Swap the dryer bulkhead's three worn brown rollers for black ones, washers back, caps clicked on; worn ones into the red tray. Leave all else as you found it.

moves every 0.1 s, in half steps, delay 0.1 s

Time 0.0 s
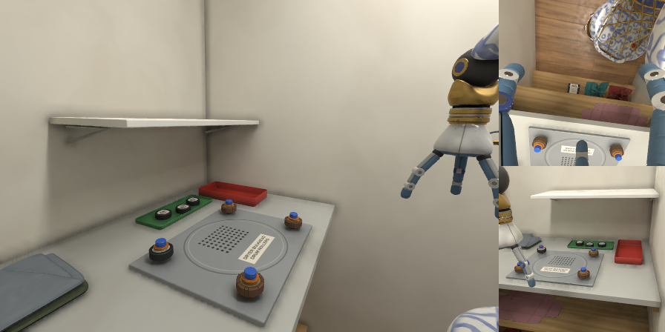C511 R603537365500600501427501432142t500418647i571541647m429541647e601435293

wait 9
R497498501
R489494503
R477486507500502500500
R457474514500504500500
R437462521500506500500
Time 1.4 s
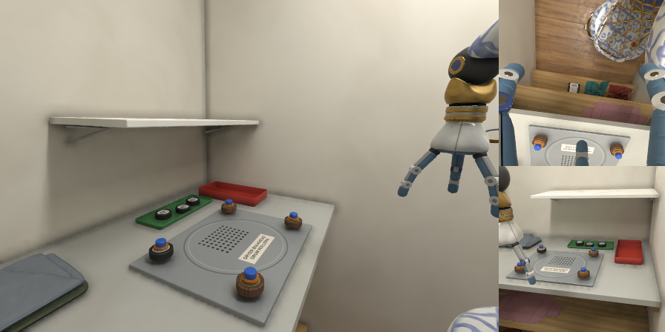C511 R601536366500600501426501432142t500418647i571541647m429541647e601435293

R420452525500508500500
R414448528499508502500
R413448530499508502500
R411448529499508502500
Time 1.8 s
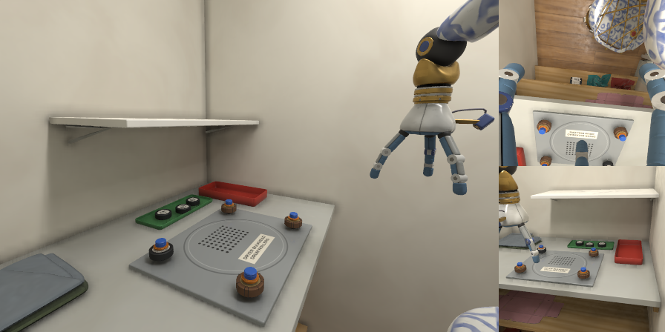C511 R586526371501600501423501436142t500418647i571541647m429541647e599435295

R411448529500508500500
R411448529500508500500
R411448529499508502500
R411448529499508502500
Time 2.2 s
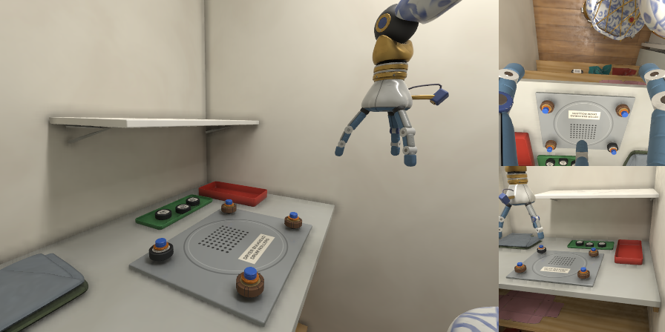C511 R564514377501600500419501442142t500418647i571541647m429541647e592437304

R411448529501508503500
R413450530501508503500
R417452527499506502500
R425456525500506500500
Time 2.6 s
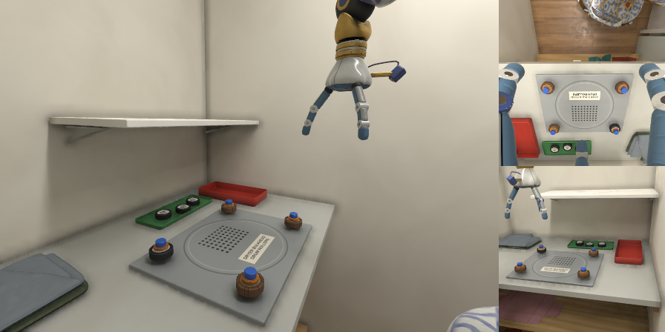C511 R548504382500600500416500446142t500418647i571541647m429541647e587439311

R445468519500506500500
R467480513
R486492508
R496498502
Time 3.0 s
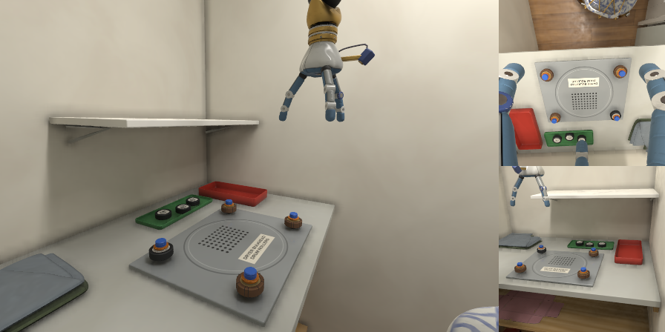C511 R536497387501600500414501449142t500418647i571541647m429541647e579443319

hold
hold
R506502494502504501500t500503500i498499500m502499500
R513504487500510500500t500508500i493496500m507496500
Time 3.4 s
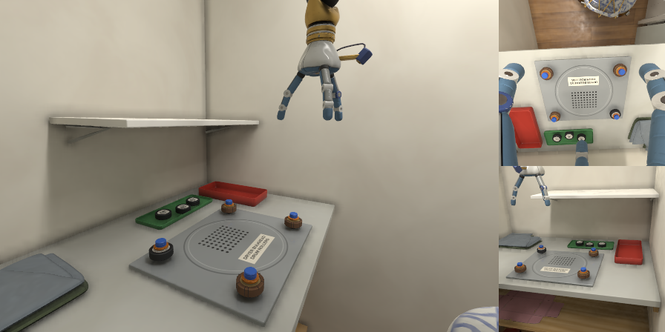C511 R535497387500600500414500449142t500418647i571541647m429541647e580442318

R524504475500520500500t500512500i490494500m510494500
R534508466500526500500t500510500i491495500m509495500
R540510459500530500500t500508500i491495500m509495500
R538510460500530500500t500506500i491495500m509495500
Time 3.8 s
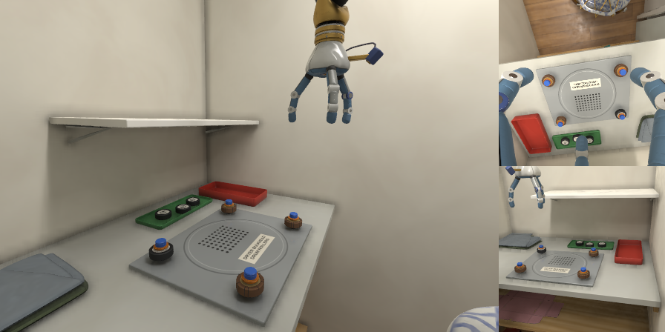C511 R541498381500600500407500463122t500431647i560534647m440534647e585439310

R527508470500524500500t500505500i491495500m509495500
R517504482498514499500t500506500i491495500m509495500
R509502493498506499500t500507500i491495500m509495500
Rt500507500i491494500m509494500
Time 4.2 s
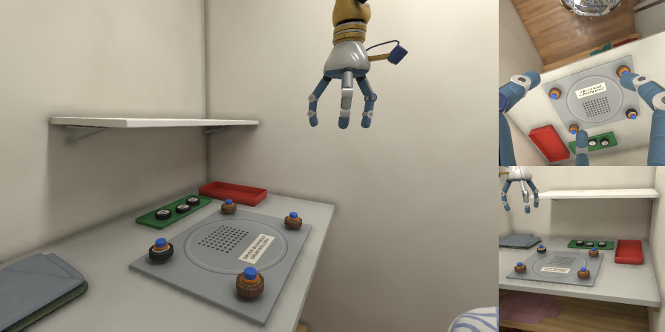C511 R546500375500600501403500477103t500438647i550529647m450529647e588437306

Rt500508500i490494499m510494499
Rt500508500i490494495m510494495
Rt500508499i489494490m511494490
Rt500508499i489494487m511494487
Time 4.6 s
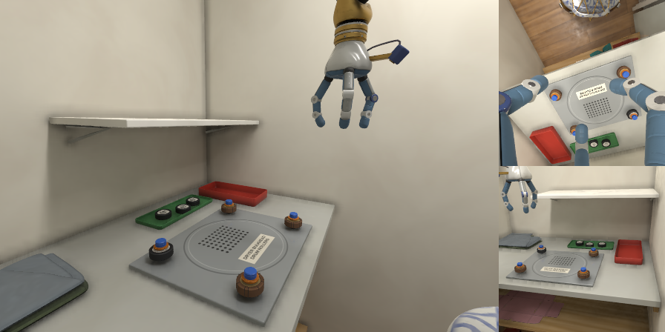C511 R546500375500600500403500478077t500448647i538522645m462522645e589437306

R500502500t500510495i490495491m510495491
R500510500t500512491i492495495m508495495e501512498
R500522500t500512488i497498499m503498499e501524498
R500534500t500512491i497498500m503498500e501536498
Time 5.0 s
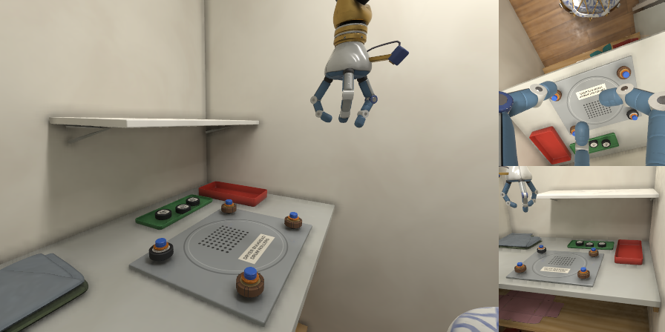C511 R546501375500600500403500478049t500461642i525515633m475515633e589438306

R500544500t500509495i498499500m502499500e501540498
R500552500t500506499i499500500m501500500e500542500
R500550500t500498502i493496496m507496496e500540500
R500542500t500502499i487492492m513492492e501540498
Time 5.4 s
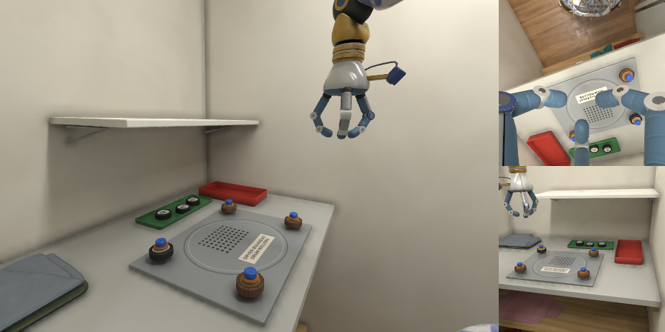C511 R546512375500600500403500478036t500474633i522513633m478513633e589448306

R501538498t500497499i501500500m499500500e501540498
R501540498t500503499i505503503m495503503e501540498
R500540500e500542500
R499540502e500542500
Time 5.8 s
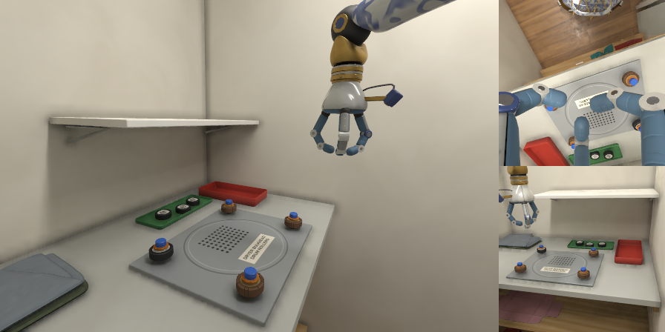C511 R546520375500600500403500478032t500473633i520511632m480511632e589457305

R500538500e500542500
R500540500e500542500
R500542500e500542500
R500542500e500542500
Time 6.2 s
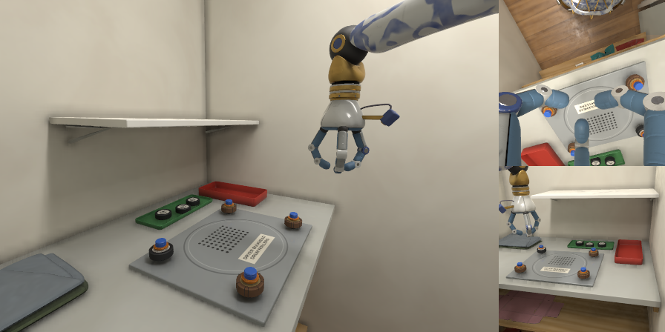C511 R546528375500600500403500478033t500475633i521512632m479512632e589464305

R500542500e500542500
R500540500e500542500
R500540500e500542500
R500542500e501542498
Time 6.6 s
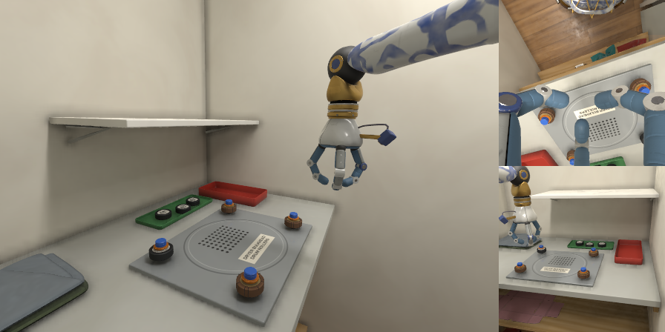C511 R546538375500600500403500478033t500475633i521512632m479512632e589475305

R500540500e501542498
R500538500e500542500
R500534500e500542500
R500526500e500536500
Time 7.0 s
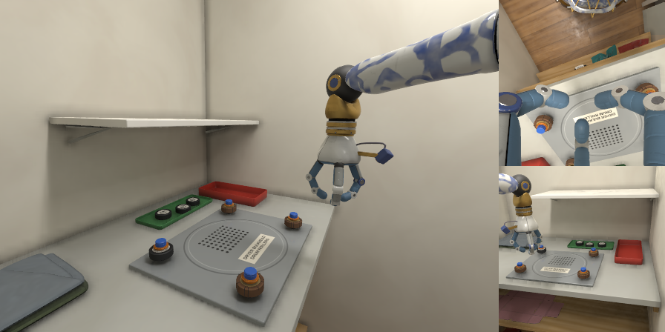C511 R546546375500600500403500478033t500475633i521512632m479512632e589481305

R500514500e500522500
R500504500
hold
hold
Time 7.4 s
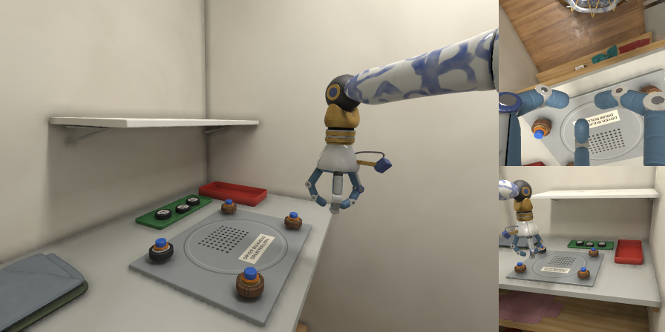C511 R546549375500600500403500478033t500475633i521512632m479512632e589487305

hold
hold
B504496503
B510490507
B517483511
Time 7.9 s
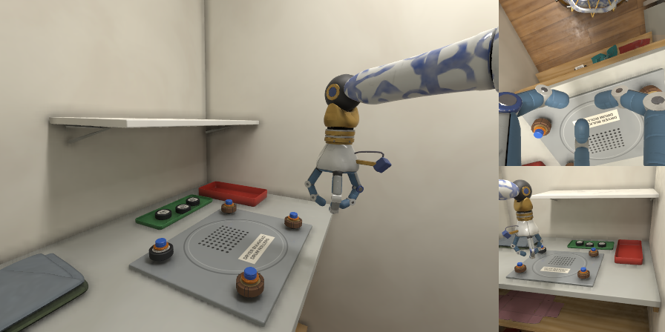C511 R546549376500600500403500477033t500475633i521512632m479512632e589486306

B523477516
B529471520
B535465524
B540460527
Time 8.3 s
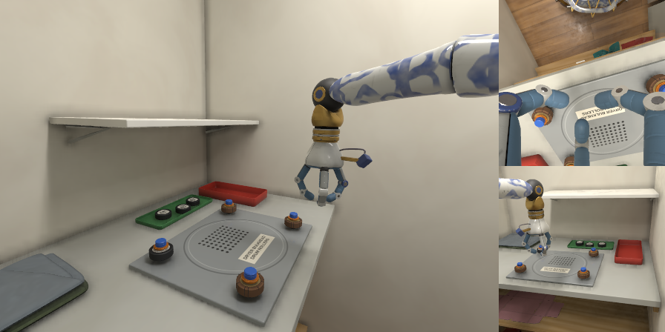C511 R541549388500600500404500472033t500475633i521512632m479512632e588486318

B544457529
B547454532
B550452534
B551451534
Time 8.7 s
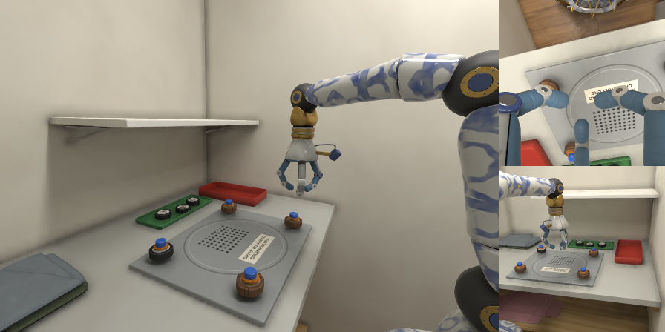C511 R532549408500600500407500464033t500475633i521512632m479512632e585486342

B552450534
B550451534
B549452533
B546455531
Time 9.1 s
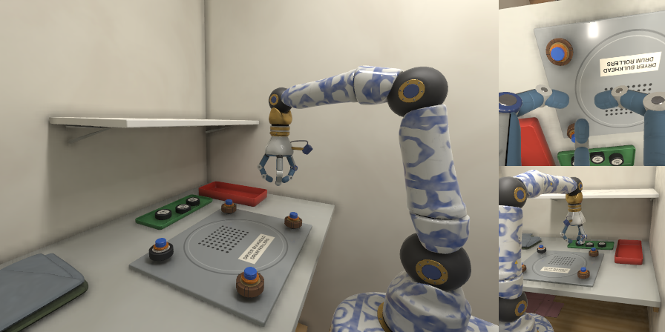C511 R520549429500600500411500455033t500475633i521512632m479512632e579486369

B542459528
B537464525
B532468522
B526473518
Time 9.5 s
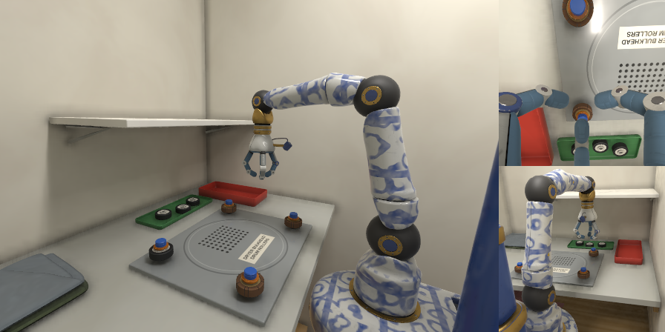C511 R507549447500600500415500447033t500475633i521512632m479512632e570486395

B520480513
B513487509
B506494504
hold
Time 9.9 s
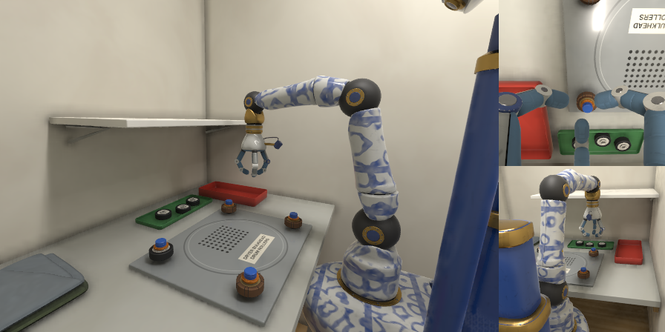C511 R503549453500600500417500445033t500475633i521512632m479512632e567486402

hold
hold
hold
hold
R489510503502500501500
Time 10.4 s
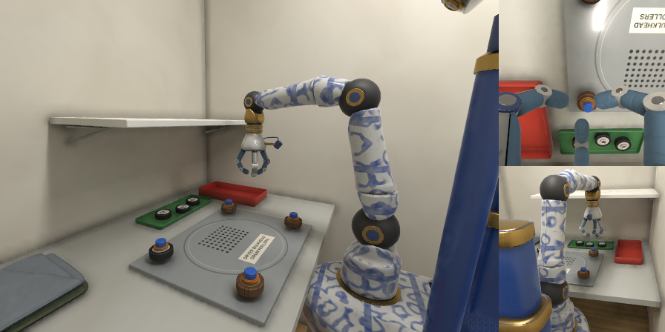C511 R503549453500600500417500445033t500475633i521512632m479512632e567486402

R477524507502500504500
R454544515504500505500
R437560521505500508500
R428570523507500509500
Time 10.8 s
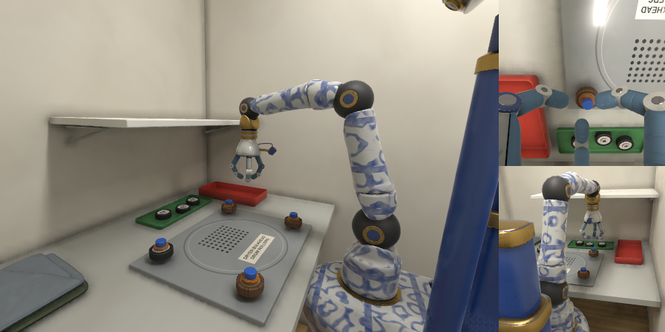C511 R496556455498600502417499445033t500475633i521512632m479512632e564487404

R432568520506500510500
R446552517505500508500
R467534513503500506500
R484516507
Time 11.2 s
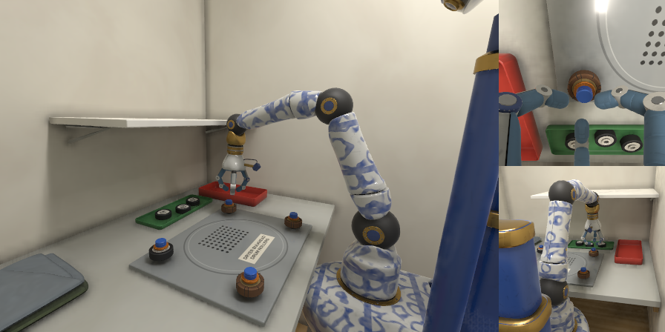C511 R483568459493600505417497444033t500475633i521512632m479512632e554491410

hold
hold
hold
hold
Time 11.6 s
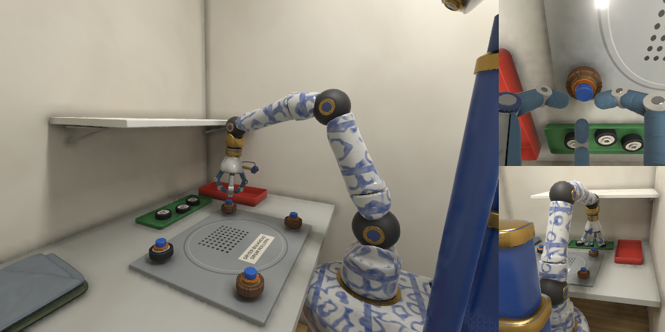C511 R482570460491599506417496444033t500475633i521512632m479512632e553492410

R497516498501502498500
R492532498
R494540499496500495500
R498536499495500492500
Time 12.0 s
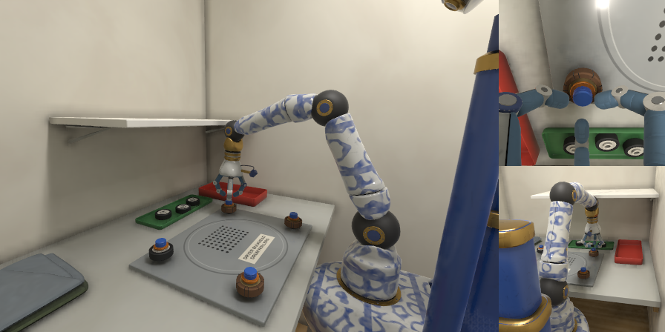C511 R481575459493600505417497445033t500475633i521512632m479512632e550493412

R500524500
R500512500499500497500
hold
hold
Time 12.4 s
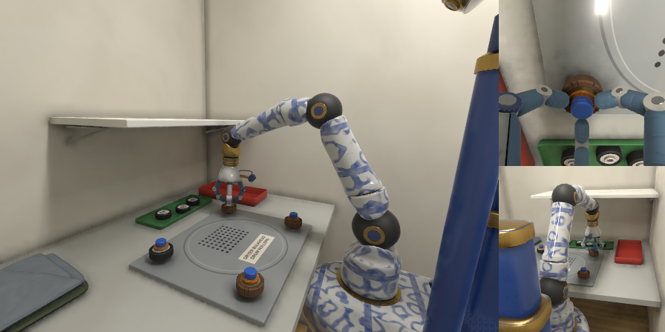C511 R481578459496600504416499445033t500475633i521512632m479512632e548494413

Rt500504499i498499500m502499500
Rt500506499i493496500m507496500
Rt500506500i491495500m509495500
Ri496498500m504498500
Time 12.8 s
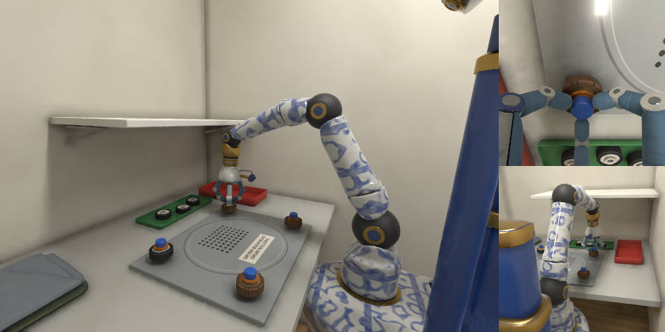C511 R481578459496600504416499445025t500480632i518510633m482510633e548494413

Rt500498500i499500499m501499499
Rt500503497i492495494m508495494
Rt500509493i485491488m516491488
Rt500514491i480489484m521489483
Rm520489484
R502496501t500512493m519489485
R500492500
R500488500
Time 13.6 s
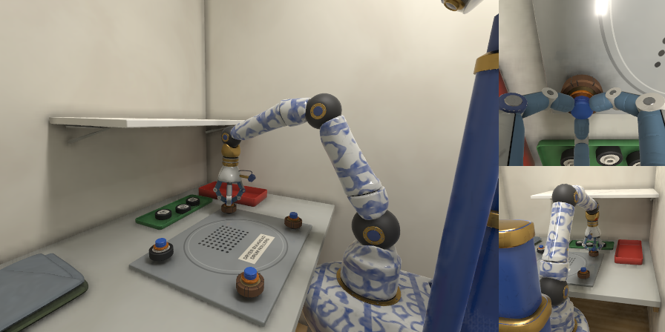C511 R481578459496600503416499445020t500482631i516509632m484509632e548494413

R500484500t500512492
R502480501
R500478500
R500484500
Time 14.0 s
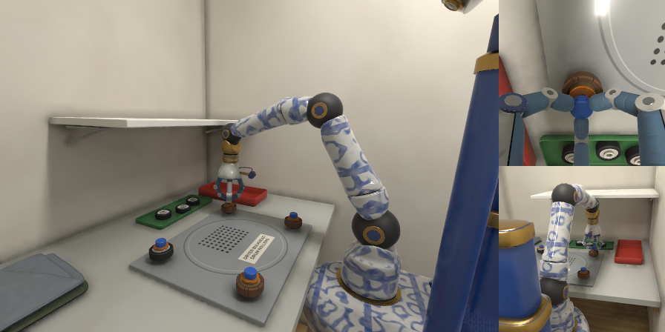C511 R481575459496600504416499445020t500482632i516509632m484508632e549494413

hold
hold
R502500497502500504500
R504500493503500506500
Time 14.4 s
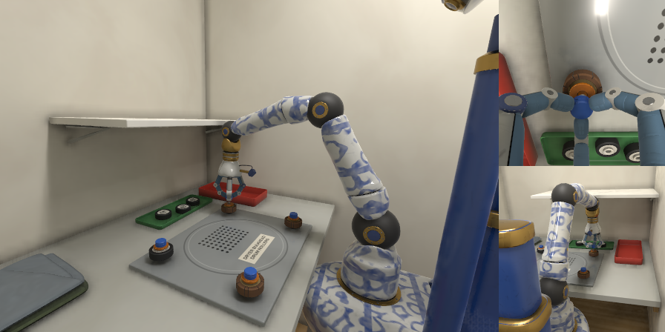C511 R481574459496600504416498445020t500481632i516509632m484508632e549494412

R509500480500500500500
R515504462497500494500
R525516438495500492500
R532528422494500494500
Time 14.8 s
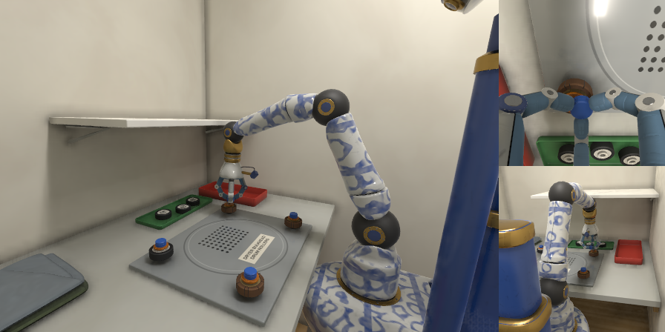C511 R483575454496600504416499445020t500481632i516509632m484508632e552492410

R528546433496500495500
R519558456496500495500
R509550480m520490486
R504532493t500510494i485492489m515493490
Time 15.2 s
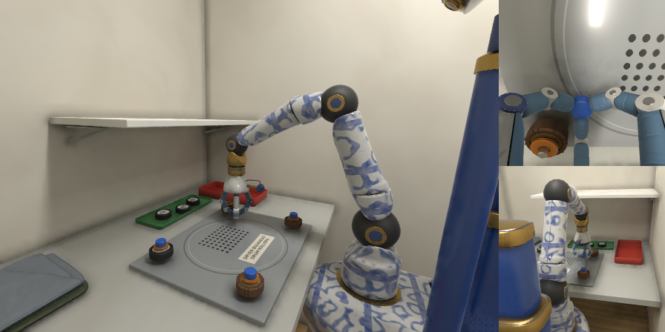C511 R488586441500600501416500445020t500481632i516509632m484508632e554490406

R501516498t500503498i494497497m506497497
R500506500t500499500i500500501m499500500
Rt500498500i501501500
Rt500498500i502501500m499501500
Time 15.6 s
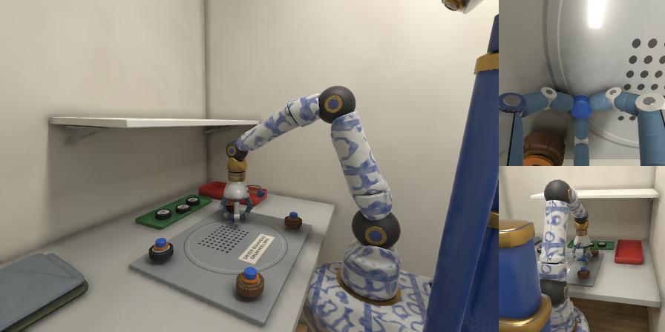C511 R488588441500600500416500445023t500480632i516509633m483509633e554491406

Rt500498499i502501499m499501499
Rt500497499i503502499m497502499
Rt500498500
R500498500t500498501i502502500m497502500
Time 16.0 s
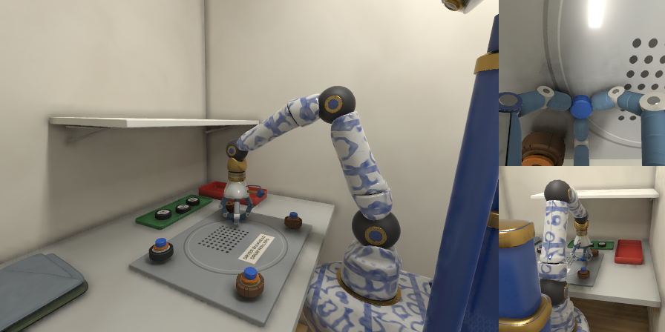C511 R488588441500600500416500445028t500477631i519511632m481510632e554491406

R500488500t500494501i506504501m494504501
R499478502t500494501
R498464503502500501500
R495458513i502501500
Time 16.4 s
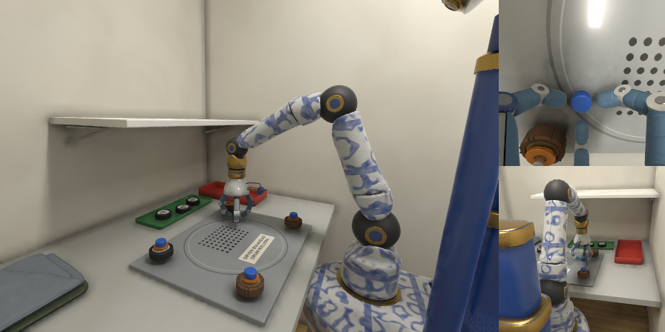C511 R488585441499600500416500445041t500471632i524514633m475514633e555490406

R486460536502500504500m499501500
R475466557505500508500
R472472567505500508500
R473478565505500508500
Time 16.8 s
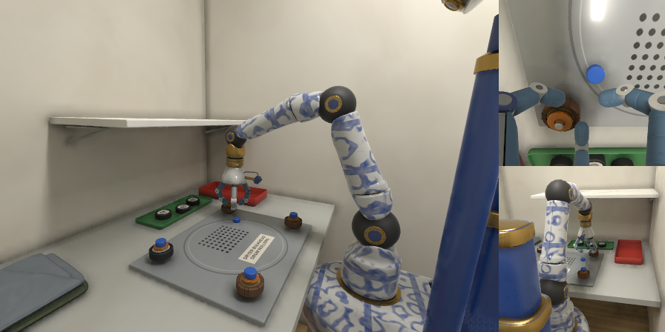C511 R485577450496600503417498445043t500470633i525515633m474515633e555490407

R479484551
R488488532502500504500
R494494515
R498498503502500501500
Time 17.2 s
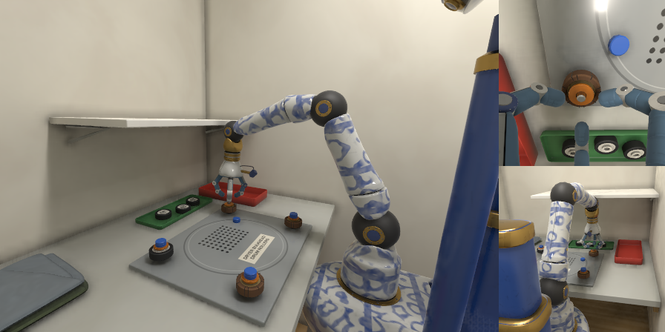C511 R481573459493600505417497445043t500470633i525515633m474515633e551493411

R500500500
hold
hold
R500500500502500501500
R498504499
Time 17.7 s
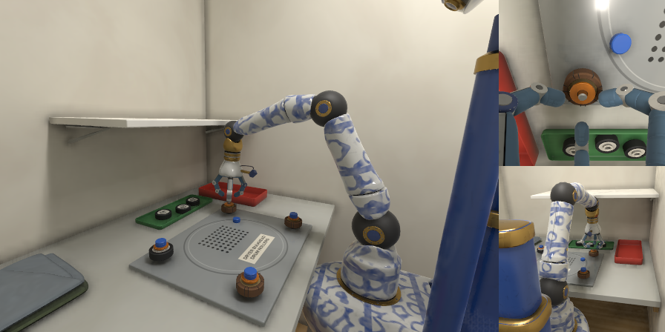C511 R481573459493600505417497445043t500470633i525515633m474515633e551493411

R498516499498500499500
R498526499496500495500
R500528500495500492500
R500524500493500491500
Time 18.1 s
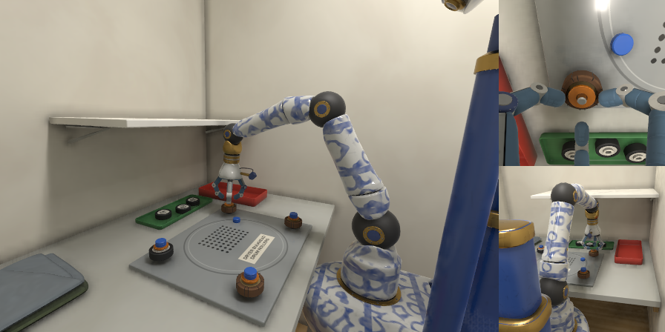C511 R480576459494600504417497445043t500470633i525515633m474515633e550494412

R500516500495500492500
R500508500497500494500
R500502500
R499502502498500499500t500504500i498499500m503499500
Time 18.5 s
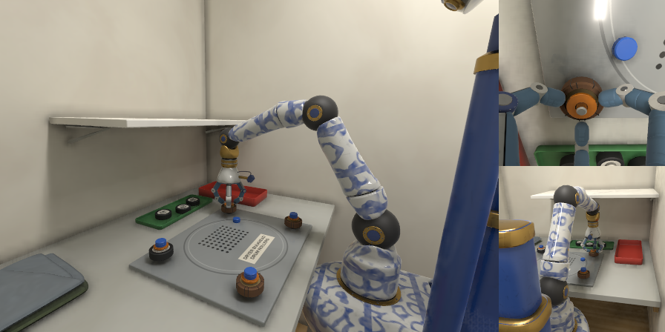C511 R481580459500600501417500445043t500470633i525515633m474515633e546496415

R500502500t500509500i493496500m507496500
R500502500t500512500i490494500m510494500
Rt500501499i498499499m502499499
Rt500501498i497498497m503498497
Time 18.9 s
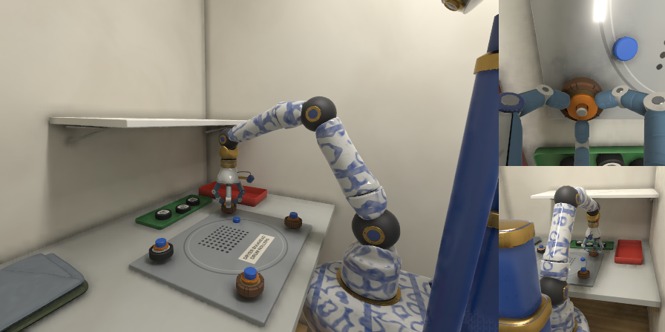C511 R481580459500600500417500445031t500478634i521512634m480512634e546496415

hold
Rt500504499i496497498m504498498
hold
R500496500502500504500t500503499
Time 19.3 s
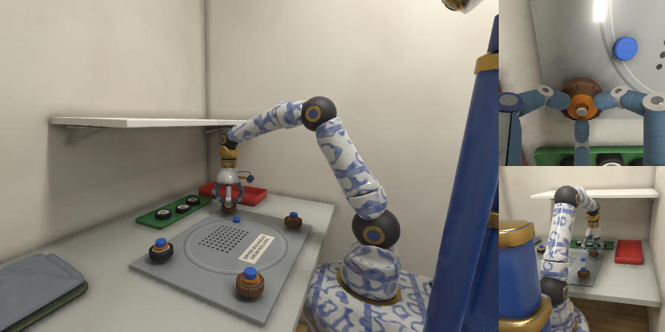C511 R481580459500600500417500445030t500477632i520512632m480512631e546496415

R501490498505500508500m503498499
R501476498507500511500t500503498i496498498
R499462497509500512500t500504498i495497498
R494466487507500509500i495497497m505497497
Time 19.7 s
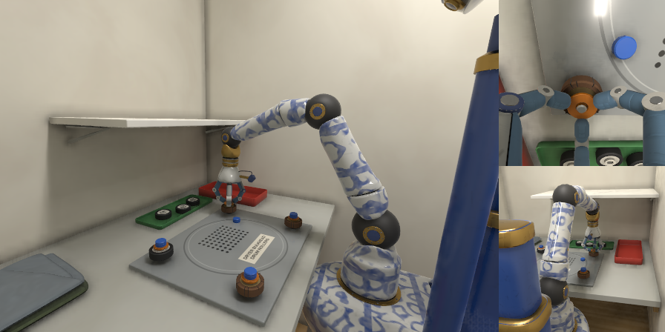C511 R480577459494600504417497445030t500477632i520512632m480511632e550493412

R487482474502500504500t500505497i494496497
R476506451498500499500m506496497
R465526433496500495500t500506497i493495496m507496496
R463534432492500490500
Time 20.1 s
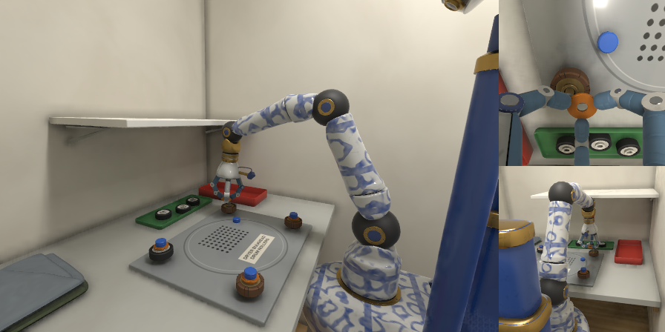C511 R477575452492600505417496445030t500477632i520512632m480511632e549493409

R469532442491500488500t500507496i491494495m508495495
R477540456494500490500
R484546468497500494500t500508495i490493493m510494494
R491540483
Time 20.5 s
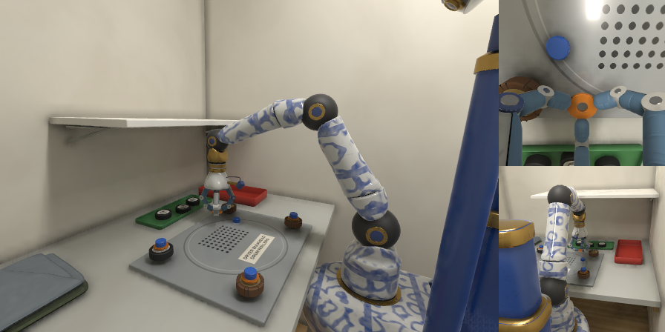C511 R471583440499600501416500445030t500477632i520512632m480511632e542497409

R497528494t500507496i491494495m508495495
R501516498t500502499i497498499m503498499
Rt500499500i501500500m499500500
Rt500498500i501501500m499501500
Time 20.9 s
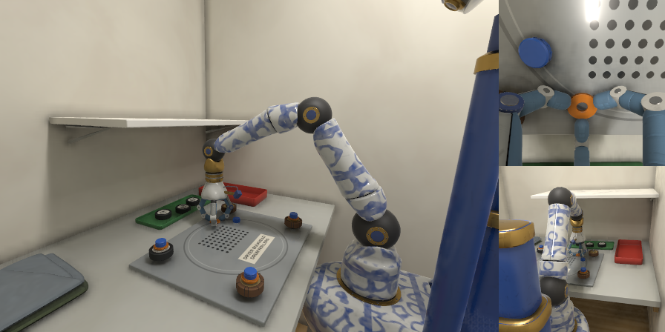C511 R470589439500600500416500445030t500477632i520512632m480511632e540497409

Rt500498500i502502500m498502500
Rt500497500i503502500m497502500
Rt500495500i504502500m496502500
Rt500496500
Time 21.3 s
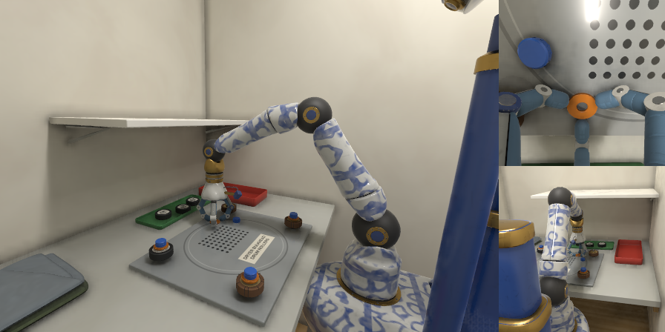C511 R470589439500600500416500445036t500474632i522513632m478513632e541497409

Rt500499500i501500500m499500500
R500492500t500496501i504502501m496503501
R500480500t500493506i509505508m491505508
R502464504501500503500t500488511i509505510m489506512
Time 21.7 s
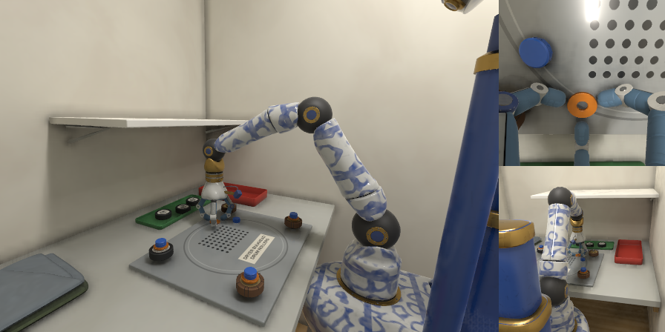C511 R470588439500600500416500445044t500470633i526515633m474515633e541497409

R505452508502500504500i508505509m492505509
R507454511505500508500t500493505
R508466514506500510500t500498502
R517470531506500510500t500497501
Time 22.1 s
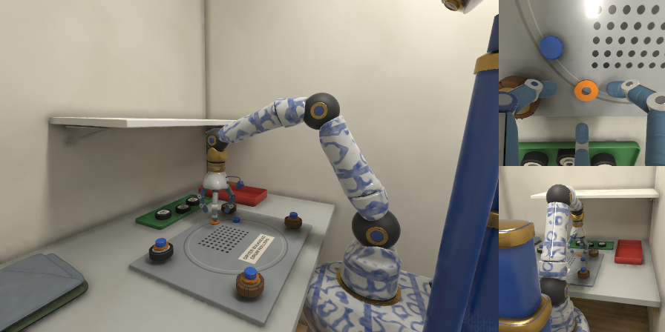C511 R471579441496600503417498445067t500458644i536521644m464521644e545495408

R526470550505500508500t500501499
R533474566t500501499
R536482572
R532490560501500498500
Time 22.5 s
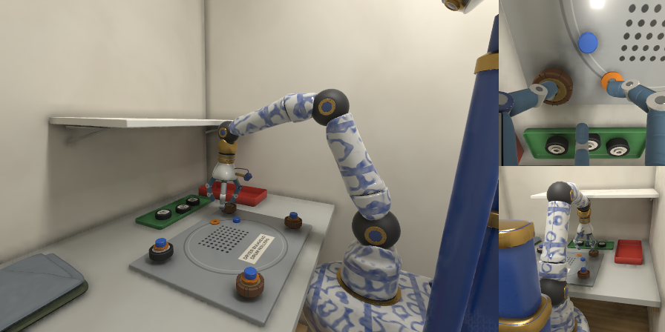C511 R478573454491599505417496445067t500459644i536521644m464521644e551492410

R521496540
R511498520502500501500
R504500509
hold
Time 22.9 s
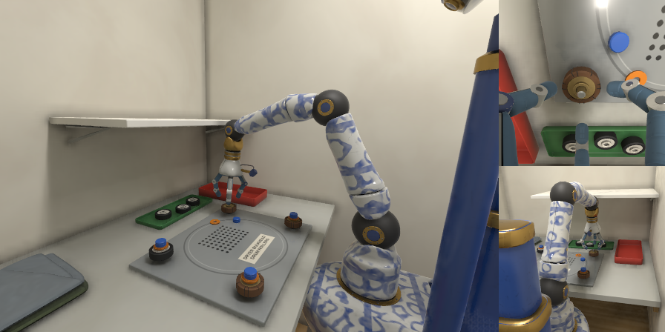C511 R481572459491599506417496445067t500459644i536521644m464521644e552492411

R500500500
hold
R501508498
R500520500499500497500
R500534500
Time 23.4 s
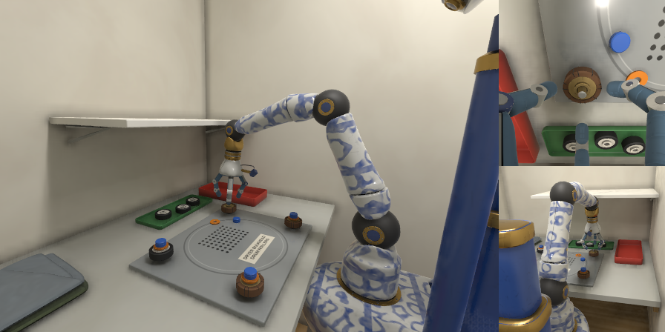C511 R481573459491599506417496445067t500459644i536521644m464521644e552492411

R500546500499500497500t500501499i499499499m501499499
R500542500t500505494i494497492m506496492
R500530500t500509490i491495489m509495489
R500516500t500509494i498499499m502499499
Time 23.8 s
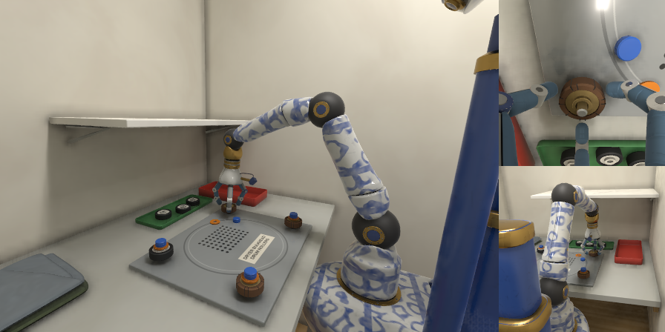C511 R481582459493600506417497445058t500462640i532518639m469518639e549494413

R500508500t500503501i497498502m504498502
Rt500504503i492495501m509495501
Rt500504501i488493497m512493497
Rt500505499
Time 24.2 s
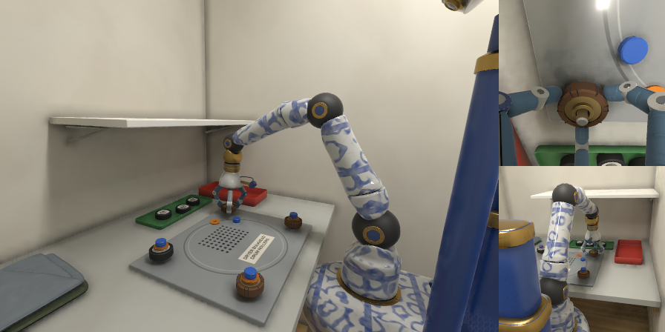C511 R481583459493600506417497445054t500466639i531518639m470518639e549494413

Ri490495496m510495496
Ri490496497
R502492501
R502478501
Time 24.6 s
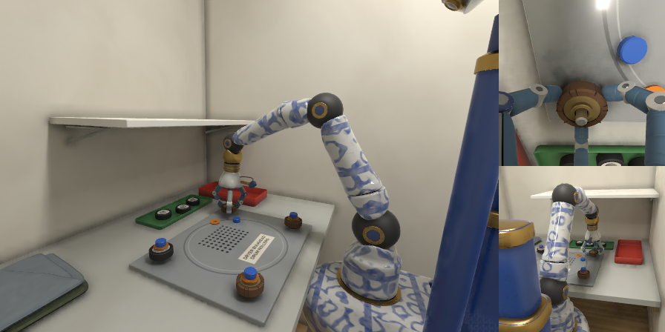C511 R481583459493600506417497445053t500466639i530517639m470517639e549494413

R500460500m510496497
R500446500
R501448503501500503500
R503458506503500506500
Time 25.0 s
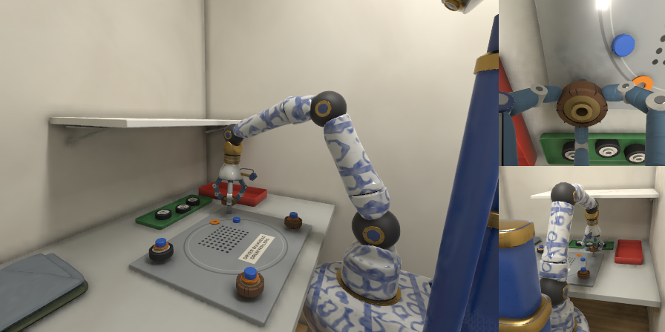C511 R481573460492600506417497445053t500466639i530517639m470517639e552493411

R513474522504500505500
R521488543503502502500
R530500564
R537506580499500497500
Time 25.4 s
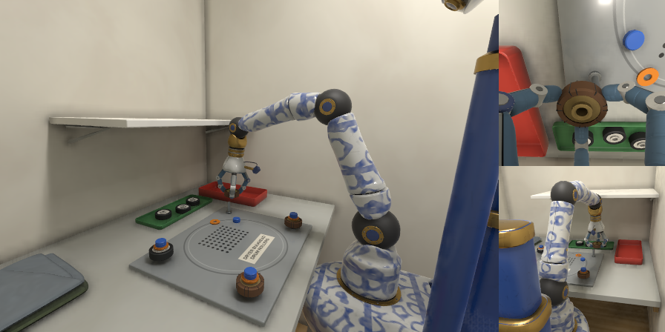C511 R484570466490599508416496445053t500466639i530517639m470517639e554492411

R539508583499500495500i489497497
R537510582499500495500
R541510584500500496500
R544512591
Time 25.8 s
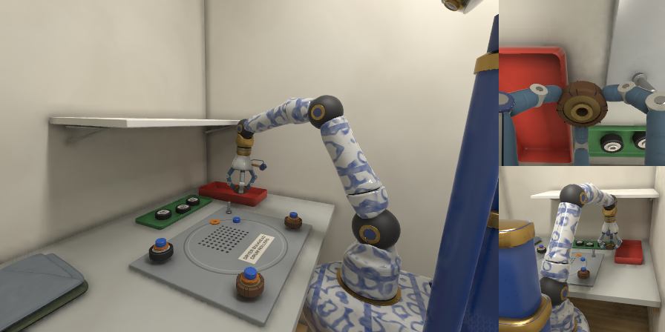C511 R493572485494600507416498445053t500466639i530517640m470517639e551496422

R545512594503502499500i489496496m511496496
R541510589
R533508570
R522506545503500499500
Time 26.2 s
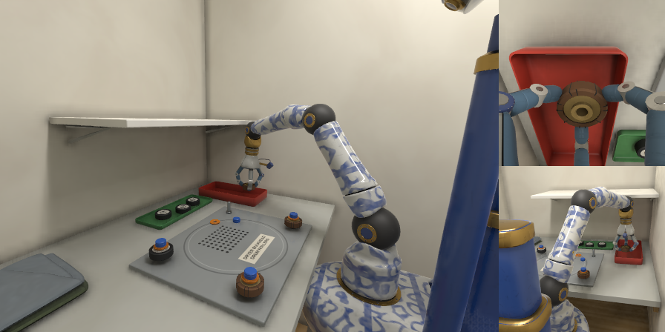C511 R501574502494600507416499446053t500466639i530517639m470517639e551500429

R512502523
hold
hold
hold
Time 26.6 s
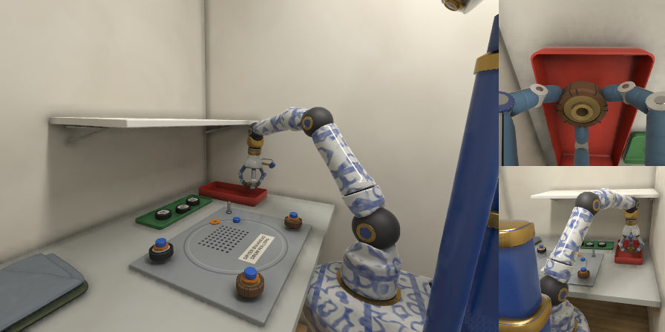C511 R504575506494599508416500446053t500466639i530517639m470517639e551502433

R495512497497500498500
R493526496492500493500
R492542498489500491500
R497550498488500493500t500505499m512497496
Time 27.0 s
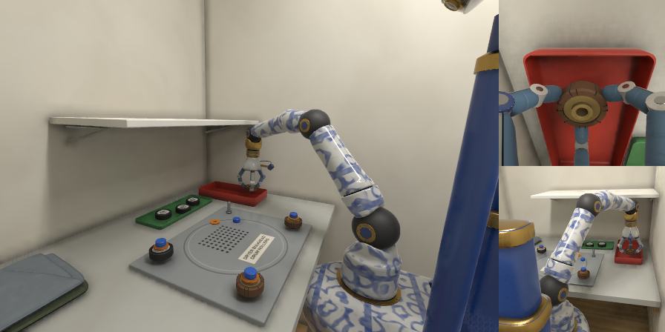C511 R503580506498600504416501446053t500466639i530517639m470517639e548506436

R500544500e480520514
R500530500t500504499i491497497m509498497e488510505
R499514497500500500500t500501499i497499499m503499499
R502506501t500499501i500500501m499500501
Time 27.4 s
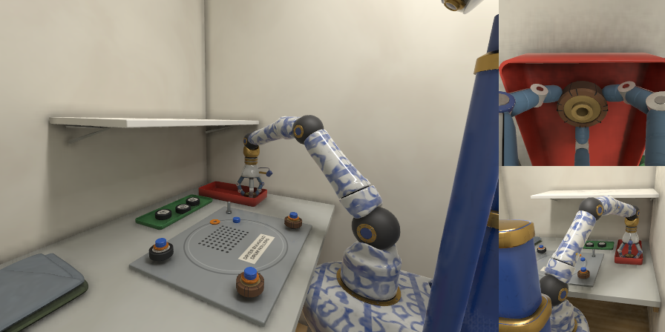C511 R502587505500600500416500446053t500466640i530518639m470518639e546508438

Rt500498502i501500502m499500502
Ri501501503m499500503
Rt500498502m499500503
hold
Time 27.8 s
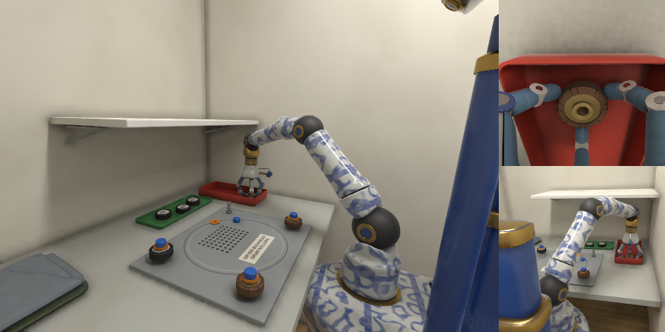C511 R503587506500600500416500446058t500463642i532519642m468518642e546508438

R500498500m499500500
R500486500t500499500i502501500m499501500
R500472500t500498500m498502500
R500464500505500503500i502501500
R499460497509498508500t500498500
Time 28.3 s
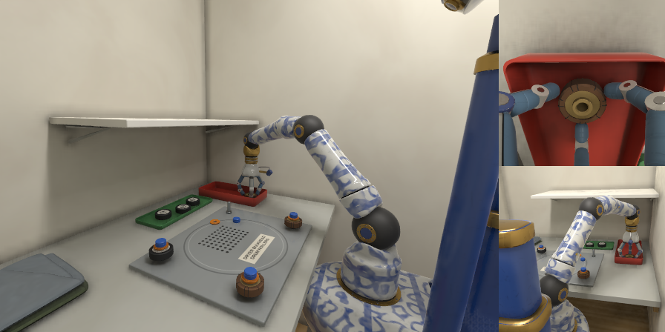C511 R503584506500600500416500446061t500462643i533519643m467519643e546508438

R495454492514496511500
R484452491519494516500i501500500m499500500
R458464480519490518500
R435478469519488518500
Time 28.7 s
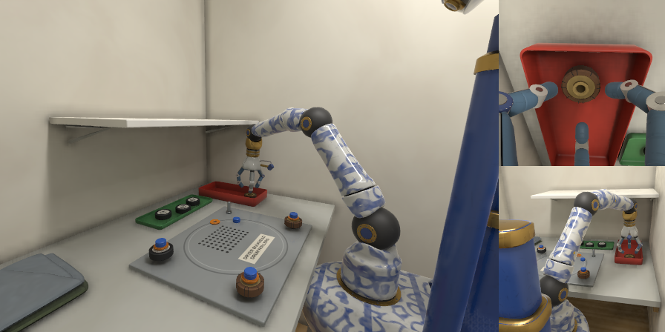C511 R501575505492599510418499443064t500460643i534520643m466520643e550501431

R414496461518488520500
R403508457518486520500
R399516455517486519500
R397516454513486517500
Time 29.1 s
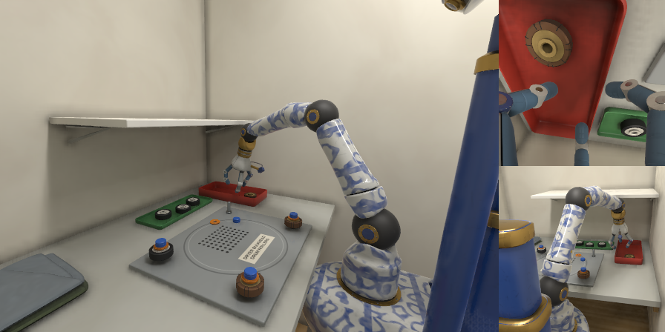C511 R484573498477595522424496436064t500460643i535520643m465520643e551497424

R398516456509486512500
R397516458507486509500
R402516458504486505500
R411514462503486502500
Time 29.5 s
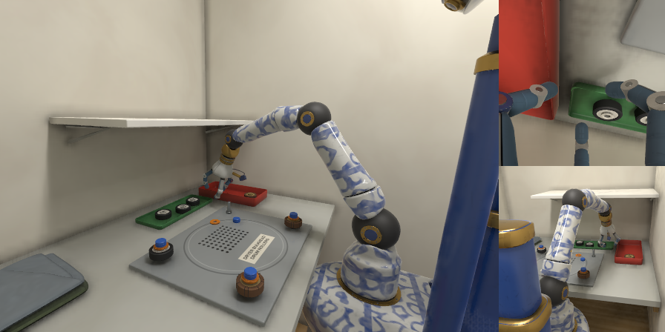C511 R459577488466590526432495427064t500460643i535520643m465520643e541502422

R435510473503490502500
R457506482502494504500
R482500492
R495500497
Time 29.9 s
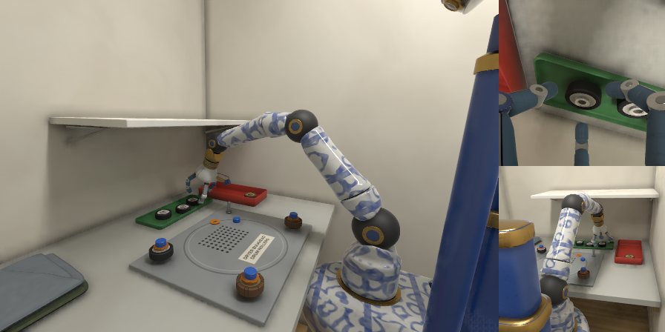C511 R446579482463589525437496423064t500460643i535520643m465520643e536505422

R500500500
hold
R500500500502500501500
R499500502502500504500
R495500504503500506500
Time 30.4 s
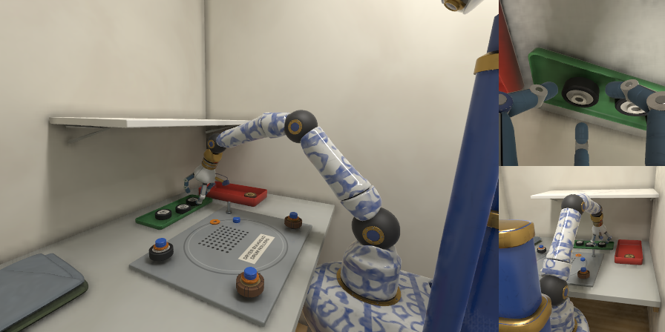C511 R446579482463589526437496423064t500460643i535520643m465520643e536505422

R482504510502500501500
R471508518497500494500
R471514518490500485500
R483518513488500481500
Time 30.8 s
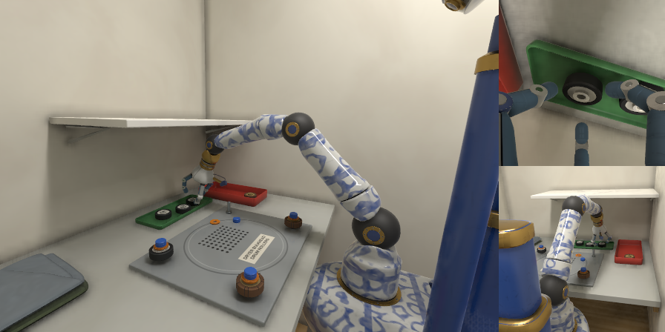C511 R443580484463589526437496423064t500460643i535520643m465520643e533508424

R490520506488500481500
R496520502489500484500
R500516500491500488500
R500510500493500491500
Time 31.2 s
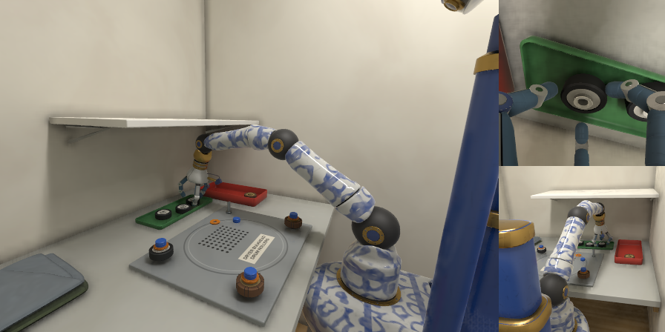C511 R441584486475595518436497423064t500460643i535520643m465520643e524521429

R498504499496500495500
R499504502496500495500
R499502502498500496500
R499502502498498496500
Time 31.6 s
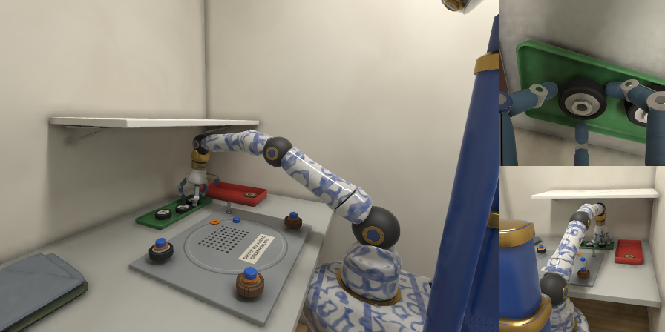C511 R441586486480597514436497423064t500460643i535520643m465520643e521526432

R500500500498498496500
R500502500498500496500t500502497i498499497m502499497
R498504499t500504498i497498499m503498499
R500506500t500502498i499500498m501500498
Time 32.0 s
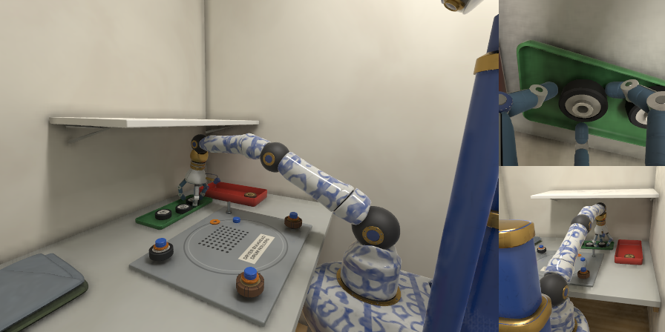C511 R441586486482598512436498423061t500461641i534519641m467519641e519531433

Rt500504495i496498494m503498494
R500502500
Rt500502496i496498494m503498494
Rt500501502i498499501m502499501
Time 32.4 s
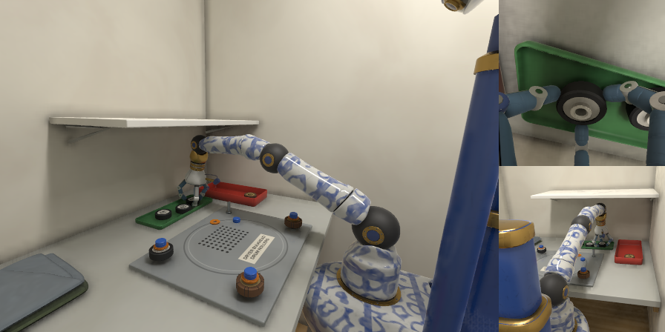C511 R440587486483598512436498423055t500464637i531518636m469518636e519531433

Rt500503503i494497501m506497501
Rt500507501i490494499m510495499
Rt500508498m510495497
R500498500502500504500
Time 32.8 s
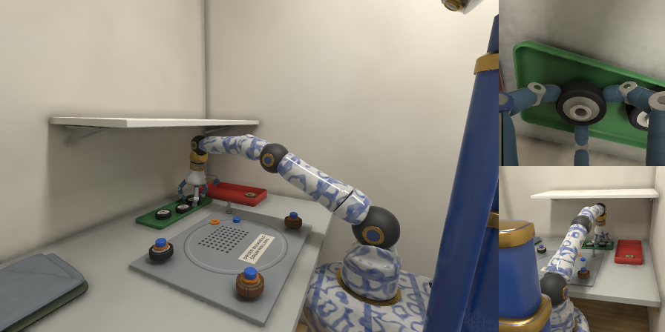C511 R440587486483598512436498423053t500465640i530517638m470517637e519531433

R503496499505500508500
R504488498507502511500
R506480497508502514500
R515474490510504518500
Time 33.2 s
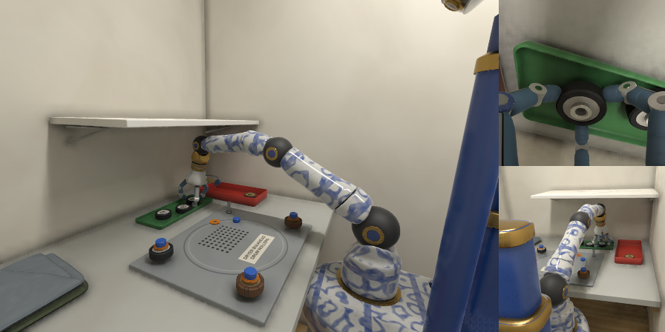C511 R441586486478596515436497423053t500465639i530517638m471517637e522524431

R529472482514506520500
R547472467511510516500
R564472459505512512500
R577470452500514504500
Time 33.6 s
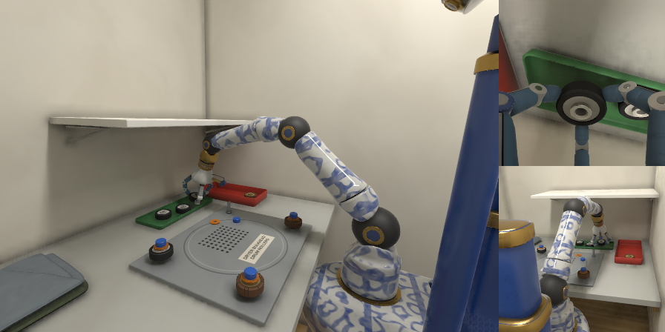C511 R447580481466591525432495426053t500465639i530517638m471517637e537503420

R584468448496516500500
R585468443490516489500
R582468448485516482500
R571470454481514477500t500508498i490494497m508495498
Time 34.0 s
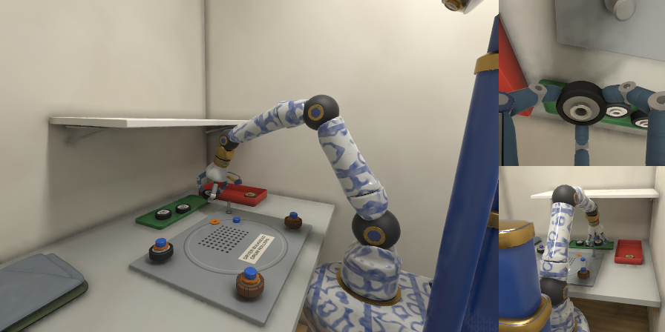C511 R462574471468591526426493433053t500465639i530517638m471517637e548494412

R561474459482514475500
R550482467486512480500
R542492472492508486500
R530504481495506492500
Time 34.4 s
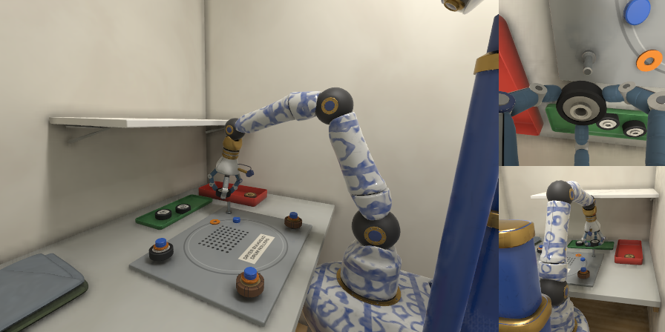C511 R477569462484597518418497443053t500465640i530517638m470517638e555490407

R518512490498504496500
R506510497
hold
R500500500499500497500
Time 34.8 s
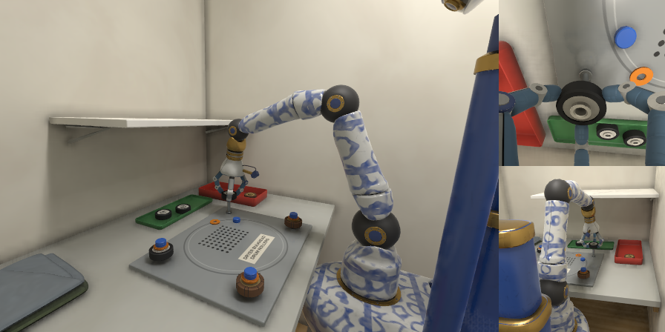C511 R481571460486598517417498444053t500465640i530517638m470517638e556490406

hold
Rt500509496i491494497
R500500500
R500502500498500499500
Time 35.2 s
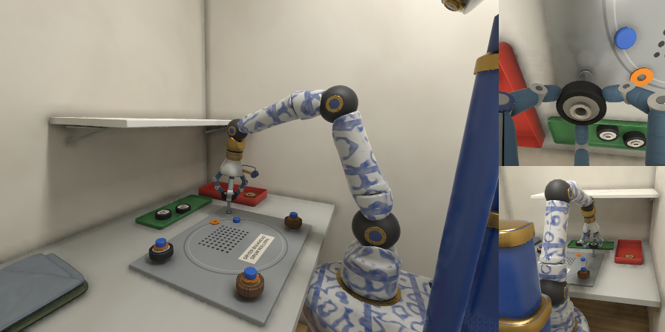C511 R481571460487598516417498444053t500466640i530517638m470517638e555490406

R498506499498500496500
R498508499496500495500
R498508499496500495500
R500510500
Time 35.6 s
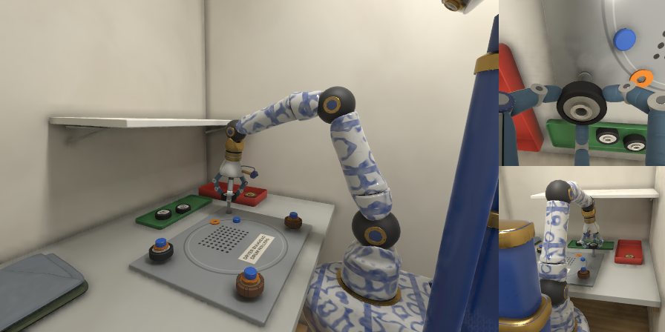C511 R480572459489598515417499445053t500466640i530517638m470517638e554491407

R501518498
R501526498
R500532500
R500534500
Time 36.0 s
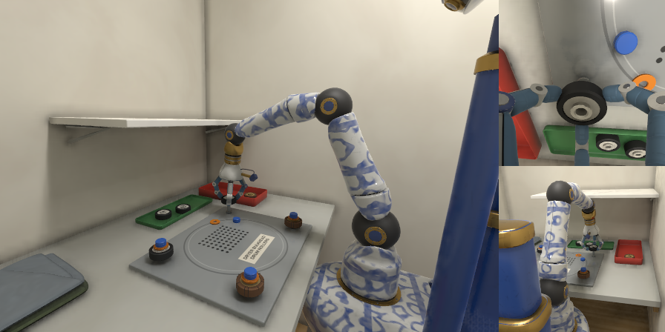C511 R480577459490599514417500445053t500466639i530517638m470517638e552492408

R502530501
R500522500
R500516500t500506498i493495498m506496499
R500508500t500502499i498498499m502498499
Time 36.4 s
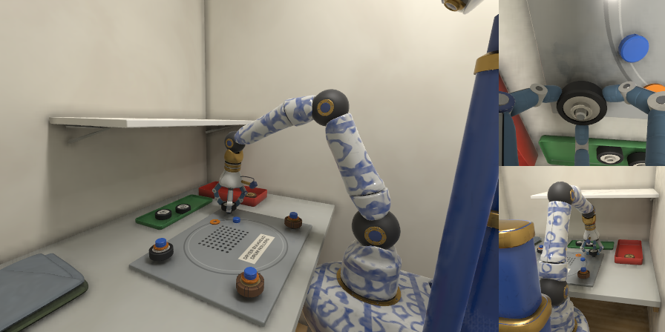C511 R480582459490599514417500445053t500466639i530517638m470517638e551492409

Rt500500501i500500501m500500501
Rt500499501i501501502m499501502
R500502500t500498503i501501503m499501503
Ri502501504m498501504
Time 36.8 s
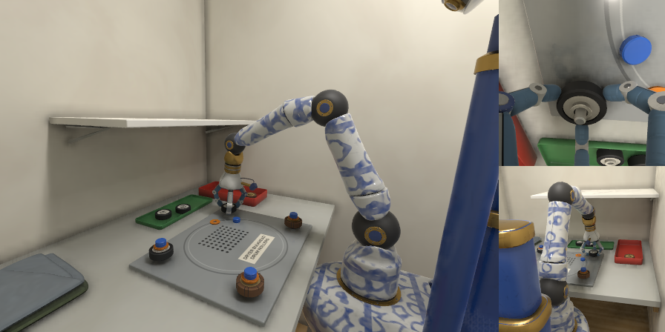C511 R480583459490599514417500445056t500464640i531518640m469518639e551492409

R500500500t500499503
R500496500t500499501
R500484500t500498500i501501500m498501500
R500470500t500497500i501501500m498501500
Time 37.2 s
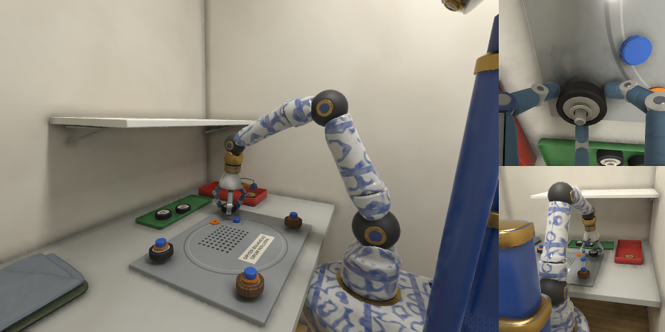C511 R480583459490599514417500445061t500462644i534520643m467519643e551492409

R500454500498500499500i502501500
R497448494495500497500t500500498i499499497m501499497
R486462473494500494500t500505493i494496490m506496490
R474486450492500493500t500510489i492495490m508495490
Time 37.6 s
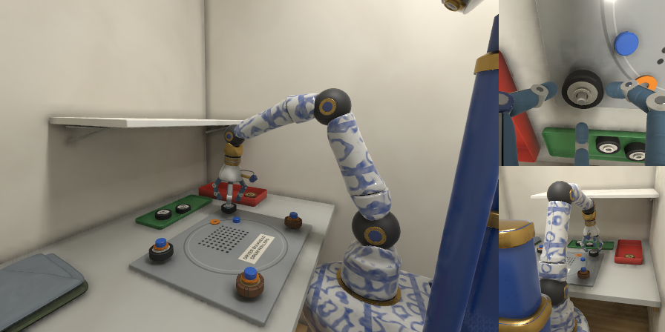C511 R480573458492599512417499445062t500460642i533519641m467519641e552492408

R463510429492500498500t500508497i498499500m503499500e480504483
R459524420492500502500t500497502i500500498m500500498
R466534431490500497500t500498500i498499498m502499498
R479536460490500489500t500500495
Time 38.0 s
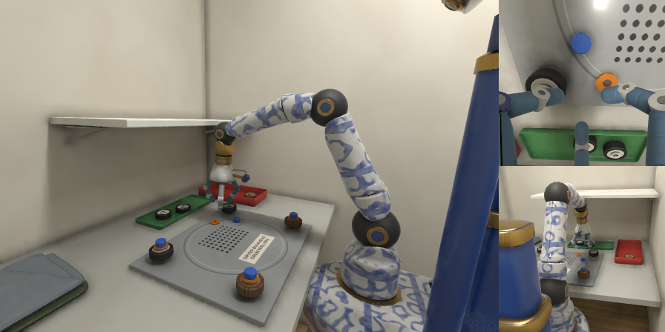C511 R472576443493600506417498445050t500466638i528516635m472516635e547493405

R487532478490500489500t500505495i501501500m499501500
R494524490492500493500t500504497i496498498m504498498
R499514497t500501499i499499499m501500499
Rt500499501m503498499
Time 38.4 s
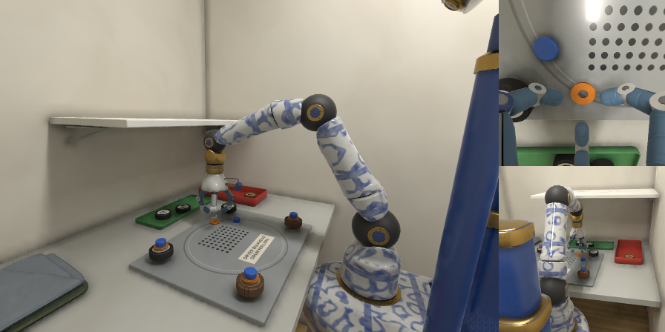C511 R470582439500600501417500445045t500469633i527516633m474515633e542496407

Rt500502499i497498498m505497498
Rt500499501i499500500m499500500
Rt500501500i501501501
hold
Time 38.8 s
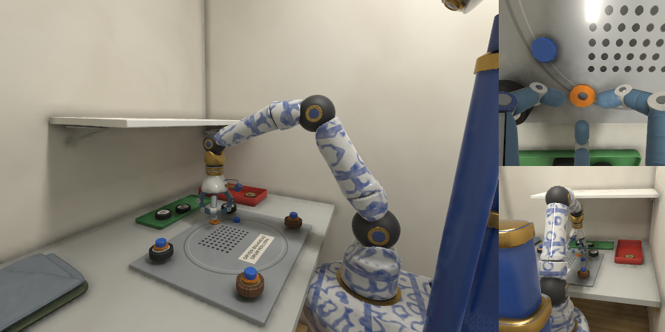C511 R470583439500600500417500445040t500470632i524514631m478513631e542496407

R500506500m498501501
R498516499
R497526498
R498528499
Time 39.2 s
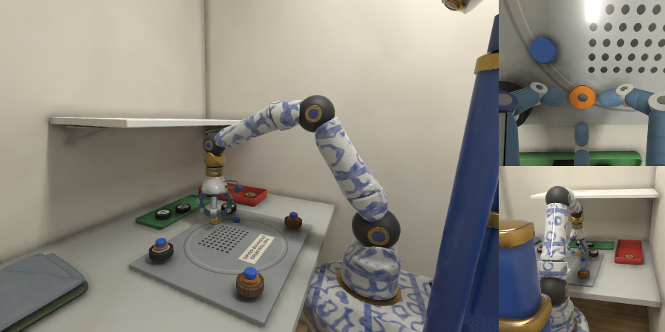C511 R470585439500600500417500445043t500470633i526515633m474515632e541497407

R500522500
R500512500
Rt500507500i495497500m505497500
R500502500t500512500i490494500m510495500
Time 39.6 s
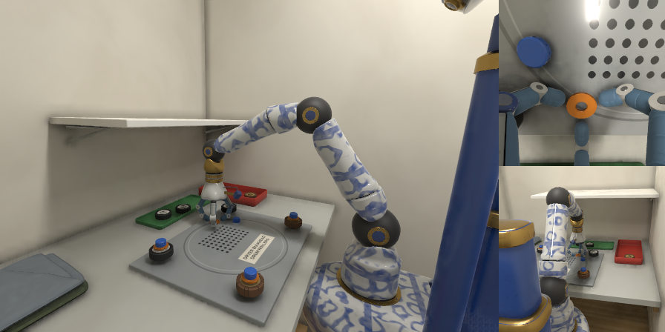C511 R470589439500600500417500445043t500470633i526515633m474515633e540497408

Rt500511500i490494500m510494500
Rt500502498i496497498m504498498
Ri496498496m504498496
hold
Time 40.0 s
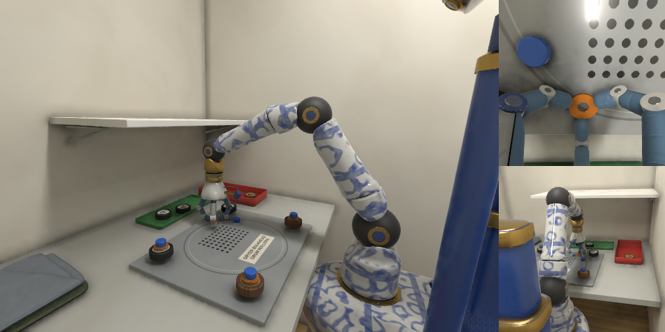C511 R470589439500600500417500445030t500478633i520511633m480512633e540497408

Rm503499498
R500494500
R500478500i497499499
R506460513501500503500i496498498
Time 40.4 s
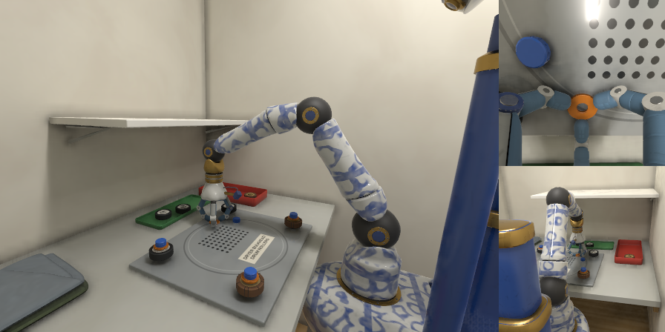C511 R470588439500600500417500445030t500477632i520511632m480511632e540497408

R517446531503500506500t500502499m504498498
R526446550507500509500t500503499i495498498m505498498
R534454564507500511500i494497497m506497497
R538464569506500510500t500504498
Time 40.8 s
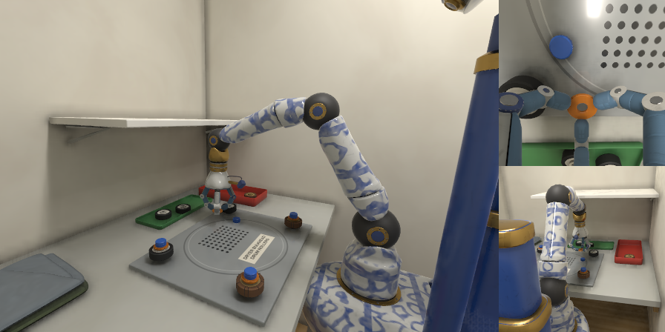C511 R473579444496600503417498445030t500477632i520511632m480511632e545494408

R538472566505500508500i493496496m507496496
R526486550503500502500t500505497i492496495m508496495
R513504529499500497500i491495495m509496495
R505510512499500495500t500506497m509495495
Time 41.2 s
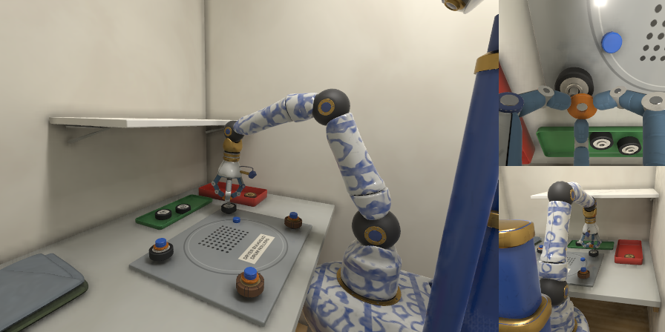C511 R480573458491599506417496444030t500477632i520511632m480511632e551492410

Rt500507496i490494494m510495494
R500502500m511494494
Ri489494493
R500500500
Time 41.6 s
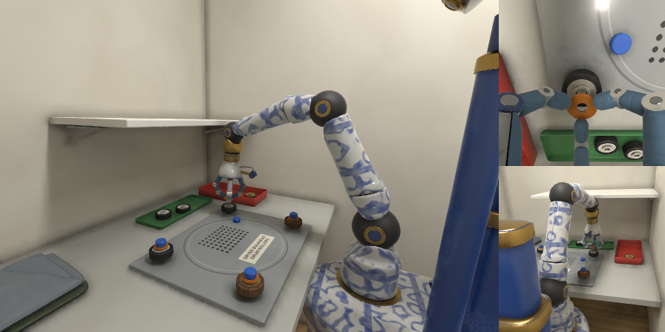C511 R481574459493600505417497444030t500477632i520511632m479511632e550493411

R502502501498502499500
R502506501496502495500
R502512501495500492500
R500516500
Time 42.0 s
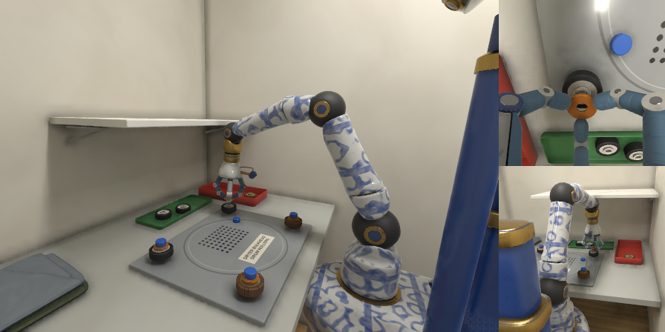C511 R481575459495600504416498445030t500477632i520511632m479511632e548494412

R500518500496500495500
R500520500494500494500
R499518502497500494500t500504498i495496497m506497497
R500508500t500501500i499500500m501500500
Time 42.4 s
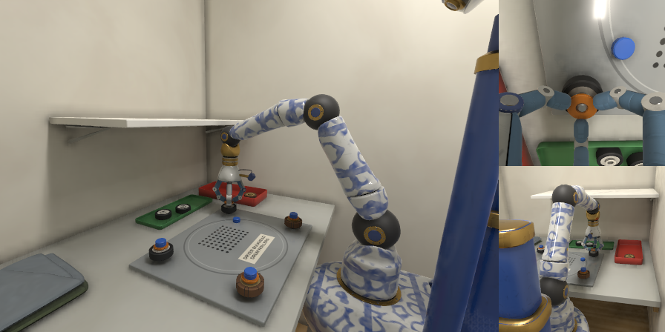C511 R481580459499600500416499445030t500477632i520511632m479511632e545496414

R500502500498500499500t500499500i501501500m499500500
Rt500498500i502501500m498501500
R500500500500500500500t500497500i503501500m497501500
Rt500495500i504502500m496503500
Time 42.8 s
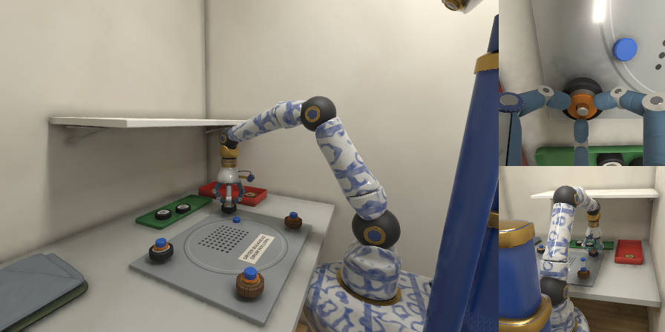C511 R481580459500600499416500445031t500477632i520512632m479511632e545496414

hold
hold
R500496500502500504500i501501501
R501490498505500508500i501501501
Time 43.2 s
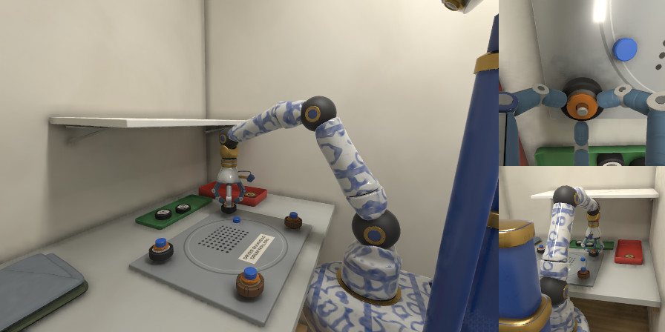C511 R481580459500600500416500445041t500472632i524514632m475514632e546496414

R504474493506500510500
R508462486505500508500t500503500i498499500m502499500
R512474472499500497500t500502500i498499499m502500500
R516500456493500489500t500504499i494496497m506497498
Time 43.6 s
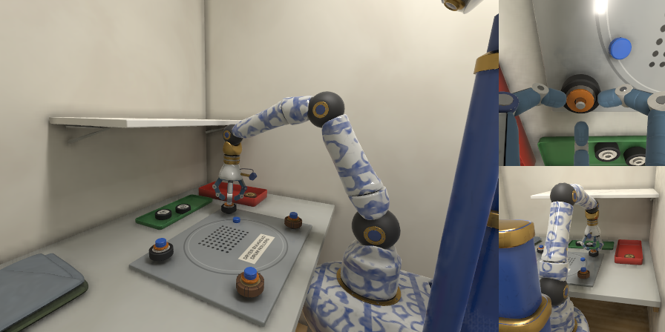C511 R482575457494600504417497445039t500473632i524514633m476514632e551492410

R524522440t500499500i500499500m500500501
R531530432496500495500t500503499i496497498m504498498
R527528442t500500501i501501501m500500501
R516520461t500501500i497499500m503498499
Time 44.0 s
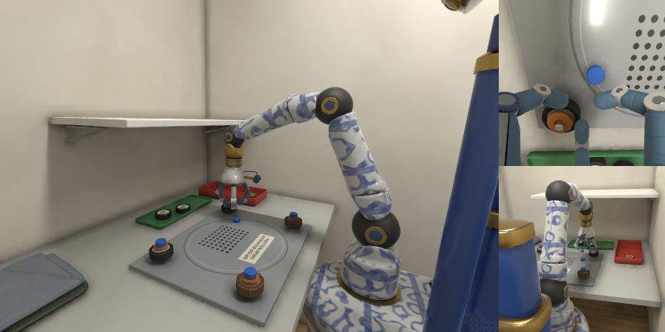C511 R486578446499600500416500445034t500474632i521512631m478513632e553491407

R508510479t500499501i501501502m499501502
Rt500500501
Rm499501501
hold
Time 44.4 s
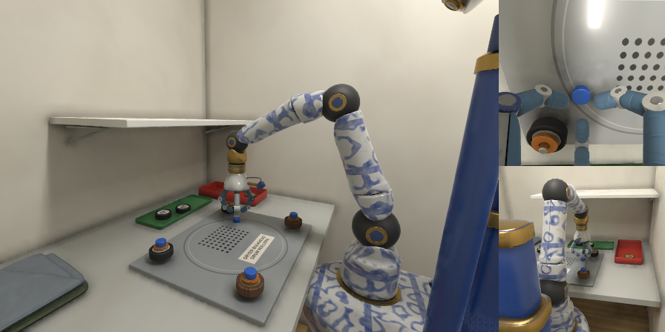C511 R488581441500600500416500445033t500475633i521512633m479513633e556490404

R502502501
R501512503
R501524503
R500530500
R500528500
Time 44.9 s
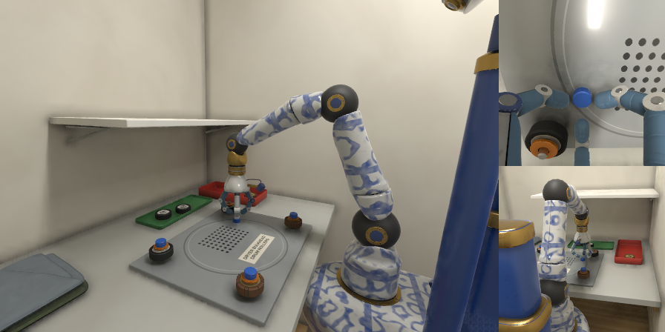C511 R489584441500600500416500445033t500475633i521512633m479513633e555490405

R500518500
R500508500t500503500i497499500m502498500
R500502500t500509500i493496500m507496500
R500502500t500502499i498499499m502499499
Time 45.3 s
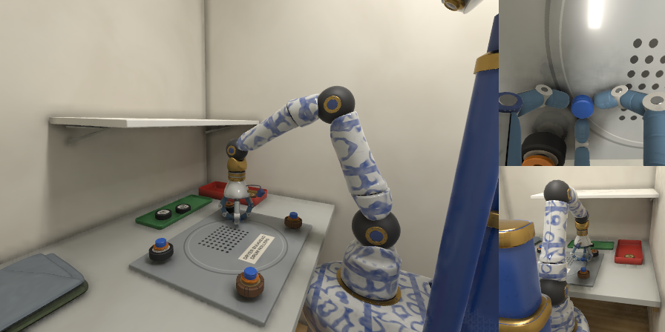C511 R489588441500600499416500445032t500476633i521512633m479512633e553491406

Rt500504497i494496496m506497496
Rt500500499i497498498m503498498
Rt500505498i492495496m508495496
Rt500509496i488493493m512493493
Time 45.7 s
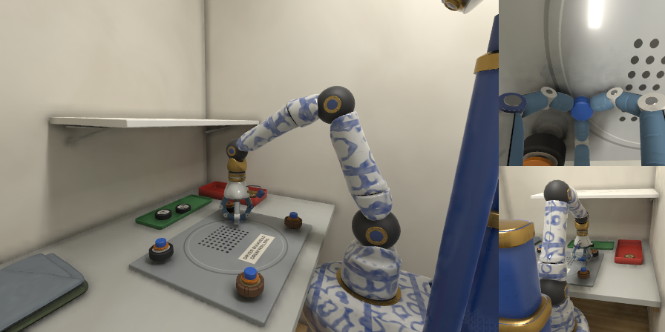C511 R489588441500600500416500445023t500480632i516509631m483510631e553491406

R500496500t500510494i487493491m513493491
R498484503502500501500i487493492m513493492
R496468511
R486452536504500505500
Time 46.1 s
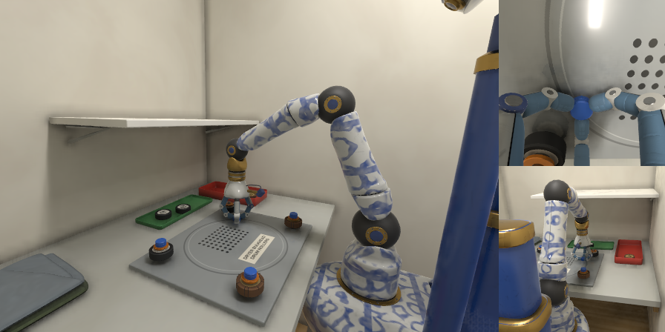C511 R488586442499600500416500445020t500481632i516508631m484509631e554490405

R473442561505500508500
R469442572505500508500
R471454569505500508500
R479480548
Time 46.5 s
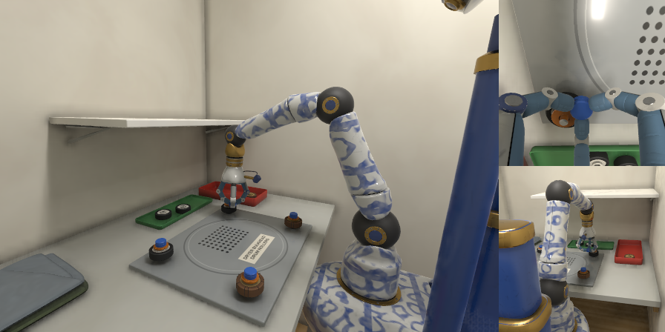C511 R483574454495600503416498445020t500481632i516509632m484509632e552492409

R488502528502500504500
R496508511
hold
hold
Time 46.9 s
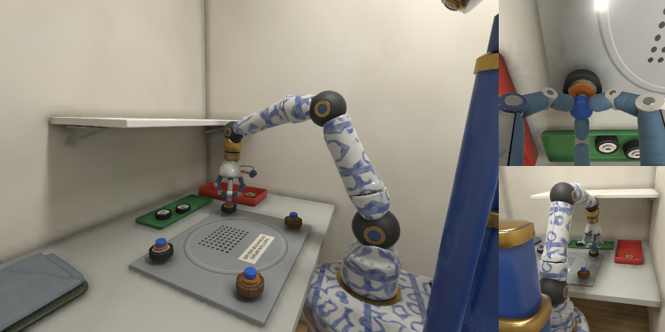C511 R481574460493600505416497445020t500481632i516509632m484509632e550493411

hold
R498506499499500497500
R497512498497498494500
R497516498497498494500
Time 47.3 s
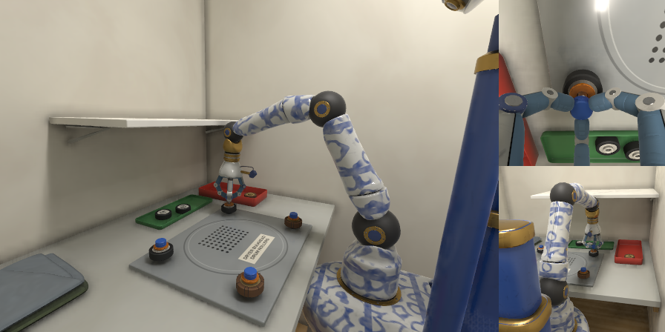C511 R481575459495600504417498445020t500481632i516509632m484509632e549494412

R500516500496500495500
R500516500496500495500
R499518502495500492500
R500518500
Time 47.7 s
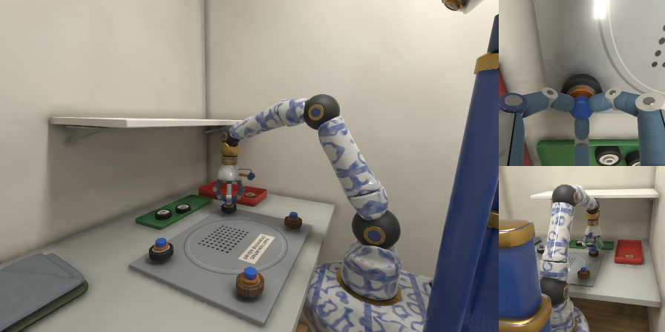C511 R481578459499600501417499445020t500481632i516509632m484509632e547495413

R500516500
hold
hold
R499504502
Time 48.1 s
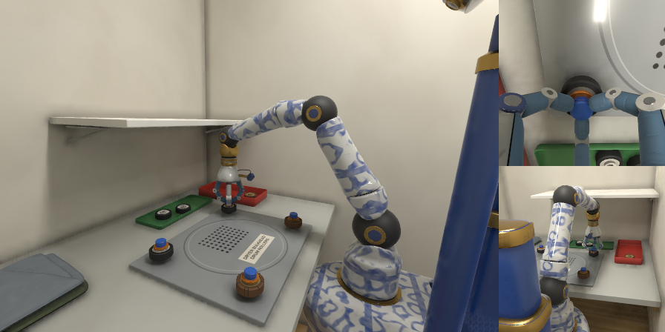C511 R481579459500600500417500445021t500481631i516508631m484509631e545496414

R500494500
R500494500
R500494500
Ri487494491m513492491
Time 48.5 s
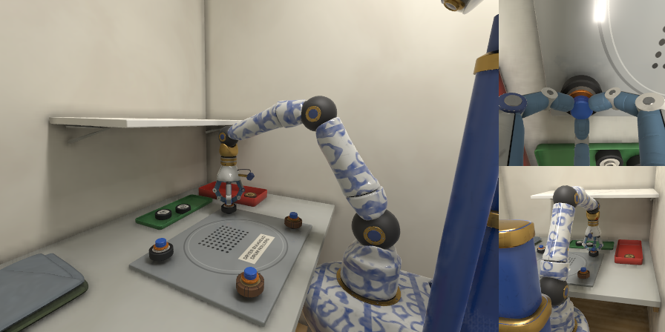C511 R481578459500600500417500445020t500481632i516508632m484509632e545496414

hold
Rt500507496i489496493m510494493
R500498500t500502499i496498498m504498498
Rt500499500i501500500m499500500
R500500500t500499500m499501500
Rt500498500i501501500m499501500
Rt500498499i502501499m498501499
Rt500495500i504503500m496502499
Rt500496500i504503500
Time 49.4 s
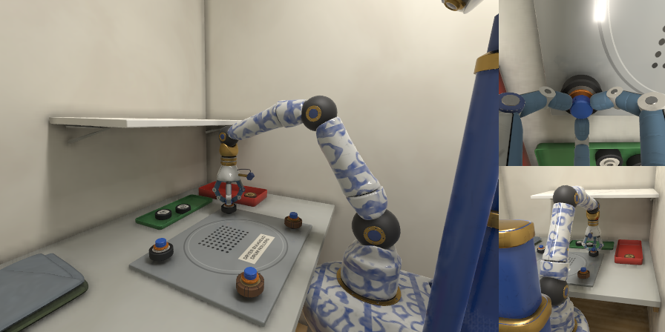C511 R481578459500600500417500445026t500478632i518510632m482511632e545496414

Rt500498501
R500498500501500503500
R500496500503500506500
R501488498506500510500
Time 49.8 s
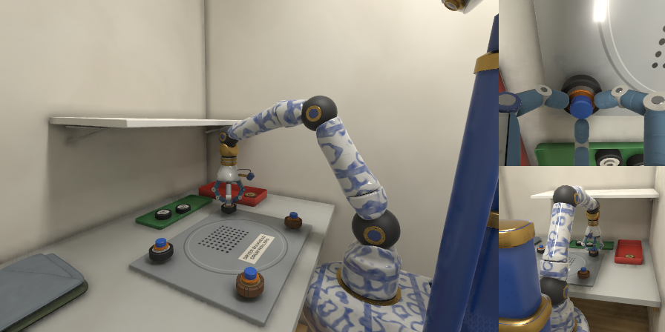C511 R481578459499600500417500445033t500475632i522512632m479512632e546496414

R501474498509500512500
R509462496
R519456491500500500500
R535464484495500492500
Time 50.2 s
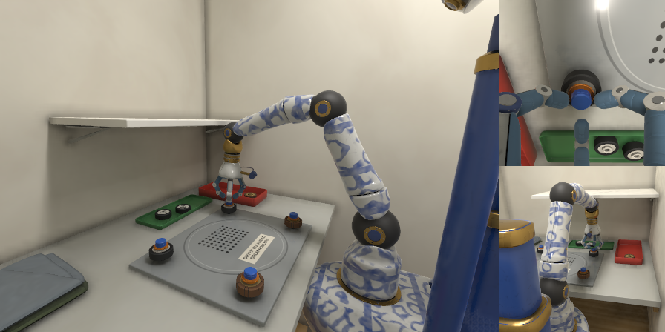C511 R481574459493600505417497445034t500475633i522512632m479512632e551492410

R548480477491500488500
R565494469493500489500
R584500459495500492500
R598500451
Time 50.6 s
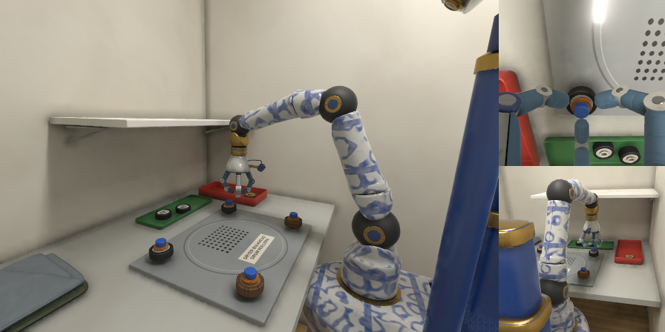C511 R493569453499600501417499445034t500475633i522512632m479512632e561488405

R605500448
R608502447
R608502447
R605502448
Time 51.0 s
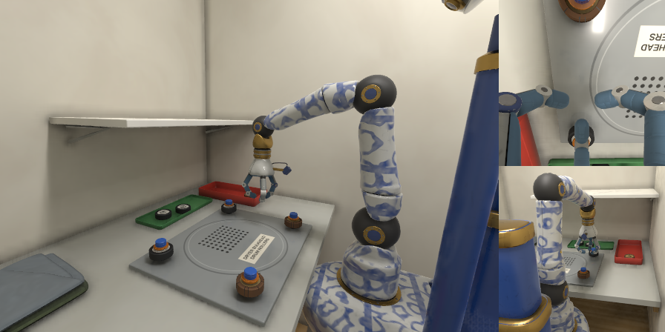C511 R515569442499600500417499445034t500475633i522512632m479512632e581484393

R598500451
R582502460
R556502472
R532500484e532508489
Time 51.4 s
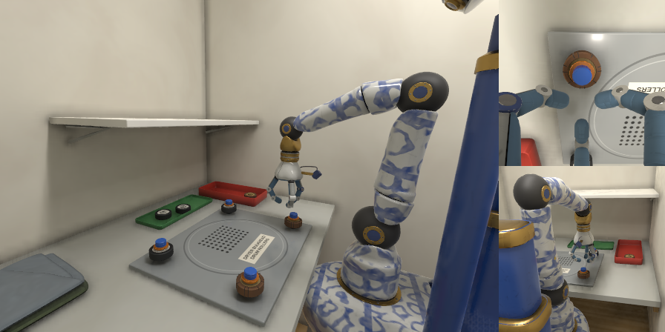C511 R532569433499600501417499445034t500475633i522512632m479512632e595485384

hold
hold
hold
R500500500
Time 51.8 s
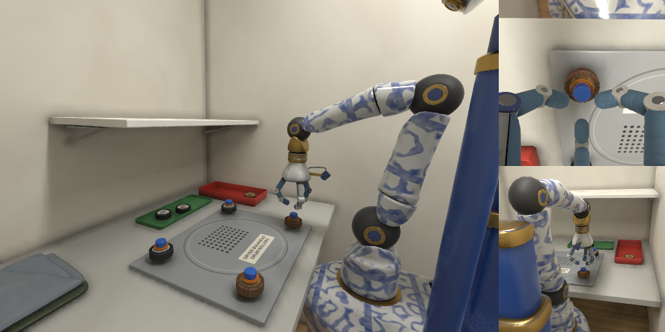C511 R536569431500600500417500445034t500475633i522512632m479512632e599487383

R500510500
R500524500
R500536500
R500540500
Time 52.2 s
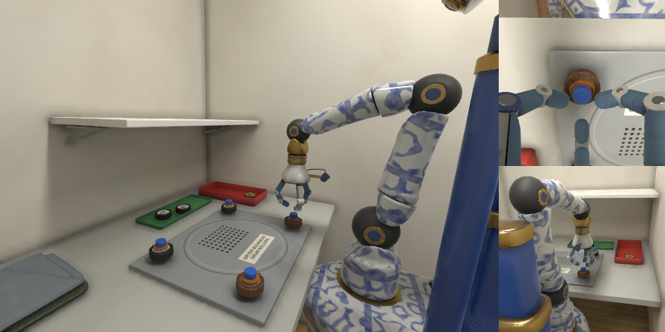C511 R536572431500600500417500445034t500475633i522512632m479512632e598486383

R500532500
R500518500
hold
hold
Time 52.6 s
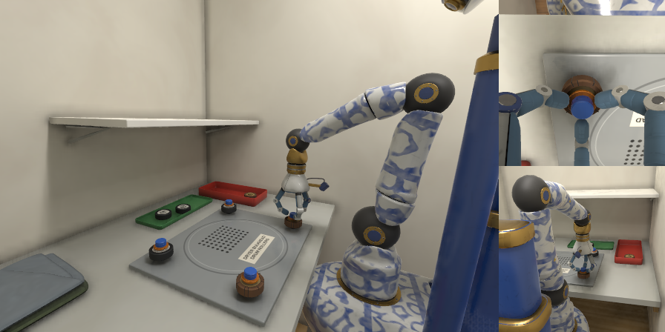C511 R536579431500600500417500445034t500475633i522512632m479512632e596486385

Rt500504500i498499500m502499500
R500500500t500506500i493496500m507496500
Ri491495501m509495501
Rt500504500i496498500m504498500
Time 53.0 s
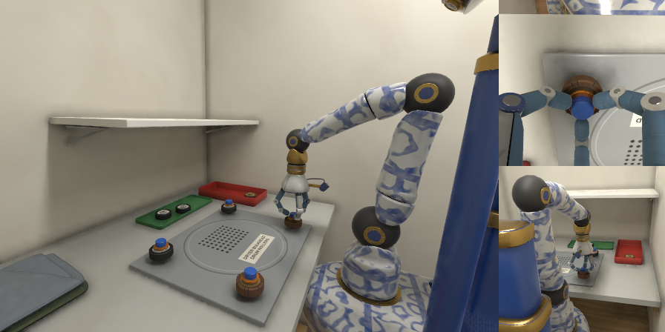C511 R536579431500600500417500445025t500480633i518510633m482510632e596486385

Rt500499499i499500499m501500499
Rt500504497i492496494m508496494
Rt500510493i484491488m515491488
Rt500514491i480489484m520489484
Ri481489485m519489485
R500496500t500512492
R500492500
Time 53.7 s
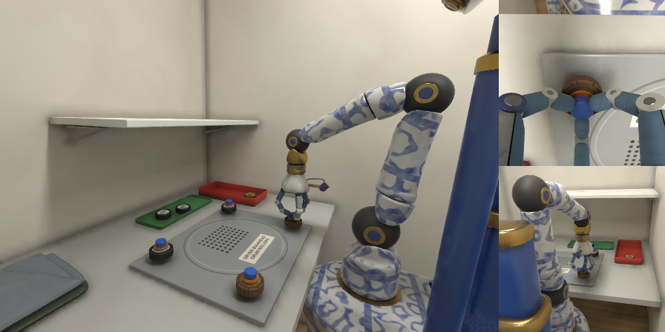C511 R536579431500600500417500445020t500482631i516509632m484509632e596486385

R500488500
R500486500
R500484500
R500478500
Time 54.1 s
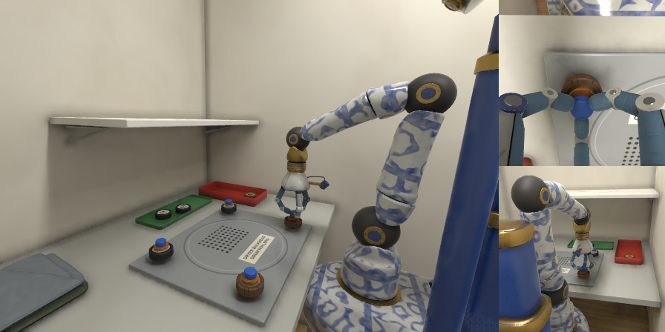C511 R536576431500600500417500445020t500481632i516509632m485509632e597486384

R500484500
R500494500
hold
hold
R485500505
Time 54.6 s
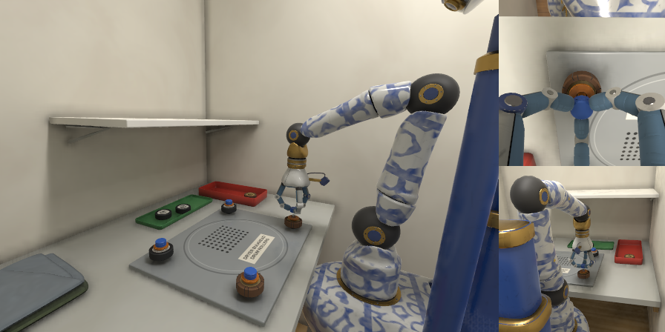C511 R536574431500600500417500445020t500481632i516509632m485509632e598486384

R468504511
R440514518
R422526522
R430548521
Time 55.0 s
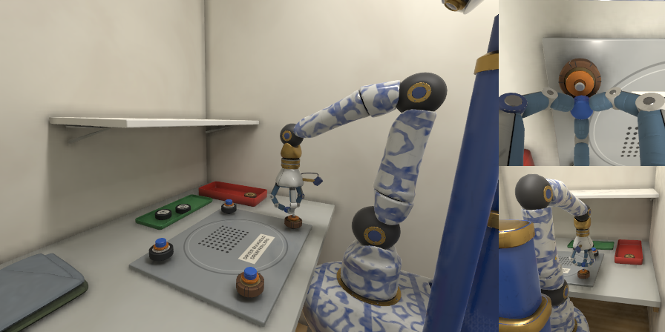C511 R530575433500600500417500445020t500481632i516509632m485509632e591485388

R451560515
R477552507
R493536500t500510494i485492489m515492489
R501518498t500503498i495497497m506497497
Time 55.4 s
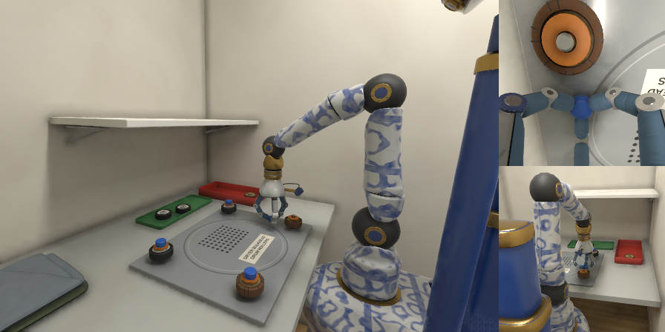C511 R518587436501600500417500445020t500481632i516508632m484508632e576485396

R500506500t500499500i501500500m499500500
Rt500498500i501501500m499501500
Rt500498500i502501500m498501500
Rt500497500i502502500m498501500
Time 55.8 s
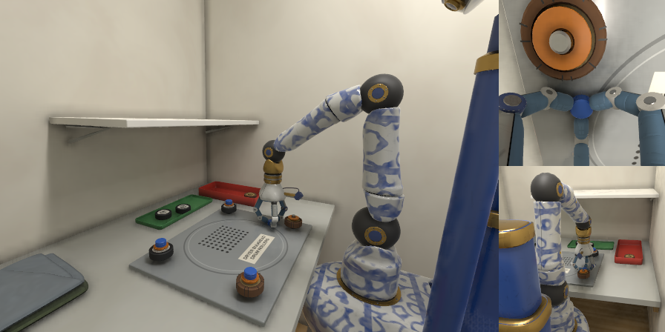C511 R518588436500600500417500445022t500480632i517509632m484509632e576485396

Rt500497500i503502500m497502500
Rm497502500
R500498500
R500484500t500494500i506504500m494504500
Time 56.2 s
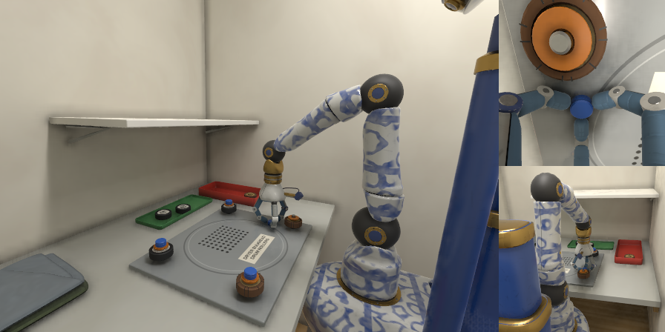C511 R519588436500600500417500445030t500477632i520511632m480511632e576485396

R503468499m494504500
R515456495
R531452490
R560456482t500499501
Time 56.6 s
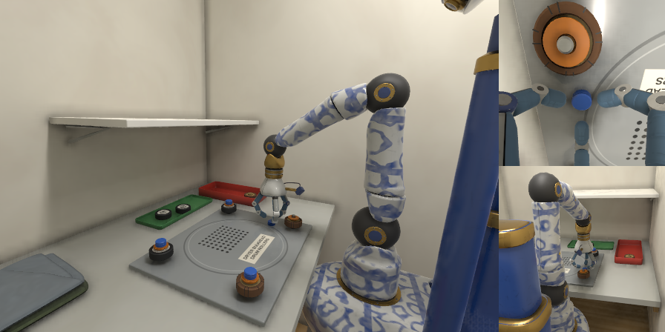C511 R521581436500600500417500445042t500471632i525514632m475515633e583484392

R579464477
R570474479
R548484486
R522494494
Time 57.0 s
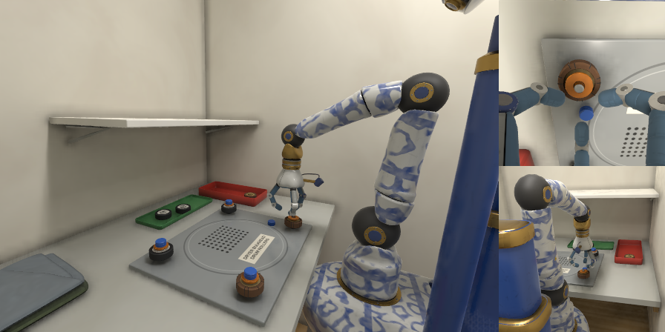C511 R534574431499600500417499445043t500470633i526515632m474515633e597486384

hold
hold
hold
R500512500
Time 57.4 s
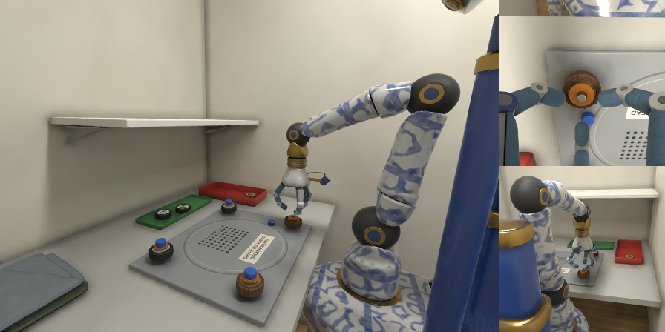C511 R536574431500600500417500445043t500470633i526515632m474515633e598486384

R500524500
R500530500
R500528500
R500520500
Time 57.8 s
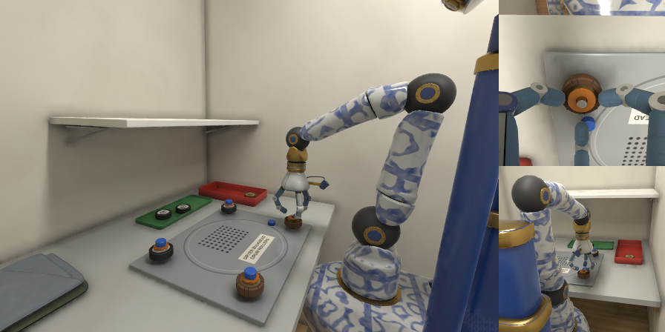C511 R536578431500600500417500445043t500470633i526515632m474515633e596486385

Rt500504500i498499500m502499500
R501502498t500510500i493496500m507496500
R500502500t500512500i490494500m510494500
Rt500500499i499500499m501499499
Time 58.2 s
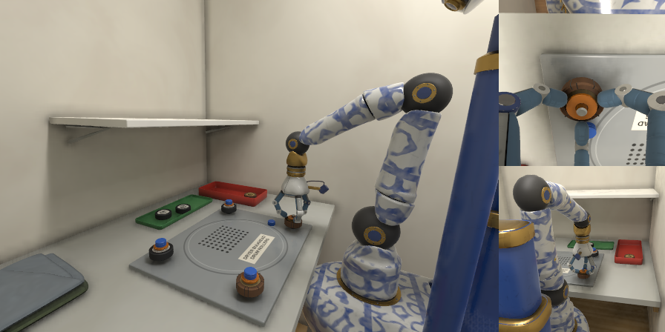C511 R536581431500600500417500445037t500475633i523513632m476514633e595486385

Rt500501497i497499497m503498497
Rt500505495i492496494m508495493
Rt500507496i490494494m510495494
R498498499t500503499i495497498m505498498
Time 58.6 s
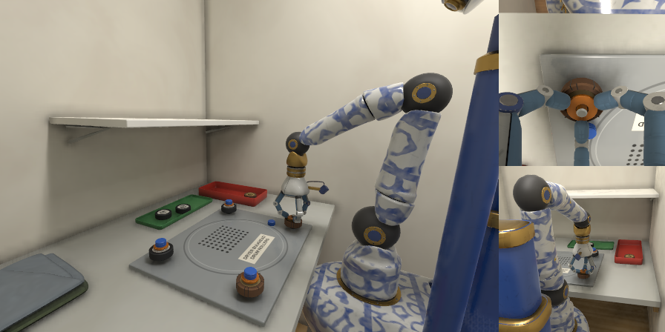C511 R536581431500600500417500445030t500477631i520512631m480511631e595486385

R498486499
R500472500t500504498i494497497m506497497
R498460499t500508497i491495496m508496497
R497456494t500508496i490494495m509495496
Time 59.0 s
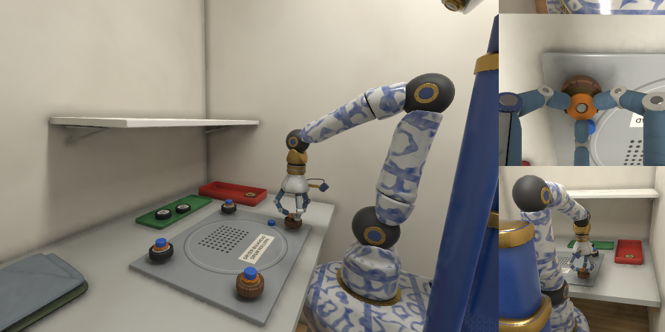C511 R536577431500600500417500445030t500477632i520511631m480511631e597486384

R490476478t500508496m509494495
R480502458t500508496i489493493m510493494
R466528436t500509495i488492492
R461542421
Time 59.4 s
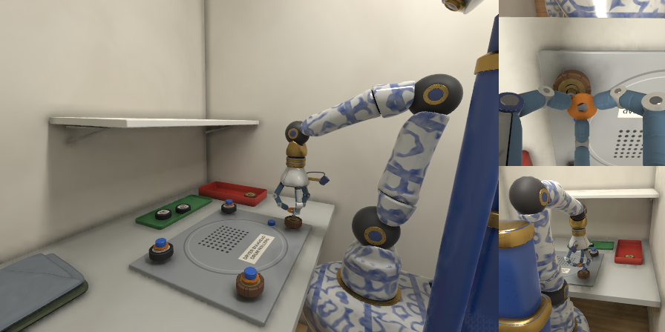C511 R533574424500600500417500445030t500477632i520512632m480511632e598486383

R465556429500500500500
R474562445
R485552470
R494534490t500507497i491494495m508495496
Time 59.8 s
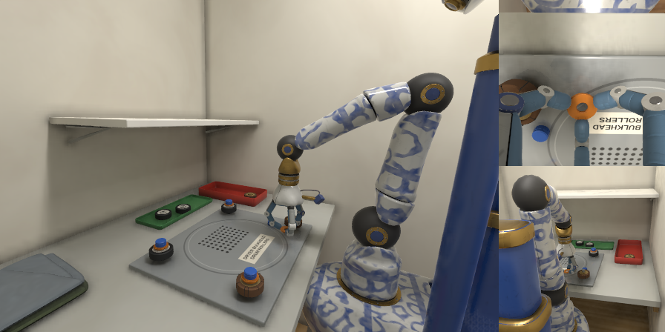C511 R526584412501600501417501445030t500478632i520512632m480511632e594486385

R501516498t500502499i497498498m503498499
R500506500t500499500i501500500m499500500
Rt500498500i501501500m499501500
Rt500498500i502501500m498501500
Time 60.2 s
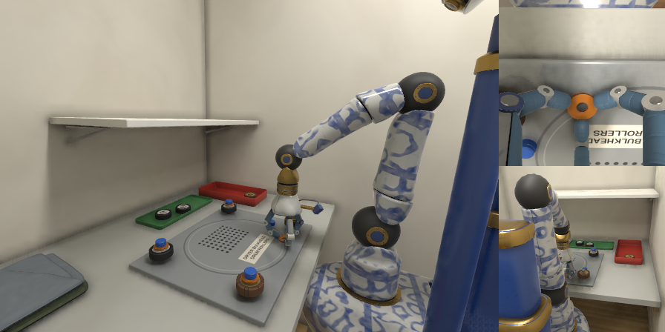C511 R526589410500600500417500445030t500477632i520511632m480511632e592485386

Rt500497500i503502500m497502500
Rt500495500i504502500m496502500
Rt500496500
Rt500499500i500500501m499500500
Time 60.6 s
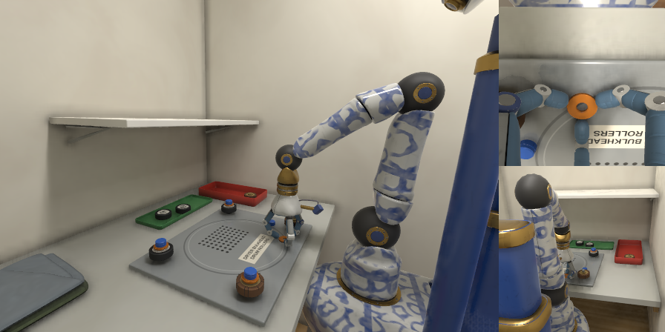C511 R526589410500600500417500445037t500473632i523513632m477513632e592485386

R500492500t500496501i504503502m496503502
R500480500t500493505i509505508m491505508
R503460506t500488511i510506510m489507511
R505440515i508505508
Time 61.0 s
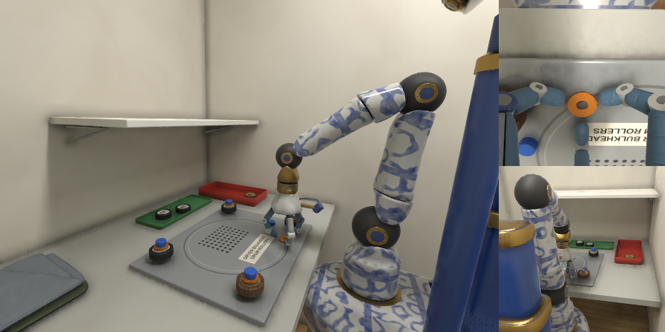C511 R526587410500600500417500445048t500468634i528516636m472516635e593485386

R516436535t500493506
R528446558t500498501
R536464572t500500499
R538480573t500502499
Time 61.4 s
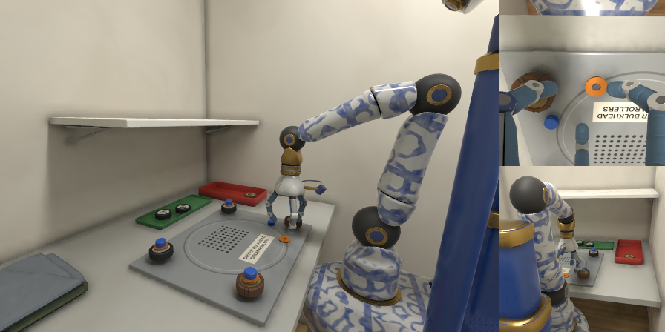C511 R530574419499600500417499445067t500458644i536521643m464521643e599487383

R532492560t500500501
R520498542t500499500
R510502522t500499500
hold
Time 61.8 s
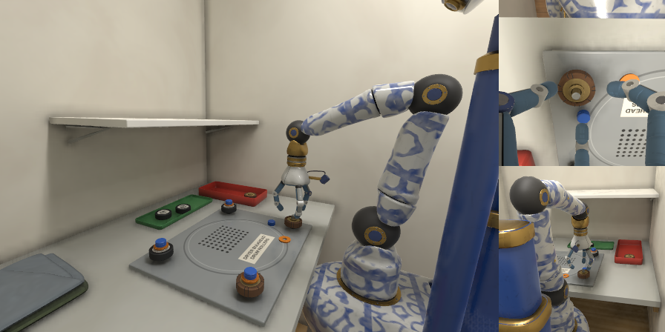C511 R536572430500600500417500445067t500459644i536521643m464521643e599486384

hold
hold
R500512500
R500524500
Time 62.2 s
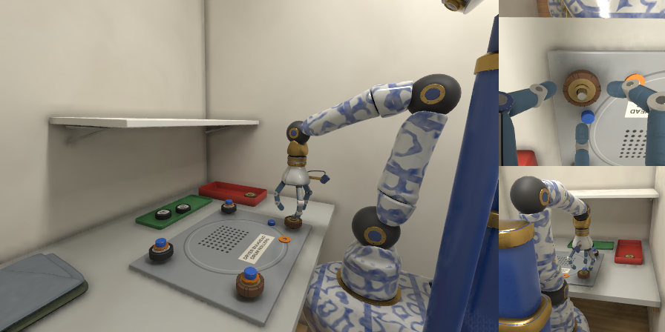C511 R536572431500600500417500445067t500458644i536521643m464521643e599486384

R500538500
R500546500t500503498i497498497m503498497
R500540500t500507493i492495490m507495490
R500526500t500510489i496497494m504497494
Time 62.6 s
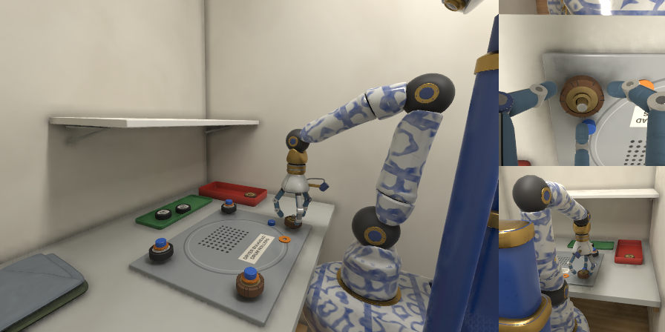C511 R536580431500600500417500445065t500459643i535521643m465520643e596486385

R500512500t500503495i497498494m503498494
Rt500501501i498499500m502499500
R500502500t500500505i493496499m507496499
Rt500505502i490495498m510494498
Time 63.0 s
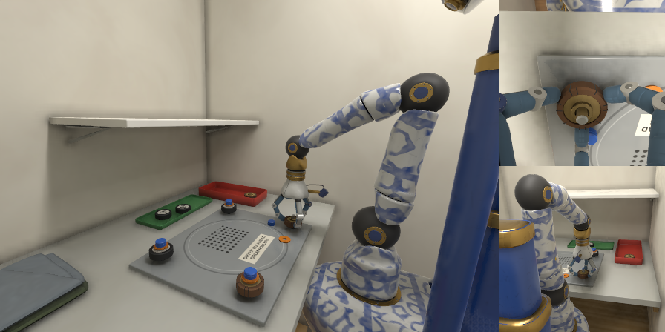C511 R536583431500600500417500445055t500465636i531518635m469518635e594485386

Rt500507500i489494497m511494497
Ri490495497
R502498501m510496497
R502488501
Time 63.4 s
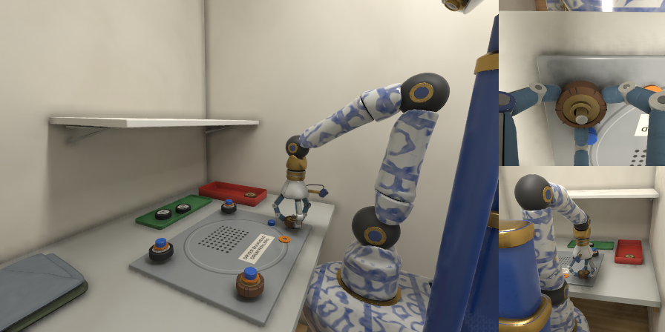C511 R536583431500600500417500445053t500465640i529516636m470517636e595485386

R500472500
R500452500m510495497
R499442502
R496444507502500501500
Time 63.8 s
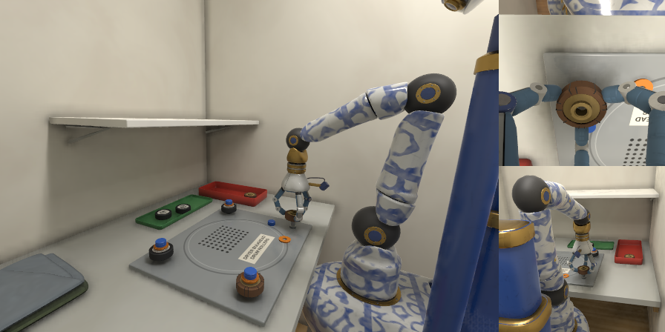C511 R536575431500600501417500445053t500465641i530516636m470517637e598486384

R490452517503500502500
R474472540504500505500
R460492564506500506500
R450502584508502507500
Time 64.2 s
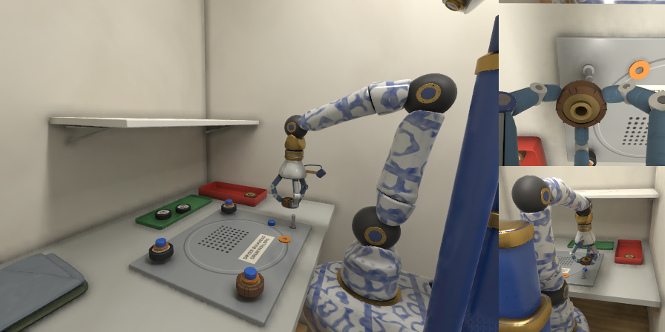C511 R531568439497600504417500445052t500465641i530516636m470517637e594485387

R445504593509502508500t500507497i490496497
R440504597511500509500
R440506597511500509500
R440506597511500509500
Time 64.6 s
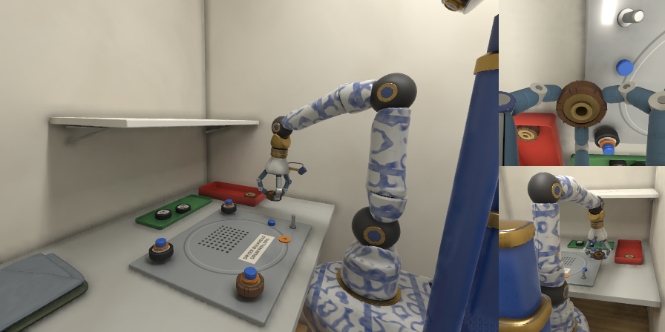C511 R519569459492599509416499445052t500465640i529517637m470517637e578485396

R442506598512500507500
R442504598513500510500
R442504598513500510500
R442504598511502509500
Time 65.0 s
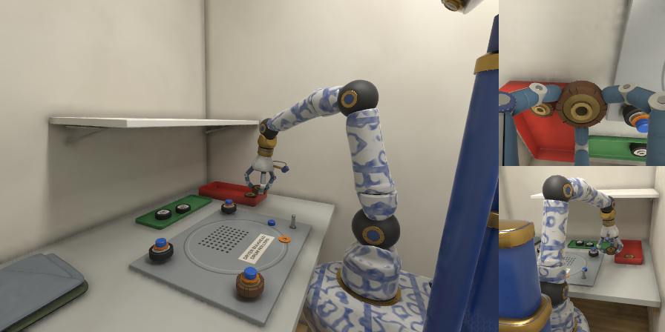C511 R509570477488598516417498445052t500465640i529517637m470517637e567487404

R441506595511502509500
R442506598513500510500
R443506597513500510500
R443508592511500509500
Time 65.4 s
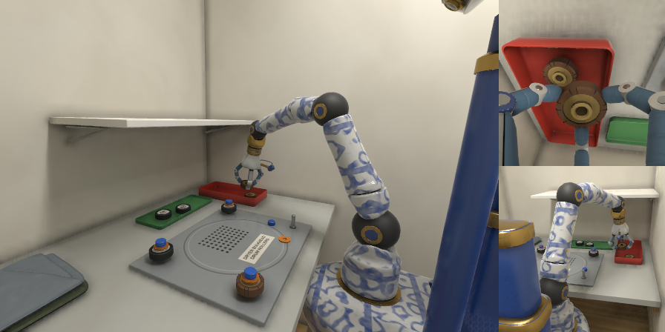C511 R497571498483596523417498445052t500465640i529517637m470517637e554493416

R452512581509500508500
R468518555508500507500
R484522528506500506500
R492514509t500508497i490497498m510495497
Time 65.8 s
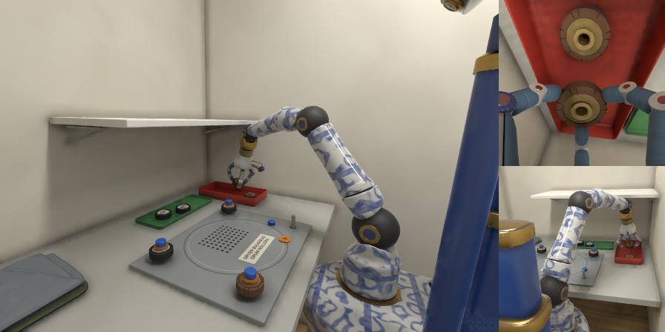C511 R488574513479594527417497445052t500465640i529517637m470517637e545502428

hold
hold
hold
R501506498502500501500
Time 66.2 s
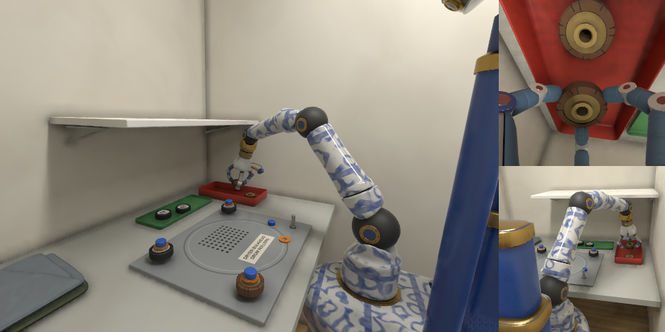C511 R487575513478593528417497445052t500466640i529518638m470517637e545502428

R503514499
R500520500492500493500
R499522502482500487500
R499522502480500483500
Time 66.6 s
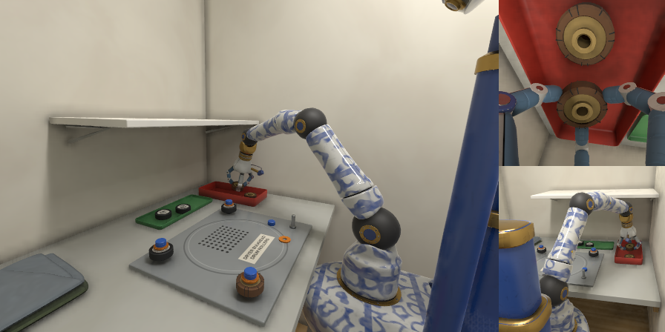C511 R488578513481595525417498445052t500466640i529518638m470517637e544503429

R499518502481500484500i490495497m511495497
R499522502484500488500
R499528502486500489500
R499522502489500491500
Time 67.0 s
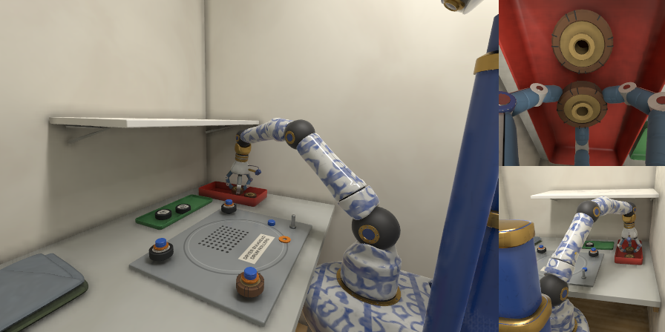C511 R488583513491599512416499445052t500466640i529518638m470518637e539512437

R497514501491500492500
R500508500491500495500
R500506500493500496500
R500502500495500497500
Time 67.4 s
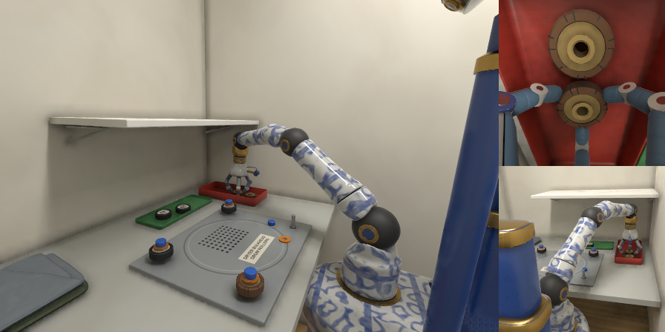C511 R488586513496600505416500445052t500466640i529518638m470518638e536519441

R500502500496500495500
R499502502496500495500
R499502502495500497500
hold
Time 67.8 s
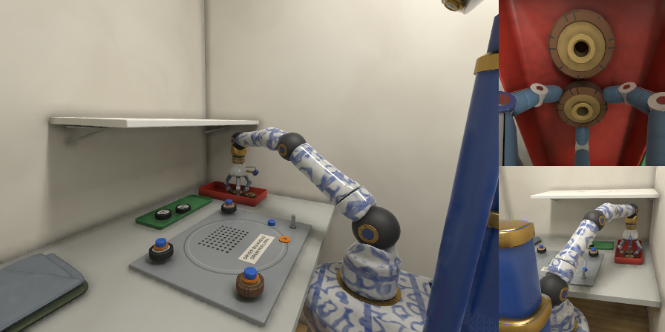C511 R488587513499600502416500445052t500466640i529518638m470518638e535523444

R500500500497500498500t500506497i493496498m508496498
Rt500502499i497499499m503499499
Rt500499501i500500501m500500501
Ri501501502m499500502
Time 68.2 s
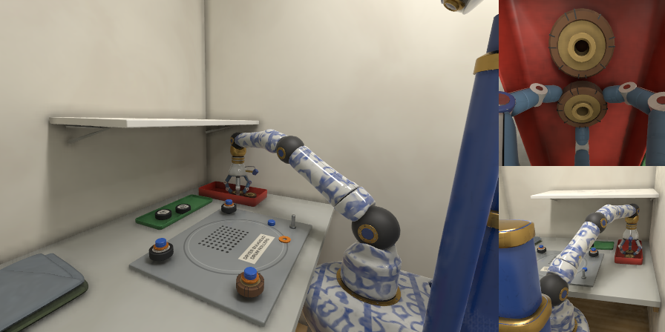C511 R488587513500600500416500445054t500465640i530518638m469518638e534525446

Rt500498503i501501503m499501503
R500502500t500497504i502501504m498501504
Rt500498503
Rt500498501
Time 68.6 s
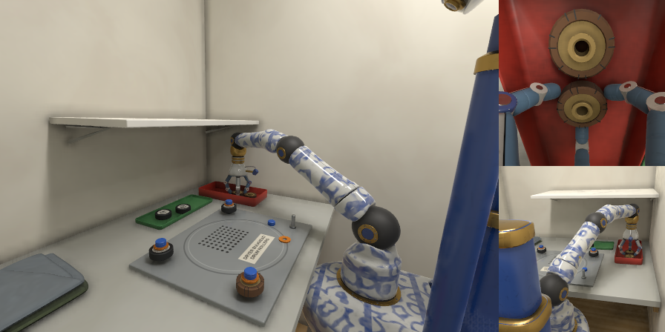C511 R488587513500600500416500445060t500462644i532520642m467519642e534525446

R500496500503500502500t500498499i502500500m499500500
R501494498508500507500
R502490497514500511500m499501500
R502488497518500513500t500499499
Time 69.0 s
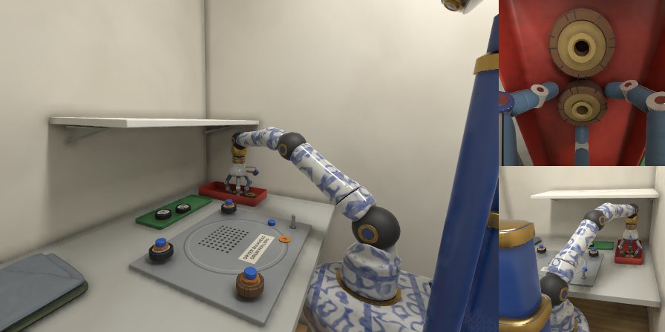C511 R488586513496600505416499445063t500460643i534520643m466520643e536519442

R502478497520500514500
R502472497519500516500i501500500m499500500
R500466496520496514500
R497466494521492515500
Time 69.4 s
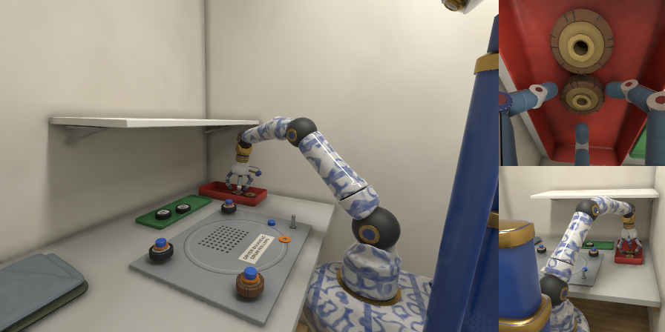C511 R488582513486598517417498445064t500460642i535520643m465520643e540510435

R483462478521486515500
R469458458521480512500
R449468437520474509500
R435480425517470507500
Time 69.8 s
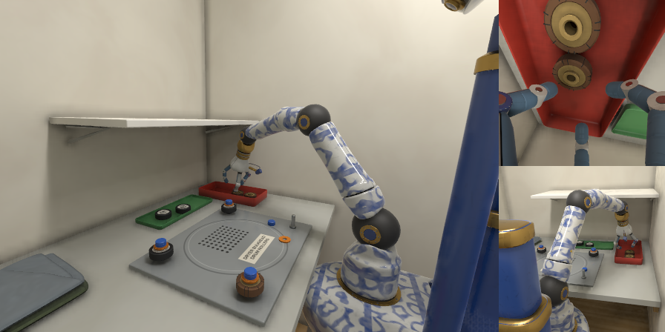C511 R483574507474592530424500435065t500460642i535520643m465520643e546501426

R428488418513466505500
R427490415513466505500
R425490414513466505500
R425490414513466505500
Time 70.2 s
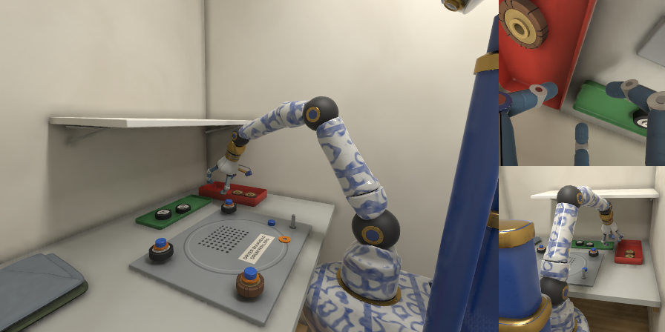C511 R467571490463587532441505419065t500460642i535520643m465520643e548496417

R427492415513466505500
R427496415511468504500
R431510420508468498500
R437524430505470491500
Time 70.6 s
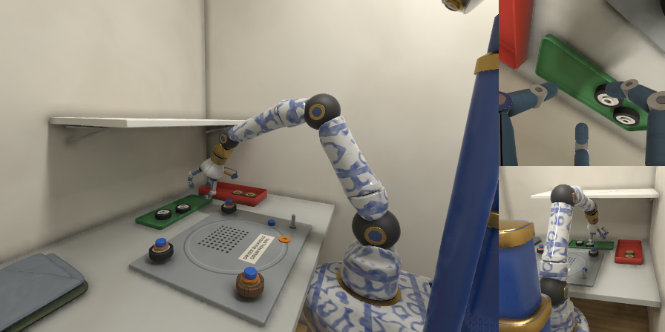C511 R449570470453584529465512407065t500460642i535520643m465520643e545495411

R454536452499476486500
R472542472495482481500
R488534488494488483500
R498518496495492488500
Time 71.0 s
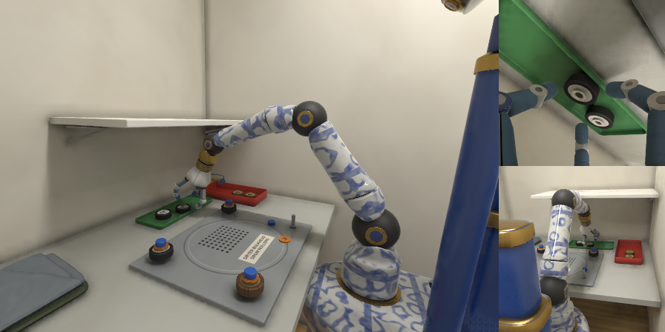C511 R442578462459589522479514403065t500460642i535520643m465520643e539500413

R500506500
R500502500
hold
hold
R497500501499504502500
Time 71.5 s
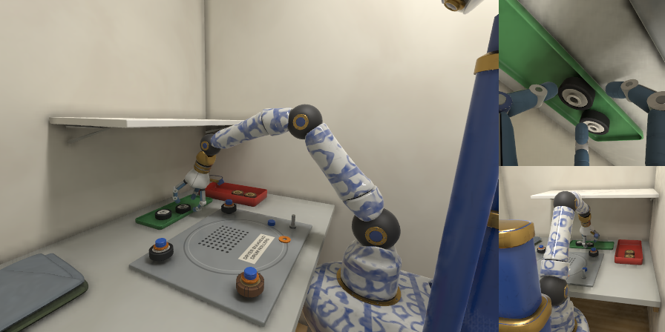C511 R442579462462591519482514403065t500460642i535520643m465520643e536502414

R496500502499510506500
R491500504496520507500
R488500505493528508500
R484502507490534506500
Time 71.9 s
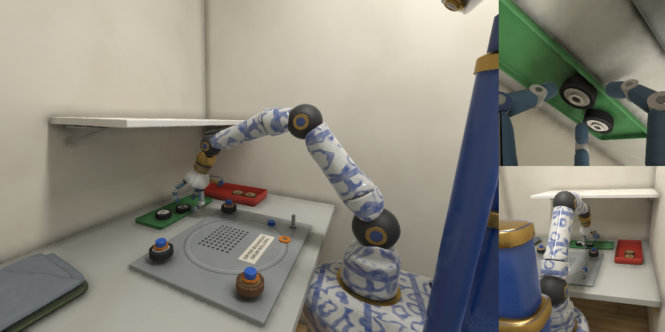C511 R441579463461590521472510405065t500460642i535520643m465520643e535502413

R484502507485536505500
R483504509484536504500
R486506508484536504500
R487508506483536502500
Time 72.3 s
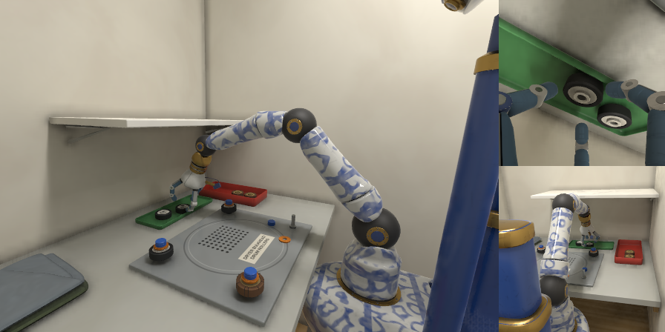C511 R438580464463590522451501413065t500460642i535520643m465520643e531505413

R490512506482534499500
R491514504480532495500
R494514503479532492500
R498514503482528492500
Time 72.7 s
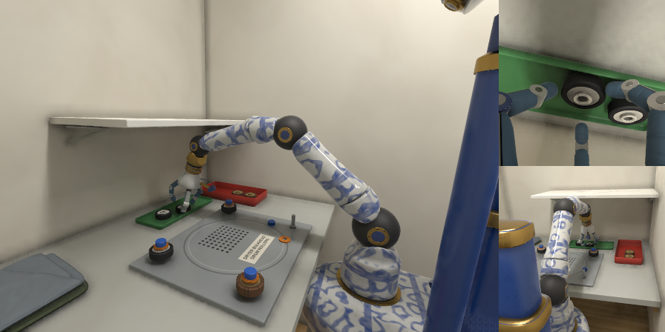C511 R436582465469593518430490429065t500460642i535520643m465520643e526510415

R499512502484522491500
R499508502489514491500
R497508501493506491500
R500506500495502492500
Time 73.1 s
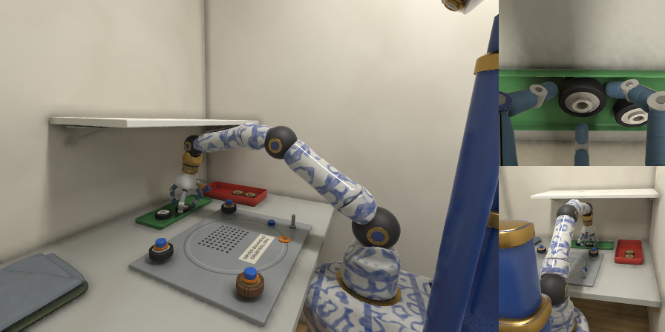C511 R435585465477597512419488443065t500460642i535520643m465520643e520518418

R500504500495500492500
R499504502495500492500
R499504502497500494500
R500502500497500494500
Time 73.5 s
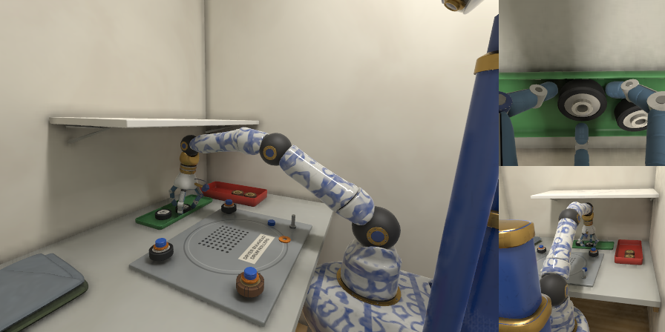C511 R436586465483598509418491444065t500460642i535520643m465520643e517523420

hold
R498502499498500496500
R498502499498500496500
hold
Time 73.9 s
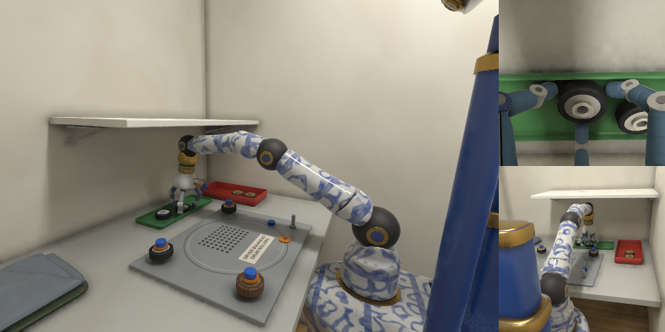C511 R436587465487599507417493445065t500460642i535520643m465520643e515527422

hold
R497500498
R490500497
R487500495
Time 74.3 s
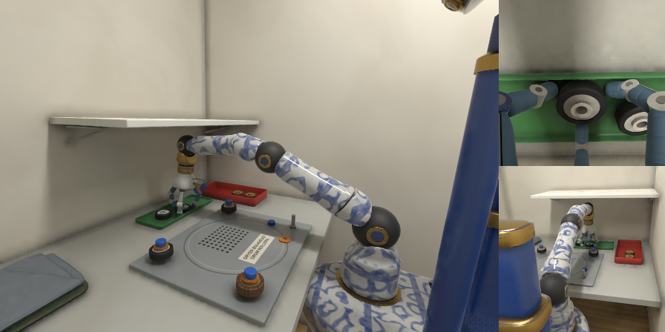C511 R435587465488599506417493445065t500460642i535520643m465520643e514530422

R488500493
hold
R500500500
R505500503
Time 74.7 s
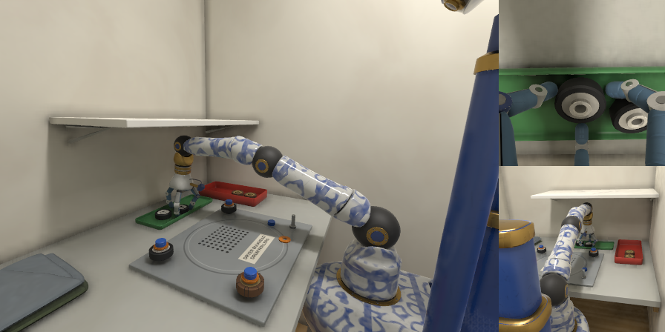C511 R433587464488599506417493445065t500459642i535520643m465520643e513532423

Rt500502497i498499497m502499497
R502502501t500504498i496498499m504498499
R502504501t500507498i493496498m507496498
R502504501t500509497i489494497m510494497
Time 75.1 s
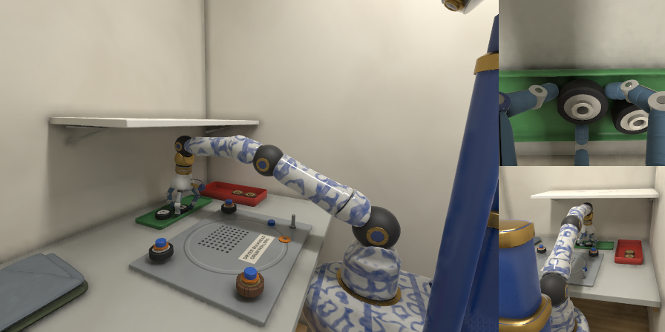C511 R434587464488599506417493445061t500462640i533519641m467519641e513531423

R500504500t500509497i489494496m510494496
Rm509495497
Rt500506498i491495497
hold
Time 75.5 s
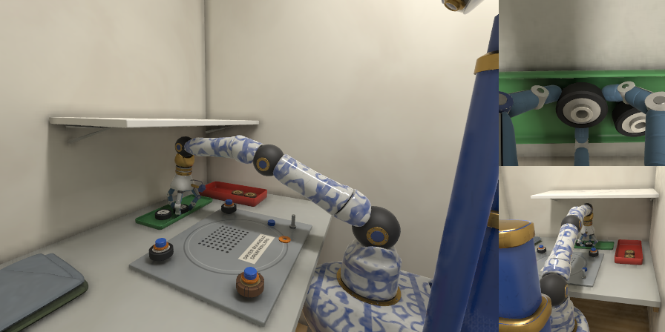C511 R434588465488599506417493445053t500465639i530517640m470517640e513531422

hold
R500498500502500504500
R500496500504500509500
R501492498507500516500
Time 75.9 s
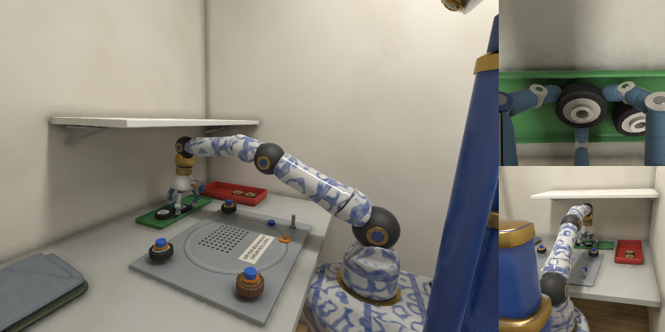C511 R433588465485599508417491444053t500465639i530517640m470517640e515527421

R504488498511500520500e536428466
R505480499514500524500e543426463
R505472499514500527500e547432467
R508462498513500529500e552434470
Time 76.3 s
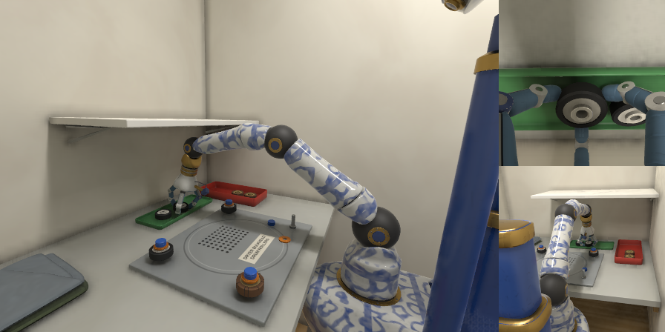C511 R434585464471595515419484443053t500465639i530517640m470517640e521516416

R515454495513500529500
R534450490512500523500
R552450482509500517500
R574458476503500502500t500507498i492494497
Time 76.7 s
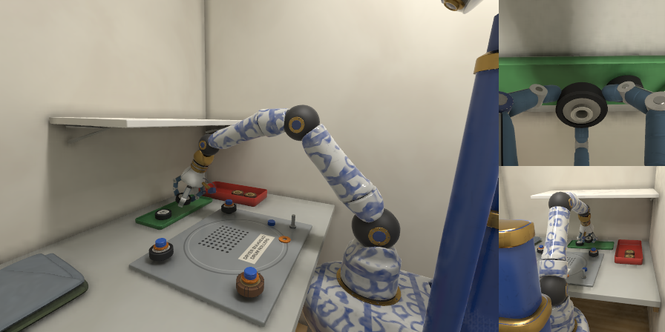C511 R438575463454586523423474441053t500465639i530517640m470517640e533502410

R588470473495500488500
R585484474490500478500
R574492476487500474500
R566498479487500471500
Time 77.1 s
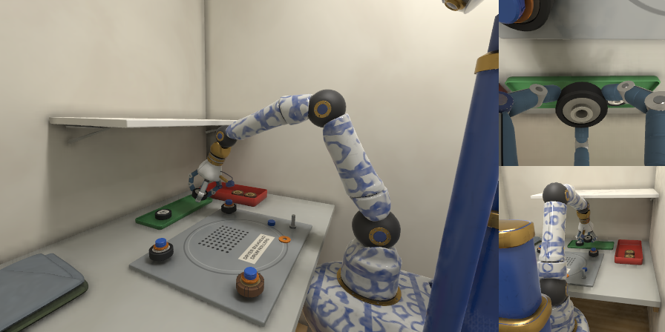C511 R455570457460590520422478442053t500465640i530517640m471517640e547493405

R566498479485500470500
R566500479483500469500
R565500480485500470500
R560500482488500477500
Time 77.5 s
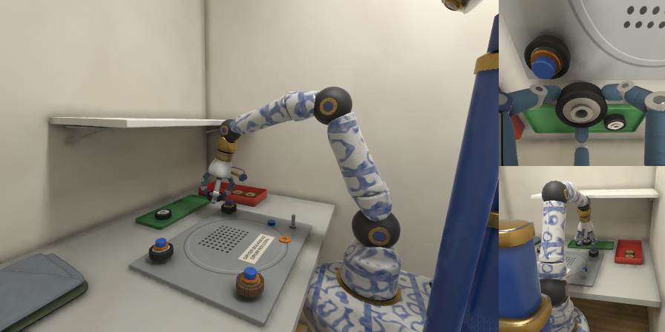C511 R471570452481598510418489444053t500465640i530517640m471517640e551491404

R560500482493500484500
R573500478
R592500470
R603500468
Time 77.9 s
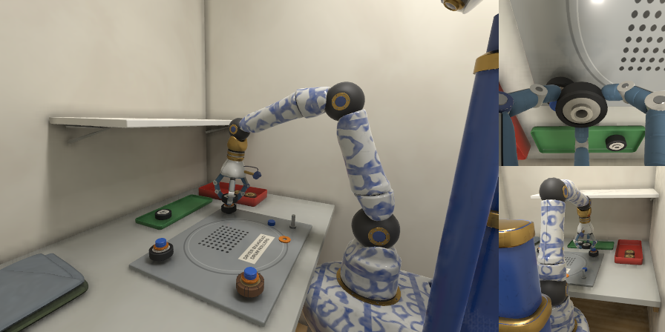C511 R484571448486599507417493444053t500465640i530517640m471517640e557489402

R605500467
R605500467
R606500465498502496500
R608500466
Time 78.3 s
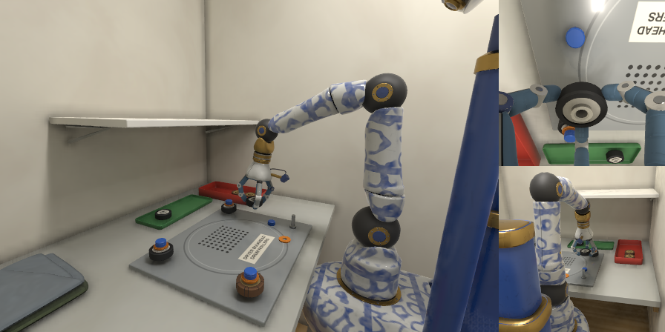C511 R509571440486599507417492444053t500465640i530517640m471517640e583484393

R606500465
R600500468
R591500472
R568500480e566520479
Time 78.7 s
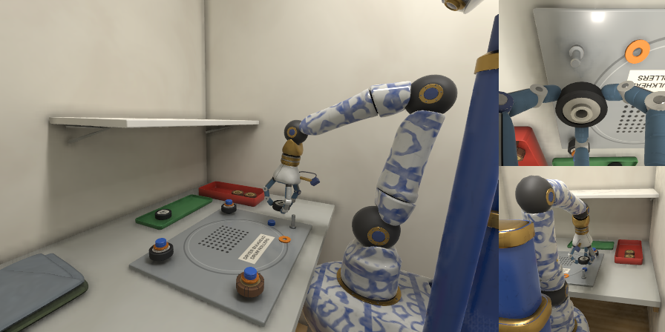C511 R528571433486599507417492445053t500465640i530517640m471517640e599486387

R543500486
R519498495
R505498499
hold
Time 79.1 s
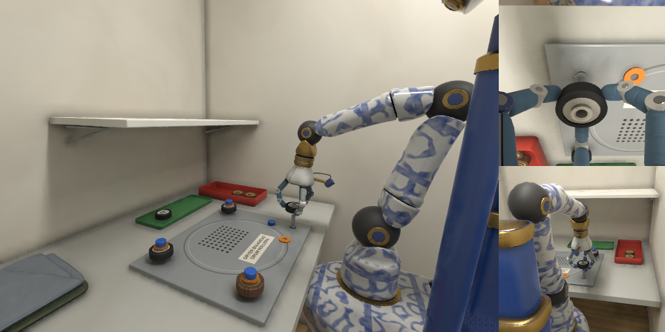C511 R536571431487599506417493445053t500465640i530517640m471517640e610489383

hold
hold
hold
R499498502
hold
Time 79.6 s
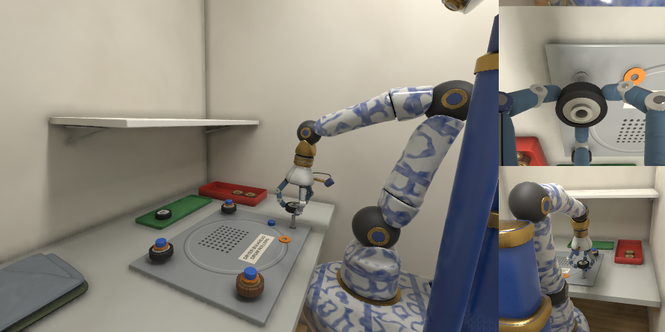C511 R536571431488599506417493445053t500465640i530517640m471517640e609489383

hold
Ri491496498m507495498
hold
R500500500
R500506500497500501500
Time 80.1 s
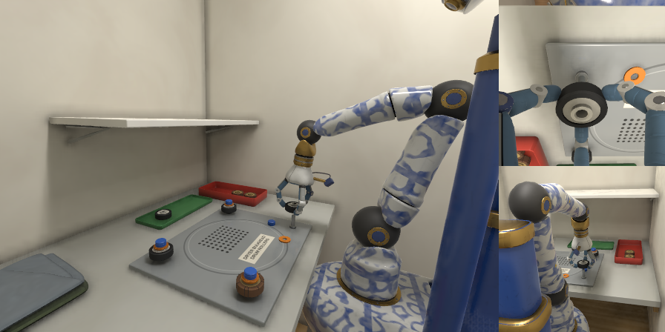C511 R536571431488599506417493445053t500465640i530517641m470516640e609489384

R500514500
R500518500497500501500
R501520498
R500526500
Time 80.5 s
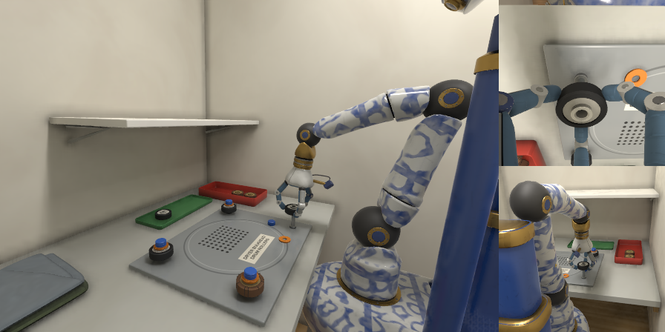C511 R536574431487599504417492445053t500465640i530517641m470516640e608489384

R500532500i492494497m508496498
R500534500
R500532500
R500522500
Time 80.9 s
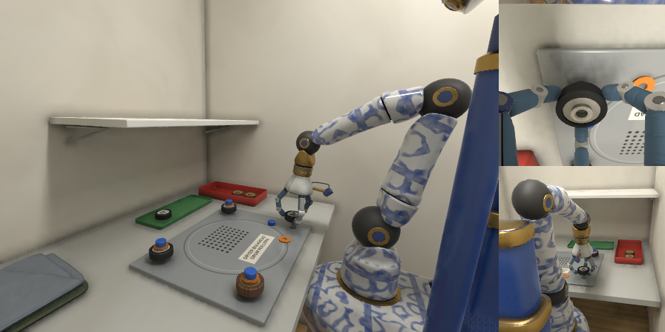C511 R536581431487599504417492445053t500465640i530517641m470517641e605488386

R500514500t500505498i494496498m506497498
R500506500t500502499i498499499m502499499
R500504500t500500501i500500501m500500501
Rt500499502i501501502m499501502
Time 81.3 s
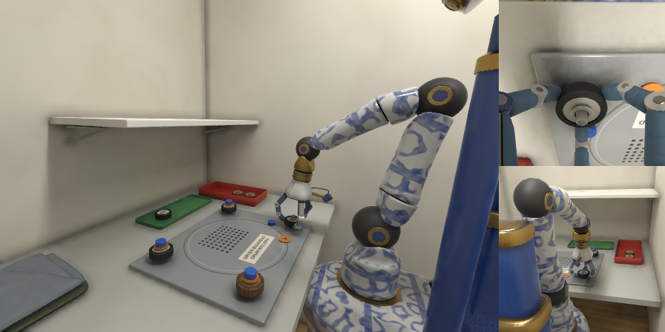C511 R536584431487599504417492445054t500464640i531517641m470517641e604488386

Rt500499502i501501503m499501503
Rm499500502
Rm500500501
R500498500i499499499m501499499
R500488500t500500501
R500474500
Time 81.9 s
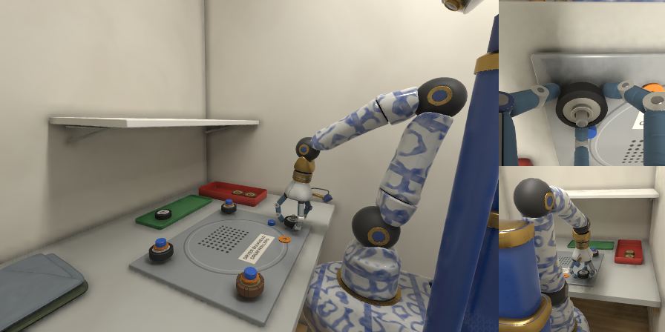C511 R536584431487599504417492445057t500463642i532518644m469518643e604488386

R500456500499500497500
R497444498t500499498i501502497m498502497
R491452483499500495500t500503494i497499491m502499491
R484470465497500494500t500507491i496498493m503498493
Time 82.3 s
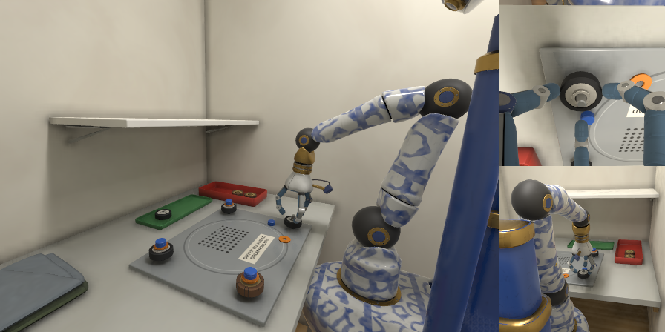C511 R536576431488599504417493445057t500462643i531518642m469517642e607488385

R469496442496498491500t500506497i498499500m502499500
R462516427495498488500t500497501i500500498m500500498
R463534425495500488500t500498499i498499497m502499497
R469546438496500491500t500501495i498499496
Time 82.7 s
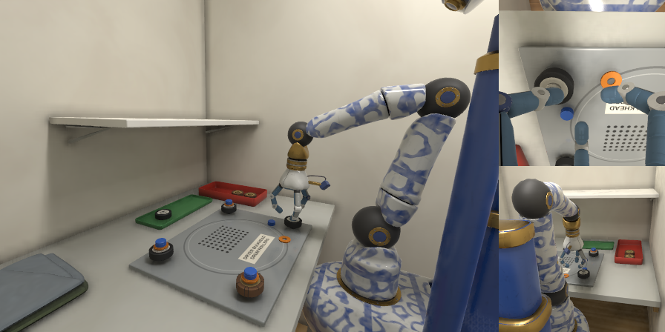C511 R529574418496600502417498445050t500466638i528516636m472516635e602487386

R481544461496500495500t500505496i501501500m499501500
R493532484497500498500i496498497m504498497
R500516496t500500499i499499499m501500499
Rt500499500i498499499m502499499
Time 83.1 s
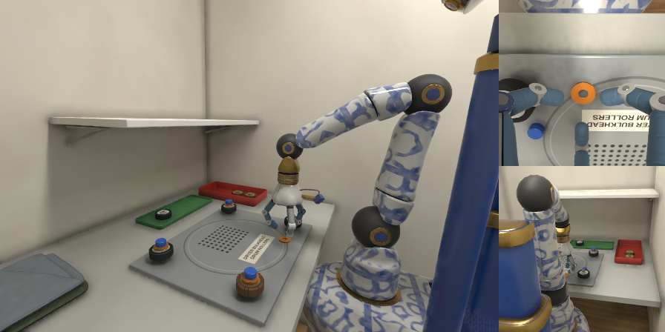C511 R526582411500600501417500445045t500470633i527516633m473515633e597486388

R500500500t500503498i496498498m504498498
Rt500499500i500499500m501500500
R500502500t500501499i498498499m502499499
R498512499t500500501i503501502m497501502
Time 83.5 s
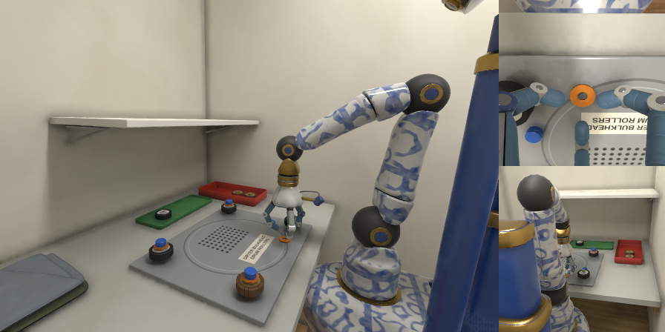C511 R526583410500600500417500445040t500470632i524513631m477514631e596486388

R496522500i502502501m497501501
R496528500
R498526499
R500518500
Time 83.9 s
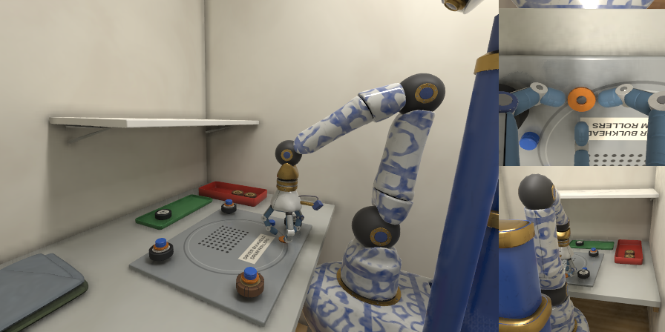C511 R525587410500600500417500445043t500470633i525515632m474515632e594485389

Rt500504500i498498500m502499500
R500502500t500510500i493496500m507496500
R500502500t500512500i490494500m510494500
Rt500500499i498499499m502499499
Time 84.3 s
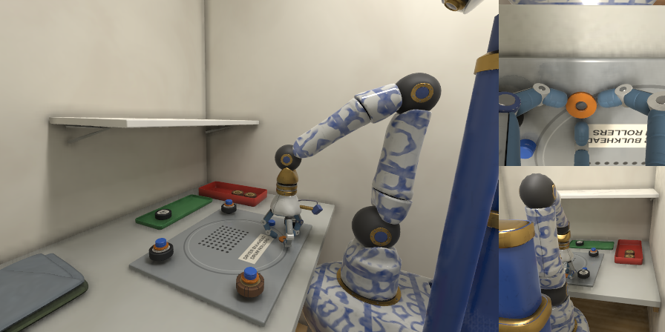C511 R525589410500600500417500445033t500477633i522513633m478513632e592485389

Rt500499498i497498497m503499498
Rt500500498
Rt500503499i495498498m504498498
hold
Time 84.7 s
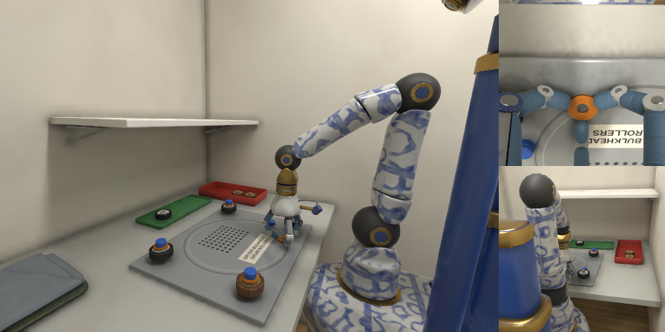C511 R525589410500600500417500445031t500477631i521511631m479512631e592485389

R500490500
R501476503m504498498
R509460517t500503499i495497498m505497498
R518452536t500503498i494497497m506497497
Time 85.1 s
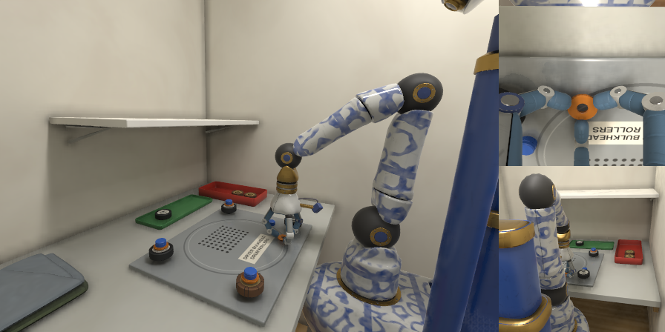C511 R525587410500600500417500445030t500478632i520511632m479512632e594485389

R528452558t500504498i494496497m507497497
R536454572t500505497i493496496m508496496
R536462572i492496495
R532472560t500506497i491496495m508495496
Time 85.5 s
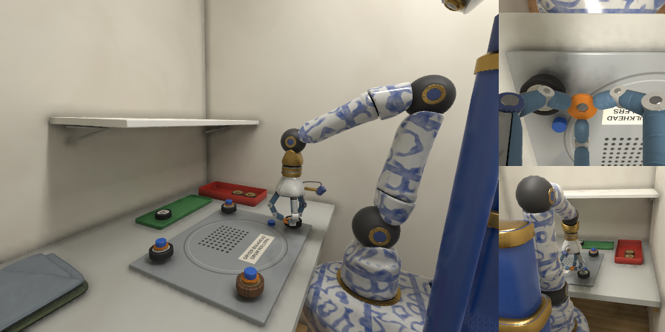C511 R532576423499600500417499445030t500478632i520511632m479512632e600486387

R521492540i490495494m509495495
R510508522
R504510509t500507496i489494494m511494494
Rt500508495i488494493m512494493
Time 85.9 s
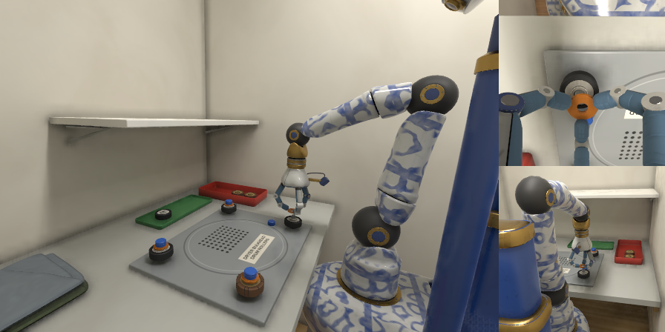C511 R536574431500600500417500445030t500478632i520511632m479512632e600486387

hold
hold
R500504500
R502508501
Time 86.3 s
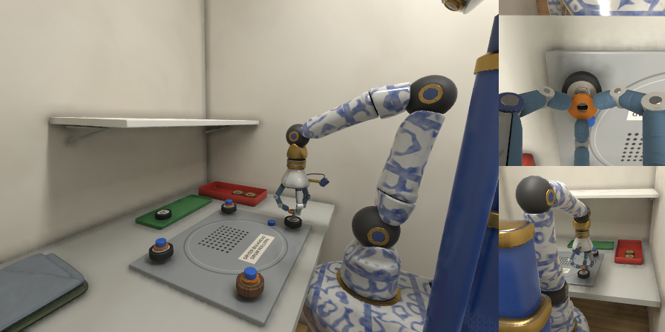C511 R536575431500600500417500445030t500478632i520511632m479512632e600486387

R502514501
R500516500
R500518500
R500518500t500506497i490495494m509495495
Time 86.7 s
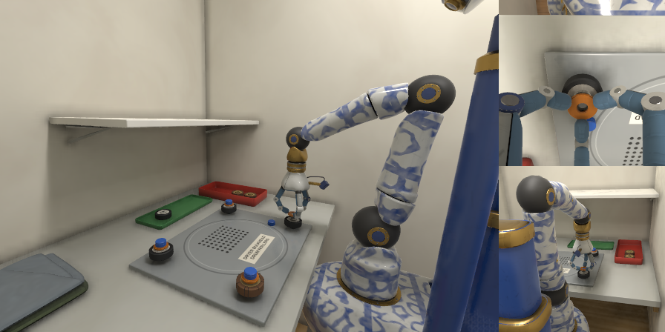C511 R536578431500600500417500445030t500478632i520511632m480512632e599486388

R500518500t500502500i496498499m503498499
R498508499t500499500i500501500m499500500
Rt500499500i501501500m498501500
Rt500498500i502502500
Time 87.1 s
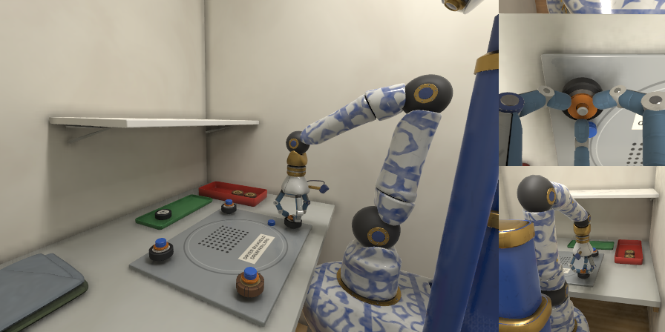C511 R536580431500600500417500445030t500477632i520511632m479512632e598486388

Rt500497500i503502500m497502500
Rt500496500i504502500m497502500
Rt500496500i503502500
hold
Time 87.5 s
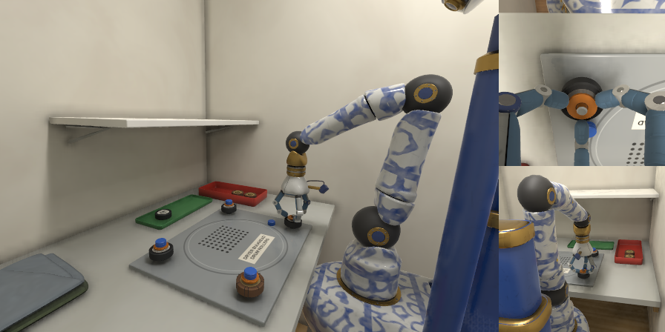C511 R536580431500600500417500445038t500473632i524513632m476514632e598486388

R500498500
R500486500
R496474502t500503501i498499501m502499501
R483476506t500503500i498499500m502499500
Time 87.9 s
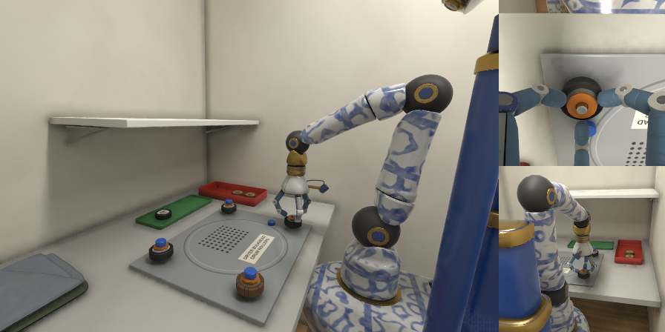C511 R536579431500600500417500445041t500472632i525514632m475514632e598486388

R463490511t500505498i494497497m506497497
R439510517t500500499i499500500m501500500
R424526523t500502499i495498498m504497498
R432528520t500499502i501500502m499500502
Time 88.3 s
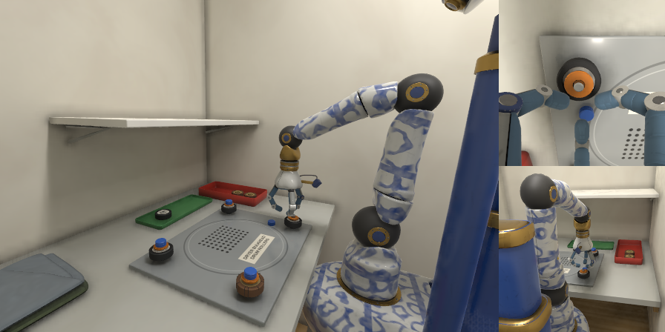C511 R529577433500600500417500445032t500476631i521512631m479512631e591485390

R457518514t500501501i498499500m502499500
R480508507t500499501i502501501m498501501
R492502502
hold
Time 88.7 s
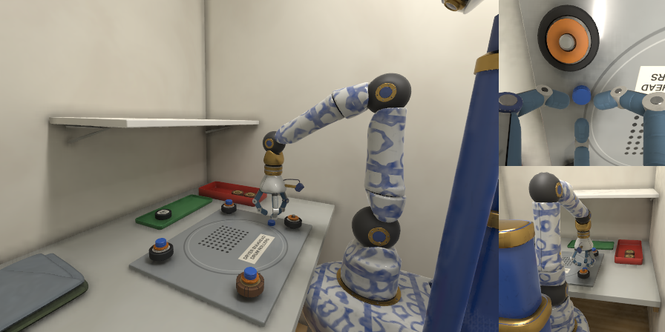C511 R519581436501600500417501445032t500476632i520512632m480512632e580484395

hold
R503512499
R504526500
R502532501
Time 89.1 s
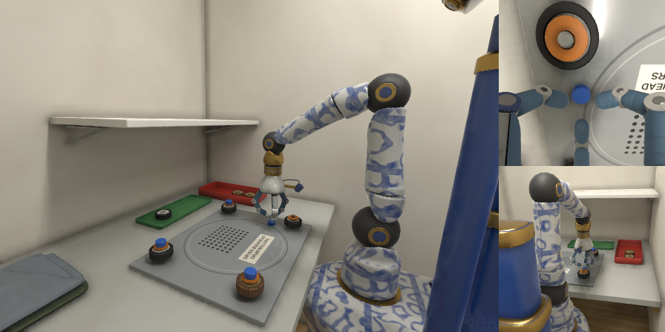C511 R519583436500600500417500445034t500475633i522513632m478512632e579484395

R500530500
R500518500
R500508500t500503500i498499500m502499500
Rt500509500i493496500m507496500
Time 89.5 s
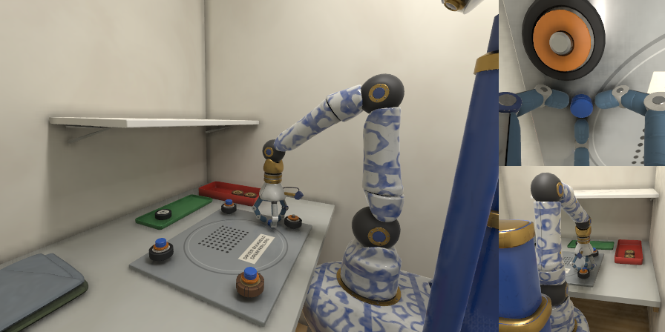C511 R519588436500600500417500445034t500475633i522513632m478512632e577485396

R500502500t500503500i497498500m503499500
Rt500503498i496498498m504498498
Rt500506496i492495494m508495494
Rt500510494i487492491m513492491
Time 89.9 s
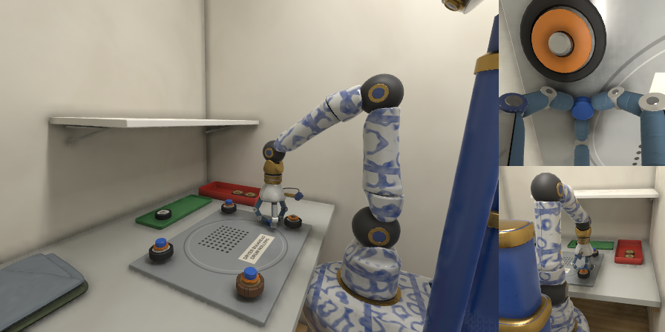C511 R519588436500600500417500445025t500480632i518510632m482510632e576485396

hold
R500498500i488494493m512494493
R500484500
R505468499
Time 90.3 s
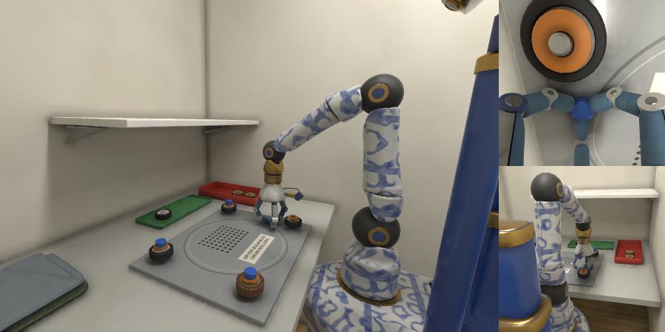C511 R519588436500600500417500445021t500482631i516509631m484509631e577485396

R530450492
R556440484
R570442479
R570454479
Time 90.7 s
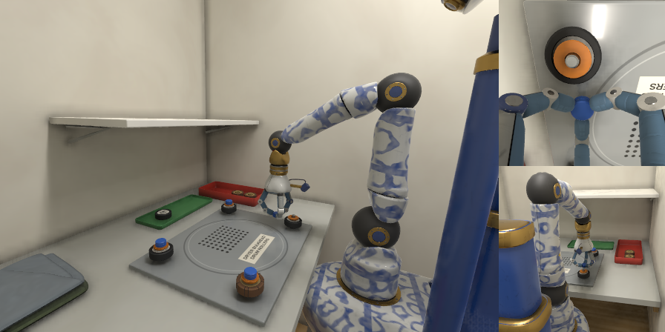C511 R526577434499600501417500445021t500482631i517509631m484509631e592485390

R553480485
R531502490
R512508495
hold
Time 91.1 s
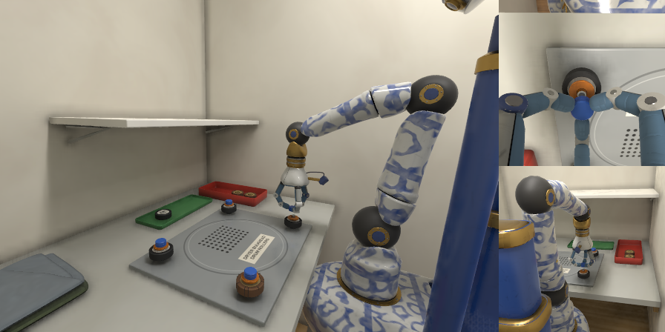C511 R536574431500600500417500445021t500482631i517509631m484509631e600486387

hold
hold
R499506502
R499512502
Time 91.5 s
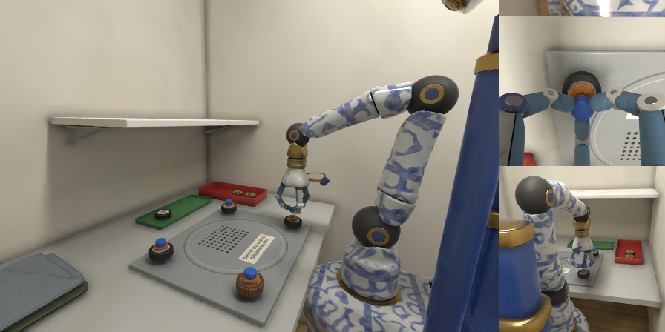C511 R536574431500600500417500445021t500482631i517509631m484509631e600486387

R499516502
R502516501
R500516500
R500516500
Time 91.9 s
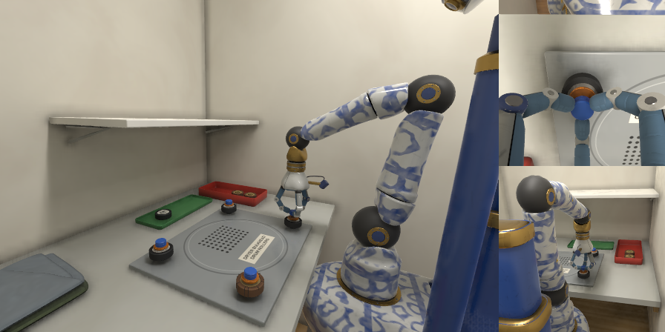C511 R536577431500600500417500445021t500482631i517509631m484510631e599486387

R499518502i487496492m510492493
R499516502
R499516502
R499512502i488494494m510493493
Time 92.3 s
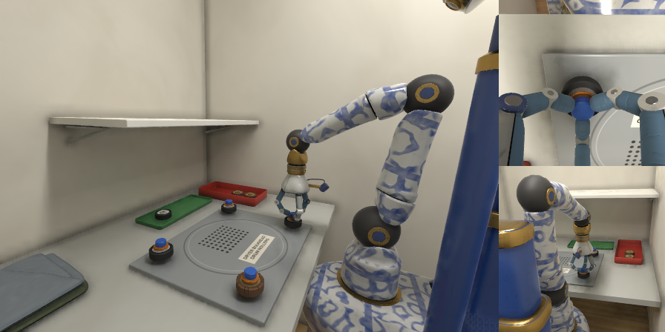C511 R536579431500600500417500445021t500482630i517509630m485510631e598486388

R499502502
R499494502
R499492502
hold
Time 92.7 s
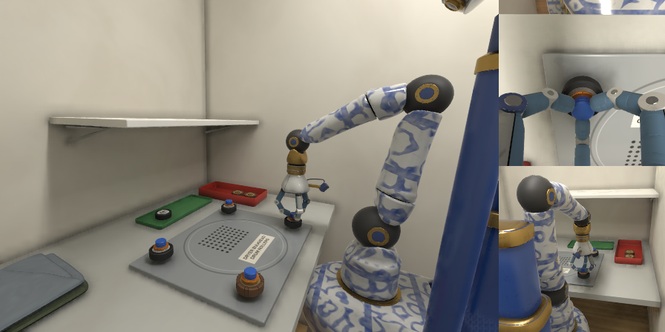C511 R536579431500600500417500445021t500482631i517509631m485510631e598486388

Ri488494492m511493492
hold
Rt500506496i490495494m508495494
R499498502t500502499i496498498m503498498
Rt500499500i501500500m499500500
Rt500498500i501501500m499501500
R499500502t500498500i501501500m498501500
Rt500498500i501501500m498501500
Rt500497500i503502500m497502500
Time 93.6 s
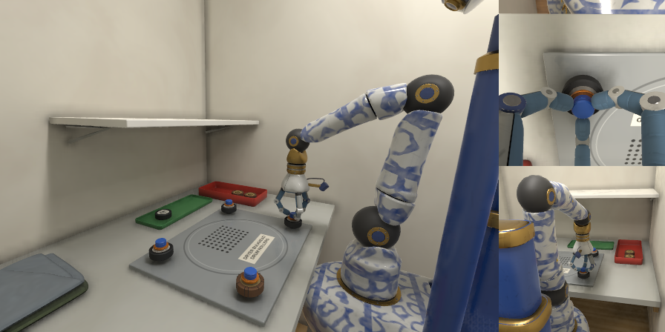C511 R536579431500600500417500445025t500480631i519510632m483511632e598486388

Rt500497500
R500498500
R500486500t500498500i500501500m498500500
R499474497t500498501m498500501
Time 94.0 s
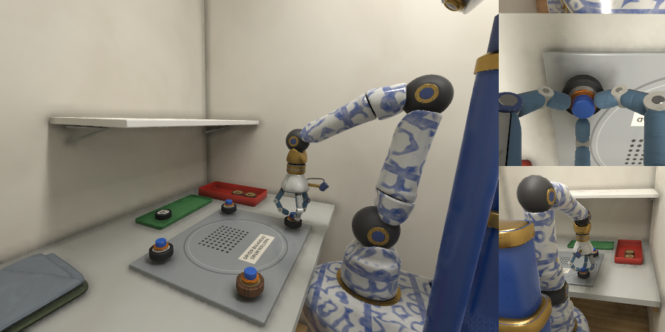C511 R536578431500600500417500445031t500477631i522512632m481512632e598486388

R496466491
R491464481i500500501
R479474457
R466488431
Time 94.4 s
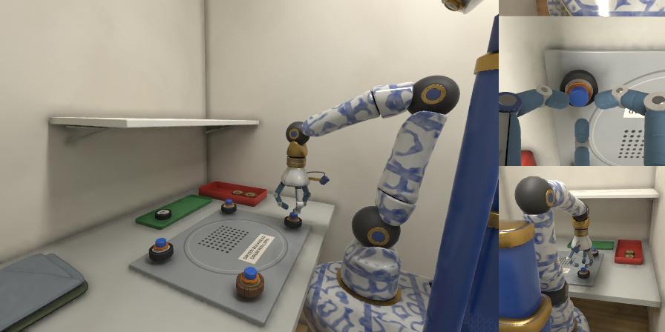C511 R535571428500600501416500445033t500475632i522512632m479512632e602487386

R457496415
R454498405
R453500403
R452500404
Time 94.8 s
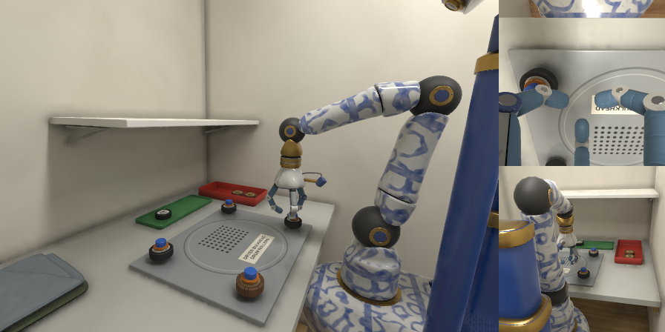C511 R527570413500600501417501445034t500475632i522512633m479512633e601487386

R450498403
R451498402
R453498403
R453500403
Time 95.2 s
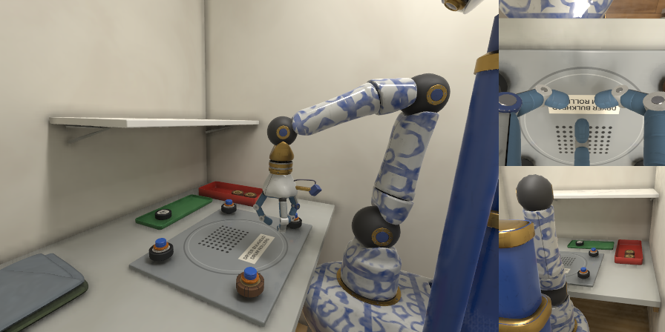C511 R515570389500600501417501445034t500475632i522512633m479512633e592485388

R450500403
R450500403
R454498408
R460498418
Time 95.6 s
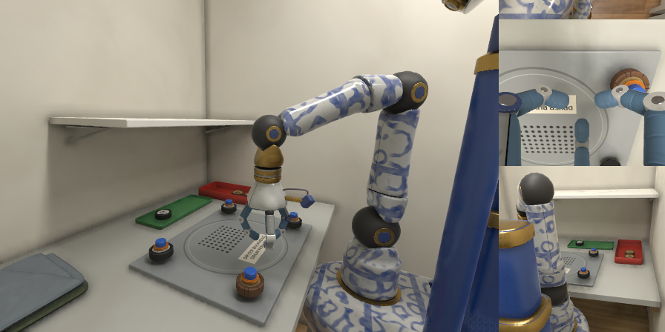C511 R506570372500600501417501445034t500475632i522512633m479512633e582484388

R468500440
R478500462
R491500481
hold
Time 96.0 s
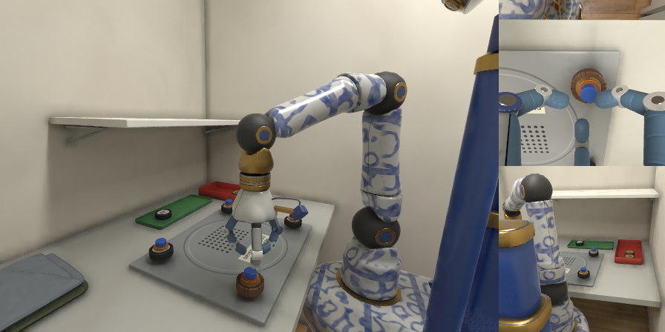C511 R499569358500600500417500445034t500475632i522512633m479512633e572485388

hold
R499500502500500500500
hold
R500502500
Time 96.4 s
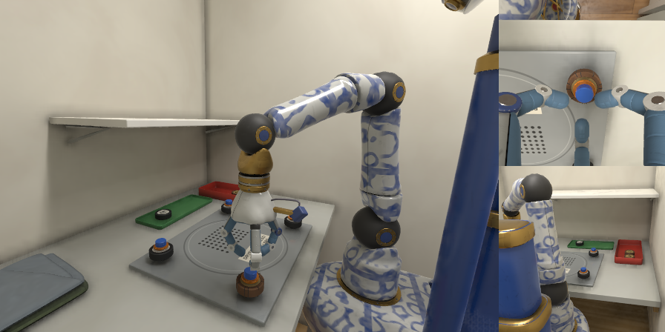C511 R499570357500600500417500445034t500475632i522512633m479512633e571485388

R497514498
R495530497
R495540497
R498538499
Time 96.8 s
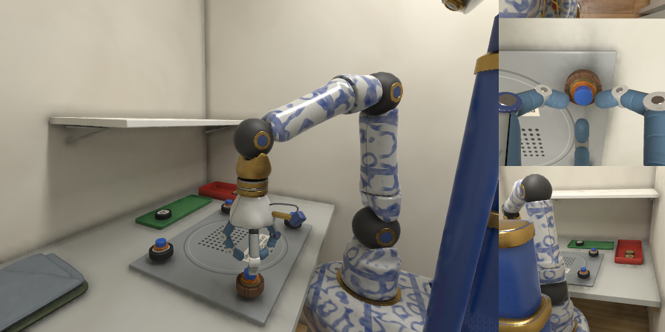C511 R498573357500600500417500445034t500475632i522512633m479512633e570485388

R500524500
R502512501
hold
hold
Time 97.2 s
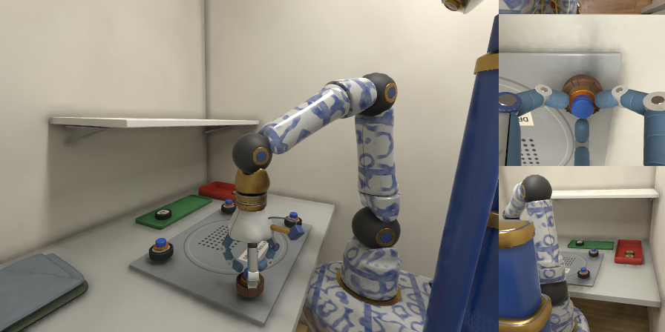C511 R498578357500600500417500445034t500475632i522512633m479512633e567486388

Rt500503500i497499500m502499500
Rt500509500i492496500m507496500
Rt500502500i498499499m502499499
Rt500505497i492495495m508495495
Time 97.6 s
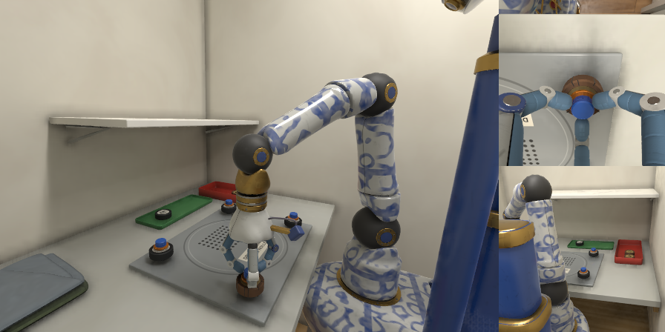C511 R498579357500600500417500445024t500480633i518510633m483510633e567486388

Rt500509493i486492489m513492490
Rt500511493i484491488m515491489
R500498500t500507496i488493492m511494493
R500496500
R500492500
R500488500
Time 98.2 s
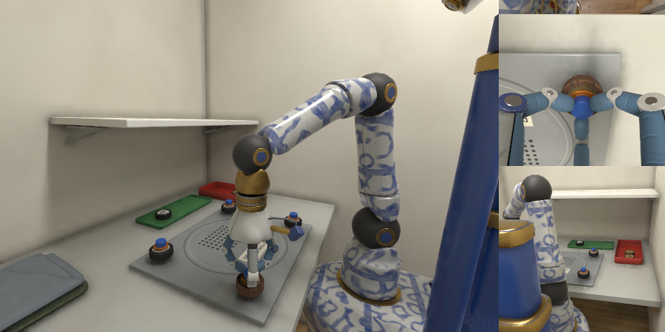C511 R498579357500600500417500445021t500482631i516509631m484509631e567486388

R500484500t500509494i486492490m513493490
R500480500t500508495i488493492m512494492
R500480500t500507495m511495492
R502486501
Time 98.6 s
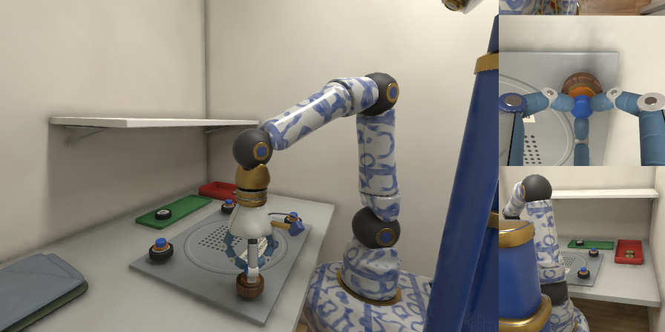C511 R498576357500600500417500445021t500482631i516509631m485509631e568486388

R502494501
hold
hold
R486500508
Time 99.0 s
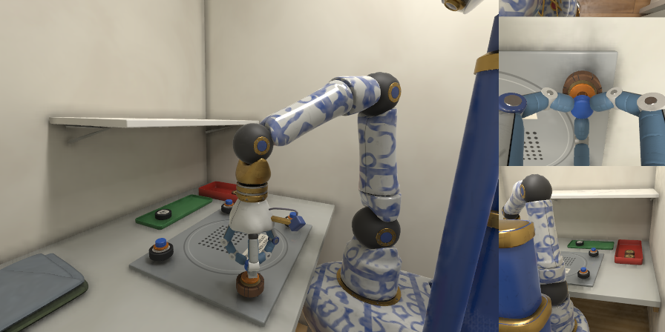C511 R498574357500600500417500445021t500481631i517509631m485509631e569485388

R468504516
R444514528
R428526536
R434546533t500508495i487493491m512494492
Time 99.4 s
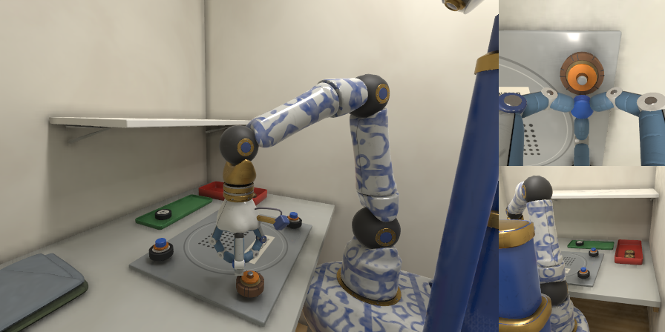C511 R488577362500600500417500445021t500481631i517509631m485509631e560487389

R456558523t500510494i486492489m514493490
R478552513t500511493i484491488m515492488
R494534503t500509495i487493491m513494491
R500518500t500503498i495497497m505498497
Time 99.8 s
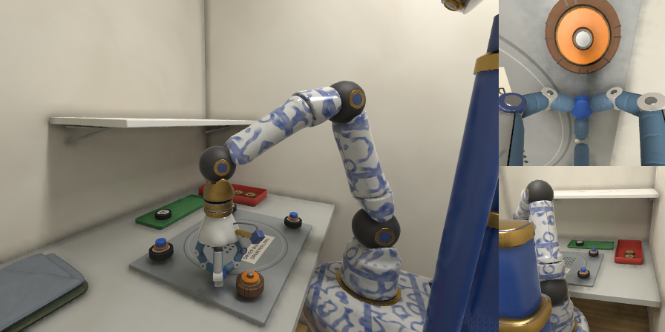C511 R482586366501600500417500445021t500482631i517509631m485509631e552490390

Rt500499500i500500501m499500500
R500502500t500498500i501501500m499501500
Rt500498500i502501500m498501500
Rt500498500i502501499m498501500
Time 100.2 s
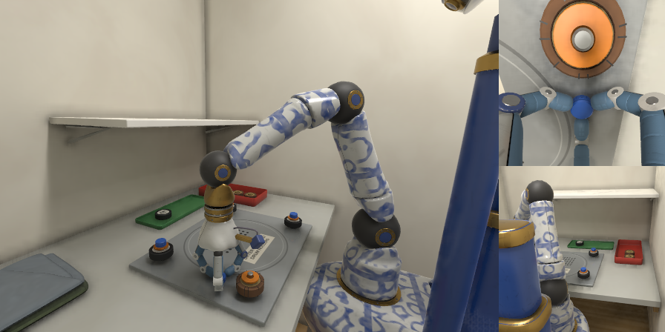C511 R482588365500600500417500445024t500480631i518510632m483509631e551490390

Rt500498500
Rm498501500
R500496500t500497501i502501501m497502501
R500484500t500493501i506504501m493504501
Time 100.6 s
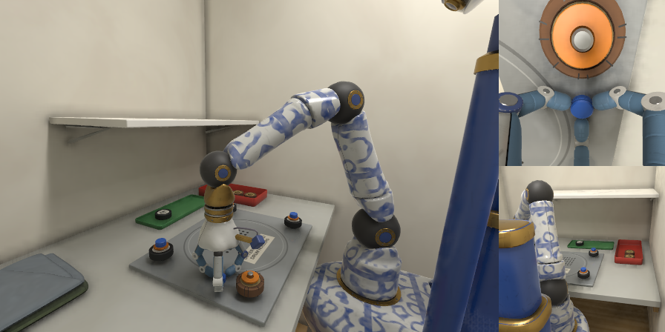C511 R482588365500600500417500445029t500477632i520511631m481511631e551490390

R503468499i506504501m494504501
R516456493
R530452485t500498500
R556456472m499501500
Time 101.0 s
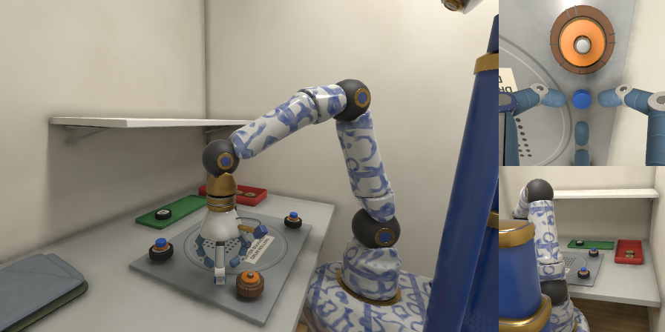C511 R484581364500600500417500445042t500471632i525515632m475514632e554489390

R574464465
R566474467
R544484477
R520494489
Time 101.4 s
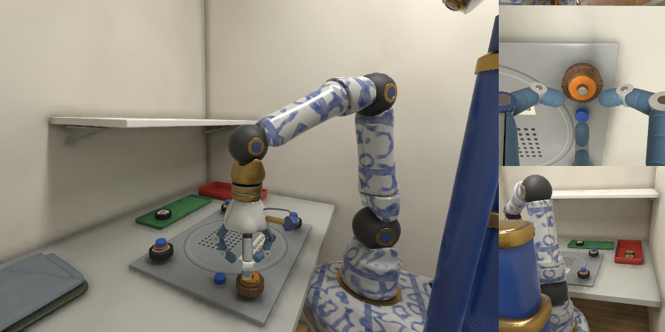C511 R497574357499600500417499445044t500470632i526515633m474515632e569485388

hold
hold
hold
R500512500
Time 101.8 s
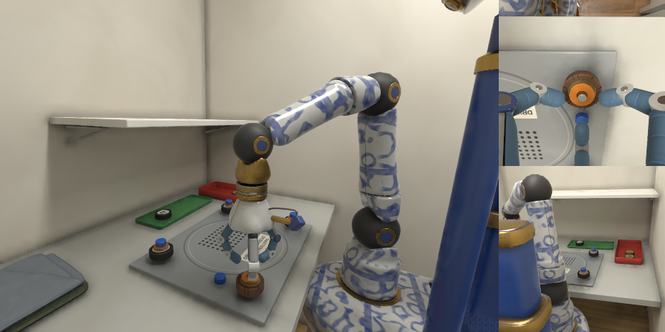C511 R498574357500600500417500445044t500470632i526515633m474515632e569485388

R498524499
R498530499
R500528500
R502520501
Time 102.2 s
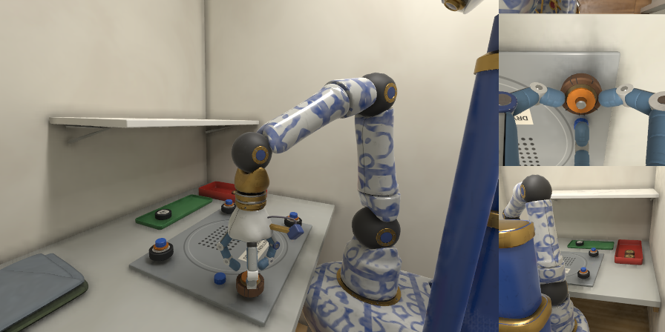C511 R498579357500600500417500445044t500470632i526515633m474515632e567486388

R500508500t500504500i498499500m502499500
R500502500t500509500i493496500m507496500
R500502500t500512500i490494500m510494500
Rt500499500i499499499m501499499
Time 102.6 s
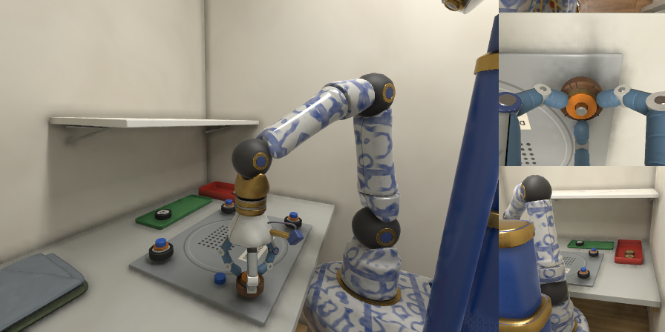C511 R498581357500600500417500445031t500477633i521512633m480512633e566486388

Rt500501498i497498497m502499497
hold
Rt500503499i496498498m503498499
R500498500i497498499
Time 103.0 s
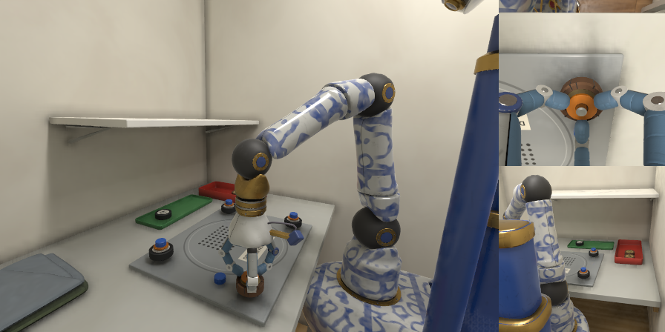C511 R498581357500600500417500445031t500476631i520512631m480512631e566486388

R500488500
R500478500t500503499
R502466501t500504499i496498499m503498499
R504464505t500505498i496497498m504497498
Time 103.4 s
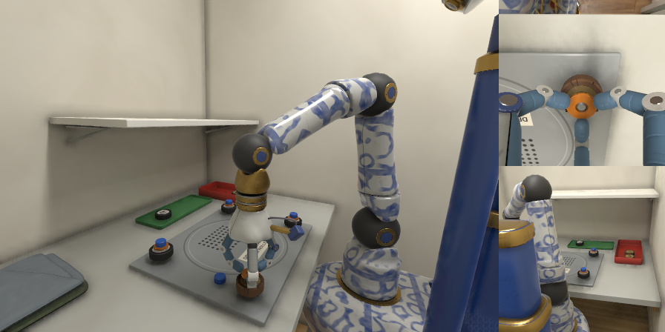C511 R498577357500600500417500445030t500477632i520512632m480511632e567486388

R514480520t500505498i495496498m506496497
R525502536t500506498i494495497
R539524556t500506497i493495496m507495496
R548540565t500507496m508495495
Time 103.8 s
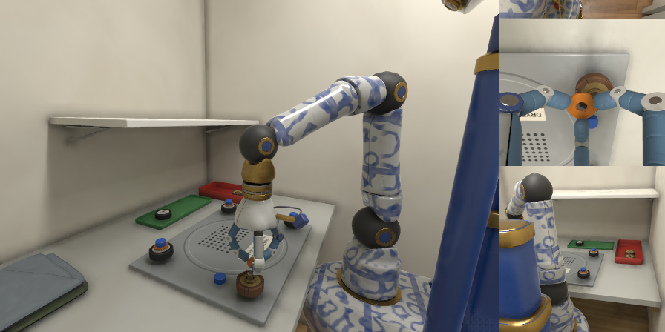C511 R502575362500600500417500445030t500477633i520512632m480511632e573485388

R543552558i492494495
R531556539t500508495i491494494m509494494
R516544521501500498500
R505528508t500507496i492495495m508495495
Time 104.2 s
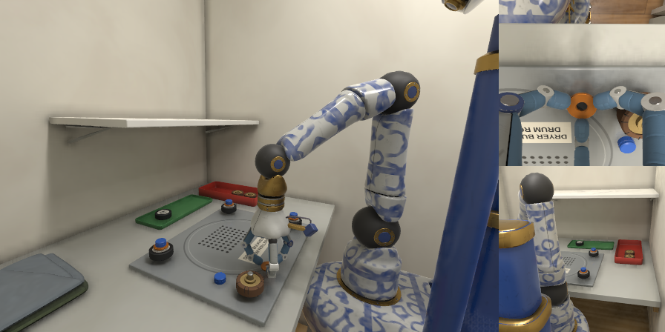C511 R510586372500600500417500445030t500477633i520512632m480511632e580484388

R500514500t500502499i497498499m503498499
Rt500499500i501500500m499500500
Rt500498500i501501500m499501500
R500500500t500497500i502501500m498501500
Rt500496500i504502500m496502500
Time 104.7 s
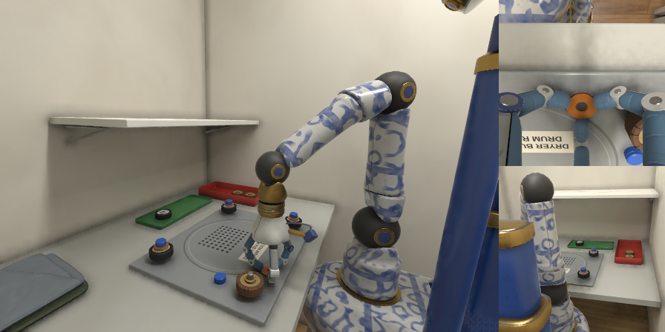C511 R510589373500600500417500445031t500476633i520512632m480511632e578484389

R500500500t500496500i504502500m496502500
hold
Rt500501500i501500500m500500501
R500492500t500496500i504502501m496503501
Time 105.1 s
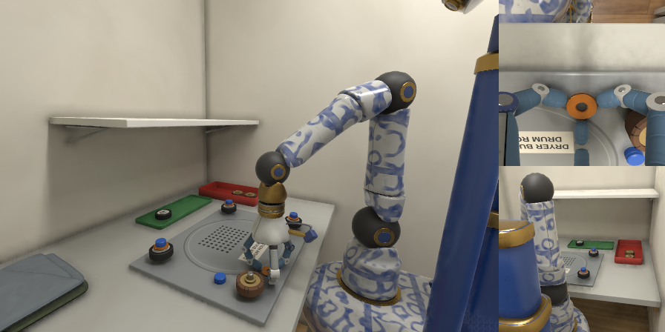C511 R510589373500600500417500445040t500472633i524514632m476514632e578484389

R500480500t500492505i509505507m491505507
R498460496t500488511i509505510m491506510
R491440488i508505509m492505509
R478432471t500494506
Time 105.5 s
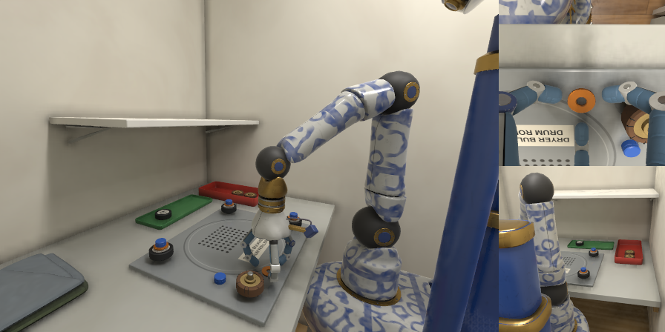C511 R510583372500600500417500445060t500462641i533519641m467519641e582484388

R462438450t500497502m498501502
R454456440t500499500
R457474440
R466494455
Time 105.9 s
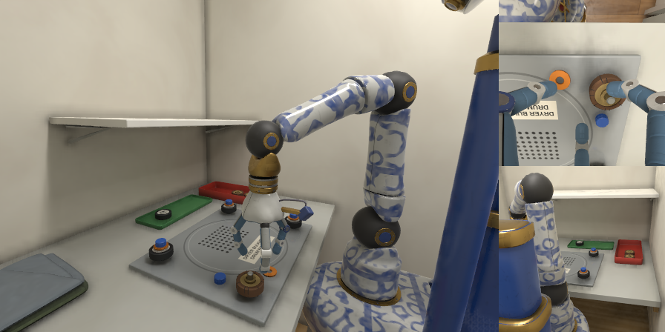C511 R503572363500600500417500445067t500458644i536521644m464521644e577485388

R480510474
R493512489
hold
hold
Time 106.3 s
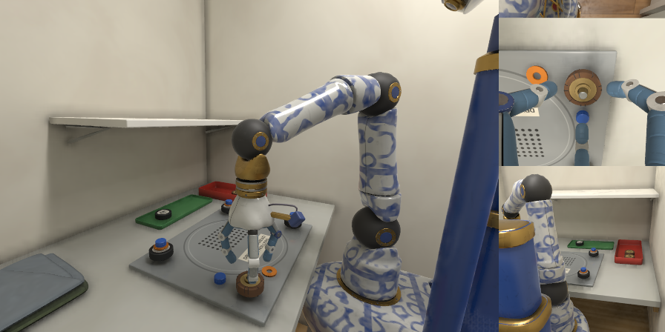C511 R498572357501600500417501445067t500459644i536521644m464521644e569485388

R500502500
R500512500
R500524500
R499538502
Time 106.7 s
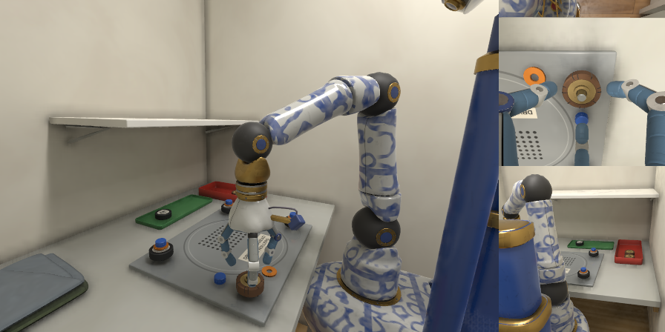C511 R498574357500600500417500445067t500459644i536521644m464521644e569485388

R500546500t500502497i498498497m502498497
R502540501t500506493i493496490m507496490
R500526500t500510489i494496492m506496492
R500512500t500508497i497499500m503499500
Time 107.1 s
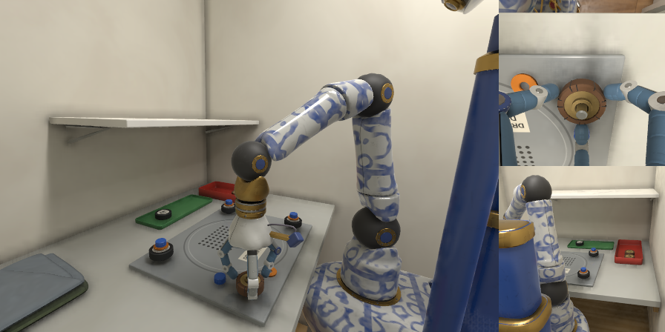C511 R498582357501600500417500445056t500463639i531518638m469518638e566486388

R500506500t500503502i495497502m505497502
Rt500505502i490494499m510494499
Ri489494497m511494497
hold
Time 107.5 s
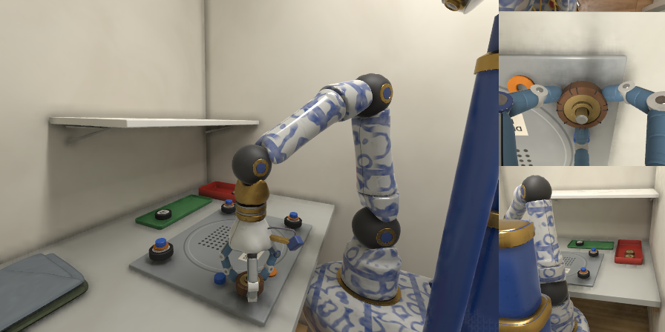C511 R498583357500600500417500445053t500466639i530517639m470517639e565486388

Rt500506499
R500498500
R500488500
R500474500
R500454500
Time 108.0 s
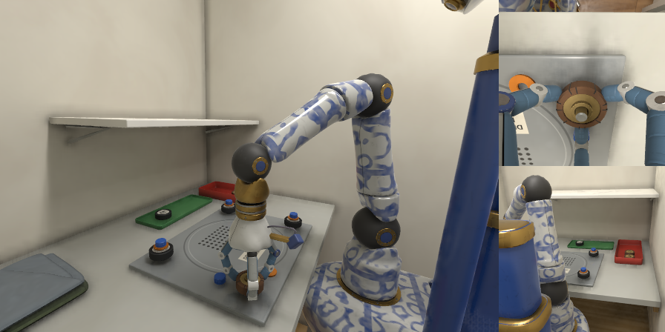C511 R498582357500600500417500445053t500466640i530517639m470517639e565486388

R499440502
R497436512502500501500
R494440529505500503500
R491458559507500504500
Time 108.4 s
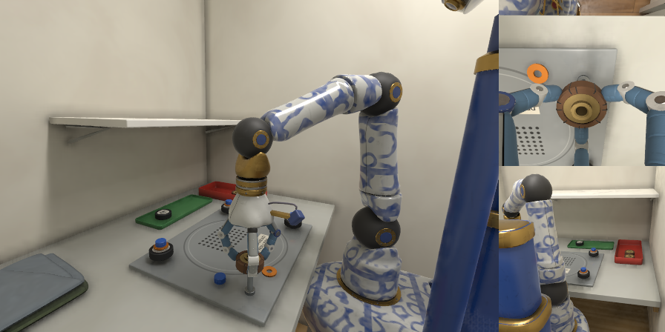C511 R498568360499600501417500445053t500465640i530517639m470517639e572485388

R487478585506500506500
R484494602506500506500
R483500608508500507500
R482504610509500505500
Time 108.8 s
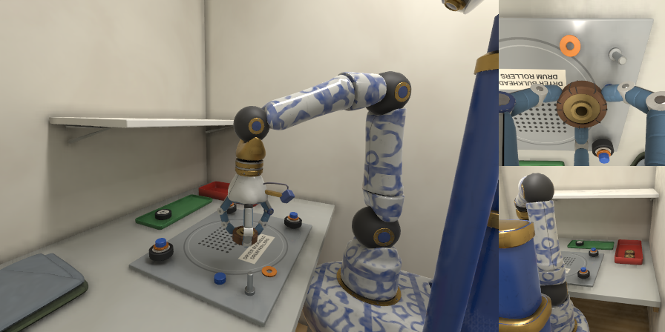C511 R495566377495600505417499445053t500465640i530517639m470517639e576485389

R483506611509500505500
R482506610509500508500i490497497m511496497
R482504610509500508500
R482504610509500508500
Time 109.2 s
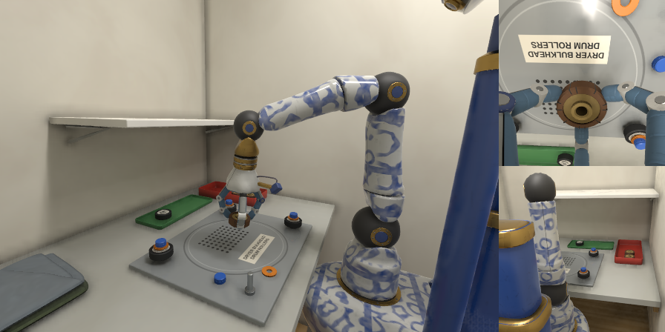C511 R491567400491599510417498444053t500466640i530517639m470517639e576485391

R481504612508500507500
R483504611508500507500
R482506610510502506500
R482506610509502508500
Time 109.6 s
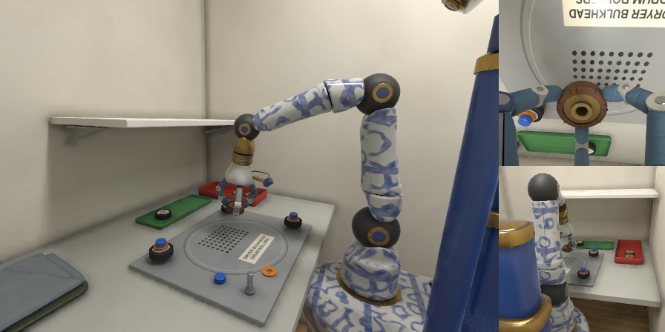C511 R488567424487598515417497444053t500466640i529517639m470517639e573485394

R480506609509500508500
R481506612509500508500
R482504610509500508500
R482504610509500508500
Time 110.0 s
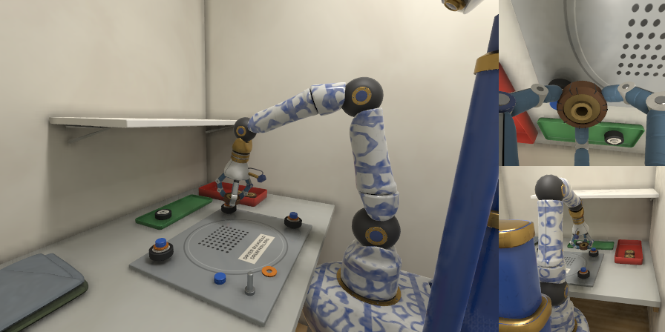C511 R484569447482596520417496444053t500466640i529517639m470517639e566486399

R482504610509500508500
R481506612509502508500
R481506612509500508500
R481506612508500507500
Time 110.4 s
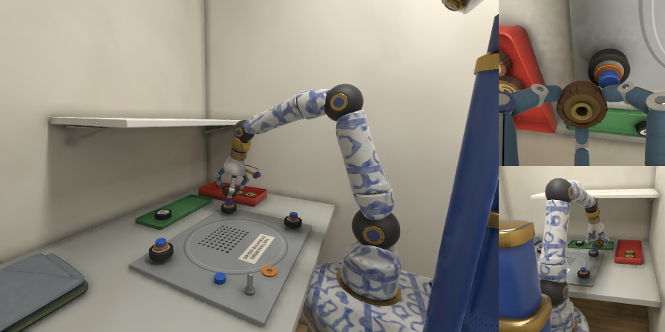C511 R480570471478594526417496444053t500466640i529517639m470517639e559489407

R481506612509500508500
R481506600509500508500
R483504588509500508500
R486504575510502511500
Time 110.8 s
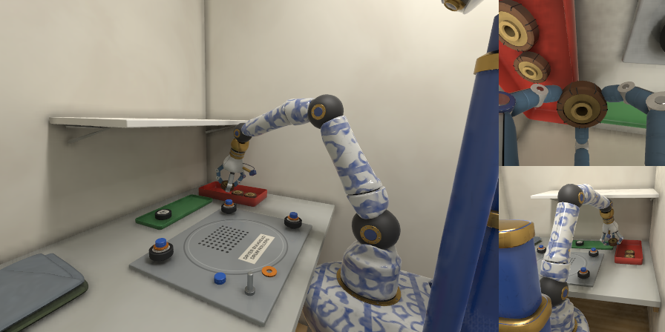C511 R477571495474591531417495444053t500466640i529517639m470517639e550496420

R489504566512502514500
R488504576515500514500
R484506590516500512500
R485514581508500507500
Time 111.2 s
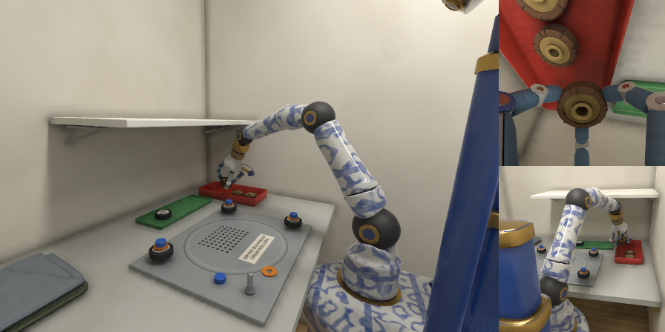C511 R475571509467586538418494444053t500466640i529517639m470517639e549499425

R489520558500500500500
R491518532495500497500
R496512511495500497500
R499504502497500498500
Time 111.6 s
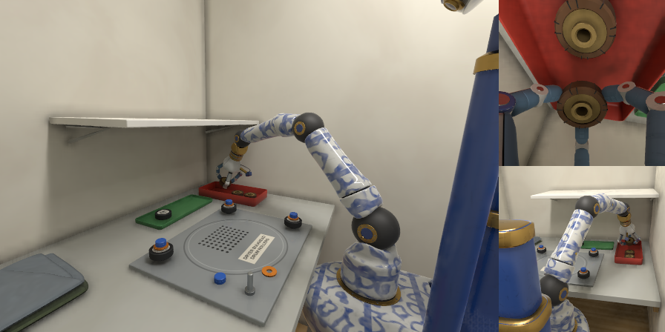C511 R473575520468587537418494444053t500466640i529517639m470517639e544507435

hold
hold
hold
R499506502499500497500
R497512501496500495500
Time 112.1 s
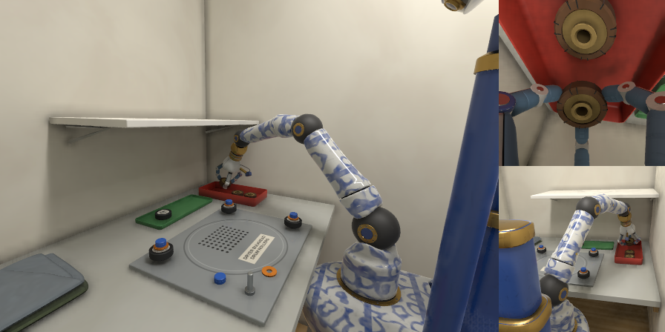C511 R473575520468588537417494444053t500466640i529517639m470517639e544508436

R496518502489500491500
R496522502483500485500t500505498i489497497m512496496
R497522505480500483500
R498518503480500483500
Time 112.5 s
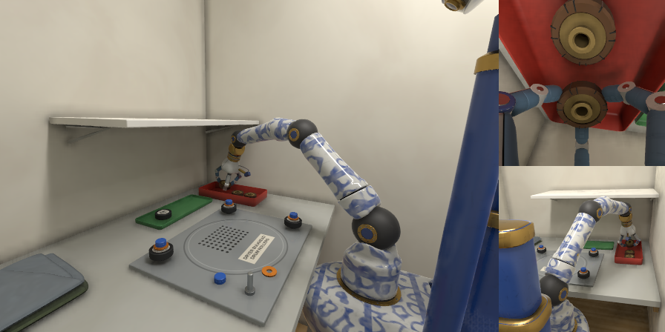C511 R472580520476593528417495444053t500466640i529518639m470518639e538516441

R499520502481500484500
R499526502485500486500
R499526502490500489500
R500522500494500494500t500503499i491497497m509496497
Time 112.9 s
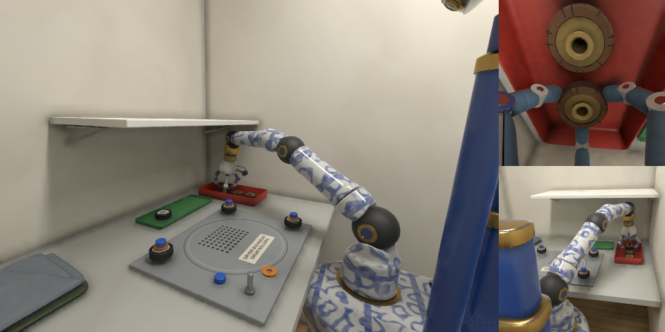C511 R472585521486598516416497445053t500466640i530518639m470518639e533531448

R500512500t500501499i497499499m503499499
R500504500t500500501i500500501m500500501
Rt500499501i501501502m499501502
Rt500498503i502501503m499501503
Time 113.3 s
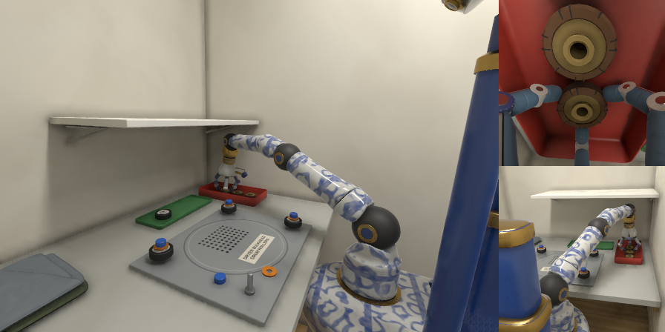C511 R472587520488598515416498445054t500465640i530518639m469518640e532532449

Rt500499502i501501503
Rm500500502
hold
Rt500499501i501501502
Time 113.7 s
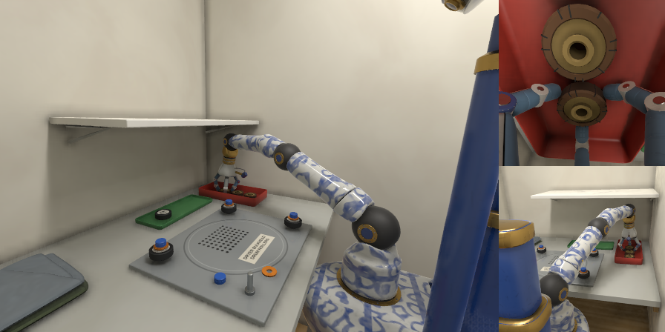C511 R472587520488598515416498445058t500464643i531519642m467519643e532532449

R499500502503500502500i502501502
R500496500508500507500
R501488498513500510500
R501478498515500514500
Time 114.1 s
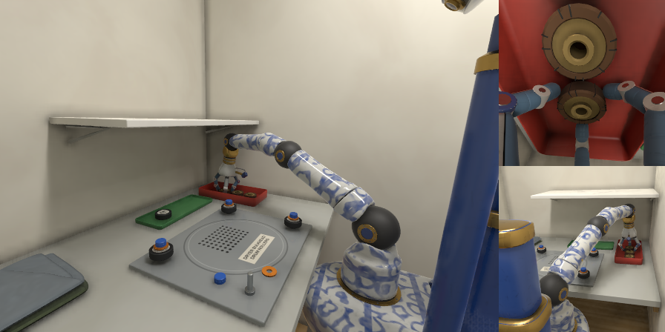C511 R472586520486598517417497445059t500463644i532518643m467519644e533528448

R501468498519500516500t500499500i501501499m500500499
R502464497519500518500t500498500m499500499
R496460486520498521500t500498499i501500498m498501499
R488458472519498523500
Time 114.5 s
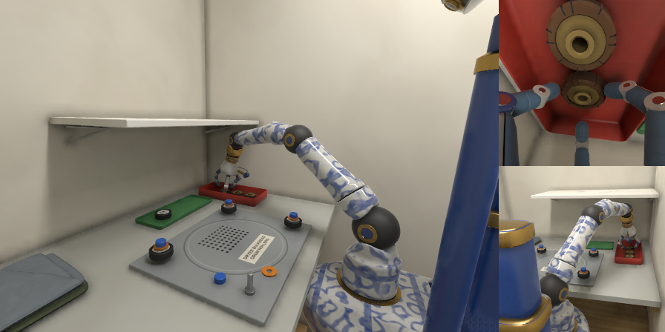C511 R472580520473592530417494444061t500461644i533520643m467519643e542511438

R471460446516496521500t500499499i502500500
R457466424509494519500
R445474407504492516500i501501500m499500500
R445482405498494515500
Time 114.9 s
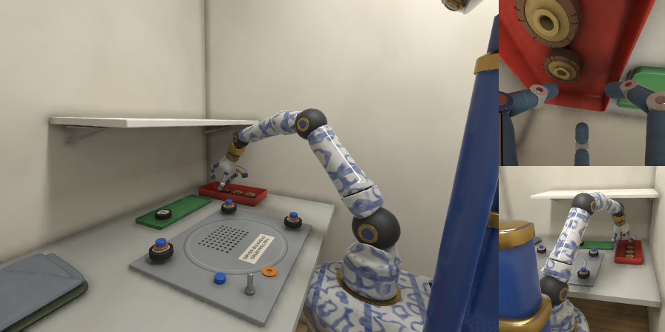C511 R466572510460584538420489441063t500460643i534520643m466520642e546502429

R443486404496494514500
R443484404497492512500
R441484403497492512500
R443486404497492512500
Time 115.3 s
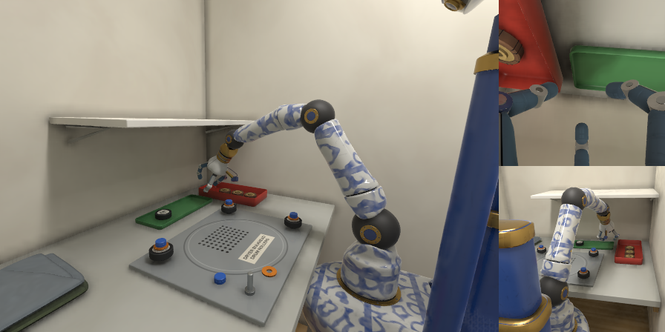C511 R453569490450579535425480437064t500460643i535520642m465520642e547497420

R441486403496492511500
R443488404496492511500
R442498405493494508500
R444508406492494502500
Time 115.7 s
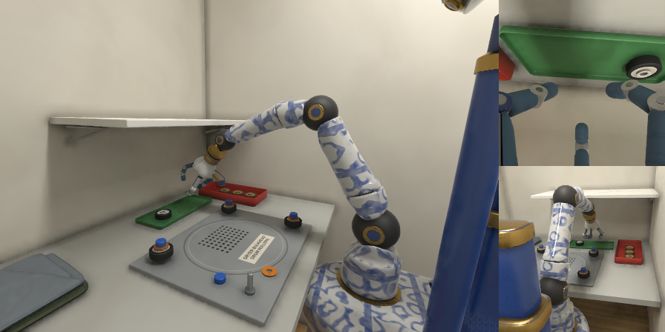C511 R439566467441575529431471434064t500460643i535520642m465520642e545496411

R448526416490494494500
R457542431489494484500
R470552457488496477500
R482554475487496474500
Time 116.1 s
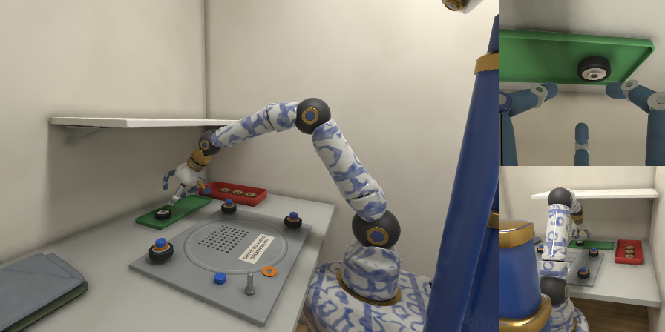C511 R430571452444579523432471433064t500460643i535520642m465520642e538499409

R492538490490498478500
R497518498493498484500
R500504500
hold
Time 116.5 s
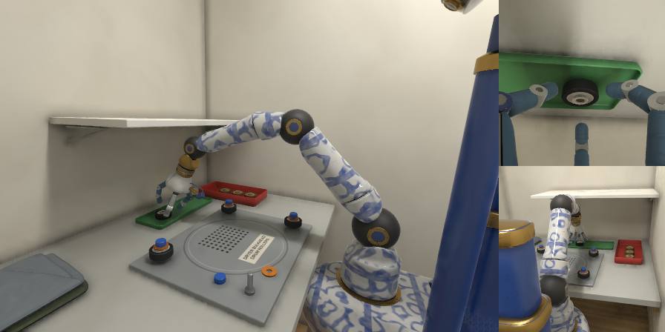C511 R427579448457589516429477434064t500460643i535520642m465520642e530506412

hold
hold
R499500502501500503500
R494500503
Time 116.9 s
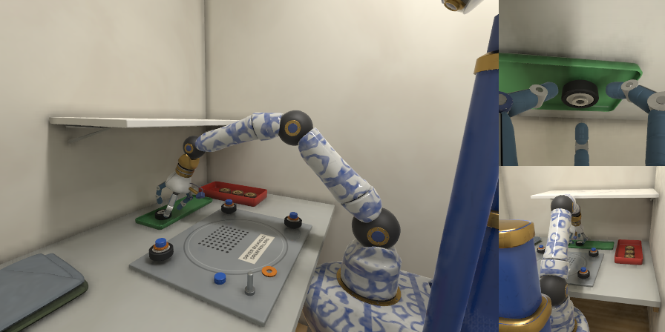C511 R428579448457589515429477434064t500460643i535520642m465520642e529506412

R478504510500502500500
R465508516499502495500
R466516515496500484500
R478520510491500476500
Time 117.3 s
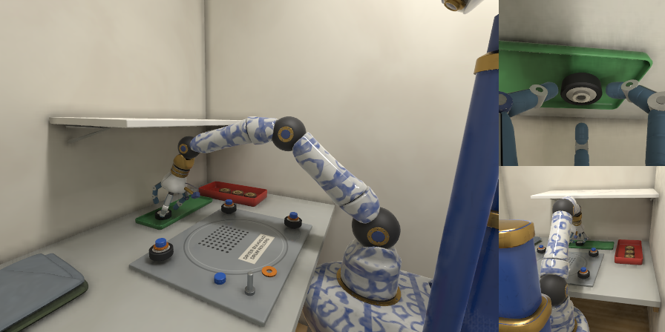C511 R423580451460590515427478435064t500460643i535520642m465520642e525510413

R488522505491500476500
R496522502493500480500
R498518499495500485500
R500512500496500491500
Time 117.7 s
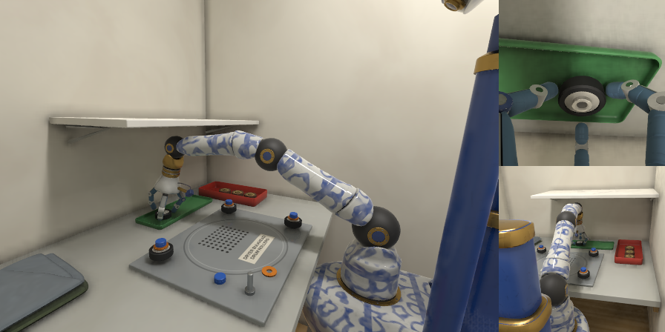C511 R421586451476597509424487436064t500460643i535520642m465520642e513528418

R500506500499500495500
R500504500498500496500t500502498i499499498m502499498
R499506502t500503498i497498499m504498499
R499506502t500501498i499499498m501499498
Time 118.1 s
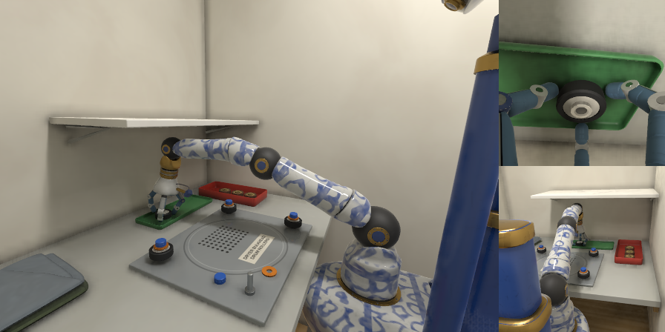C511 R421587451479597508424489436061t500462641i533519641m467519641e510533418

R500506500t500504494i496498494m503498494
Rt500503495i497498494
Rt500503496i496498494m503498494
Rt500501503i498498501m502499501
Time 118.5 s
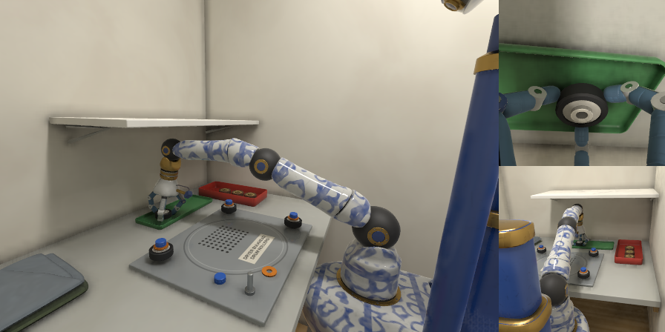C511 R421588451479597508424489436056t500464636i531518636m469518636e510533418

Rt500503503i494496501m506497501
Rt500507501i490494499m510495499
R500498500t500508499i489494497
R501490498t500508498
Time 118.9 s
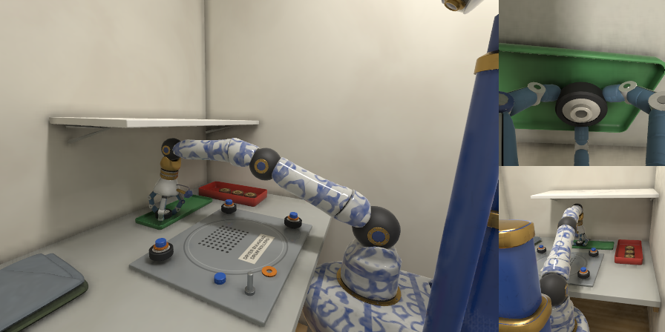C511 R421588452479597508424489436053t500464640i530517638m470516637e510533418

R503480495502500501500
R509478489504500509500t500508497
R517482480505500515500
R532484465506502517500e562396462
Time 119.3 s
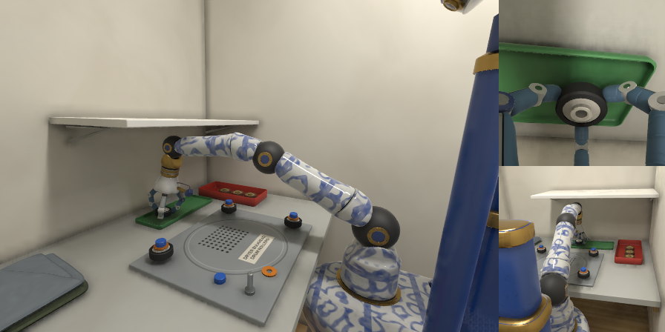C511 R422585450475596509425487436053t500465640i530517638m470517637e513528417

R542488453504502516500e566402455
R555488437500502507500
R565488425498502496500
R567488419495502488500
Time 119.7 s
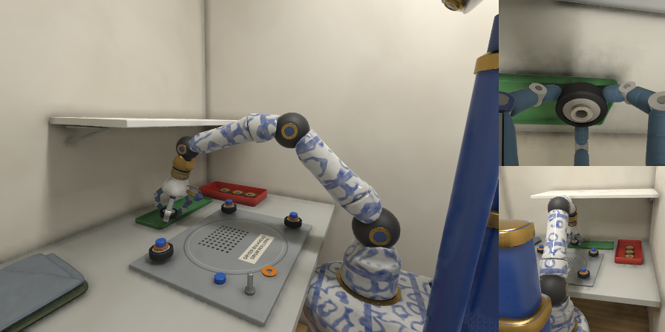C511 R431582439467594512425481436053t500465640i530517638m470517637e526508409

R564490424496502484500
R557492434494502483500
R550492439496502484500
R555490435497502489500
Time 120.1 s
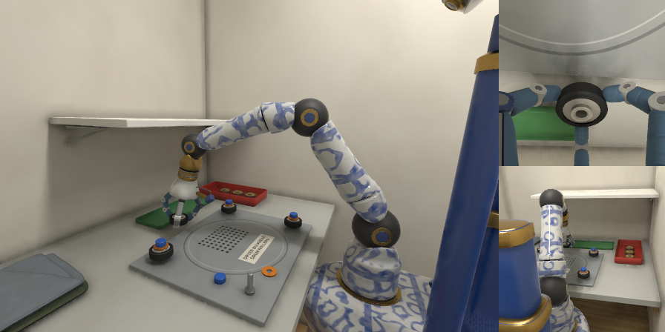C511 R444580423476597509423486438053t500465640i530517638m470517637e535499401

R564490424499502495500
R569488418499504497500
R570488416
R570488416499502497500t500509496m508495498
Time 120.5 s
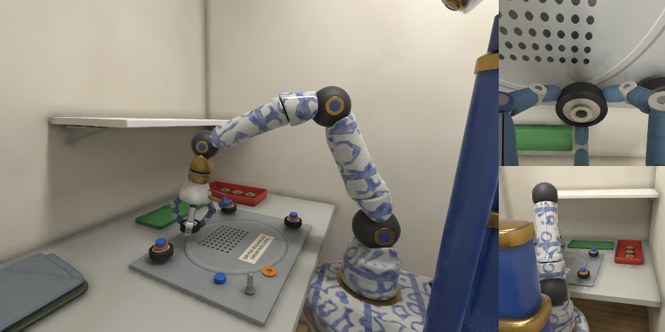C511 R459577405478597509421488440053t500465640i530517638m470517637e550491394

R570488416499502497500
R569488415499502497500
R569488415499504497500
R570488416
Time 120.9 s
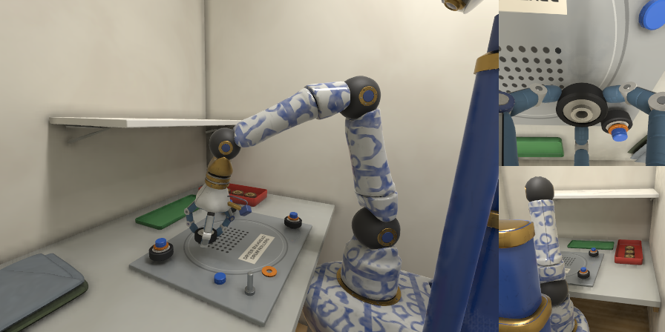C511 R473575387478597510420488441053t500466639i530518638m470517638e563486390

R569488418499502497500
R570488416499502497500
R569488415499504497500
R565488422
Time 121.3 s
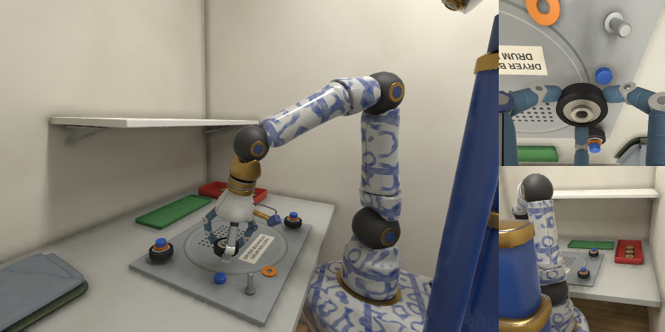C511 R488573369479597510419488443053t500466639i530518638m470517638e574485388

R558488430499502497500i491493498
R543492446
R525494466
R511498486
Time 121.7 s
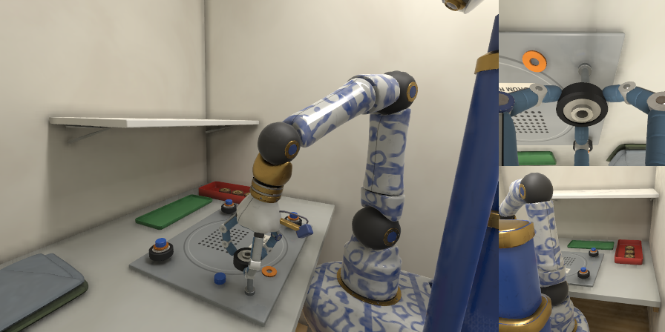C511 R497571358479597510418488444053t500466639i530518639m470517638e578484388

hold
hold
hold
R500502500499500497500
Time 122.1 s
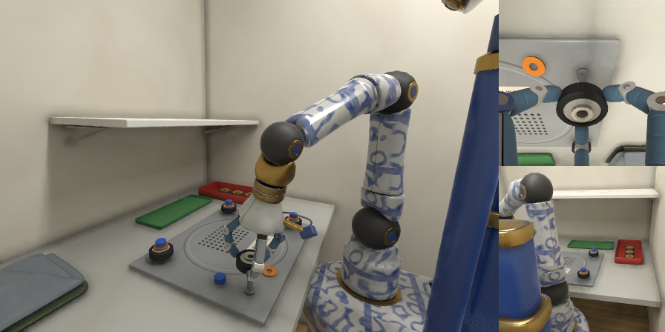C511 R498571357480597510418489444053t500466639i530518639m470517638e578484388

R501506498496500495500
R498508499494500494500
R498508499495500497500
R500512500497500498500
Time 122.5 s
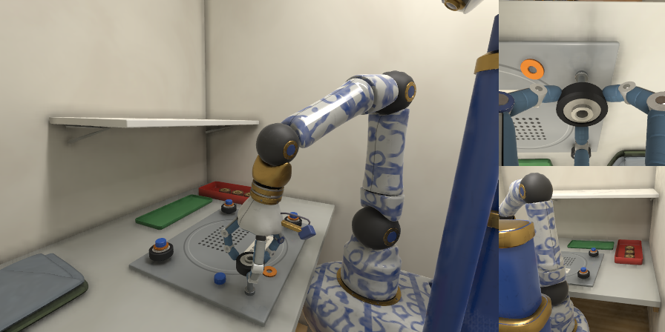C511 R498573357483598507418490444053t500466639i530518639m470517638e577484388

R502518501
R500526500
R500530500
R502532501i490494496m508496498
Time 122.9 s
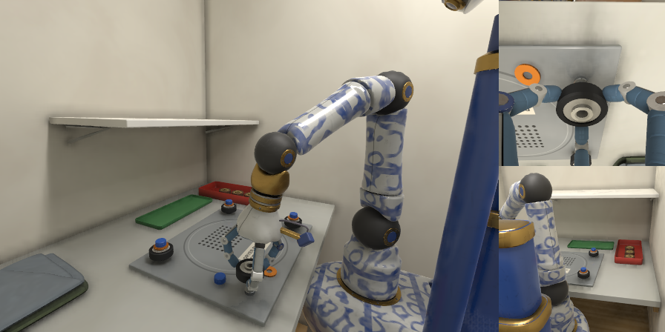C511 R498577357483598506418490444053t500465639i530518639m470517638e576485388

R502532501
R500524500
R500514500t500506498i493495497m506496499
R500508500t500502499i497498499m502499499
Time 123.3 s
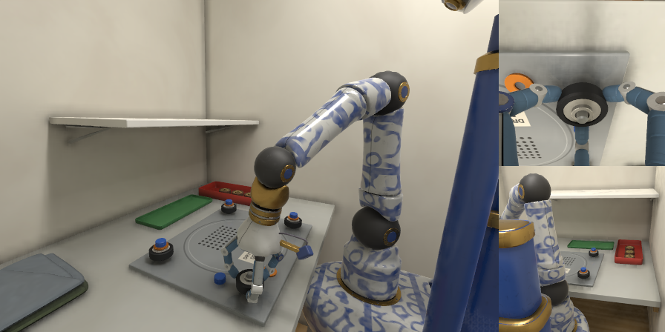C511 R498583357483598506418489444053t500466639i530518639m470517638e573485387

Rt500500501i500500501m500500501
Rt500499502i501500502m499501502
Rt500499502i501501503m498501503
Rt500498503i502501503m498501503
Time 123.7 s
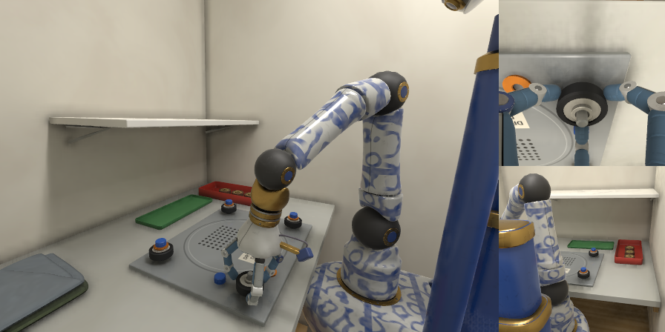C511 R498584357483598506418489444057t500464641i532519641m468518640e573485387

Rt500498503i502501504m499501503
R500498500t500498502i501500501
R500488500t500498501i501500500m499501501
R500476500t500498500m498501500
R500460500499500497500i501501500
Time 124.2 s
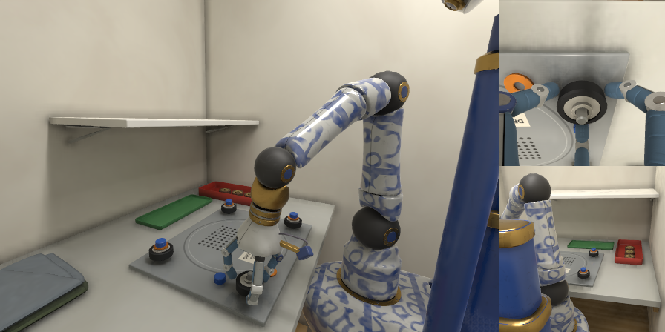C511 R498581357483598506418489444063t500460644i534520643m466520643e574485387

R501450503t500500498i499500497m501499497
R509458512499500495500t500505493i494497490m506496490
R518474525498502492500t500510489i492495490m508495490
R532494544495500488500t500508496i498499500m502499500
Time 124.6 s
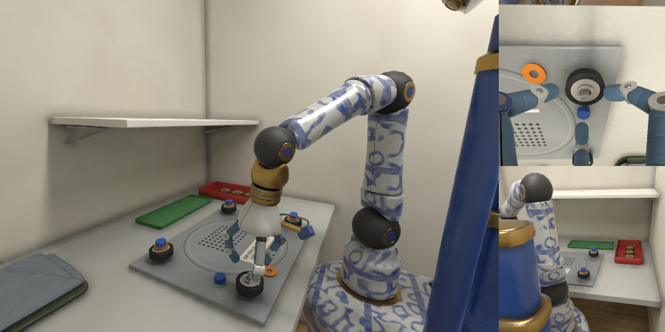C511 R500573359487599505417492445051t500466637i528517635m472516635e578484388

R545512561495500485500t500497502i500500498m500500498
R545528561495500485500t500497500i498499498m502499498
R538540550496500486500t500500496i498498496
R521538531497500489500t500505495i501500500m499501500
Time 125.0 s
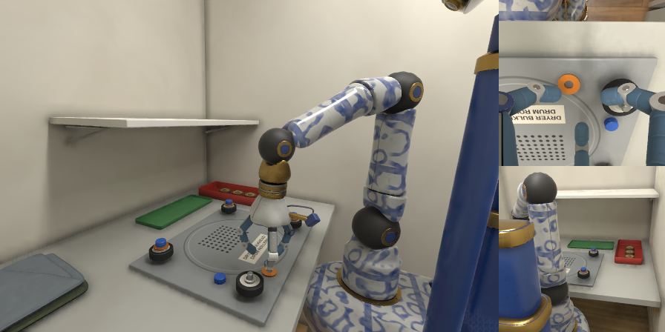C511 R509578371497600501417498445048t500466635i527516633m473515633e584484390

R509528512498500492500i496498497m504498497
R502516504t500501499i499500499m501500499
Rt500500499i498499499m502499499
Rt500503498i496497498m504498498
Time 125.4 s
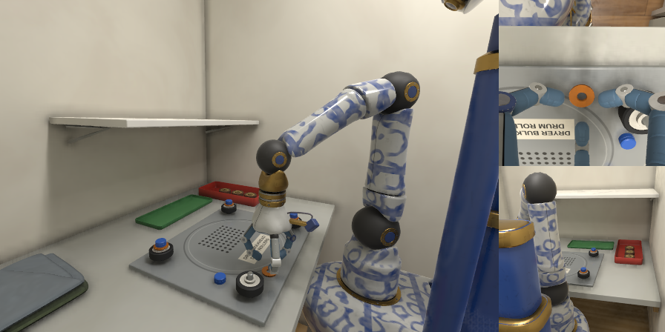C511 R510583373500600500417500445043t500469633i525515632m475515632e581484390

Rt500501500i501500501m499500501
R498502499i499499500m501499500
R497510501i503502501m497501501
R496522500i502501501
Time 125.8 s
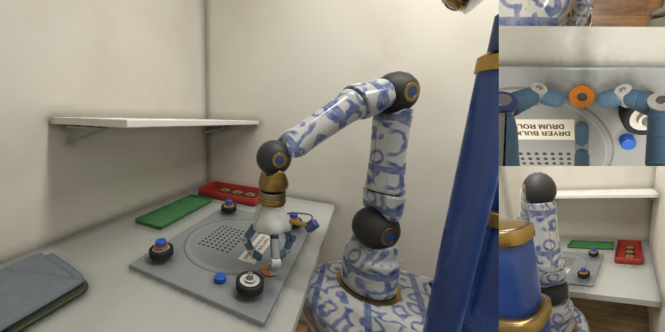C511 R510583373500600500417500445041t500470632i524514632m476514632e581484390

R497528501
R498526499
R500516500
Rt500504500i497499500m502499500
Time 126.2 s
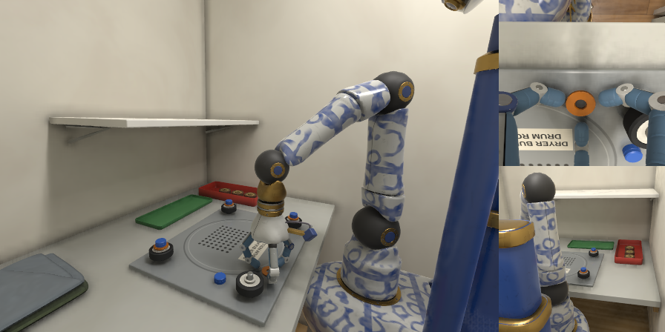C511 R510588373500600500417500445044t500470632i526515633m474515632e577484390

R500502500t500510500i493496500m507496500
R500502500t500512500i489494500m510495500
Rt500501500i498499499m503499500
Rt500500498i497498497m503498497
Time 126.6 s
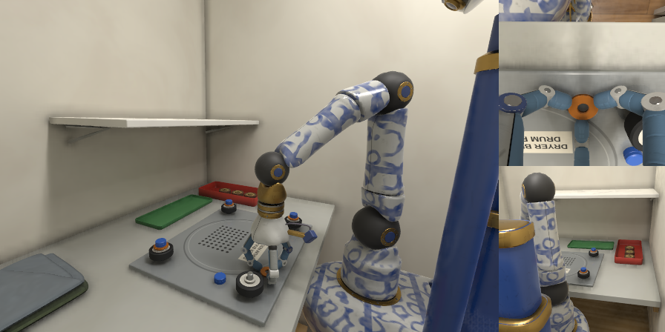C511 R510589373500600500417500445030t500478633i520512633m479512633e577484390

hold
Rt500502499i495497498m504498498
R500498500t500503499
R500484500i495497498m504498499
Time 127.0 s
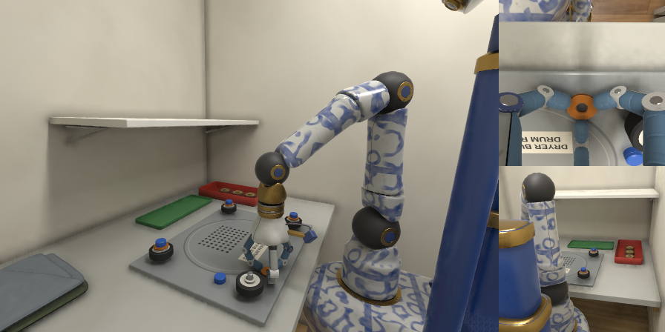C511 R510589373500600500417500445030t500477632i520511632m480511631e577484390

R497466498t500504498i494497497m505498498
R489446487t500505498i494496497m506497497
R478436471i493495496m507497496
R461448444t500506497m508496496
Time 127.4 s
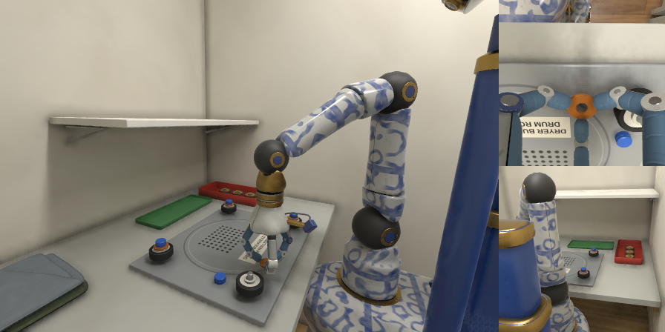C511 R507579370500600500417500445029t500478632i519511632m479511632e580484390

R448468427i492494495
R452486435t500507496m509496495
R470496457i491494494m510495494
R486500480t500509496i489493494m511494494
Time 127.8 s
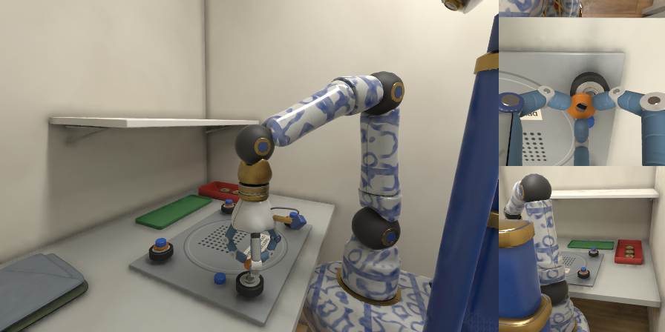C511 R499574358501600500417501445028t500478632i519511632m480511632e571485387

R495502492
Rt500510495i488493492m512493493
R500500500
hold
R501502503
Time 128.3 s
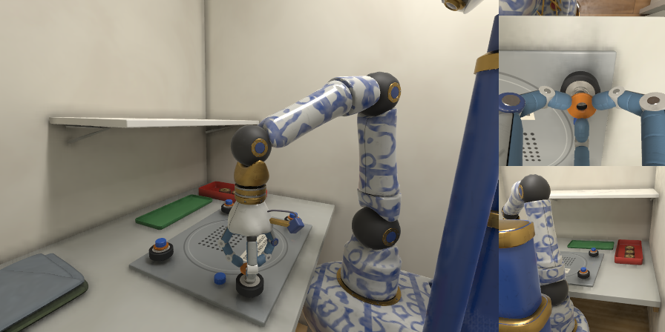C511 R498575356500600500417500445028t500478633i519511632m480511632e568485387

R502508504
R502514501
R500516500
R500518500
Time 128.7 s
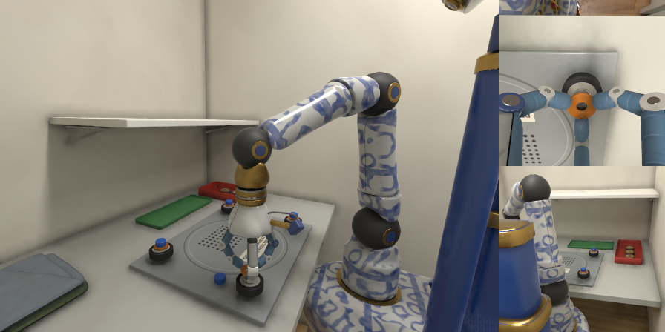C511 R498576357500600500417500445028t500478633i519511632m480511632e568486387

R502520501t500507496i491494495m509494495
R499518502t500503499i497498499m503498499
R497510501t500499500i500500501m499500500
Rt500499500i501501500m499501500
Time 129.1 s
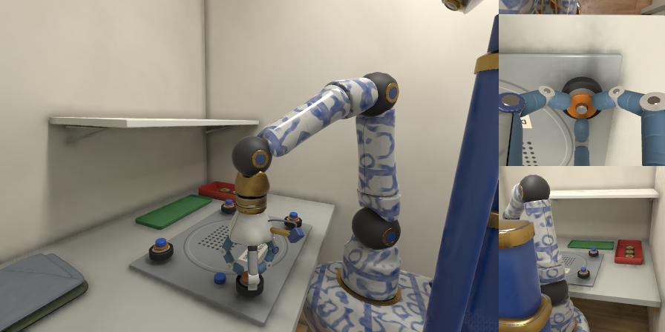C511 R498580357500600500417500445029t500478633i519510632m480511632e567486386

Rt500498500i502502500m497502500
Rt500497500i502502500m497502500
Rt500494500i505503500m495503500
Rm497502500
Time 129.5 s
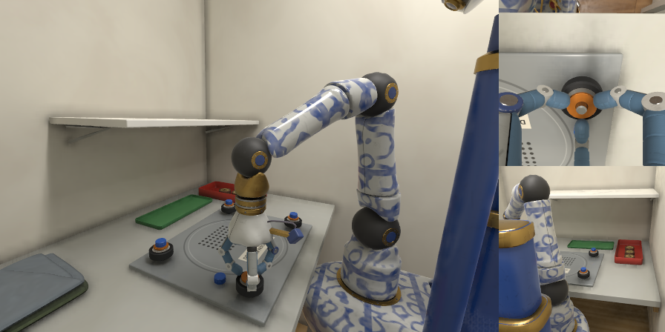C511 R498580357500600500417500445034t500475633i521512633m477513632e567486386

hold
R500496500
R500484500
R497474501t500504500i497499500m502499500
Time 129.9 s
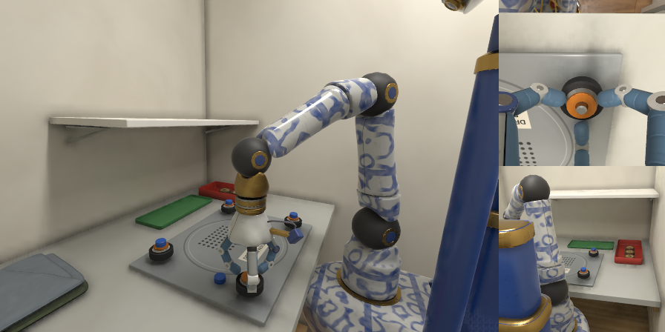C511 R498580357500600500417500445042t500471633i525514633m475514632e567486386

R483478509t500504499i498499499m502499499
R467490517t500506498i494497497m506496497
R443510529t500500499i499500500m501500500
R430526536t500502499i496497499m504498499
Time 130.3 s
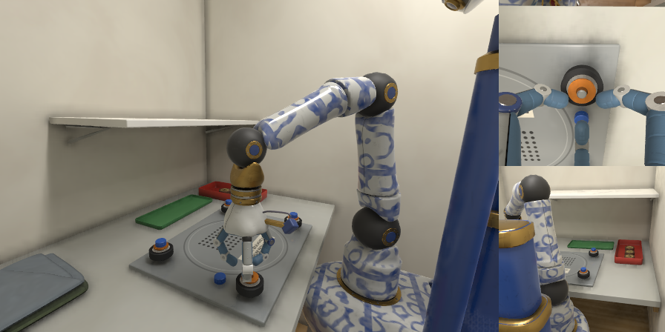C511 R493576359500600500417500445033t500476632i521512631m479512631e563487386

R439528533t500499501i501500502m499500502
R460518521t500501500i498498499m502498499
R481508509t500499501i502501501m499501501
Rm499501501
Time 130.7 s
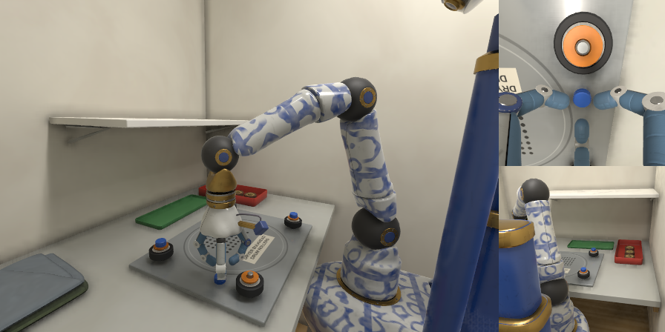C511 R483581365501600500417501445032t500476632i520511632m479512632e555489386

R500500500
hold
R500502500
R502512501
R502524501
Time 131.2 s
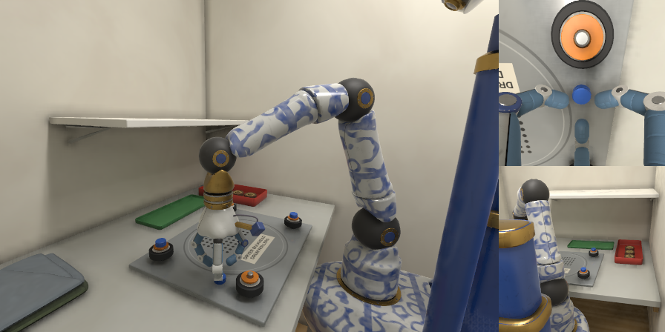C511 R482581365500600500417500445034t500475632i522512632m478513633e554489386

R500530500
R500530500
R500520500
Rt500503500i498499500m502498500
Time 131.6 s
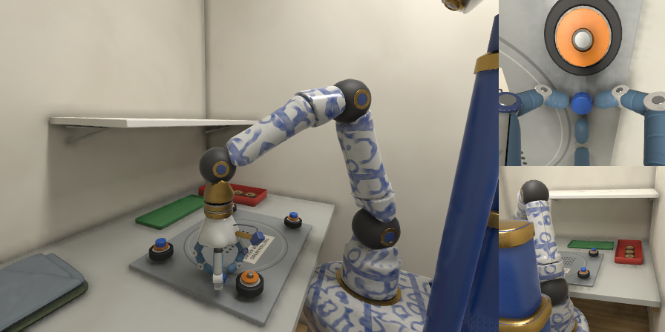C511 R482587365500600500417500445034t500475632i522512632m478513633e552490386

R500502500t500509500i493496500m507496500
Rt500501500i499500500m501499500
Rt500503498i494497497m506497497
Rt500502500i496498500m504498500
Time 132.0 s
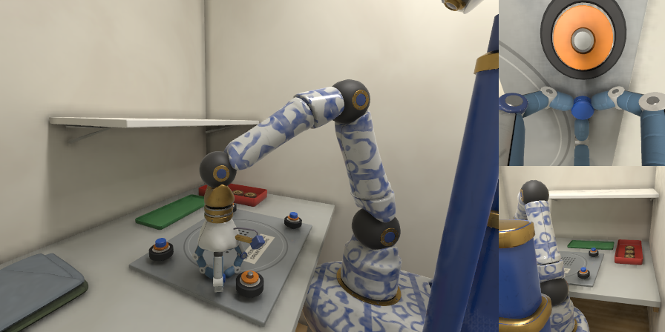C511 R482588365500600500417500445025t500480633i518510633m482510633e552490386

hold
Rt500500499i498499499m502499499
R500498500t500504497i492496494m508496494
R500486500t500508494i487493490m513493489
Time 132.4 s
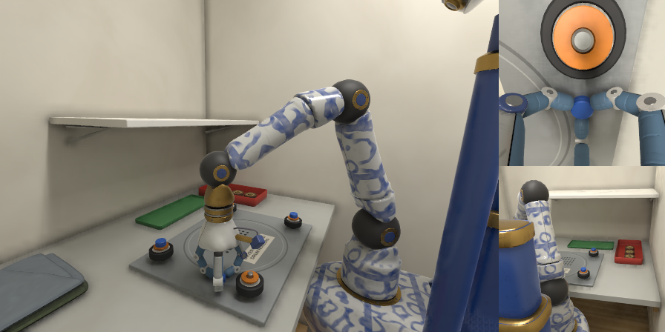C511 R482588365500600500417500445023t500481632i517510633m483509633e552490386

R503470499m513493490
R514450492
R531440483m512493492
R557450471
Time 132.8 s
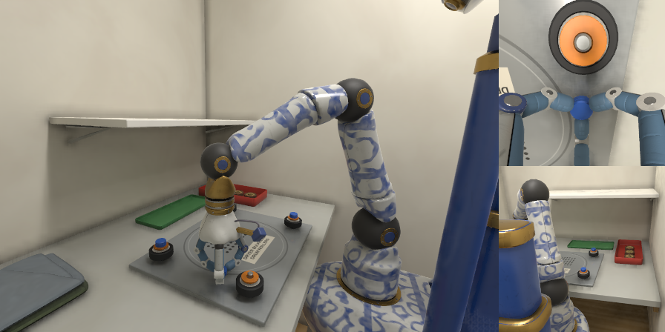C511 R483582365500600500417500445021t500481631i516509631m484509631e555489386

R575466463
R565482469
R543492479
R520498489
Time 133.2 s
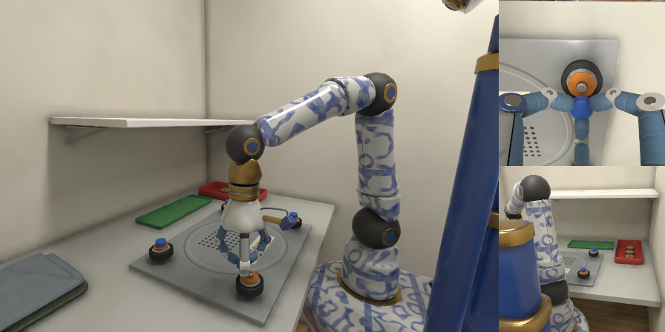C511 R496574358499600500417499445021t500481631i516509631m485509631e568486387

hold
hold
hold
R497504501
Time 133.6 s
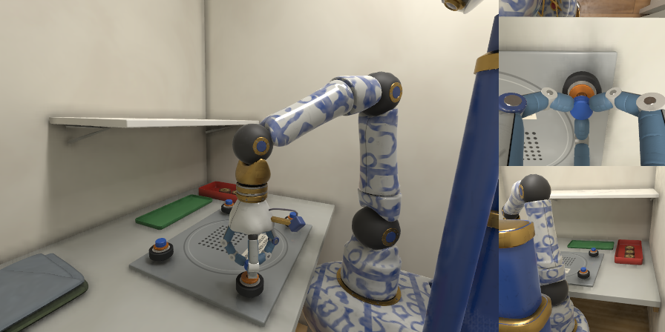C511 R498574357500600500417500445021t500481631i516509631m484509631e569485387

R497510501
R497516501
R500516500
R500516500
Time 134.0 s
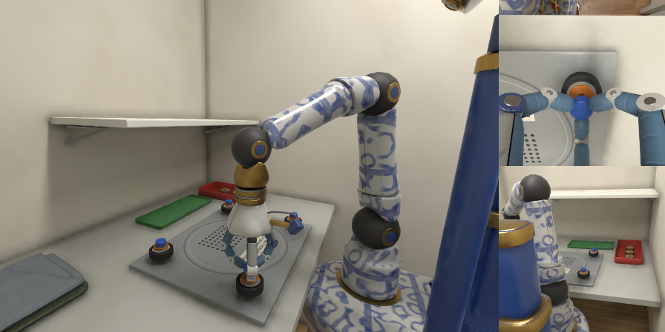C511 R498576357500600500417500445021t500481631i516509631m484509631e568486387

R502516501
R500518500
R498518499
hold
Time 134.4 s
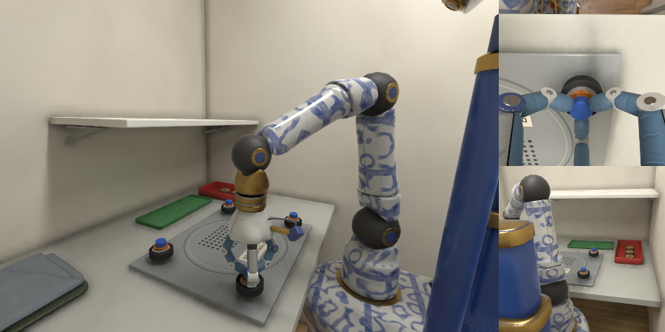C511 R498579357500600500417500445021t500481630i516508630m484509631e567486386

R497510501
R499502502
R499492502
R499492502
hold
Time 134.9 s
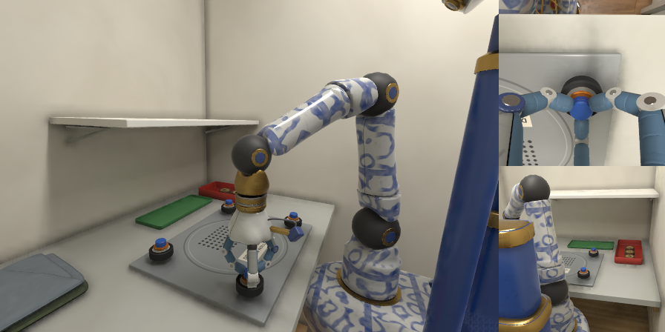C511 R498579357500600500417500445021t500481631i516508631m485509631e567486387

R500494500
hold
Rt500506496i491495494m509495493
R499496502t500502499i497498498m503498498
R497498501t500499500i501500500m499500500
Rt500499500i501501500m499501500
R500500500t500498500i501501500m498501500
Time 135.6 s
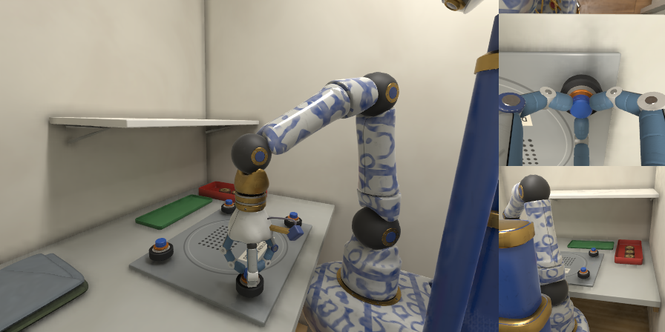C511 R498578357500600500417500445023t500479632i518509632m484509632e567486387

Rt500498499i501501499
Rt500497500i503502500m497502500
Rt500498500i502502500
R500498500m497502500
R500486500t500494501i506504501m493504501
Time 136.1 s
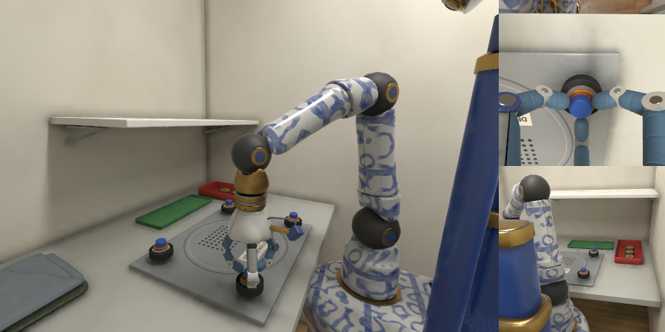C511 R498578357500600500417500445030t500476631i520511631m481511632e567486387

R501470503t500490504i511507506m489507505
R507448511t500487510i514508512m488507510
R514430524t500485513i513508512m488507511
R526420543t500489510i509506509m490506509
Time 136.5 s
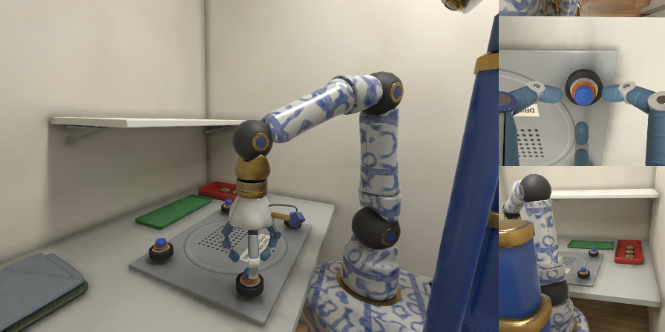C511 R499568359500600500417500445062t500461642i535520643m467519642e573485388

R534416557
R538414562t500496502
R539416565t500499500
R537416563e548502517
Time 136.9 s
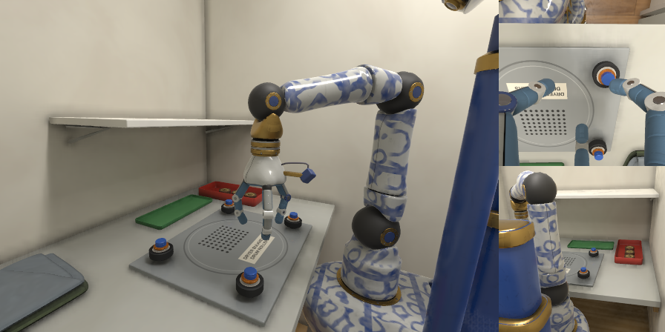C511 R506553370499600499417499445075t500454647i539523647m460523646e583484390

R537416563
R534420560
R532426556
R524446542
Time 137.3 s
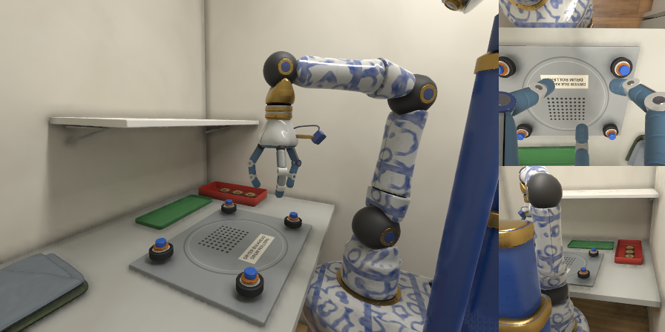C511 R515533384499600499417499445075t500455647i539523647m460523647e595485393

R515466525
R506484513
hold
hold
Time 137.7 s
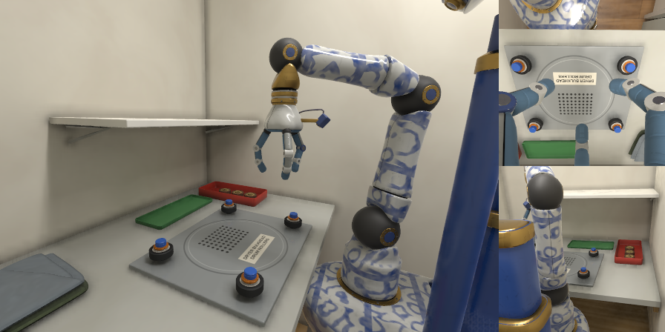C511 R517529388500600500417500445075t500455647i539523647m460523647e596485393

hold
hold
hold
hold
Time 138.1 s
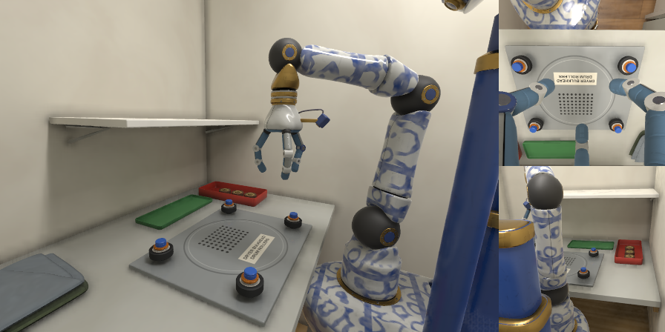C511 R517529388500600500417500445075t500455647i539523647m460523647e596485393

hold
hold
hold
hold
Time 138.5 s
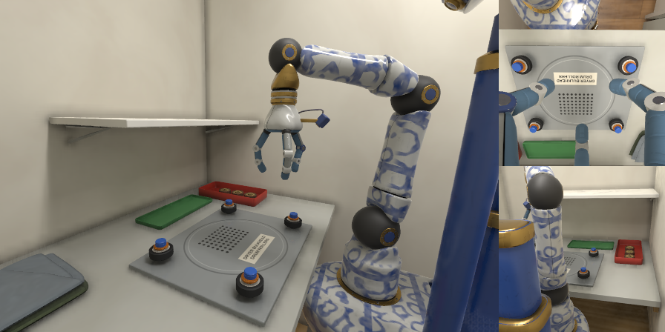C511 R517529388500600500417500445075t500455647i539523647m460523647e595485393

done
